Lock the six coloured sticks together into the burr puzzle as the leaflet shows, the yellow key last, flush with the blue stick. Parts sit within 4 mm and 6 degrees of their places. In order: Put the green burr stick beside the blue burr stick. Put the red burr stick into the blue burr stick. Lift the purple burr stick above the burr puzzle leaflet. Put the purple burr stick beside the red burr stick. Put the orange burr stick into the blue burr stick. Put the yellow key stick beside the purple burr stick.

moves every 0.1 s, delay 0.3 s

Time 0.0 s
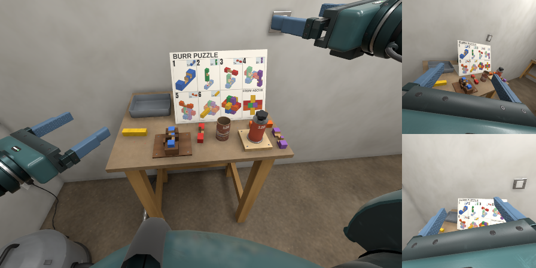C544 R545514347457508590590491544110e611571287 L437558320543507590590498457110e415609219

hold
B500499500
B500497502
B501494503
B501491505
B501488506
B501485508
B502482510
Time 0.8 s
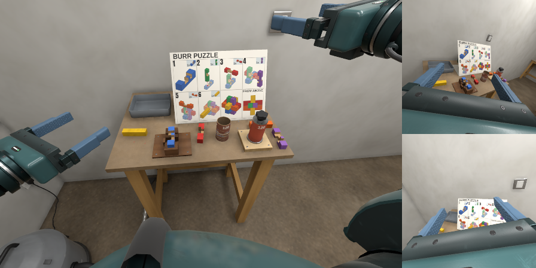C544 R545514347457508590590491544110e612571287 L437558320543507590590498457110e416609219

B502479512
B503476513
B503474513
B503472515
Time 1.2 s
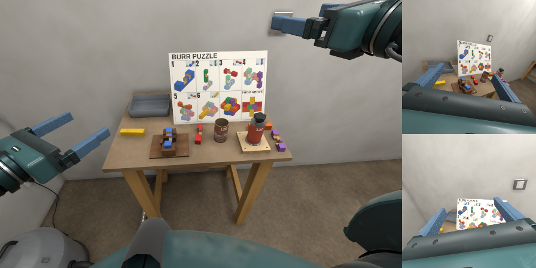C544 R545514347457508590590491544110e612571288 L437558320543507590590498457110e416609219

B503470516
B503468517
B504465518
B504464519
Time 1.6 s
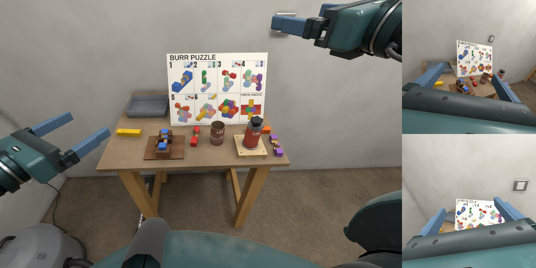C544 R545514347457508590590491544110e613571288 L437558320543507590590498457110e417609219

B504463520
B504462521
B504461521
B505460521
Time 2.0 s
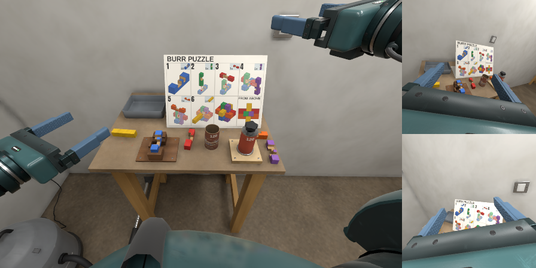C544 R545514347457508590590491544110e613571288 L437558320543507590590498457110e417609219

B505460521
B504460522
B504460522
B504460521
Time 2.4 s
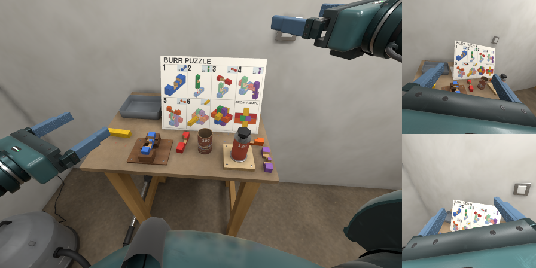C544 R545514347457508590590491544110e613571289 L437558320543507590590498457110e417609219

B505460521
B505461521
B504462521
B504463520
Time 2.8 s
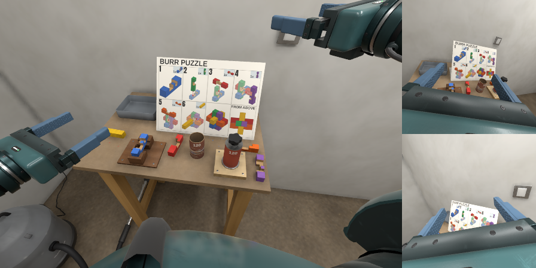C544 R545514347457508590590491544110e613571289 L437558320543507590590498457110e417609219

B504464519
B504466518
B503468517
B503470516
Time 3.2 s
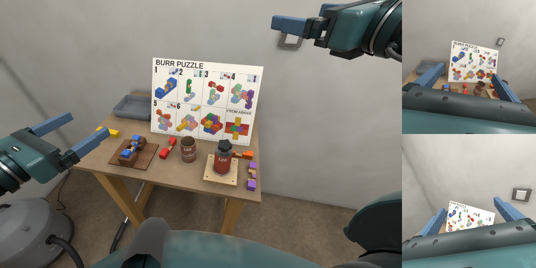C544 R545514347457508590590491544110e613571289 L437558320543507590590498457110e417609219

B503472515
B503474514
B502476513
B502479511
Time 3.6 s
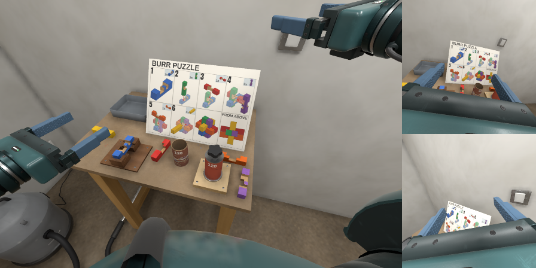C544 R545514347457508590590491544110e612571288 L437558320543507590590498457110e416609219

B502482509
B502485508
B501488507
B501491505
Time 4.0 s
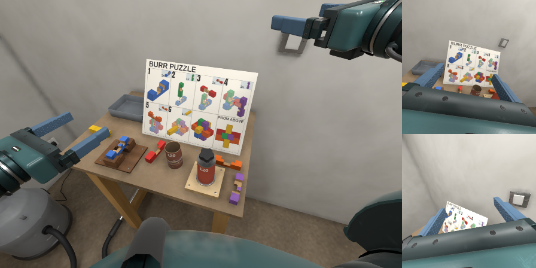C544 R545514347457508590590491544110e612571288 L437558320543507590590498457110e416609219

B500493503
hold
hold
B500499501
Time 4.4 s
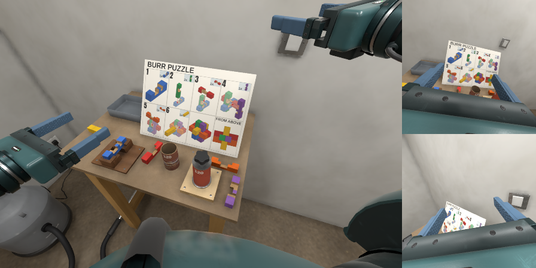C544 R545514347457508590589491544110e612571287 L437558320543507590590498457110e415609219

B501498502
B501497502
B500496502
B500495502
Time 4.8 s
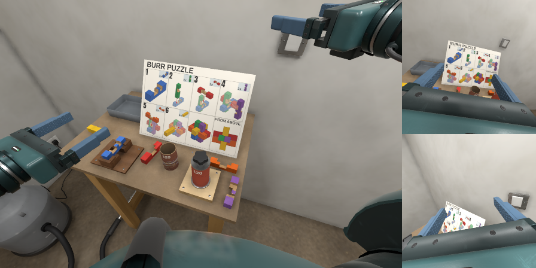C544 R545514346457508590589491544110e612571287 L437558320543507590590498457110e415609219

B501494503
B501494503
B501493504
B500492504
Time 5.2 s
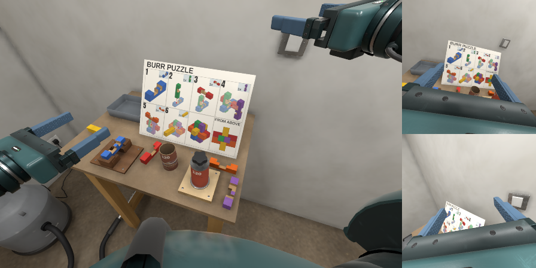C544 R545514347457508590590491544110e612571287 L437558320543507590590498457110e415609219

B500491505
B501491505
B501491505
B501490505
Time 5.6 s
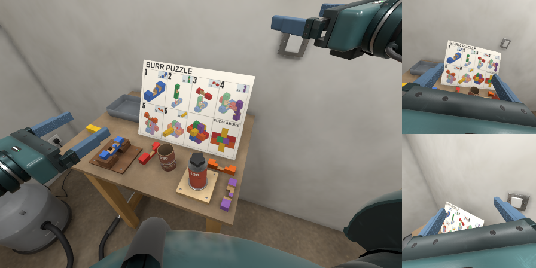C544 R545514347457508590590491544110e612571287 L437558320543507590590498457110e416609219

B501489506
B501489506
B501489506
B501489506
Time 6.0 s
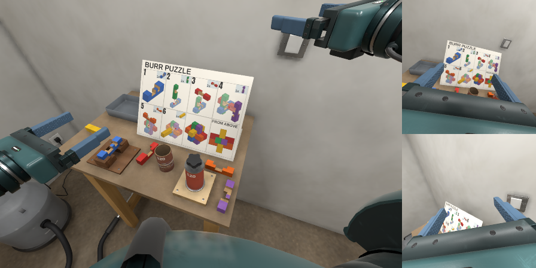C544 R545514347457508590590491544110e612571287 L437558320543507590590498457110e416609219

B501489506
B501489505
B501489505
B501490506
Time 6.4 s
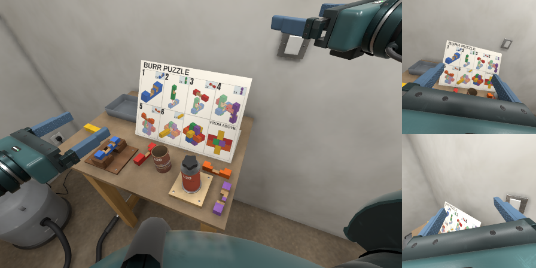C544 R545514347457508590590491544110e612571287 L437558320543507590590498457110e416609219

B501490506
B501490505
B501490505
B501491505
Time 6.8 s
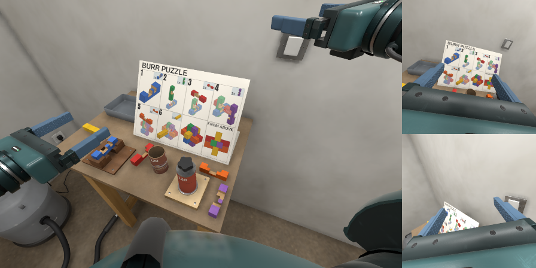C544 R545514347457508590590491544110e612571287 L437558320543507590590498457110e415609219

B501492505
B501493504
B501493503
B501494503
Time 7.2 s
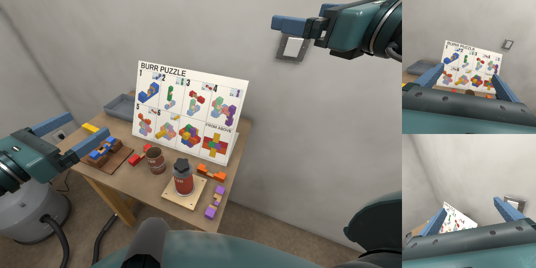C544 R545514347457508590590491544110e612571287 L437558320543507590590498457110e415609219

B500495503
B500496503
B500496502
hold
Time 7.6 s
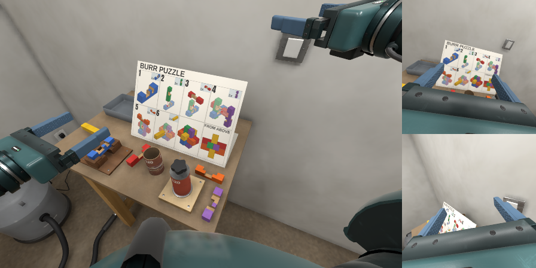C544 R545514347457508590590491544110e612571287 L437558320543507590590498457110e415609219

B500498501
hold
hold
hold
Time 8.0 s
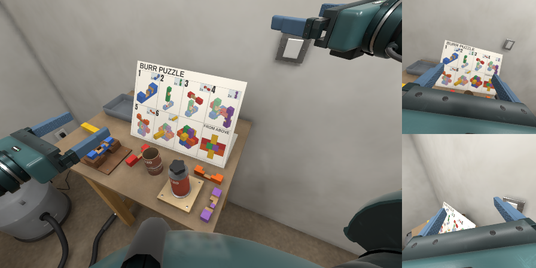C544 R545514347457508590590492544110e611571287 L437558320543507590590498457110e415609219

hold
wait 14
R502507503499499500460
R504515507498498499460
R508527514496497498460
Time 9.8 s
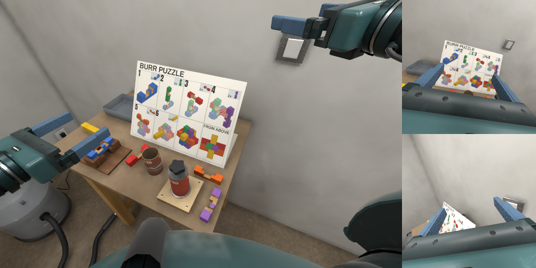C544 R545514347457508590590491544110e611571287 L437558320543507590590498457110e415609219

R511536518495497497460
R513543521494496497460
R514545522493495496467
R514547523493495496500
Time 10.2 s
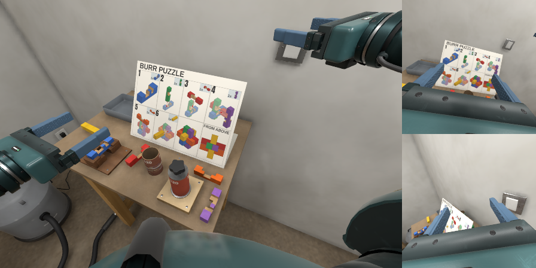C544 R548524352453513587587491548084e610580281 L437558320543507590590498457110e415609219

R513547523493495496500
R512547522493495497500
R512548521493495497500
R511549520494495496500
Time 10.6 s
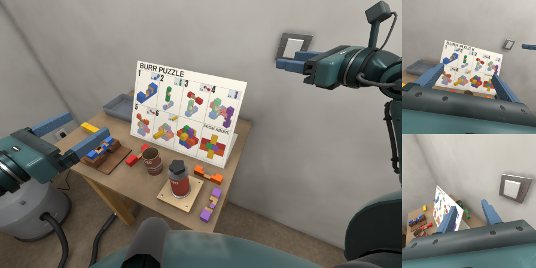C544 R554544361448524582583492555051e608587273 L437558320543507590590498457110e415609219

R509549519494495496500
R507549518493495496500
R506550516493495496500e495504503
R505549515493495496500
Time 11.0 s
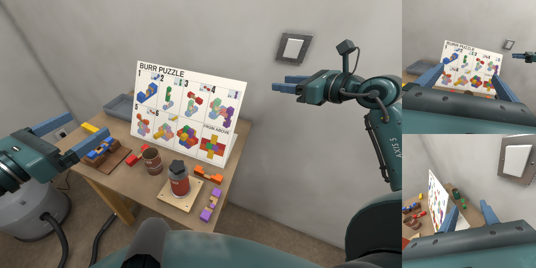C544 R559565370443534575578493562051e608589269 L437558320543507590590498457110e415609219

R504551514493495497500
R502551513493495497500
R500551511494495496500
R499550510494495496500
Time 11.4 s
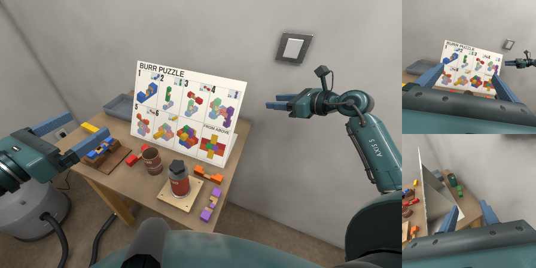C544 R561586377440545566573496569051e606590271 L437558320543507590590498457110e415609219

R498546508494496497500e487506511
R498536506495497498500
R499524504497498498500
R500510502
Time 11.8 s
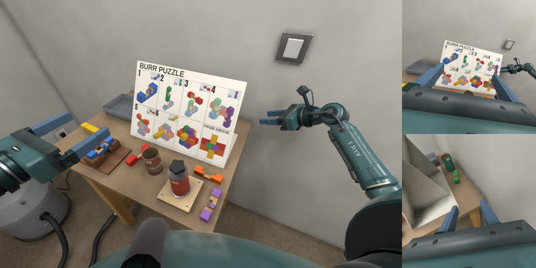C544 R561607381438553558568499574051e601592275 L437558320543507590590498457110e415609219

R500503500
hold
hold
hold
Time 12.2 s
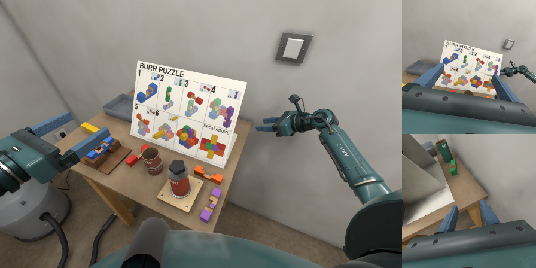C544 R560613382438556555566500575051e599593277 L437558320543507590590498457110e415609219

R500500500
R497500501500499500500
R491500504500497500500
R482500507500495500500
R473500511500493500500
R466500514500492500500
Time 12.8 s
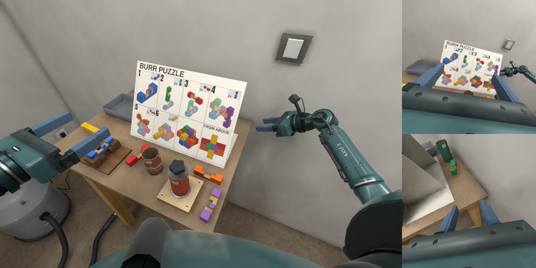C544 R560613382437556554565500576051e599593278 L437558320543507590590498457110e415609219

R461499515500491500500
R461499516500491500500
R462500517500492500500
R462501519500495499500
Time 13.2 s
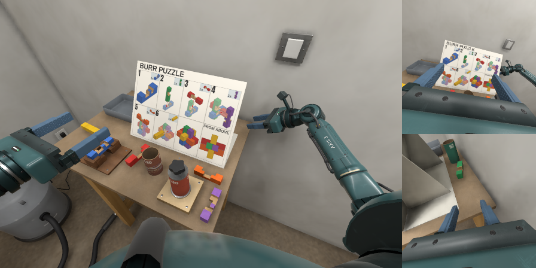C544 R548613387432556547557500582051e591592288 L437558320543507590590498457110e415609219

R462502520500497499500
R465502521500499500500e468493522
R467502520
R471502517
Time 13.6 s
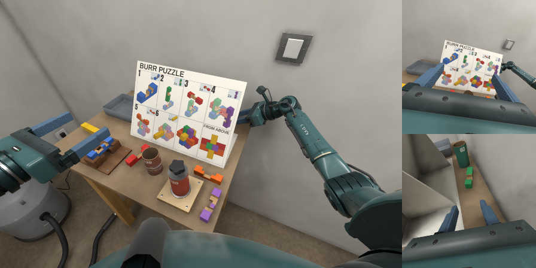C544 R531614394428556540549500587051e580589299 L437558320543507590590498457110e415609219

R480501512
R489500507
hold
hold
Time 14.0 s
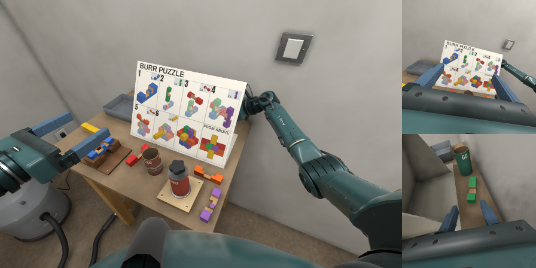C544 R518615402427556540548500588051e569585307 L437558320543507590590498457110e415609219

hold
hold
R498503502
R495507505
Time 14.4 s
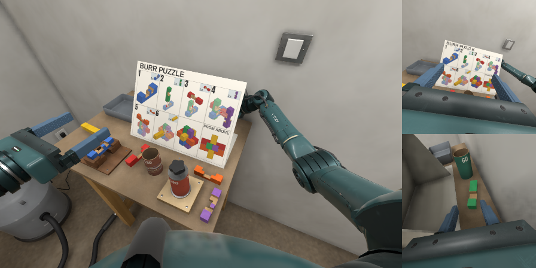C544 R516615403428556540548500588051e568585307 L437558320543507590590498457110e415609219

R491511508
R489515510
R489516509
R489515508
R490513507
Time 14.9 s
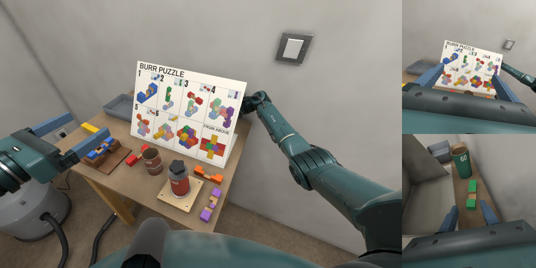C544 R514618406427556540548500588051e563582310 L437558320543507590590498457110e415609219

R491511506
R493508504
R496504502
hold
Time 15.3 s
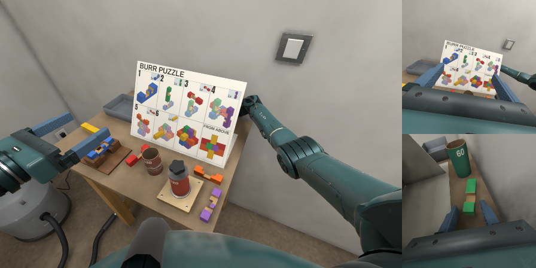C544 R509625409427556540548500588051e555576314 L437558320543507590590498457110e415609219

hold
R500501500500500500460
R500501500500500500460
R500501500500500500460
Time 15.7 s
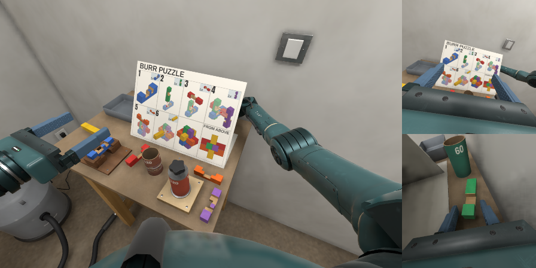C544 R508626410428556540548500587051e554574316 L437558320543507590590498457110e415609219

R499501500500500500461
hold
hold
hold
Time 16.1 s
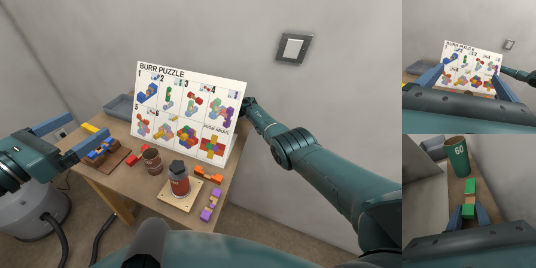C544 R508626410427556540548500587024e553574316 L437558320543507590590498457110e415609219

hold
R502497499
R505492497
R514485492
R521482486
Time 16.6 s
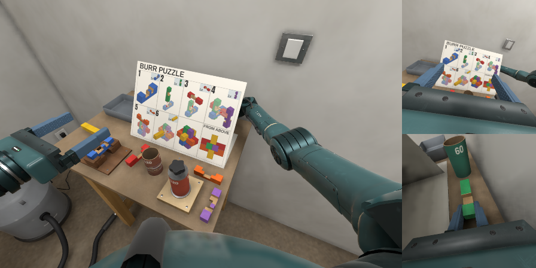C544 R508626409427556540548500587024e554575315 L437558320543507590590498457110e415609219

R528484479
R532488476
R535492475e534518473
R536495476e530514475
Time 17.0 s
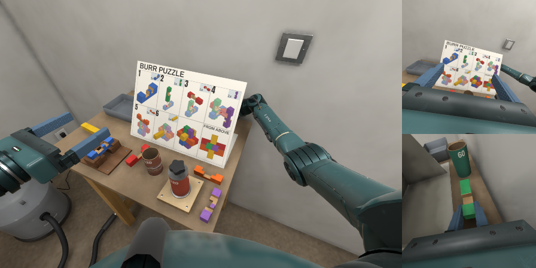C544 R516620404428556540549500587024e566585308 L437558320543507590590498457110e415609219

R538497477500500500500e529510476
R540498478
R539499478
R539499478
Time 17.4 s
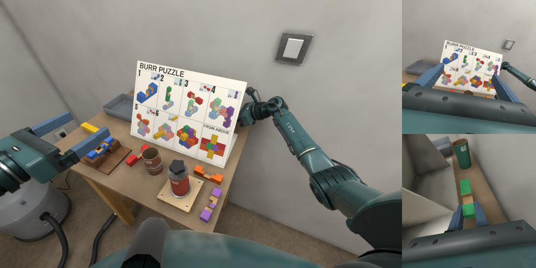C544 R532617394428556541549499587024e581591297 L437558320543507590590498457110e415609219

R538498476499500501500
R536496474498500503500
R530493468495501506500
R524490463492501509500e521502469
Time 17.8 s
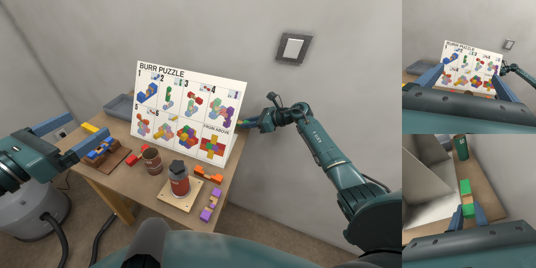C544 R548616384428556540549500587024e593592287 L437558320543507590590498457110e415609219

R519487458489502511500e519502467
R517484456488502512500e518500466
R518480456487502511500e519496465
R520477458487502509500e518493467
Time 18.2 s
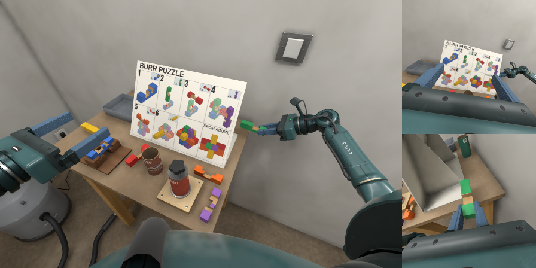C544 R559612369423552537550515585024e602592274 L437558320543507590590498457110e415609219

R520473460486503508500
R519471461485504506500
R517468465485504504500
R514466469484505503500
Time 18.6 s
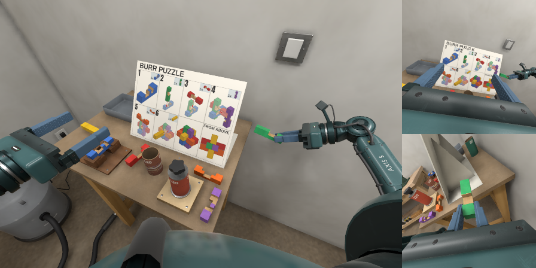C544 R567602351417547531550537578024e610589260 L437558320543507590590498457110e415609219

R507464475483505502500
R501463480482506501500
R493462487482506501500
R486462494482507502500
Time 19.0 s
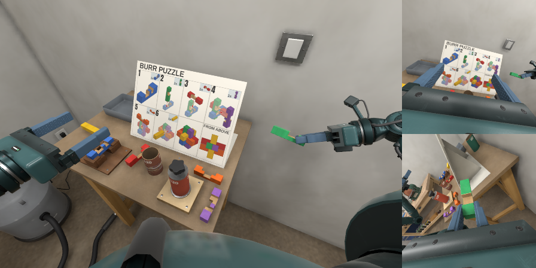C544 R572588338417550526553555564024e617582251 L437558320543507590590498457110e415609219

R479464500483507502500
R474467505485507503500
R467469509485508505500
R462471511486509507500
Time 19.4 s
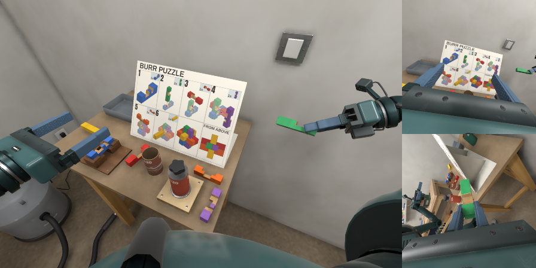C544 R567572334419555520558570542024e623573255 L437558320543507590590498457110e415609219

R459476513487509508500
R457481513489509510500
R457488513490510512500
R458495511491510514500
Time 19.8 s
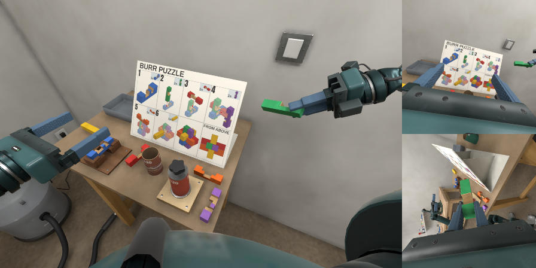C544 R551560339417552519555581519024e627559265 L437558320543507590590498457110e415609219

R464504507493510514500e501482507
R468513503495511514500e500495502
R473522499496511513500e499507499
R478526495497510512500
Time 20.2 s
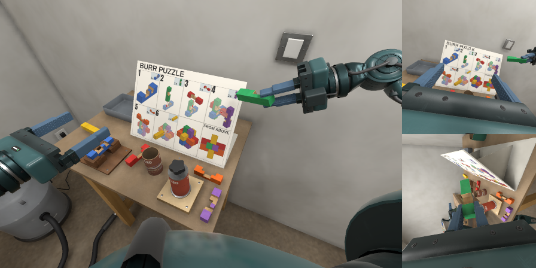C544 R534558343412540525541591500024e628547270 L437558320543507590590498457110e415609219

R485523493498508508500
R491516494498506505500
R496508496
hold
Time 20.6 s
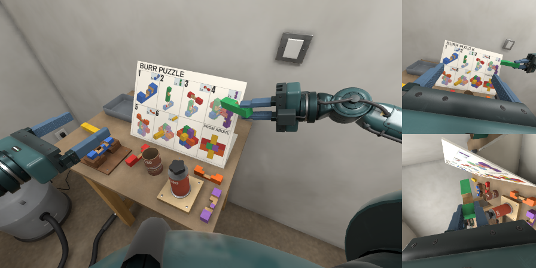C544 R525568341411527536526596491024e627551269 L437558320543507590590498457110e415609219

R500501500
hold
hold
R500499500 L500499500
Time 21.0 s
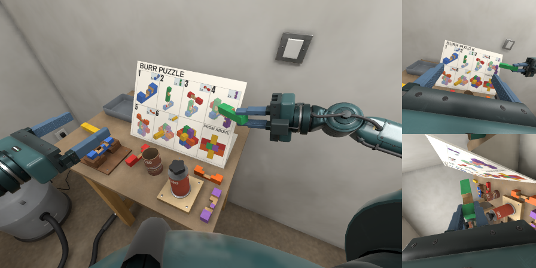C544 R524570340411526537524596489024e627552268 L437558320543507590590498457110e415609219

R500494500e500496500 L500495500e500495500
R500486500e500487500 L500487500e500487500
R500479500e500480500 L500479500e500480501
R500478500e500478500 L500477500e500478500
R500481500e500480499 L500480500e501479498
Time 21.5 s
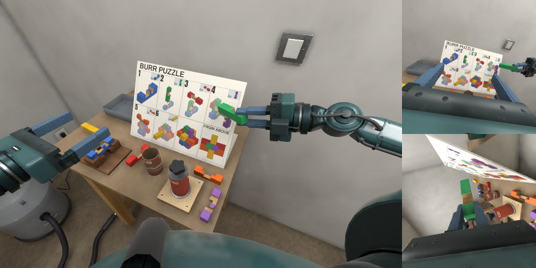C544 R524570340411526537524596489024e627551268 L437558320543507590590498457110e415608219

R500488500e500487499 L500488500e501486497
hold
hold
hold
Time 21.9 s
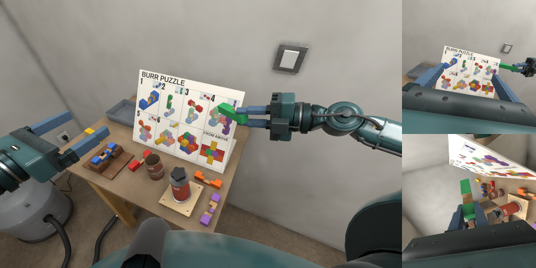C544 R524570340411526537524596489024e627551268 L437558320543507590590498457110e415609219

hold
hold
B500501499
B500504497
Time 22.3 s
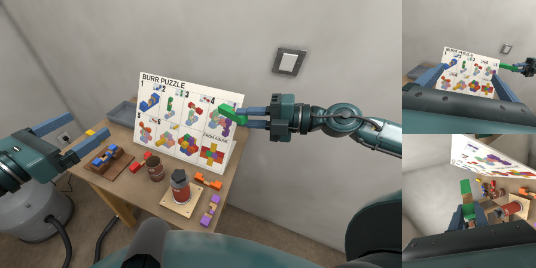C544 R524570340411526537524596489024e627552268 L437558320543507590590498457110e415609219

B501507495
B501509494
B501512492
B501515489
B501518487
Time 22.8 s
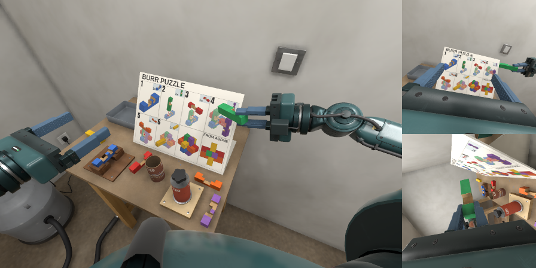C544 R524570340411526537524596489024e627552268 L437558320543507590590498457110e414609219

B502520486
B502522484
B502524482
B502527480
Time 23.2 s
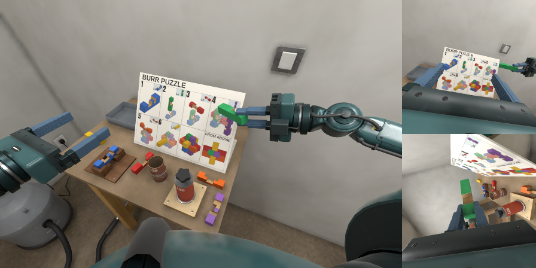C544 R524570340411526537524596489024e627552268 L437558320543507590590498457110e414609219

B503529479
B503531478
B503533476
B503534475
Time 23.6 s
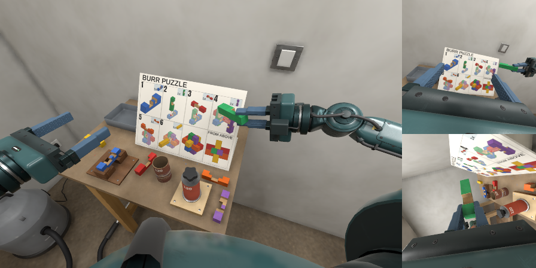C544 R524570340411526537524596489024e626552267 L437558320543507590590498457110e413609220

B504536474
B504538473
B504538472
B503539472
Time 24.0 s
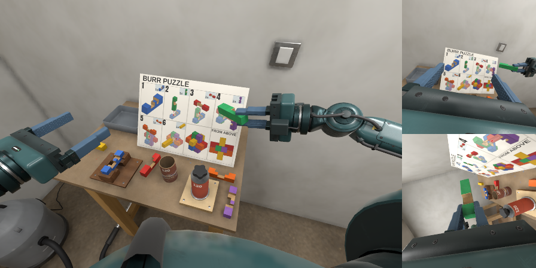C544 R524570340411526537524596489024e626552267 L437558320543507590590498457110e413609220

B504540471
B504540471
B504540471
B504541471
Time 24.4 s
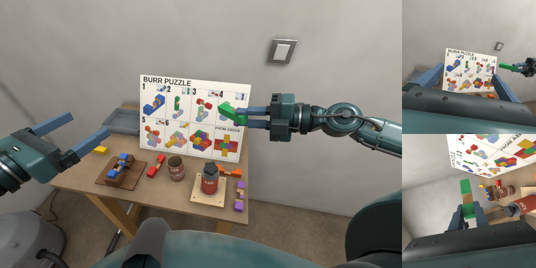C544 R524570340411526537524596489024e626552267 L437558320543507590590498457110e413609220

B504541470
B504540470
B504540471
B504540472
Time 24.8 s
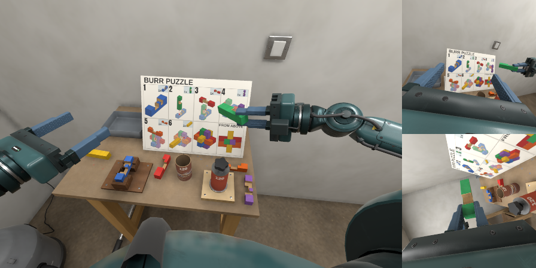C544 R524570340411526537524596489024e626552267 L437558320543507590590498457110e413609220

B504538473
B504537473
B503536473
B503535474
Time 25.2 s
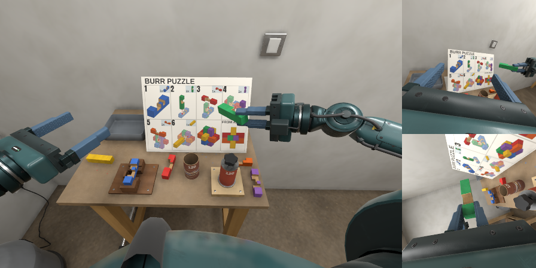C544 R524570340411526537524596489024e626552267 L437558320543507590590498457110e413609220

B503534476
B503531478
B503529479
B503528480
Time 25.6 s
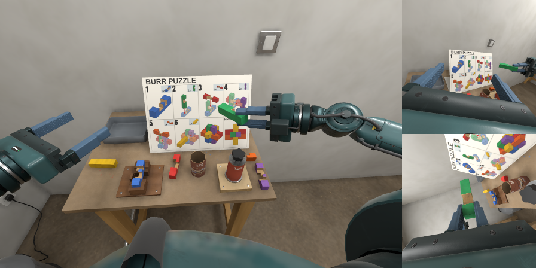C544 R524570340411526537524596489024e626552267 L437558320543507590590498457110e413609220

B502526481
B502523483
B501520485
B501518487
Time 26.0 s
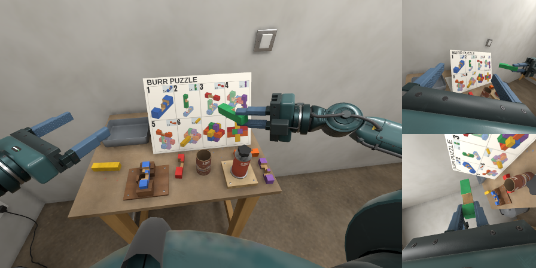C544 R524570340411526537524596489024e626552267 L437558320543507590590498457110e414609219

B501516489
B501513491
B501510493
L501500500 B501507495
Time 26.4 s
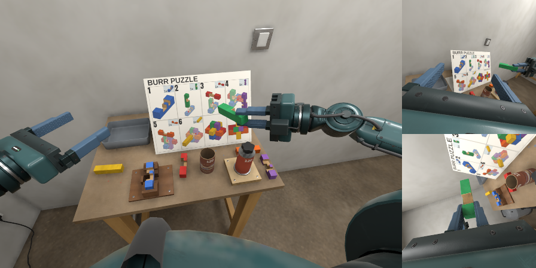C544 R524570340411526537524596489024e627552268 L437558320543507590590498457110e414609219

B501504497
hold
hold
R500501500
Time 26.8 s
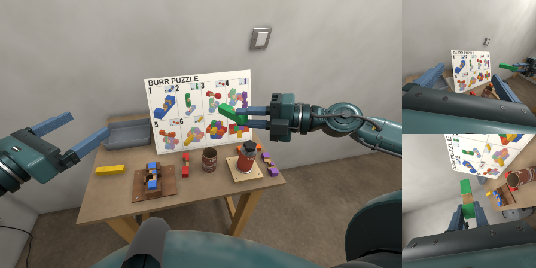C544 R524570340411526537524596489024e627552268 L437558320543507590590498457110e415609219

R500505501499502501500
R499511502498504502500
R498520502496508504500
R497526502495510506500
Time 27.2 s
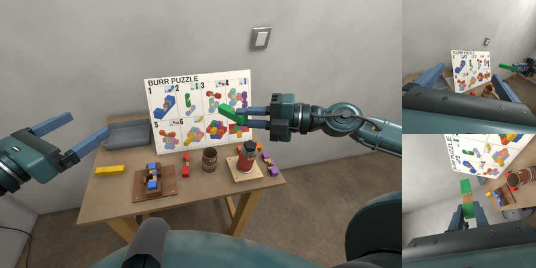C544 R524570340411526538524596489024e627552268 L437558320543507590590498457110e415609219

R495526500494510505500
R495521499495509504500
R495517499496508503500
R494514499496506503500
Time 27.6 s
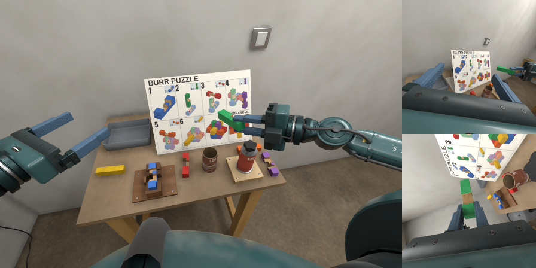C544 R523580341414523546516597480024e627555269 L437558320543507590590498457110e415609219

R494509501496505501500
R495509501495504499500
R496508503496505499500
R495508502496504499500
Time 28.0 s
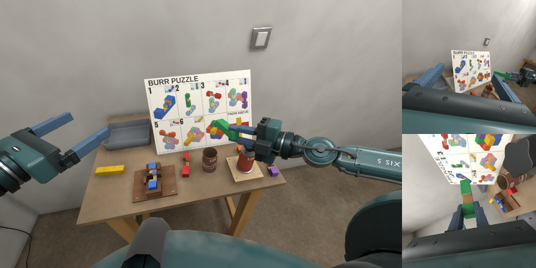C544 R521586341419522554509596473024e626552274 L437558320543507590590498457110e415609219

R492508503495504499500
R486506507493505498500
R480506510491505498500
R474505510488504497500
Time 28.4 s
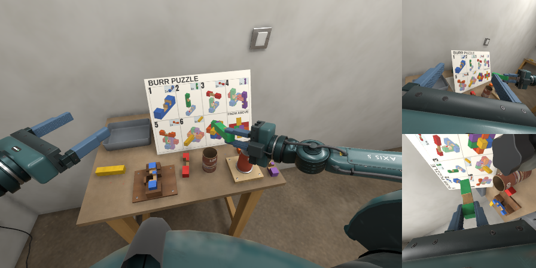C544 R519589342423527558508594467024e624552279 L437558320543507590590498457110e415609219

R467504509486502496500e475497540
R461503506484501495500
R458503502484500495500
R457503495483500495500
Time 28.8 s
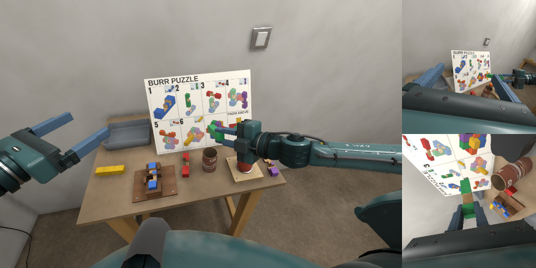C544 R510592346428538558508588453024e615553292 L437558320543507590590498457110e415609219

R457502490483501495500
R457502486482501495500
R457503481482501495500
R458502477482502495500
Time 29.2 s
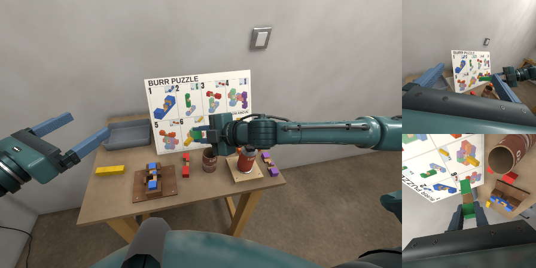C544 R492593346432556548513573433024e599551309 L437558320543507590590498457110e415609219

R460501475483502495500
R463501475483502496500
R470502481483501496500e465496511
R477504487483500497500e471494508
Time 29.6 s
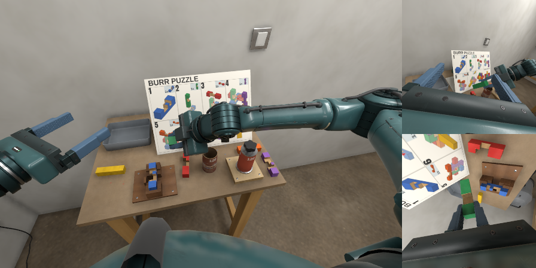C544 R473594338438571532516552416024e579549320 L437558320543507590590498457110e415609219

R482505494483500497500e477498505
R484506498483499497500
R485506499483498498500
R486509499484499499500
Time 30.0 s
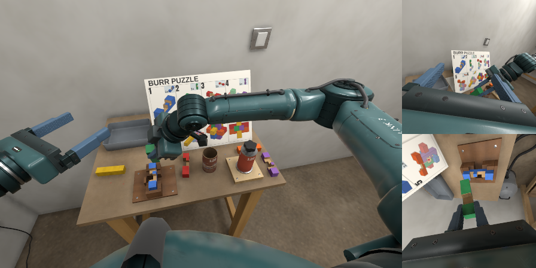C544 R461595331442580514517529406024e566548324 L437558320543507590590498457110e415609219

R489511500488499499500
R493513500493499499500
R497511500497500500500
R500508500
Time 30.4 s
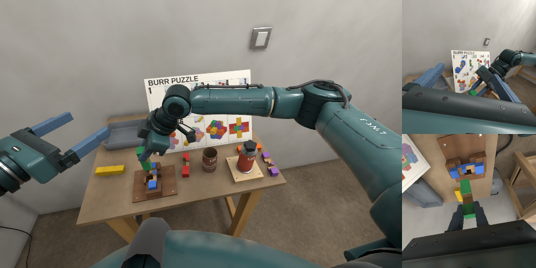C544 R455599330445583493519505402024e558552324 L437558320543507590590498457110e415609219

R500504500
R500501500500500499500
hold
hold
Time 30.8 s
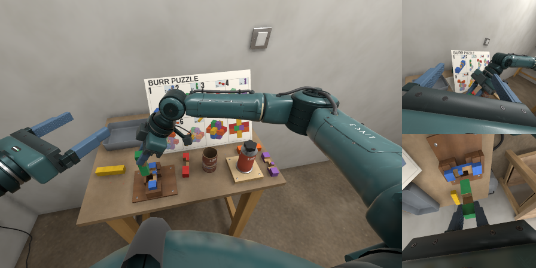C544 R454603330445583489520500402024e557554323 L437558320543507590590498457110e415609219

R501503500
R502507500
R502510501499501499500
R502510501
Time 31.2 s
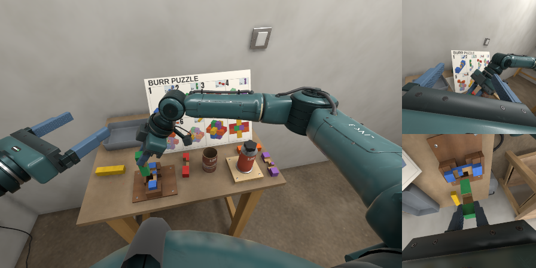C544 R454603330446583489520500402024e557554323 L437558320543507590590498457110e415609219

R501510500
R501509500
R500506500
R500504500
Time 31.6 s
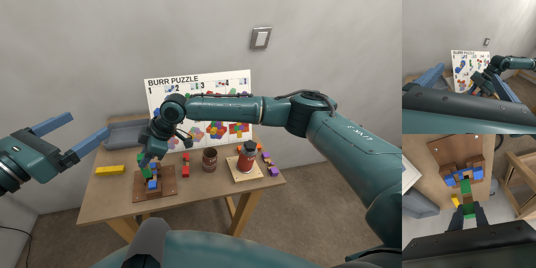C544 R455607330446584489519499402024e557556323 L437558320543507590590498457110e415609219

R500503500
hold
hold
hold
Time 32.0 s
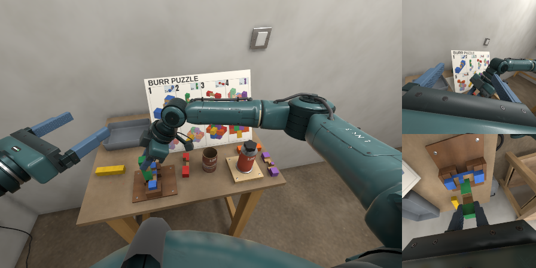C544 R455610330446584489519499402024e557557323 L437558320543507590590498457110e415609219

R500502500
R500506500
R499510499
R499512499501499501500e499503499
R500513500
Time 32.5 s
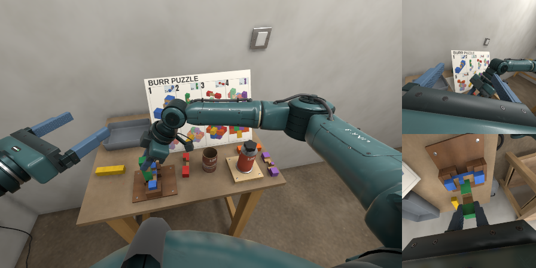C544 R455611330446584489519499402024e557558322 L437558320543507590590498457110e415609219

R500512501
R500510500
R500507500
hold
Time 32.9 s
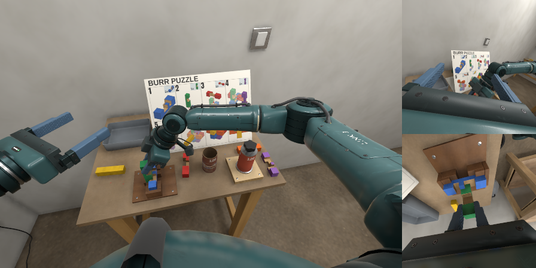C544 R455616330446583489520500402024e557560322 L437558320543507590590498457110e415609219

hold
hold
R499500500500500500516
hold
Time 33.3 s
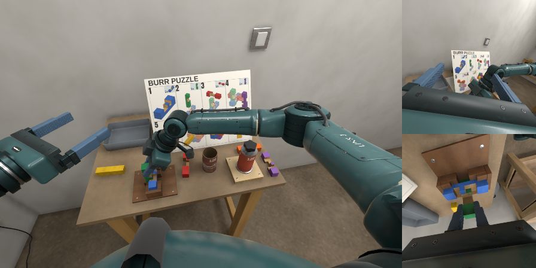C544 R455619330446583489520500402024e556561321 L437558320543507590590498457110e415609219

hold
hold
hold
hold
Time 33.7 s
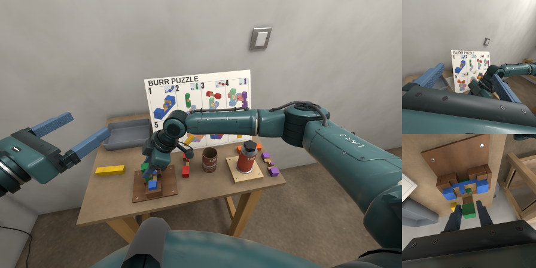C544 R455619330446583489520500402040e556561321 L437558320543507590590498457110e415609219

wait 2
R503497500
R505492501
R509483502
R512476502
R515468503500500499500
R516464503502499498500
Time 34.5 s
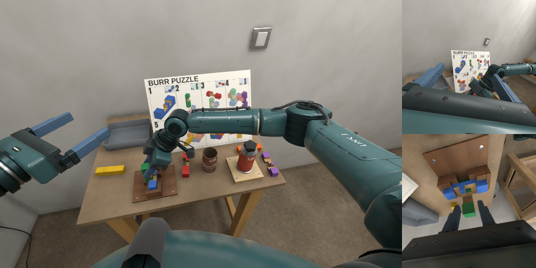C544 R456616331446583489520500402040e559559322 L437558320543507590590498457110e415609219

R516472501505496496500
R515484499507493494500e506480503
R513494498509490492500
R513500499511489491500
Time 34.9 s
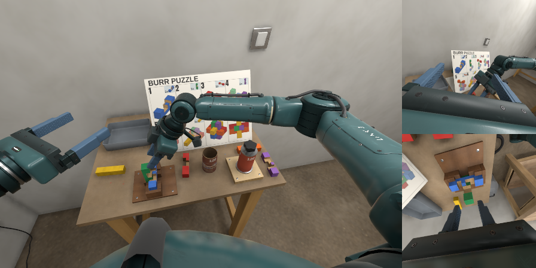C544 R462603332447584490521502402040e565552323 L437558320543507590590498457110e415609219

R513504498512489491500
R512506498512489491500
R512507497511489491500
R512508498511489490500
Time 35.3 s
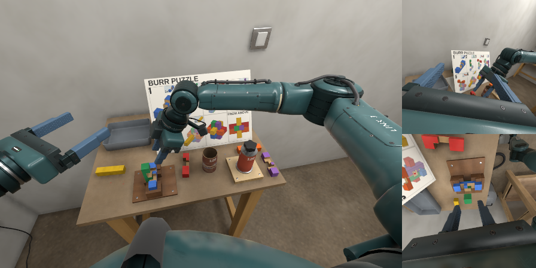C544 R468600331459591496535512407040e565546324 L437558320543507590590498457110e415609219

R511508498512489491500
R510509499512489491500
R510509499512489491500
R510510499511489491500
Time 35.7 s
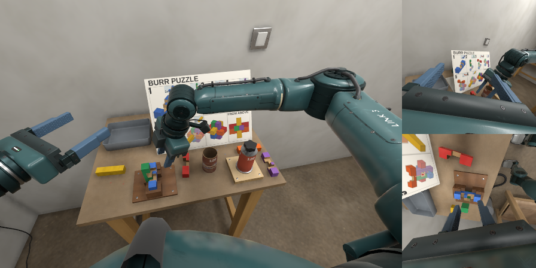C544 R473603330471596506552521417040e563542325 L437558320543507590590498457110e415609219

R510510500511489491500
R509510501512489491500
R508510501512490491500
R507510500512489491500
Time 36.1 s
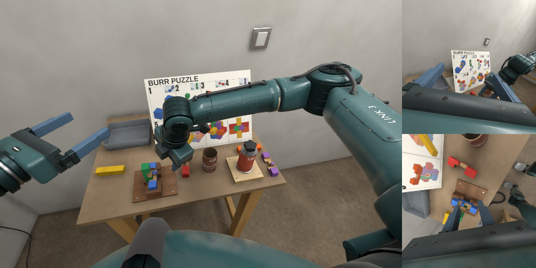C544 R478607330482596519567526431040e560540325 L437558320543507590590498457110e415609219

R507510501512489490500
R507510501512489491500
R507510501511489491500e486495500
R506510501511489491500
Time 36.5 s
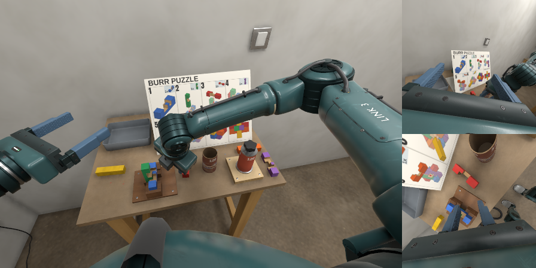C544 R481612330490594533581527448040e556539325 L437558320543507590590498457110e415609219

R505510502512489491500
R505510502512490491500
R505511502512490491500
R503511502511489491500
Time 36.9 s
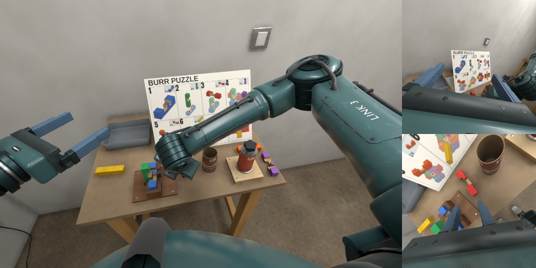C544 R484615331496588548591523466040e550538325 L437558320543507590590498457110e415609219

R503510503511489491500
R503510503512489491500
R502510503512489491500
R501510502510490492500
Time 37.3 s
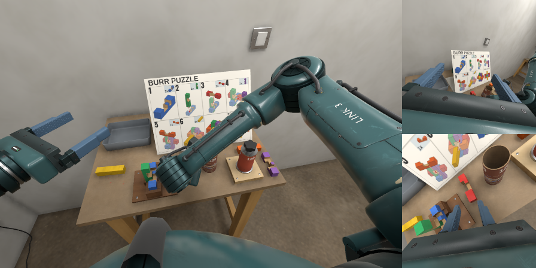C544 R485620332499579562598514485040e543539325 L437558320543507590590498457110e415609219

R501507502508493494500
R501504501505495496500e497507499
R501502501e500507499
Re503505500
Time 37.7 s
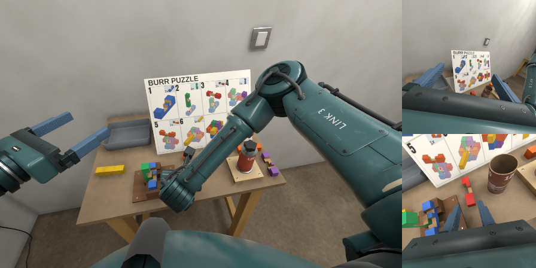C544 R486624333498568573600503501040e537541323 L437558320543507590590498457110e415609219

R500500500
hold
R500500500
R500503503
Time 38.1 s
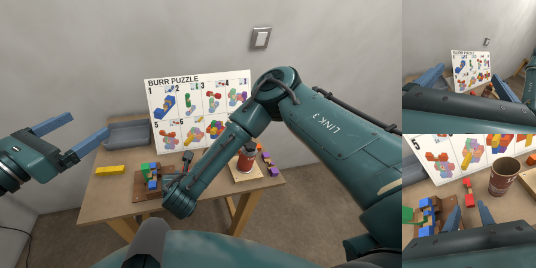C544 R486625333497566575600500504040e538543323 L437558320543507590590498457110e415609219

R500506506
R499510511501501500500e504510500
R498514514e506518499
R499516514e507517499
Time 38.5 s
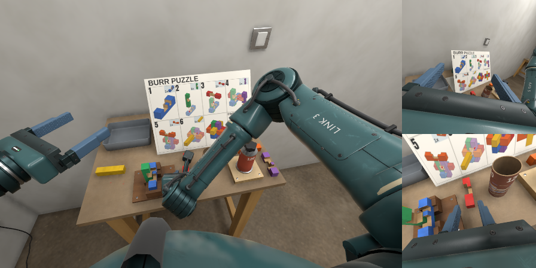C544 R486626334497566575600500504040e538544323 L437558320543507590590498457110e415609219

R499515512e509516499
R499513510e508517498
R499511509e506514498
R500508507
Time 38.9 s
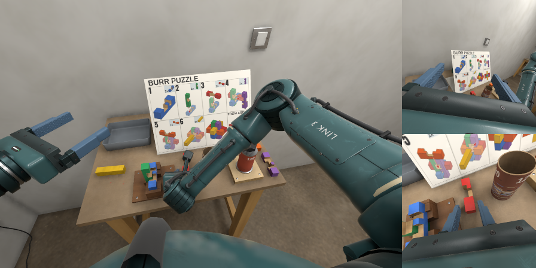C544 R486632340498565576600500503040e541551323 L437558320543507590590498457110e415609219

R500504504
hold
R500500500
R500500500500500500460
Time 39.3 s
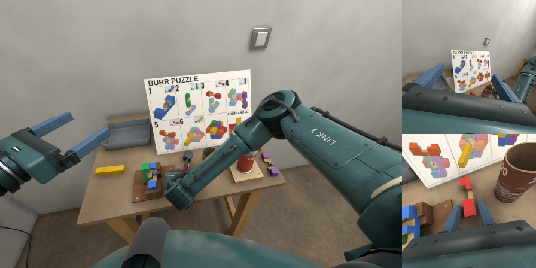C544 R486636343498565576600500503040e542555322 L437558320543507590590498457110e415609219

hold
hold
hold
hold
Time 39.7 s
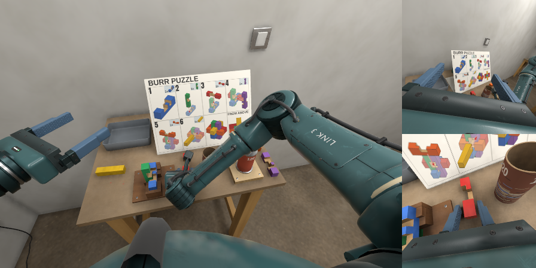C544 R486636343498565576600500503029e542555322 L437558320543507590590498457110e415609219

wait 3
R500496500
R500492500
R500486500500497500500
R499483500500494500500
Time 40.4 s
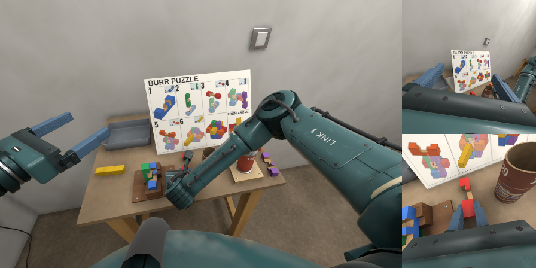C544 R486636343498565576600500503024e542554322 L437558320543507590590498457110e415609219

R497483500500489500500
R495485500500485500500
R494486500500482500500e520487503
R494487500500481500500e525491502
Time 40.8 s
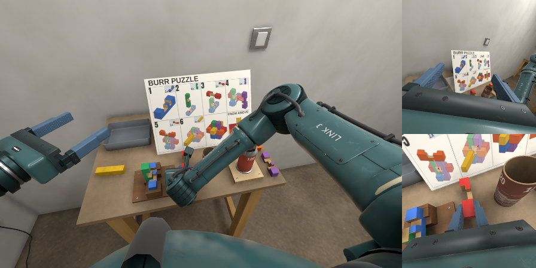C544 R485630343493566575600500509024e546549324 L437558320543507590590498457110e415609219

R493487499500481500500
R493487499500482500500e513480501
R493488499500482500500e512476501
R493488499500481500500
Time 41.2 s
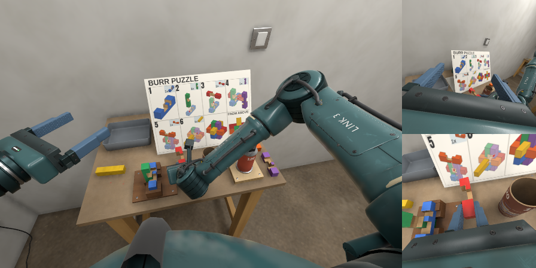C544 R483624343474566571594500535024e554543325 L437558320543507590590498457110e415609219

R493488499500481499500
R492488499500481499500
R492488499499481500500
R492489498499482500500
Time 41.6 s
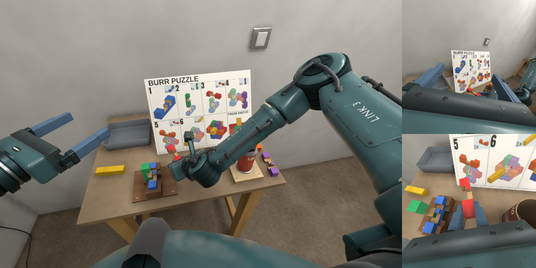C544 R480619343456566561581499559024e560534325 L437558320543507590590498457110e415609219

R492489499500482500500
R491490499500482500500
R490490499500481500500
R490490499500481500500
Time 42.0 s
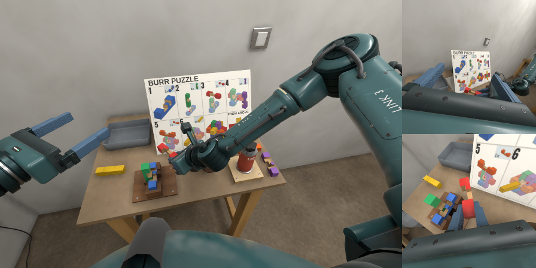C544 R476614342442566546562499579024e564527324 L437558320543507590590498457110e415609219

R490490498499481500500
R490491498499482500500
R489492498500482499500
R489493499500481500500
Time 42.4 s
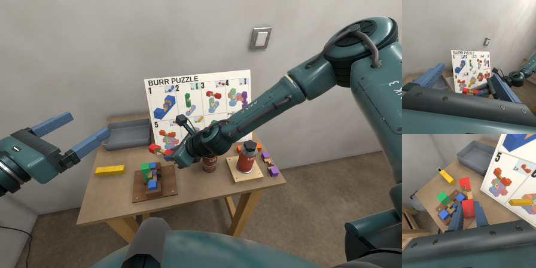C544 R472609342431566529538499593024e564522323 L437558320543507590590498457110e415609219

R489494498500481500500
R489496498500482500500
R489499498500483500500
R490504498499484500500
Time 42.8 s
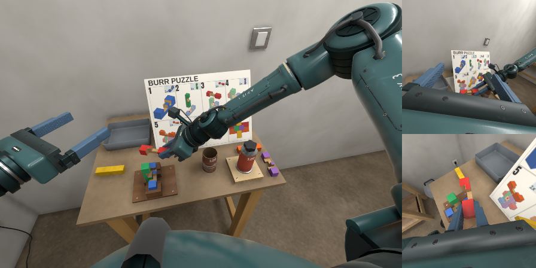C544 R467606341426567508511500599024e562520323 L437558320543507590590498457110e415609219

R493510498500487500500
R495516497500491500500
R498521497
R500524497
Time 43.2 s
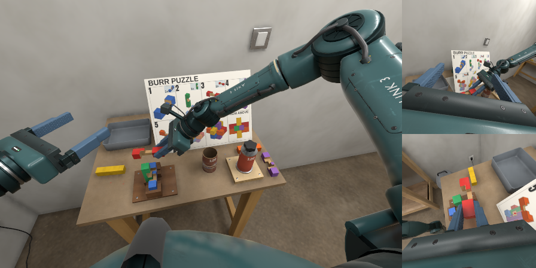C544 R463607340427567490487500599024e557524324 L437558320543507590590498457110e415609219

R500519498
R500512499
R500506499
hold
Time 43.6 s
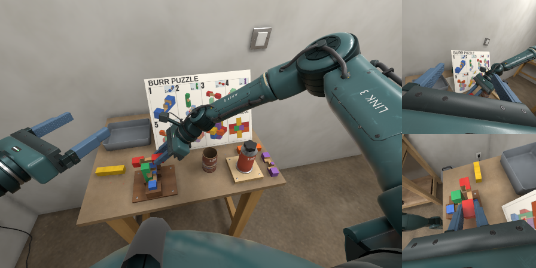C544 R462616339428567486481500598024e556532325 L437558320543507590590498457110e415609219

hold
hold
R501502499500499501500
R503504497500499502500
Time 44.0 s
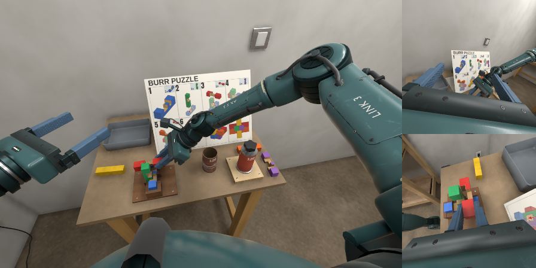C544 R462618339428567486481500598024e555533325 L437558320543507590590498457110e415609219

R503505495
R503504494
R502505495
R501505498
R500505499
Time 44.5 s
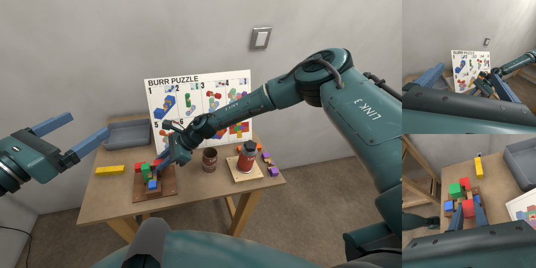C544 R463620337426566486480500598024e557536325 L437558320543507590590498457110e415609219

R500504500
hold
hold
R500502500
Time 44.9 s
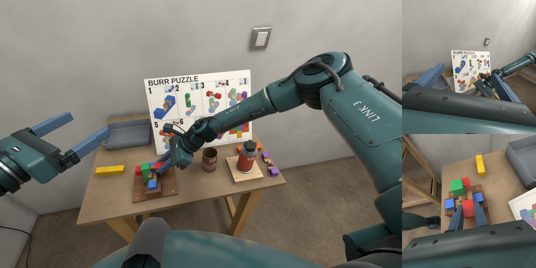C544 R464622336427566486480500598024e558537325 L437558320543507590590498457110e415609219

R500503500
R500504500
R500504500
R500504500499500501500
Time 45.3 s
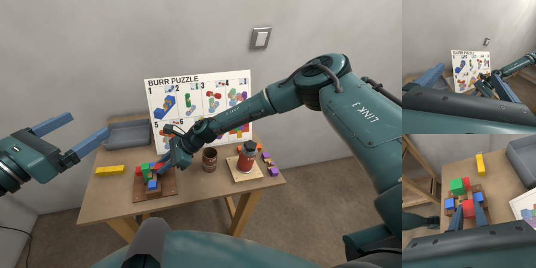C544 R464622336427566486480500598024e558538325 L437558320543507590590498457110e415609219

R500503500
R501502500
hold
R500500500
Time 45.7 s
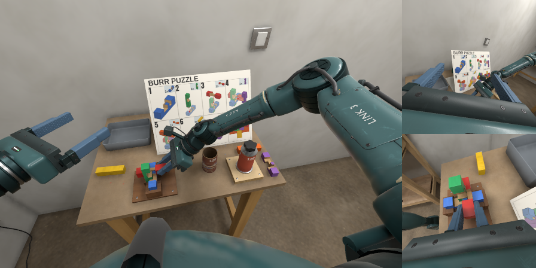C544 R464624336426566485480500598024e558540325 L437558320543507590590498457110e415609219

hold
R500500500500500500516
hold
hold
hold
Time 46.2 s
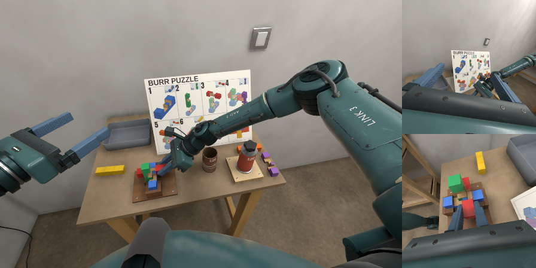C544 R464625336426566485480500598024e558540325 L437558320543507590590498457110e415609219

hold
R502498500
R505495501
R511488502
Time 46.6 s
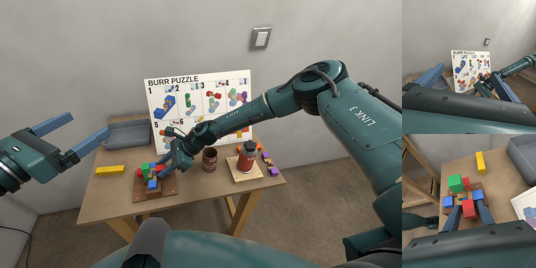C544 R464625336426566485480500598040e558540325 L437558320543507590590498457110e415609219

R516481503e512479499 Le499500500
R519473505e517472497
R519470504
R516474503
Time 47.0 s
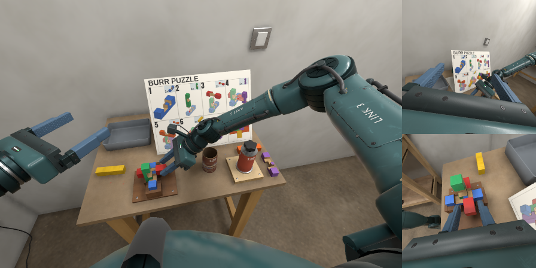C544 R468620337426566485481500598040e562535325 L437558320543507590590498457110e415609219

R511483502
R505492501
R501497500
hold
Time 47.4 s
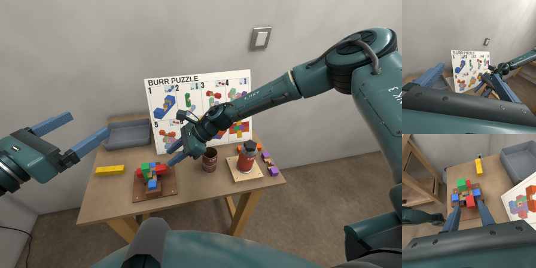C544 R474609338426565485481500598040e568526323 L437558320543507590590498457110e415609219

hold
hold
Re504505500
Re508512500
Re512515499
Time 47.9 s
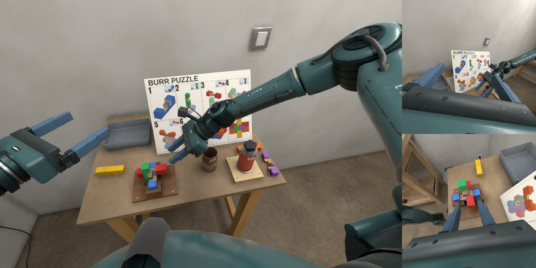C544 R475608338426565485480500598040e569525323 L437558320543507590590498457110e415609219

R500500500e511517499
R499500500501500500500e513520498
Re512521498
R500499500e511521497 Le500500500
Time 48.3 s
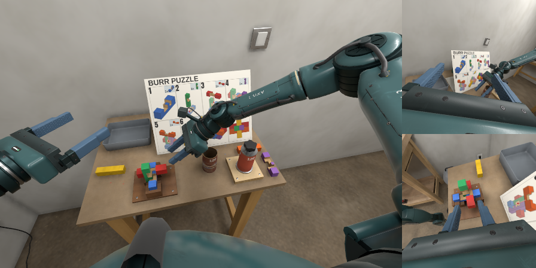C544 R475608338426566485480500598040e573531323 L437558320543507590590498457110e415609219

Re511522496
Re511525495
R500500500e508526495
R499500500e507527494
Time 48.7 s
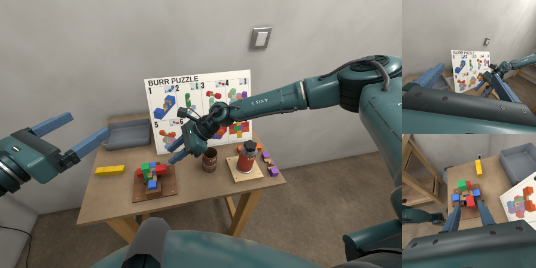C544 R475608338426566485480500598040e578540321 L437558320543507590590498457110e415609219

R499500501e506528493
Re504530492
R500499501e504531490
Re502532489
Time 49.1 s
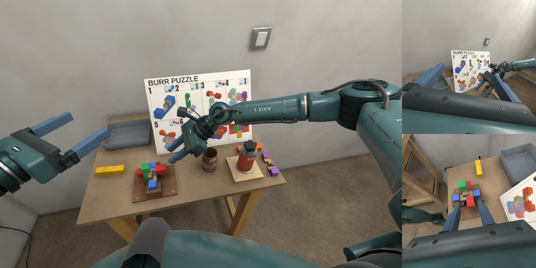C544 R475608338426566485480500598040e581551319 L437558320543507590590498457110e415609219

Re500532488
R499500500500500501500e497532488
R499499500e495532487
Re492533485
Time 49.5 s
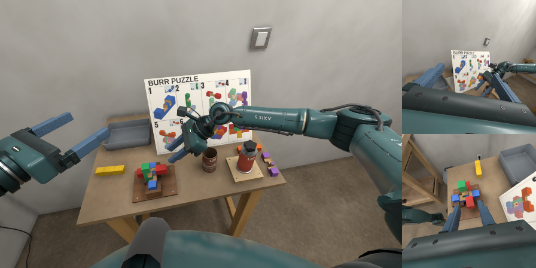C544 R475608338427566485480500598040e582565315 L437558320543507590590498457110e415609219

R500499501e489532484
Re487532483
R500500501501501500500e484531483
Re482528483
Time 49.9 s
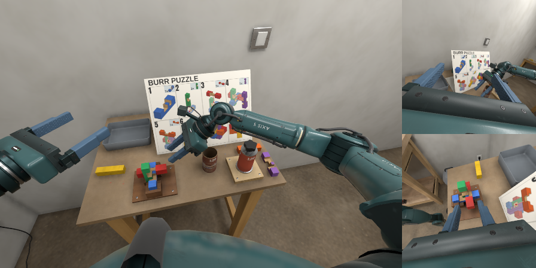C544 R475608338426566484480500598040e579578308 L437558320543507590590498457110e415609219

hold
Re494507496
R500500501
hold
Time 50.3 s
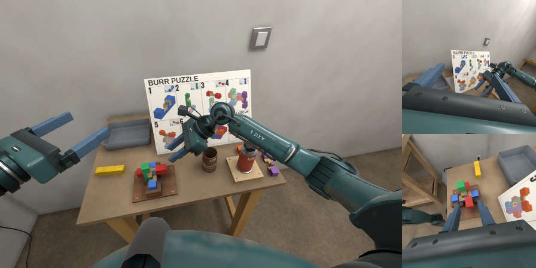C544 R475608338426566485480500598040e573589302 L437558320543507590590498457110e415609219

hold
R505498495500502502510
R511496490500504504500
R520493483502506507500
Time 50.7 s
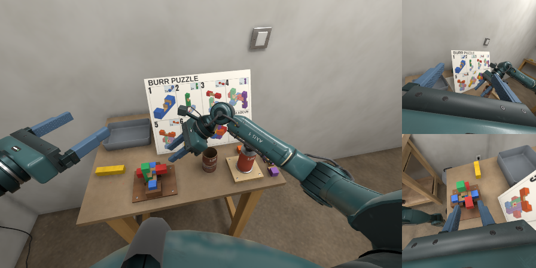C544 R475608338426566485480500598040e573589302 L437558320543507590590498457110e415609219

R528492477503509510500
R532493476504511511500
R533495478504512511500
R533498482505513511500
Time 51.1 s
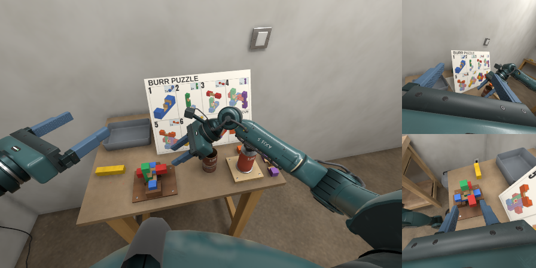C544 R481606333421560492487497599050e585592292 L437558320543507590590498457110e415609219

R533501485506515510500
R533503488506515509500
R534504491506515508500
R534506494506516507500
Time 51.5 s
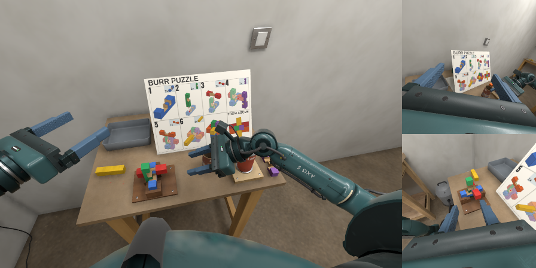C544 R495604325413547512507489599050e605591272 L437558320543507590590498457110e415609219

R534507495505517506500
R535509497505518506500
R535511500504518505500
R535512503503518504500
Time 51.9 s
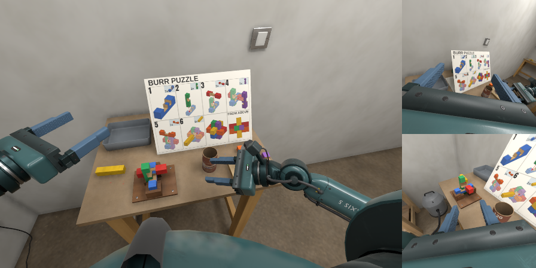C544 R509606321413535535531482593050e617583253 L437558320543507590590498457110e415609219

R536513504502519504500
R535513505501519503500
R534514506499519502500
R533513507498518501500
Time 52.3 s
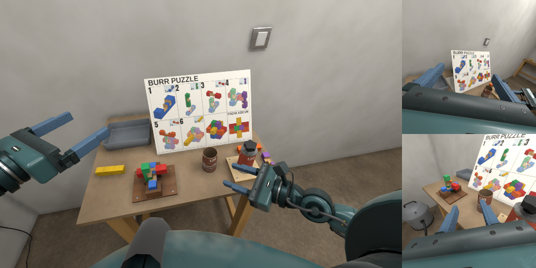C544 R524610321423527558555480581050e619578236 L437558320543507590590498457110e415609219

R532512508496517500500
R530511508495517500500
R530512508493517501500
R529511509492516500500
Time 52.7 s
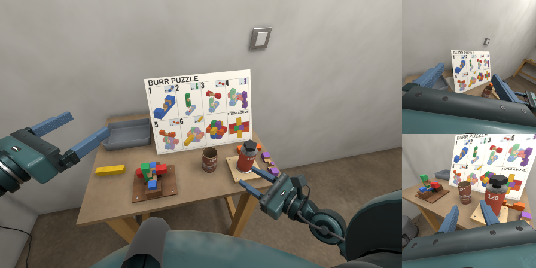C544 R538615323440526576575482564050e608584218 L437558320543507590590498457110e415609219

R528510509491516500500
R527509509489515500500
R524508508488514500500
R523507508488514500500
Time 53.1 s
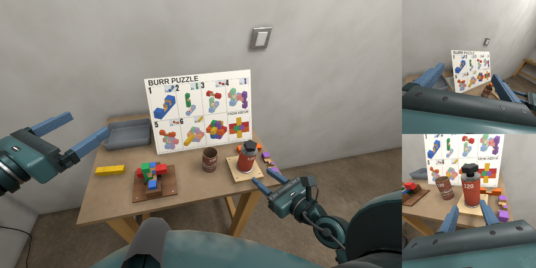C544 R550620327460534585588488546050e584595206 L437558320543507590590498457110e415609219

R522506507487513501500
R520505507487512501500
R518504506487511501500
R514503505490509500500
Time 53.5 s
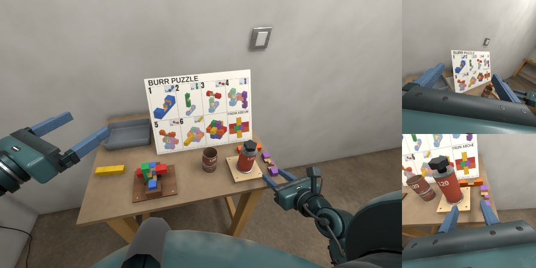C544 R561623330477548584596495529050e568603210 L437558320543507590590498457110e415609219

R509501503493506500500
hold
R501500500
hold
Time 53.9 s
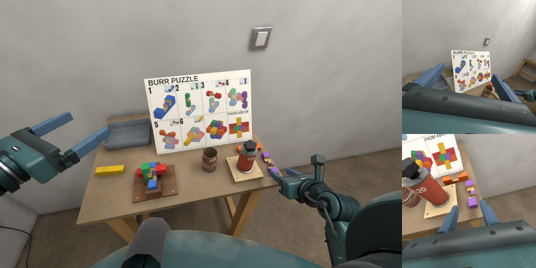C544 R567625333488562578599500515050e563608218 L437558320543507590590498457110e415609219

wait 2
R500503503
R499507506500499500500
R498511510
R498515513500498500500
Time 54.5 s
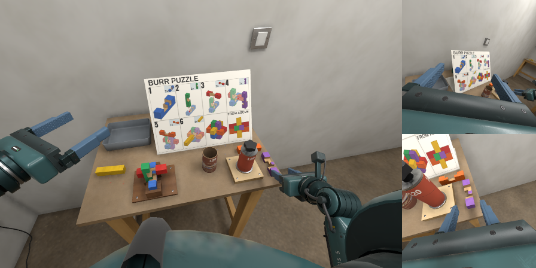C544 R568625333489563577599500514050e563608219 L437558320543507590590498457110e415609219

R498517513
R498516512
R498513510
R499511509
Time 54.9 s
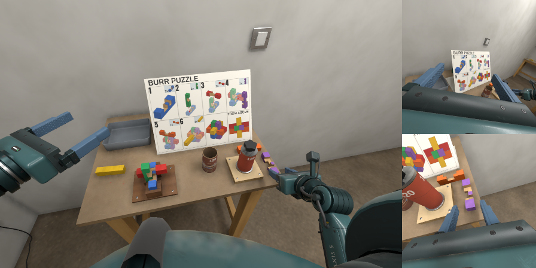C544 R568630338488563577599500516050e564610222 L437558320543507590590498457110e415609219

R499508507
R499504504
R499501502
hold
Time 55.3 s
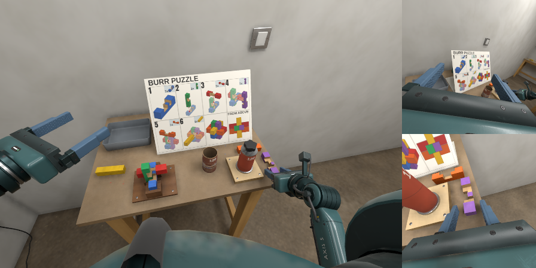C544 R567636342488563577599500516050e563611226 L437558320543507590590498457110e415609219

hold
R500500500500500500460
R500500500500500500460
R500500500500500500460
R500500500500500500461
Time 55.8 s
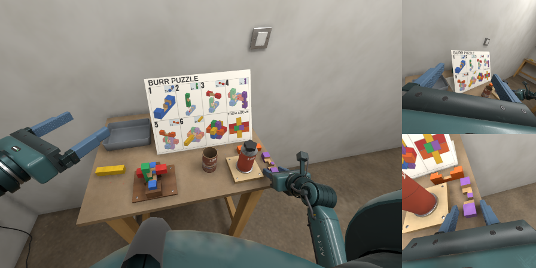C544 R567636343488563577599500516050e563611226 L437558320543507590590498457110e415609219

hold
hold
hold
hold
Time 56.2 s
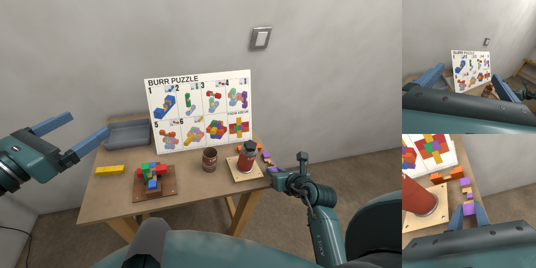C544 R567636343488563577599500516024e563611226 L437558320543507590590498457110e415609219

R500496500 L501501503499502501460
R500491500500499500500 L502502506497505502460
R498482504500497500500 L504504511495509503460
R496474509499494501500 L506506514493512505460
R493469516499489501500 L506507517492513506462
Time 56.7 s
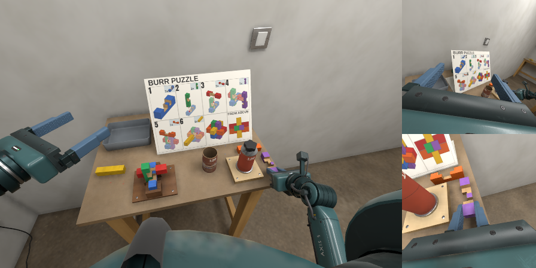C544 R567635343488563577599500516024e563611226 L437558321545508589589498455101e413608221

R489465522498485501500 L506507518491514506500
R485464524498483501500 L506506517491514506500
R482464524498482502500 L505506517491515506500
R479466523498482502500 L505507516491515506500
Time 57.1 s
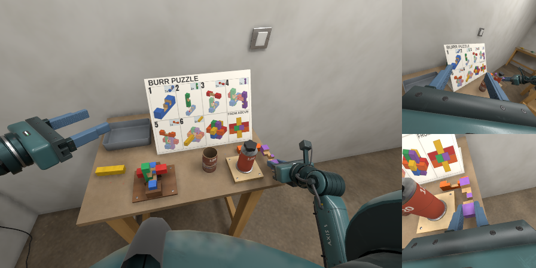C544 R564624347478564574596501527024e573612237 L440561327559521578580499440065e403602233

R476466523498482502500 L506508516491514506500
R472468522498482501500e509487553 L506509516491514506500
R470469520498482501500e503485551 L506509515491514506500
R467471518498482502500e498483549 L506510514491514506500
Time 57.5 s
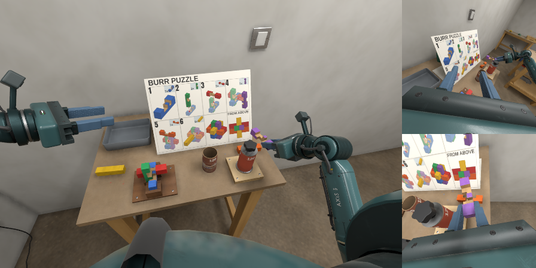C544 R556609358459566564586504551024e583608259 L442563334571536560565496425050e397593247

R465472516498482502500e494482547 L507511514491514506500
R462474514498482502500e490482545 L508512513491515506500
R460476512498482501500e486481542 L508513511491515506500
R458478509498482501500e482481538 L508514509491514506500
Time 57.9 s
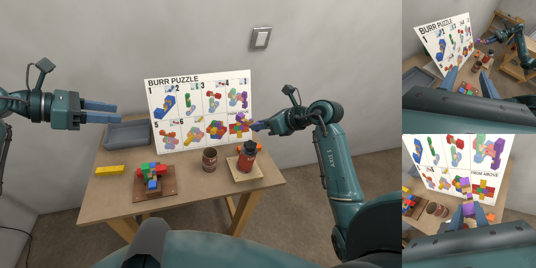C544 R543596366443567548570508571024e583601280 L445568340578549539549490413050e398585260

R457480507498482502500e478481535 L507514507492512505500
R455483504498482502500e476482531 L506511504494509504500
R454485501498482502500e474482528 L504507502497506503500
R454487497498483501500e473483523 L501504500499503502500
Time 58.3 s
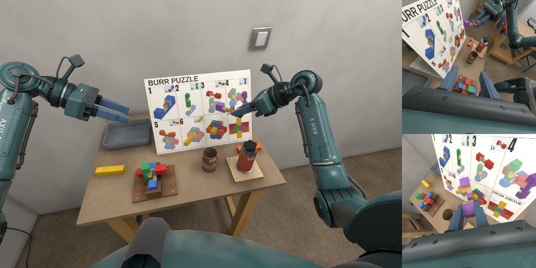C544 R526587370432567529549512587024e575593297 L448573345580559514531481407050e402576272

R453490493498482501500e472484520 L500501500
R454493489498482502500e472486516
R455495486498482502500e474488513
R457498481498482502500e482488511
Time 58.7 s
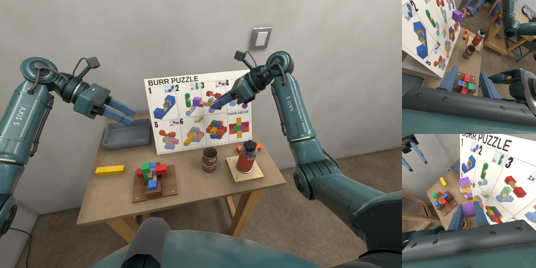C544 R507581370425566508524516596024e564586307 L449576346578562505524478405050e404574275

R460501476498483501500e484491507
R465503472498483501500e485495503
R469505470498484501500e489497502
R478505476498488501500e493498501
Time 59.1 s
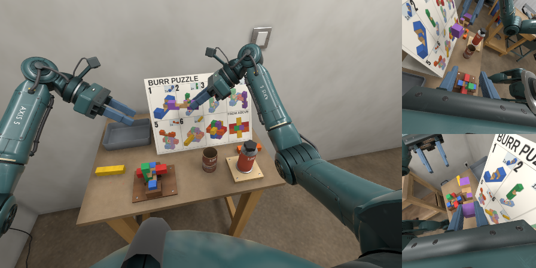C544 R488579363425564485498520598024e555581312 L449576346578562505524478406050e404574275

R486503484498492501500
R494501492499496501500
hold
hold
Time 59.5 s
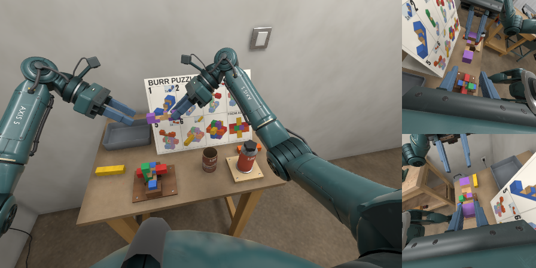C544 R477581353429563469478522595024e551580312 L449576346578562505524478406050e404574275

hold
L503502499500499500500
L507505498
L512510498499499500500
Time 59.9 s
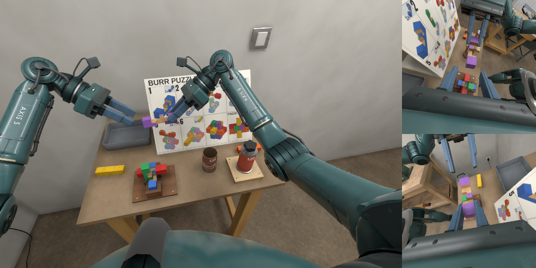C544 R476581351429562467476522594024e550580312 L449576346578562505524478406050e404574275

L516512499
L517513500500499500500
L515512501
L510508501
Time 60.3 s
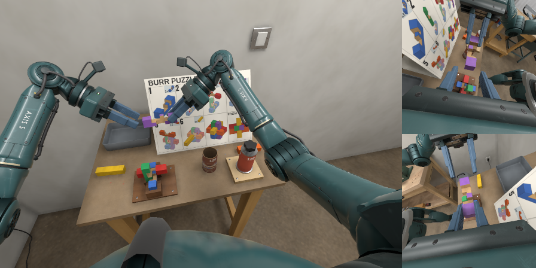C544 R476581351429562467476522594024e550580312 L454580345578562506525477406050e405577274

L506505500
L503502500
L501501500
hold
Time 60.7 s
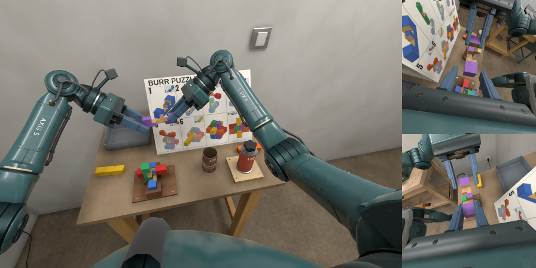C544 R476581351429562467476522594024e550580312 L459583346578562507526477406050e407579273

L500500500500500500460
L500500500500500500460
L500500500500500500460
L500500500500500500460
hold
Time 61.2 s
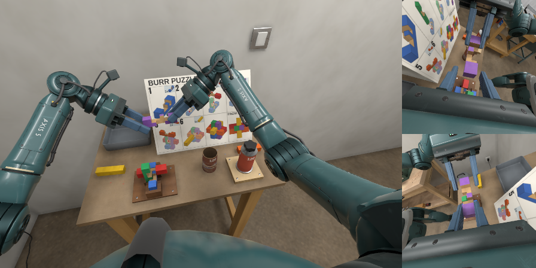C544 R476581351429562467476522594024e550580312 L459584346578562507526477406045e407579273

hold
hold
hold
R500500500500500500526
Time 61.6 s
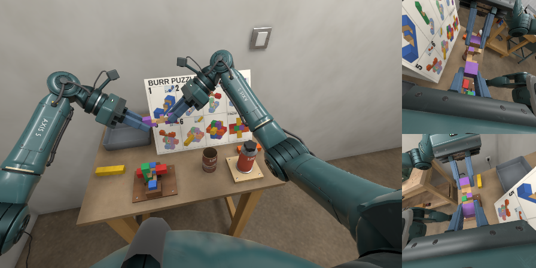C544 R476581351429562467476523594024e550580312 L459584346578562507526477406024e407579273

hold
hold
hold
hold
hold
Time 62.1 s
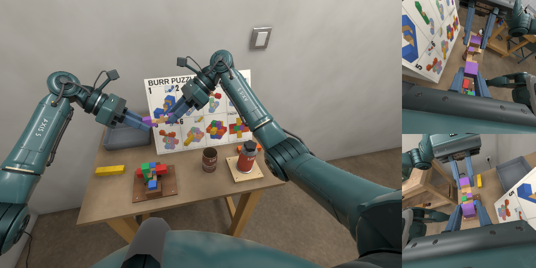C544 R476581351429562467476523594042e550580312 L459584346578562507526477406024e407579273

R502498501
R507494503
R514488506e514490507
R521482510e520484510
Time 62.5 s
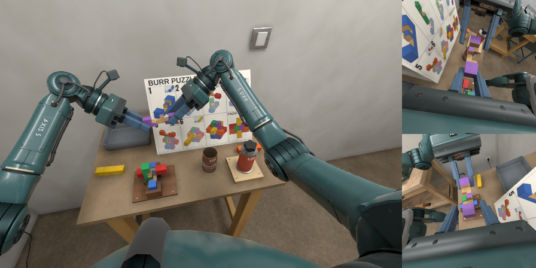C544 R476581351429562467476523594050e551580312 L459584346578562507526477406024e407579273

R523481511e521481510 L500500499499499500500
R518485508e516485507 L499500496497497500500
R511491505 L499502492494494499500
R504496502 L499503488490491499500
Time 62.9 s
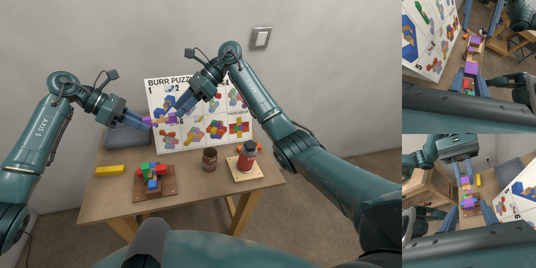C544 R483575355429562467476522594050e557574316 L459584345578562507526477406024e407579273

L499504485488489499500
L498503484487487498500
L500504484486487498500e497513485
L501503485487487498500
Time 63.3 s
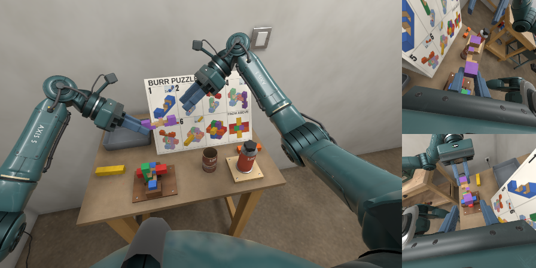C544 R486572356429562467476523594050e559572317 L459585341578562508537465414024e405583269

L504503485487487499500
L504503485486487499500
L505503485486487498500
L505503486486487498500
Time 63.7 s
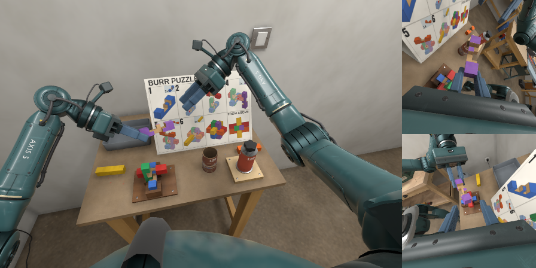C544 R486572356429562467476523594050e559572317 L459586334577562512552449431024e403587263

L506503487486487499500
L507503488487487499500
L508503488487487498500
L508502490486487498500e504507493
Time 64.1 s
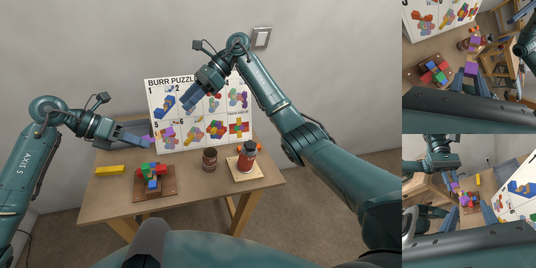C544 R486572356429562467476523594050e559572317 L461587328576563514562436455024e402590258

L508502491486487499500e505507495
L509502492487487499500
L509502492487487498500
L509502494486487498500
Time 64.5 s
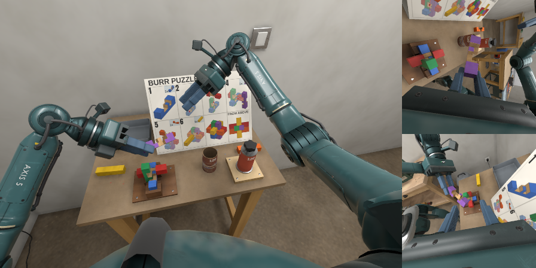C544 R486572356429562467476522594050e559572317 L465588324575564517566428481024e403593255

L509502495486487499500
L509503496486487499500
L509502497487487499500
L508503498487487499500
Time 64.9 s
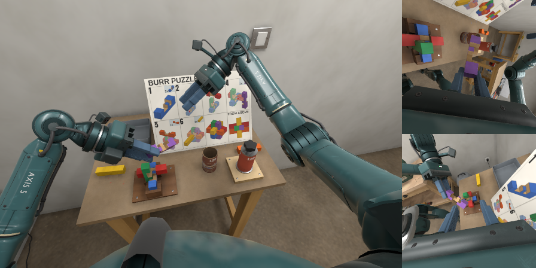C544 R486572356429562467476523594050e559572317 L468589321573566518566425509024e405595254

L508503499487487499500
L508503500486487498500
L508502501486487498500
L507503502487486499500e511504503
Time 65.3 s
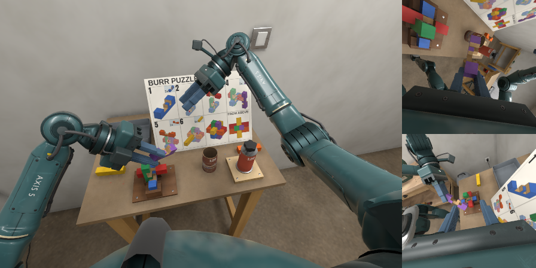C544 R486572356429562467476522594050e559572317 L472591321571568519560428536024e407596254

L507504502487486499500
L507504503487487499500
L506505505486487499500
L506505506487487499500
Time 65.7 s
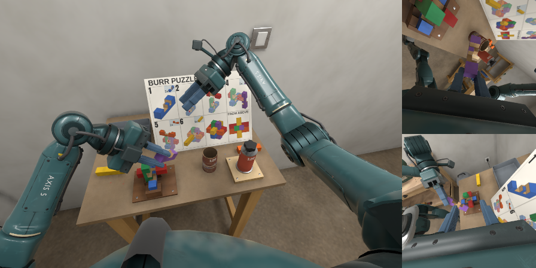C544 R486572356429562467476522594050e559572317 L475592321569570519548436560024e411598255

L506505506487487499500
L505505506487487499500
L504506507487487498500
L504507508487487498500
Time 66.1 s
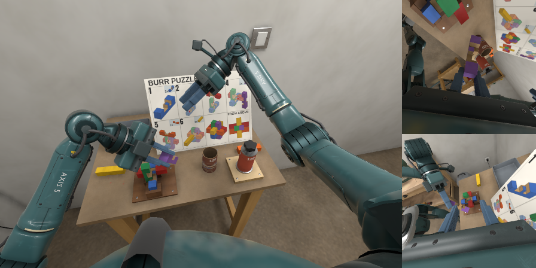C544 R486572356429562467476523594050e559572317 L478594323566573518533450580024e415598258

L503507508486487499500
L503507508486487499500
L502508509487486499500
L501509510487486499500
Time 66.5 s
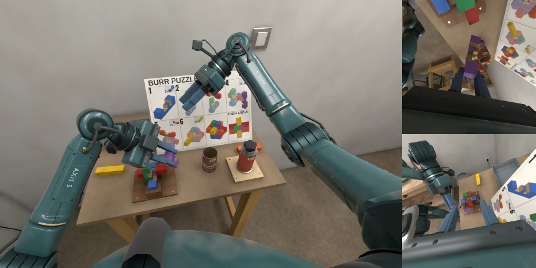C544 R486572356429562467476523594050e559572317 L480597327565574516515466593024e419598260

L500510510487487499500
L500510510487487499500e511501504
L500511509488488499500
L500514507490490499500
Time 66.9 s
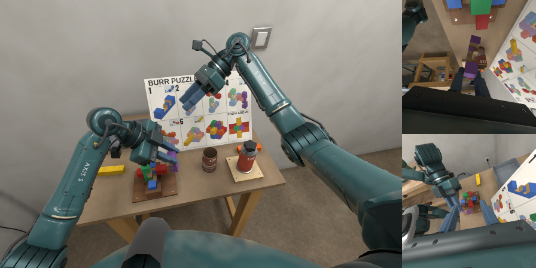C544 R486572356429562467476522594050e559572317 L480601331564576514495486599024e423598263

L500514505494494499500
L500512502
L500508500500499500500
hold
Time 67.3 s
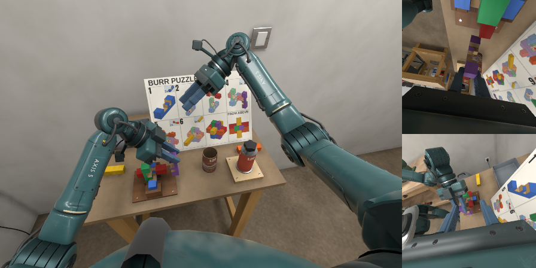C544 R486572356429562467476523594050e559572317 L480606334563577512481500598024e426599263

hold
hold
L497503500
L494506500500499500500
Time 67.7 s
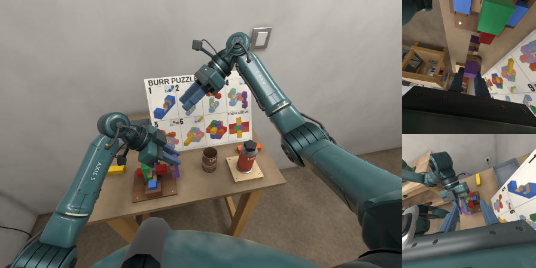C544 R486572356429562467476522594050e559572317 L480608334563577513480500598024e426599262

L492509500
L493510500
L496509501
L499508501
L500506500
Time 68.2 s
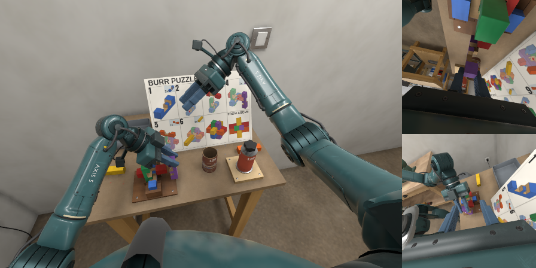C544 R486572356429562467476522594050e559572317 L478611334563577513480500598024e424600260

L500504499
hold
hold
L500502500
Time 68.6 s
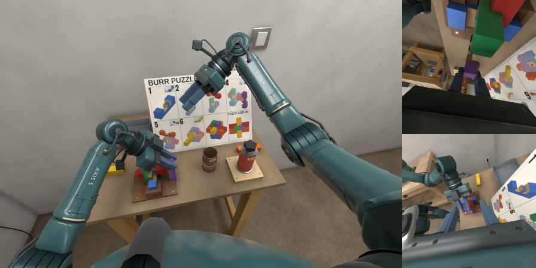C544 R486572356429562467476523594050e559572317 L477614334563577513480500598024e424601259

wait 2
L499501500
L498500500
L496500499
L494500499
L494499499
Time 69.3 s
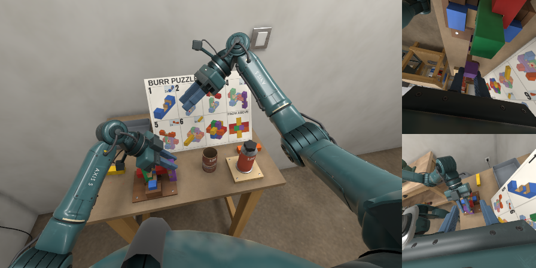C544 R486572356429562467476523594050e559572317 L477614334563576513480500598024e424601259

L495499499
hold
hold
hold
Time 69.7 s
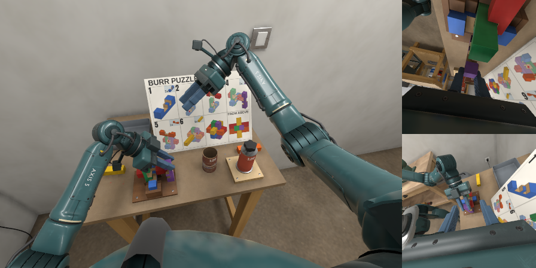C544 R486572356429562467476523594050e559572317 L474614333563577513479500598024e423601259

L497500499500499499500
L494500499
L491500498
L489500498
L489500498
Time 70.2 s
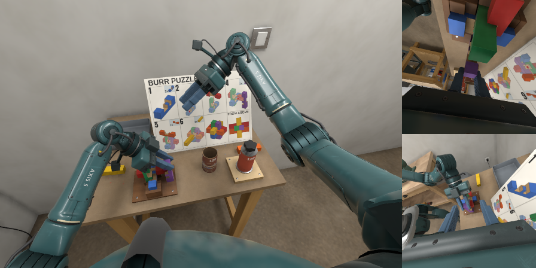C544 R486572356429562467476523594050e559572317 L473614333563576514479500598024e422601258

L491500498
L492500498500499500500
L491500498
L491500498
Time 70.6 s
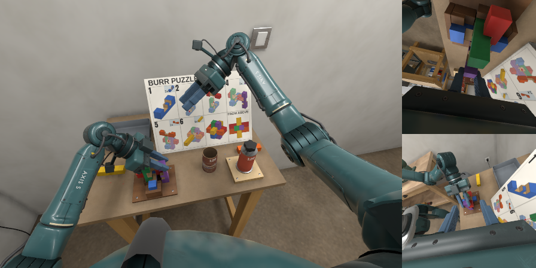C544 R486572356429562467476522594050e559572317 L469614332563576514479500598024e420601256

L492500498
L493500499
L494500499
hold
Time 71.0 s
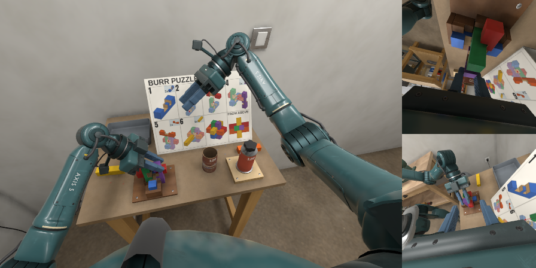C544 R486572356429562467476523594050e559572317 L466614331563576514478500597024e418601255

hold
hold
L500500500500500500516
hold
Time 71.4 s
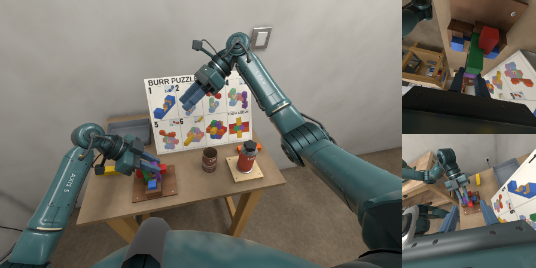C544 R486572356429562467476523594050e559572317 L464614331563576514478500597024e417601255

hold
hold
hold
hold
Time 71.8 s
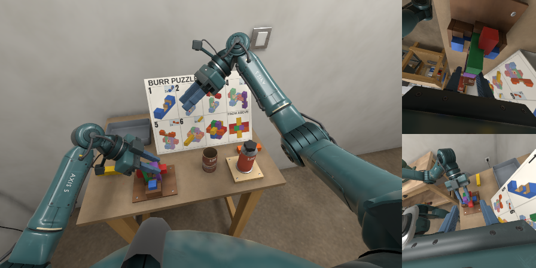C544 R486572356429562467476522594050e559572317 L464614331563576514478500597040e417601255

R500500500500500500540 L499499500
R500500500500500500540 L497496500
R500500500500500500540 L494490499e499499502
R500500500500500500540 L489484497e497497503
R500500500500500500540 L485476497
R500500500500500500540 L481469497e481486507
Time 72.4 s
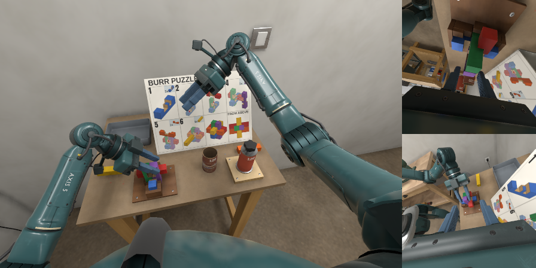C544 R486572356429562467476523594050e559572317 L462612331563576514478500597040e416600255

R500500500500500500540 L475468498500500500510e469479506
R500500500500500500534 L469475499e462476502
L461484500e461475497
L454492502e468479494
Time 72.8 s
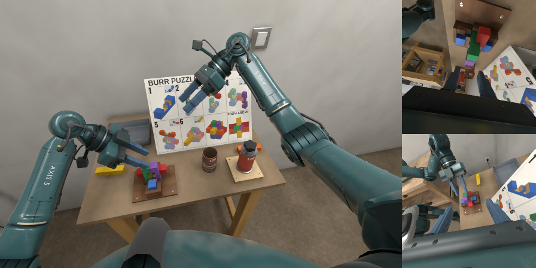C544 R486572356429562467476523594086e559572317 L454600329563576514478500597043e408595257

L451496503
L453498503
L461499502e482484495
L472499502e484485496
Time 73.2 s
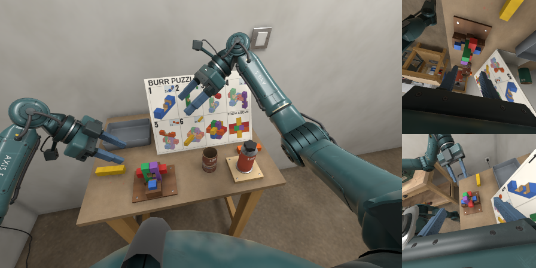C544 R486572356429562467476522594110e560572317 L436595330563576514478500598050e395587254

L484500501e491491498
hold
L499500500
hold
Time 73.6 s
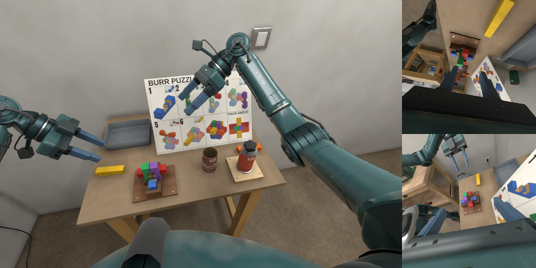C544 R486572356429562467476522594110e560572317 L424595330564576514478500598050e389581253

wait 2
R500502500502498499500
R501506501505496499500
R503509502508493498500e505495502
R506513503511491497500e508493503
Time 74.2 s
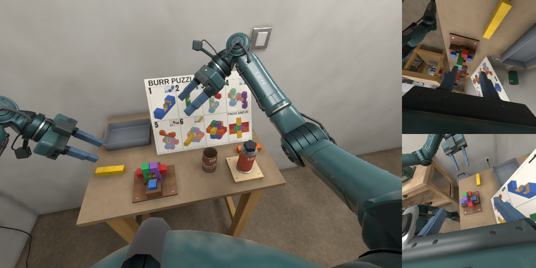C544 R486572356429562467476522594110e559572317 L423595330563576514478500598050e389581253

R508517504514488497500e509492503
R511521504516484496500e510490503
R515524506517482495500e511488504
R520527507518479494500e512488503
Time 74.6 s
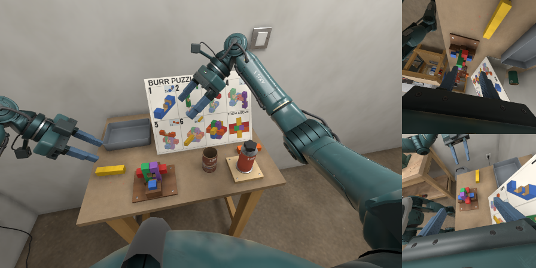C544 R488577357435569468465511593110e562569318 L423595330563576514478500598050e389581253

R525529509518477494500e513487503
R530530510517476493500e514485503
R535531511516474492500e515485502
R540530511514473492500e515485502
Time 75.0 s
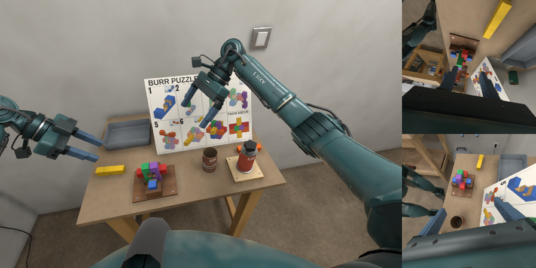C544 R495587360449581470440492580110e567564319 L423595330563576514478500598050e389581253

R544529511512473492500e515486501
R547526510510473492500e516486499
R548523509508474492500e515488498
R547520508506476493500e514489498
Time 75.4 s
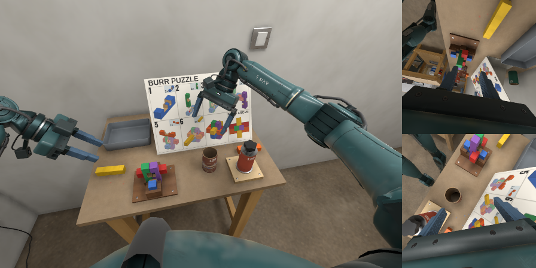C544 R511600364469591474414485549110e573558320 L423595330563576514478500598050e389581253

R546517507504478493500e513489498
R544514505502480494500e511489499
R539512503501483495500e510490499
R532509502500486496500
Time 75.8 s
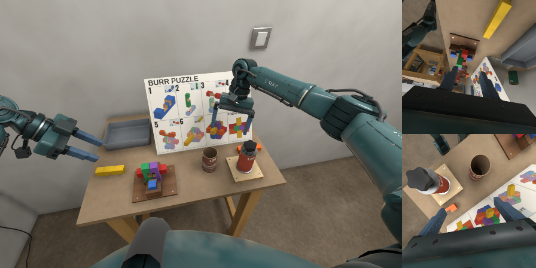C544 R531610368489596476401492513110e579553319 L423595330563576514478500598050e389581253

R525506502500490497500
R517503501500493498500
R509502500500496498500
hold
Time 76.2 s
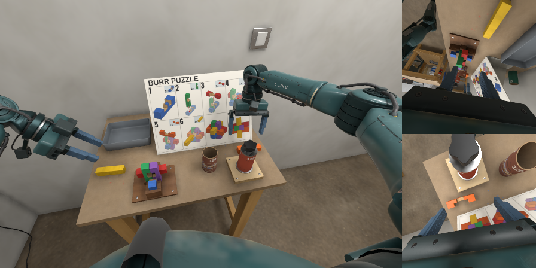C544 R546614369501597476401498490110e583550318 L423595330563576514478500598050e389581253

hold
R500504500
R501510500
R501518499
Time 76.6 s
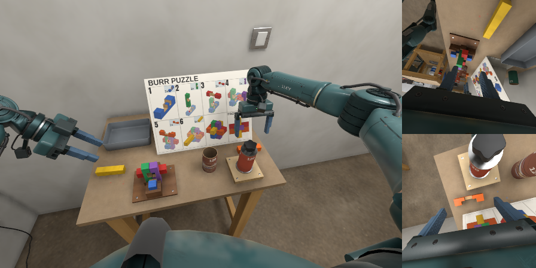C544 R550615370504597476401500485110e584550318 L423595330563576514478500598050e389581253

R502523499500501501500
R502526499
R502525499
R501525498
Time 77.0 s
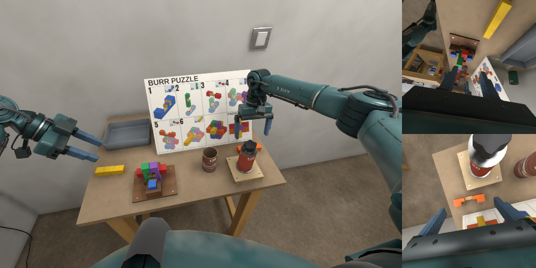C544 R550620369504597476401500485110e583553318 L423595330563576514478500598050e389581253

R501522498
R501520497
R500517497
R500512498
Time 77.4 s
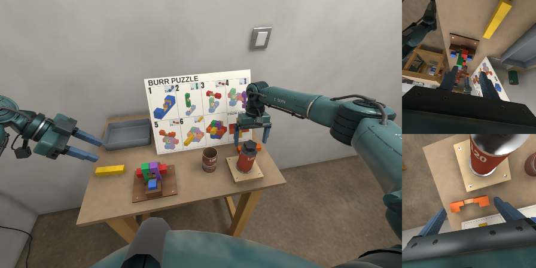C544 R551631369503597476401500486110e581558317 L423595330563576514478500598050e389581253

R500506499
hold
R500501499
R501501500500500500460
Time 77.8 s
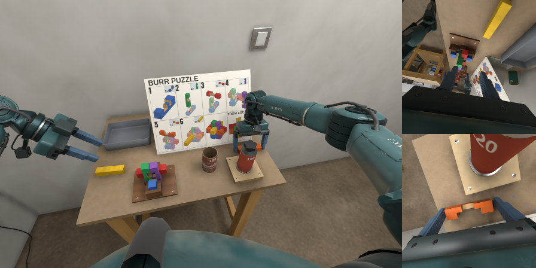C544 R552637368503597476401500486110e580560317 L423595330563576514478500598050e389581253

R501500500500500500460
R500500500500500500460
R500500500500500500490
R500500500500500500490
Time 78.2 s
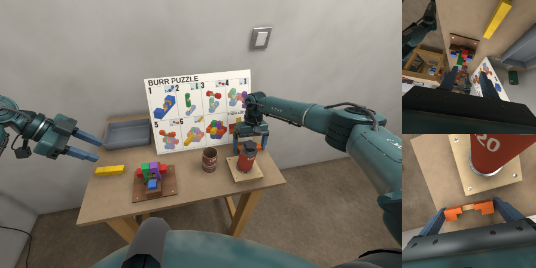C544 R552637368503597476401500486101e580560317 L423595330563576514478500598050e389581253

R500500500500500500490
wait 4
R500496500
R499490500
R496480500
R491471500
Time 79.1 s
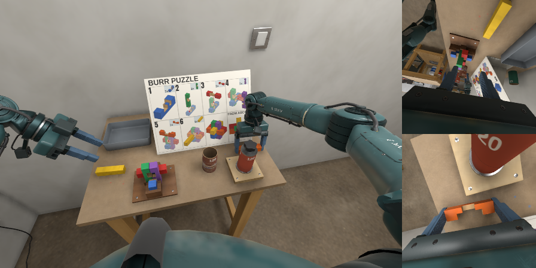C544 R552637368503597476401500486099e581560317 L423595330563576514478500598050e389581253

R485462499
R479459497e500480505
R473459495
R469461492500499500500
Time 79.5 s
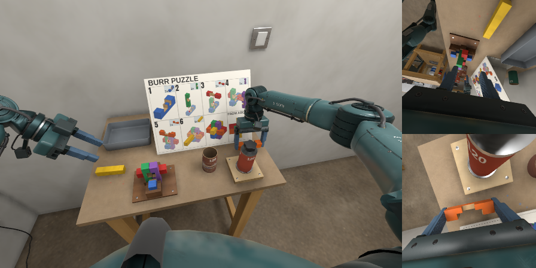C544 R549628368503597476401500486099e583555317 L423595330563576514478500598050e389581253

R466464489
R463468487
R460472484499499500500
R458475482
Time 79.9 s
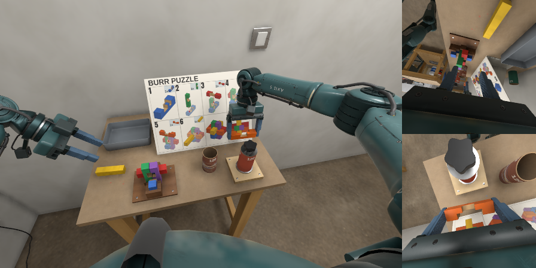C544 R537611365503597477401500485099e581548320 L423595330563576514478500598050e389581253

R458479480
R457482478500499500500
R456487477
R456490476
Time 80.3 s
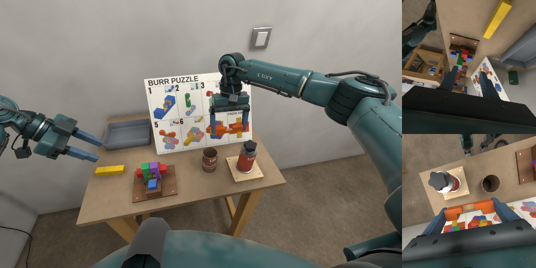C544 R520599358504597476401500484099e573545322 L423595330563576514478500598050e389581253

R456494475
R456497474
R457501473500499500500
R458505473
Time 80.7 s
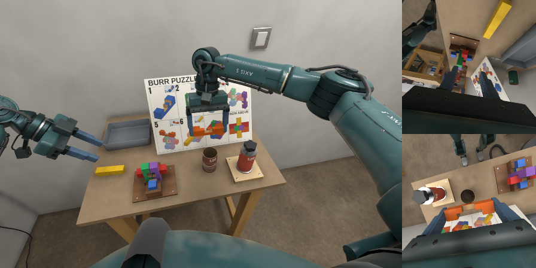C544 R501594348504597476401500483099e562544325 L423595330563576514478500598050e389581253

R458510472
R460514472500500501500
R463519472500499501500
R466524473
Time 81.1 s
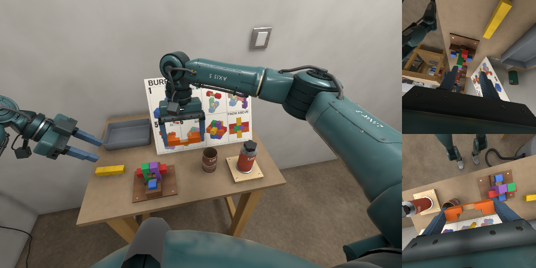C544 R483595337505597476402500483099e549545325 L423595330563576514478500598050e389581253

R471530476
R476533479
R483532486
R488528494
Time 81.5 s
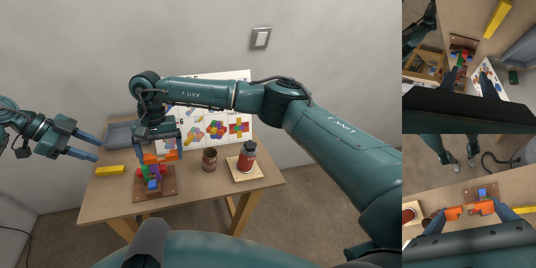C544 R468604325505597476402500482099e537551322 L423595330563576514478500598050e389581253

R494521500
R497512502
R500505503
R500501501
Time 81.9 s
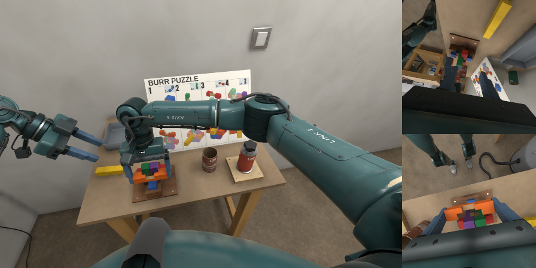C544 R461617320504597476402500482099e531557319 L423595330563576514478500598050e389581253

hold
hold
R500502502499499500500
R499505503
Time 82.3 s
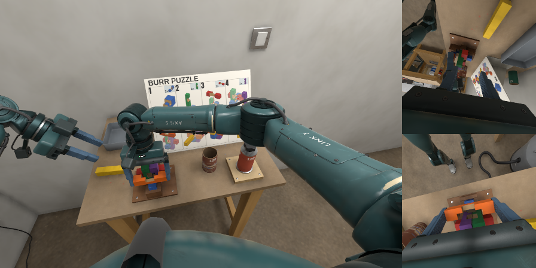C544 R461619321504597477402500482099e531557319 L423595330563576514478500598050e389581253

R499508504
R499508506
R499506507
R499502507
R499501507
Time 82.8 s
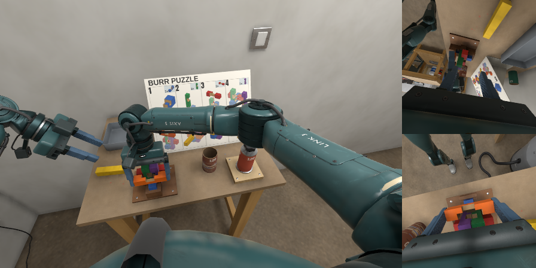C544 R460621322505597476402500481099e529558318 L423595330563576514478500598050e389581253

R498501507
R498502505
R499504503
R500505501
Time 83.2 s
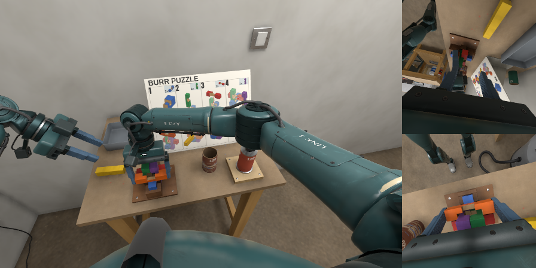C544 R460623326505597476402500481099e528558317 L423595330563576514478500598050e389581253

R501504500
hold
R500500500
hold
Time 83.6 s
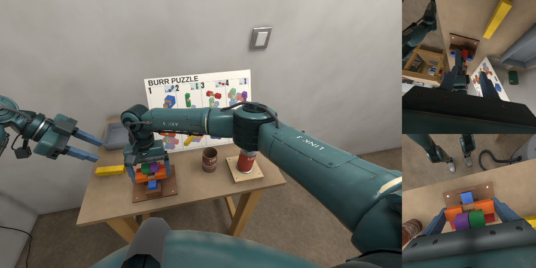C544 R460624327505597476402500481099e527559317 L423595330563576514478500598050e389581253

hold
R500502500499500500500
R500504500
R500505500
R500505500
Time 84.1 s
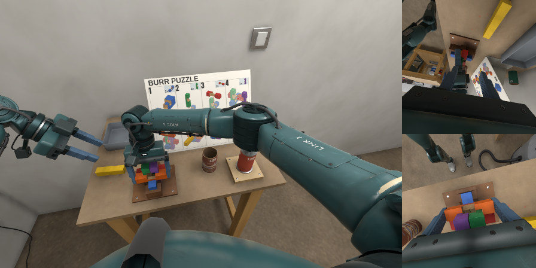C544 R460625327504597475402500481099e527559317 L423595330563576514478500598050e389581253

hold
hold
hold
R500501500500500500511
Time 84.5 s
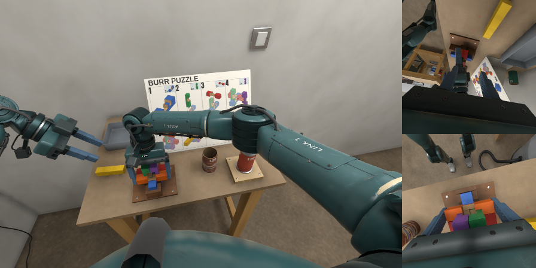C544 R460627327505597475402500481099e527560316 L423595330563576514478500598050e389581253

hold
hold
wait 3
R500498500
R499495501
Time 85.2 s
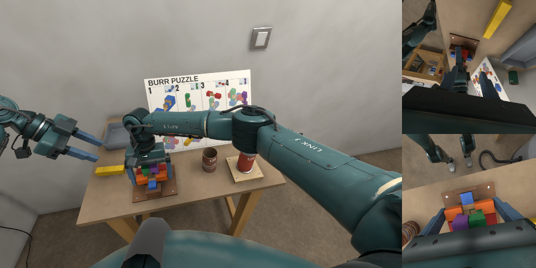C544 R460627327505597475402500481110e527560316 L423595330563576514478500598050e389581253

R499488503
R499479505
R501469507
R502462507
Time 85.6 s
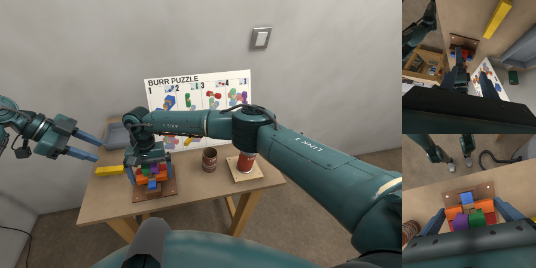C544 R459625327504597475402500481110e526559317 L423595330563576514478500598050e389581253

R508460508
R517464509
R528472510
R537483511
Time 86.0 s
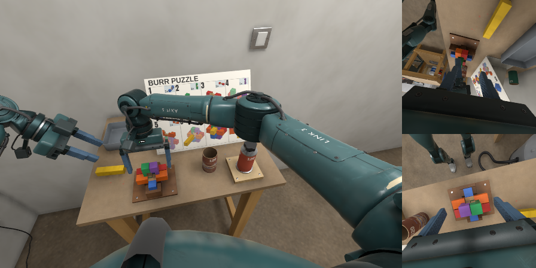C544 R461610330504597475402499481110e529552320 L423595330563576514478500598050e389581253

R543492511
R545498512
R543505511
R541510510
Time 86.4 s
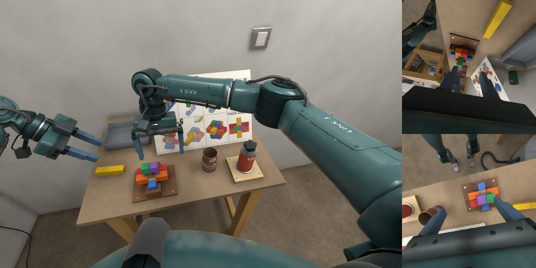C544 R475601335504597475402499481110e543548324 L423595330563576514478500598050e389581253

R533512508
R523510506
R512507504
R505503502
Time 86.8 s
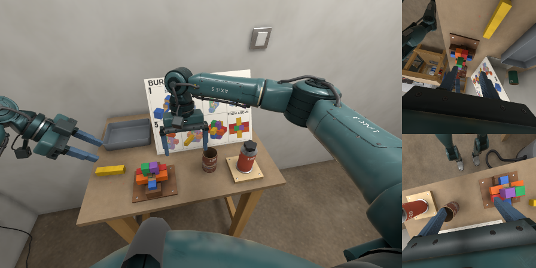C544 R492604339504597475402499481110e559549324 L423595330563576514478500598050e389581253

hold
hold
hold
hold
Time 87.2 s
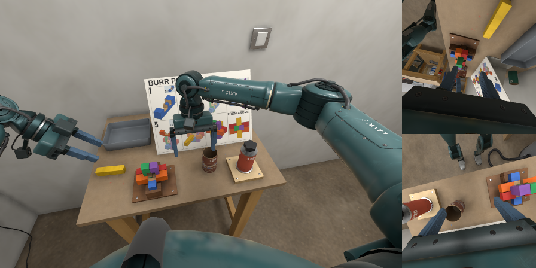C544 R495606340504597475402499481110e561550324 L423595330563576514478500598050e389581253

L500500500500501500500
L501501500501503500500
L502502501503505500500
L502503501504506500500
L502504501505508500500e499497501
L503505501506510500500e498496502
L503505501507512500500e499497503
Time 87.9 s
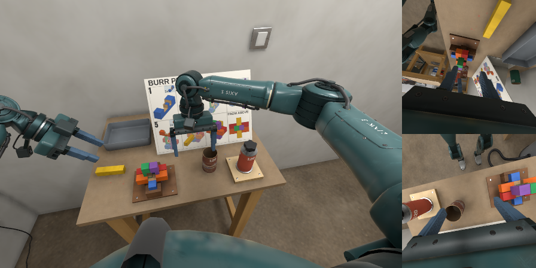C544 R495606340504597475402499481110e561550324 L424596331564576513483497599050e389581253

L503506501508513500500e500497504
L503506501509515499500e500497504
L503508501510516499500e500497504
L503508502511517499500e500497504
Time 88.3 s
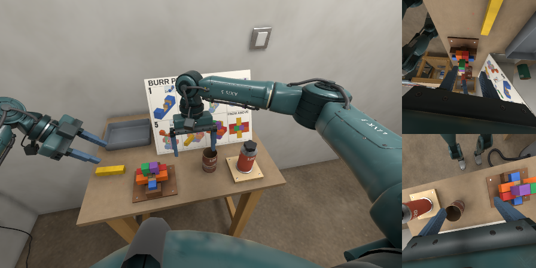C544 R495606340504597475402499481110e561550324 L425598331566575510499488599050e389580254

L503508502513518499500e500496505
L503509501514519498500e500496504
L502510501515520498500e500495505
L501510502516521498500e500495506
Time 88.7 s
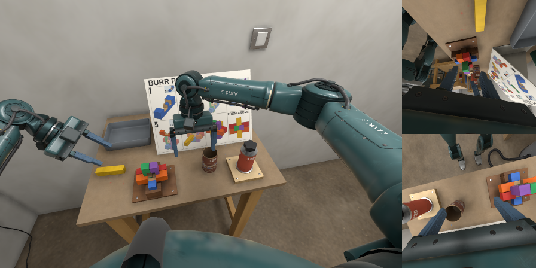C544 R495606340504597475402499481110e561550324 L426601332568573505522473594050e389578256

L501511502516521498500e500495506
L500511502517521497500e500495505
L499511502519521497500e500495505
L498511502520521497500e500495505
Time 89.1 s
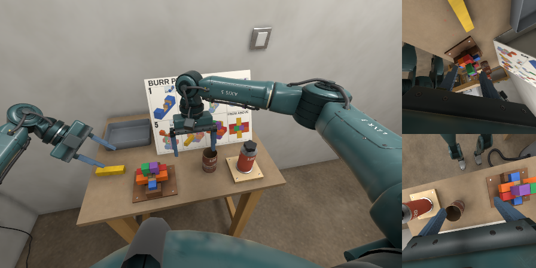C544 R495606340504597475402499481110e561550324 L427605332571570499547453575050e389577259

L497511502520521497500e499493505
L495512502520521497500e499493506
L493511502521521497500e500493505
L493511502522520497500e500495505
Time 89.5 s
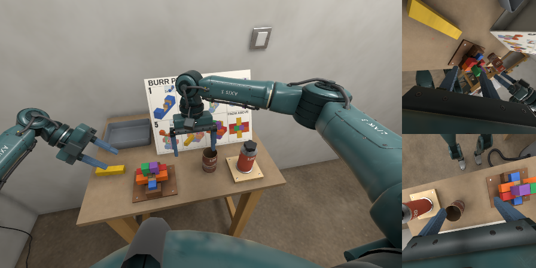C544 R495606340504597475402499481110e561550324 L427610333573568496563435542050e389574261

L492510503522519497500e500494505
L491511503522519497500e500494505
L489509503522519498500e500493505
L488509503522518499500e500494505
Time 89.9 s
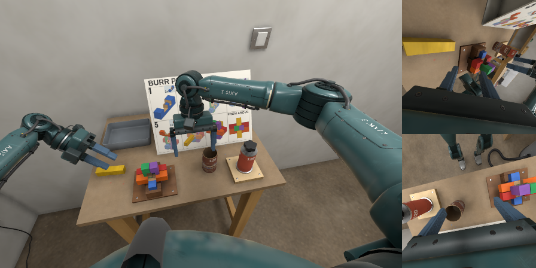C544 R495606340504597475402499481110e561550324 L424615334574566494567425500050e389572263

L488508503522517499500e499494504
L487508503522517499500e499493504
L485507503521517500500e500493504
L485507503521516500500e500494504
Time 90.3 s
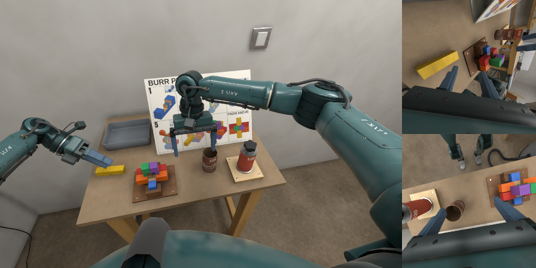C544 R495606340504597475402499481110e561550324 L420619335575566495559430459050e389569265

L486506503520515501500e500495503
L485505503519514501500e500494503
L485504503518513502500e500494503
L486504503517512502500e500495502
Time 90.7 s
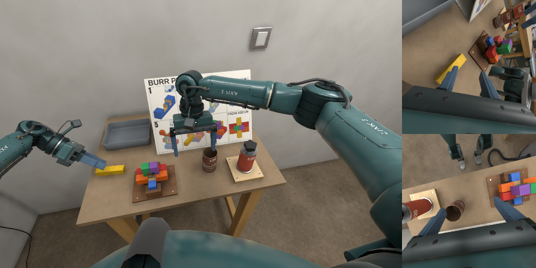C544 R495606340504597475402499481110e561550324 L414621336574567498545448428050e389566267

L486503503516511502500e500496502
L487503503514511502500e501495503
L487501502513510502500e500496502
L489501502512509502500e500496501
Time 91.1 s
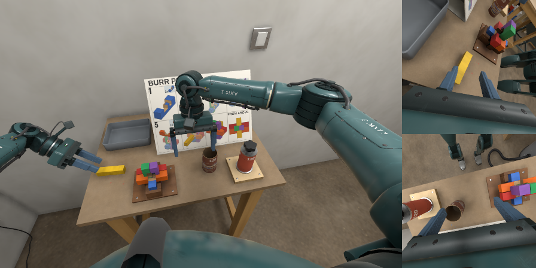C544 R495606340504597475402499481110e561550324 L408624338572569502531470410050e389564268

L490501502510507502500
L491501502509506502500
L493500501507505502500
L494500501505504502500
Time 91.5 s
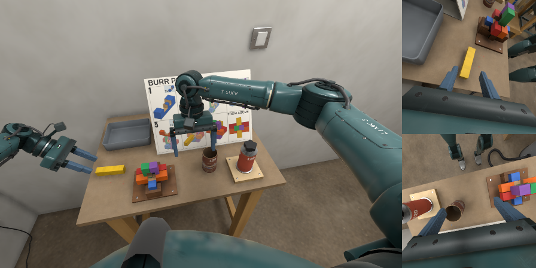C544 R495606340504597475402499481110e561550324 L403624339571571505518489402050e389563269

L496500501504503501500
hold
hold
hold
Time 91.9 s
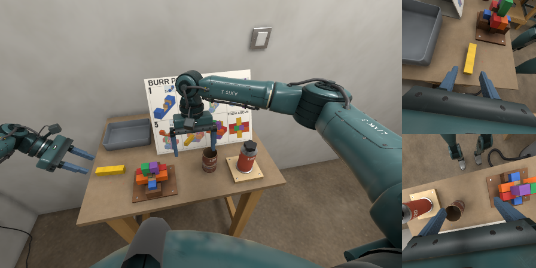C544 R495606340504597475402499481110e561550324 L400624339569572507512499401050e389562269

L502505499
L504510499500499501500
L508516499
L509519499
L510519500500499500500
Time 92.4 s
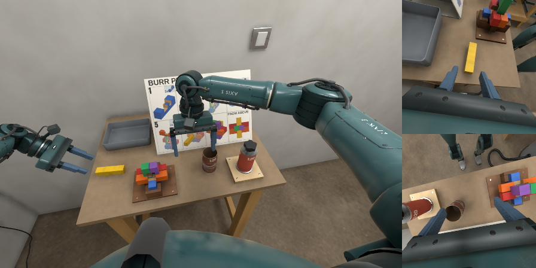C544 R495606340504597475402499481110e561550324 L400626339569572507511500401050e389563268

L510516501
L507511501
L504506501
L502502500
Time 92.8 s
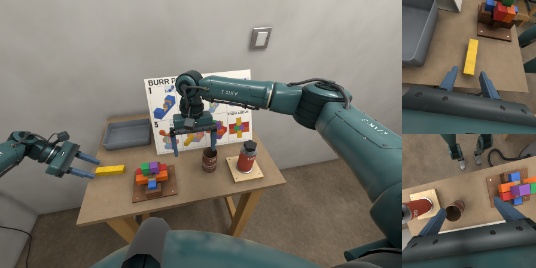C544 R495606340504597475402499481110e561550324 L404633339569572508512500401050e391567268

hold
L500500500
L500500500500500500460
L500500500500500500460
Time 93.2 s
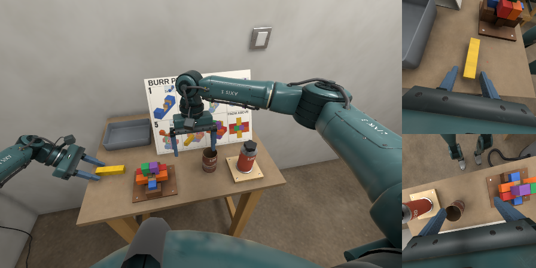C544 R495606340504597475402499481110e561550324 L406635339569572509512500401050e392568269

L500500500500500500460
L500500500500500500462
hold
hold
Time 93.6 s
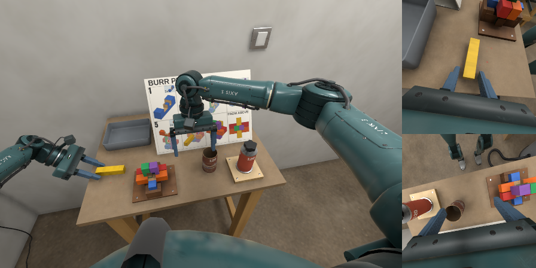C544 R495606340504597475402499481110e561550324 L406635339569572509513500401033e392568269

hold
hold
L500496500
L500492500
L500485499500500499500
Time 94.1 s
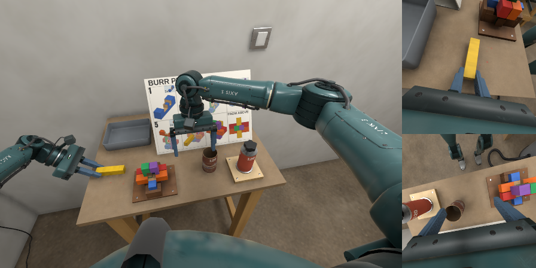C544 R495606340504597475402499481110e561550324 L406635339569572509513500401023e392568269

L499481497501498498500
L498478493501495496500e477490478
L497479487501492494500e474491470
L498482484502490493500e474493464
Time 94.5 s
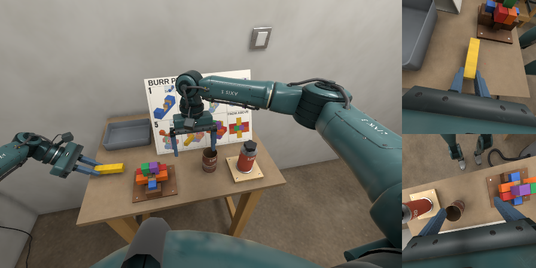C544 R495606340504597475402499481110e561550324 L406630339569572510513500401023e387566265

L500485483502488493500
L504490484502487494500
L509493486503486496500
L514496487504485496500
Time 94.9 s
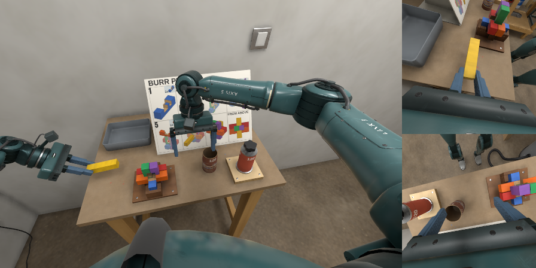C544 R495606340504597475402499481110e561550324 L405622333573565521527501404023e377562250

L517498487505485495500
L518498486505486495500
L517498486504487495500
L513498489503490496500
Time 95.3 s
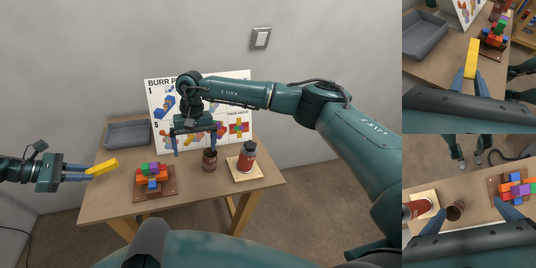C544 R495606340504597475402499481110e561550324 L410620327570559540547504412023e371561235

L509499493502493497500
L504499497
hold
hold
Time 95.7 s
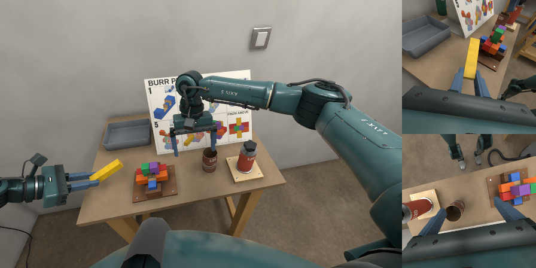C544 R495606340504597475402499481110e561550324 L416619322566553554561505421023e369559225

hold
B499500500
B490500500
B475500500
B460500500
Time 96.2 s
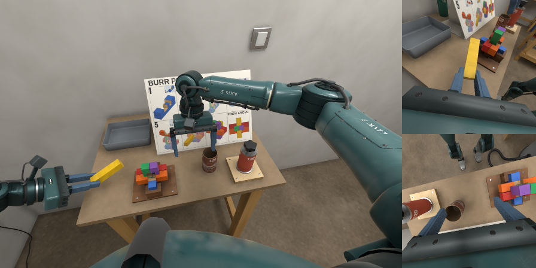C544 R495606340504597475402499481110e561550324 L416619322566553554561505421023e369559225

R501498496501500500500 B454500500
B456500500
B468500500
L500501501 B486500500
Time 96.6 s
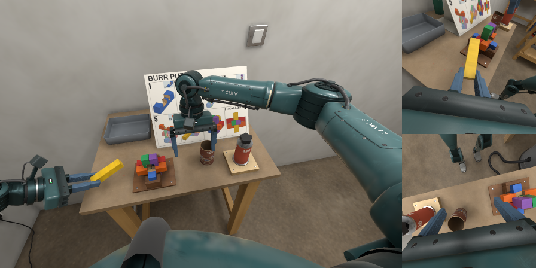C544 R495606340504597475402500481110e561550324 L416619322566553554561505421023e369559226

hold
hold
hold
hold
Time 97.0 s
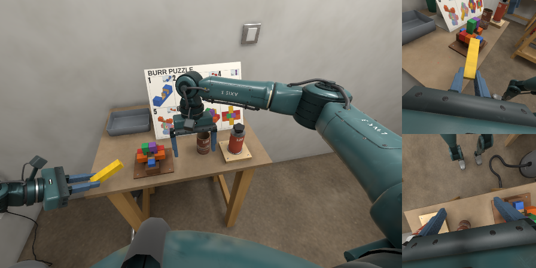C544 R495606340504597475402500481110e561550324 L416619322565553554561505421023e369559225

hold
hold
L501500500500498499500
L504500498500495499500
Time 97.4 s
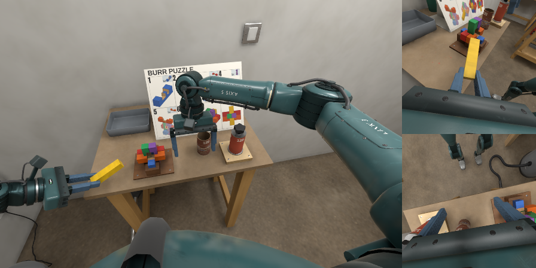C544 R495606340504597475402500481110e561550324 L416619322566553554561505421023e369559225

L510500497500490498500
L516499496500486497500
L522497494501484496500
L527494494502484495500
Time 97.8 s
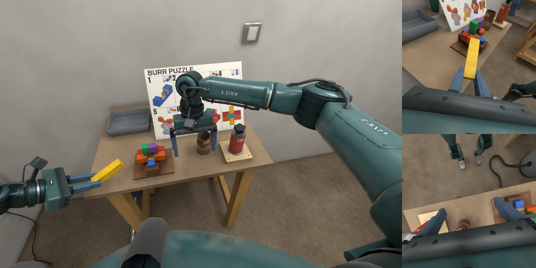C544 R495606340505597475402500481110e561550324 L418619322562552559567504426023e369558223

L525493496502487496500
L522494497501489497500e498485518
L519495497500490498500e500488520
L523497496499488499500e501493522
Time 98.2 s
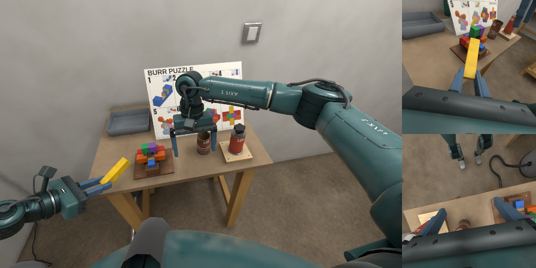C544 R495606340505597475402500481110e561550324 L428618319551547572582500442023e368555223

L529497496497486499500
L533498496495485500500
L532498497494484501500
L529499498494484502500
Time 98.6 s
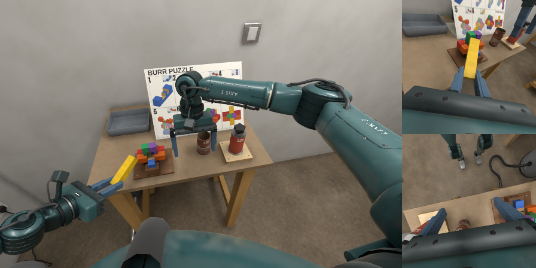C544 R495606340505597475402500481110e561550324 L439615318539546580591497458023e368552233

L526501499494484503500
L522501501494484504500
L518500503494484504500
L514498502493484503500
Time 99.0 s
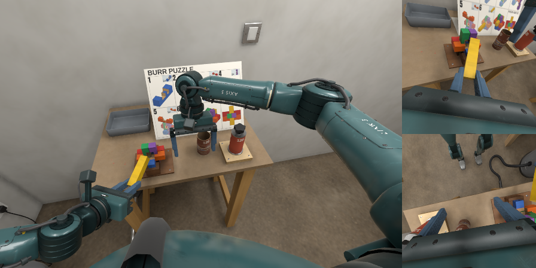C544 R495606340505597475402500481110e561550324 L451615317519554582598496480023e375557250

L510498501492485502500
L506498499491486501500
L502498497490487500500
L500501499491490499500
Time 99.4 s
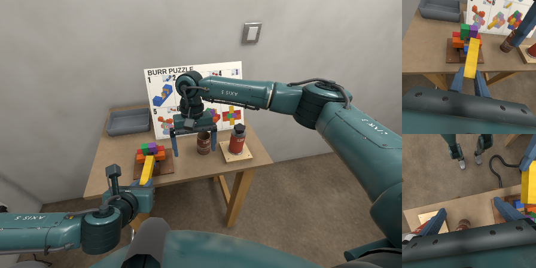C544 R495606340505597475402500481110e561550324 L458615318498563577600499503023e386563265

L500505505493493499500
L499507508496495500500
L499507508
L498504505
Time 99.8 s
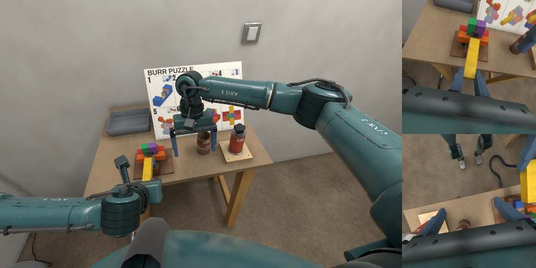C544 R495606340505597475402500481110e561550324 L458616318488573567598499518023e391565270

L499502502
hold
hold
L501502503501500500500
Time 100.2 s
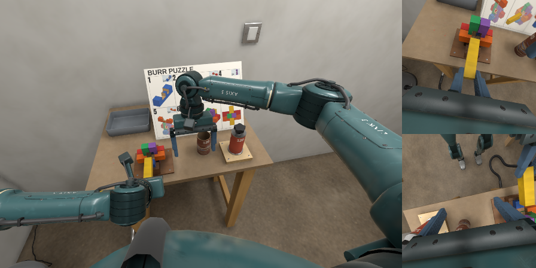C544 R495606340505597475402500481110e561550324 L458618320486574566598500520023e392565271

L501504505502500500500
L501506507
L501506508501500500500
L501504508501500500500
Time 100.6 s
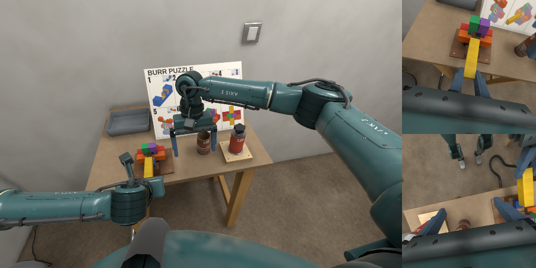C544 R495606340504597475402500481110e561550324 L458619322486573567598500520023e393566271

L500502507
L498501507
L498500507
L498500508
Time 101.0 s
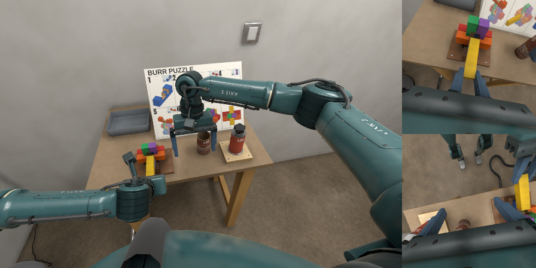C544 R495606340505597475402500481110e561550324 L458620325486572568598500520023e394567271

L499500508
L499500506
L499500504
L499500503
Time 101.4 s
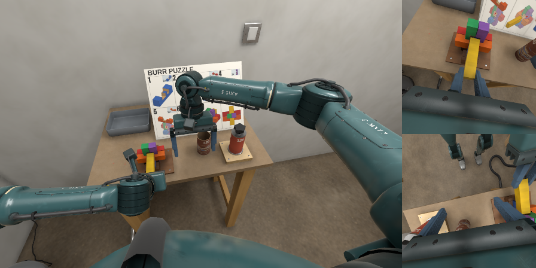C544 R495606340504597475402500481110e561550324 L458621328486572568598500520023e394566272

hold
hold
hold
L500500502
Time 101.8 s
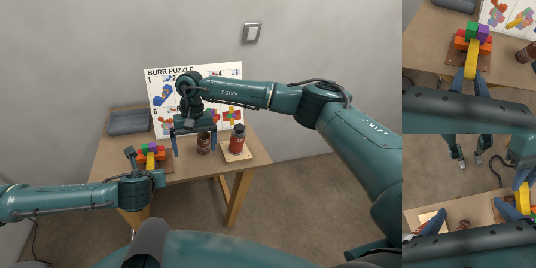C544 R495606340504597475402500481110e561550324 L457621329486572568598500520023e394566272

L499500506
L498500509
L497500511500499500500
L498500512
L498500512
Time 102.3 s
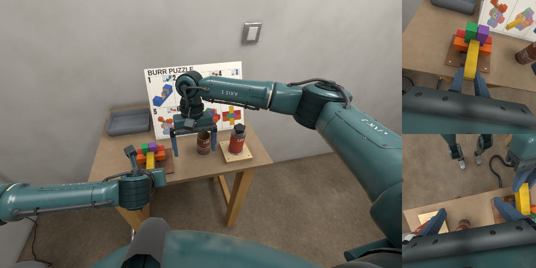C544 R495606340504597475402500481110e561550324 L457621331486572568598500520023e394565272

L498500511
L497500511
L498500512
L498500512
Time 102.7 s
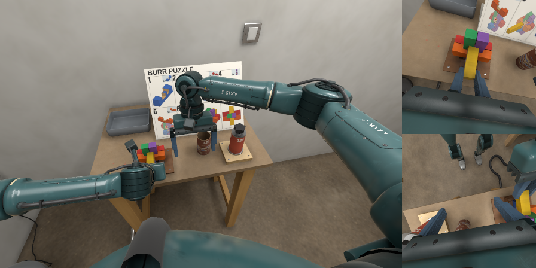C544 R495606340505597475402500481110e561550324 L456621336486572568598500521023e395565273

L498500510
L498500508
L498500506
L499500504
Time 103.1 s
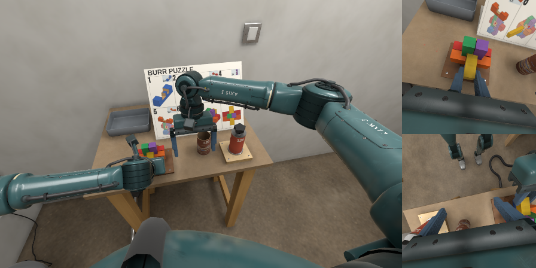C544 R495606340504597475402500481110e561550324 L455621341486572568598500521023e396564274

hold
L500500501
hold
hold
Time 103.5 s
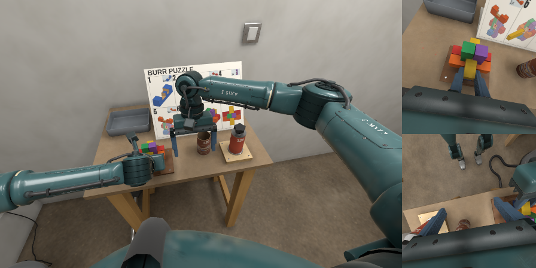C544 R495606340505597475402500481110e561550324 L454621343486572568598500521023e396564275

L500500500500500499517
hold
L500500499500500500500
hold
hold
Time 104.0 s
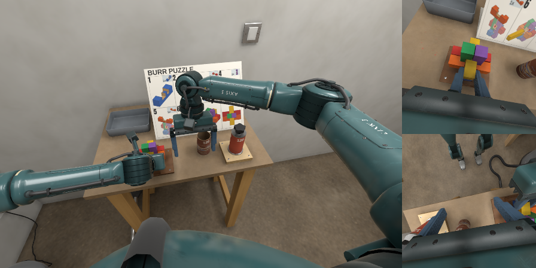C544 R495606340504597475402500481110e561550324 L454620343486572568598499521031e396564275

L500497498
L501493494
L502485489
L503477485e495488501
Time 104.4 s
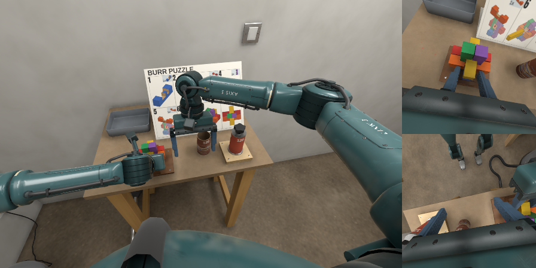C544 R495606340504597475402500481110e561550324 L454620343486572568598499521040e396564275

L504466481
L504459480
L504456480
L504457482
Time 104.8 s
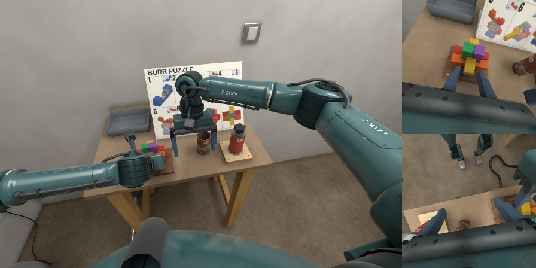C544 R495606340505597475402500481110e561550324 L455613338486572568598499521040e393559275

L503466486
L501478491
L500489496
hold
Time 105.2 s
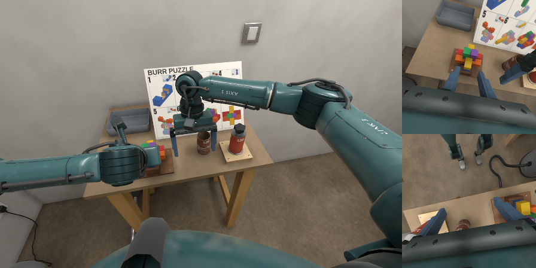C544 R495606340504597475402500481110e561550324 L457594329486572568598499521040e391552275

hold
hold
hold
hold
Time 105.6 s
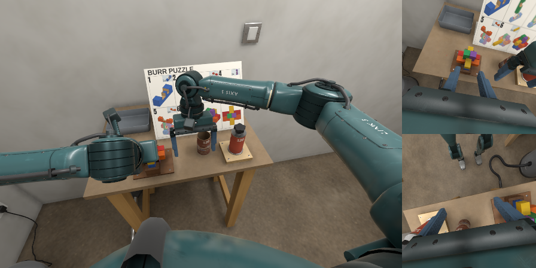C544 R495606340504597475402500481110e561550324 L457590328486572568598499521040e391550275

hold
hold
hold
hold
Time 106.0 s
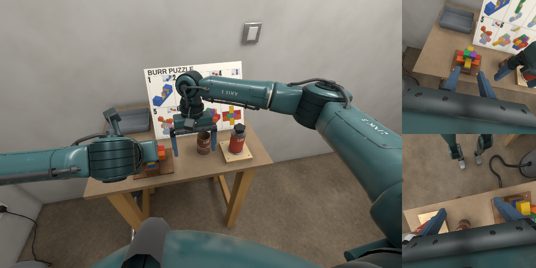C544 R495606340504597475402500481110e561550324 L457590328486572568598499521040e391550275

hold
hold
hold
hold
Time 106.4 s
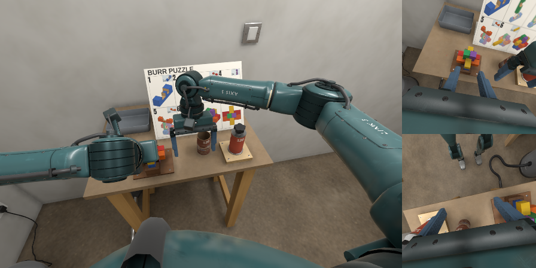C544 R495606340504597475402500481110e561550324 L457590328486572568598499521040e391550275

done
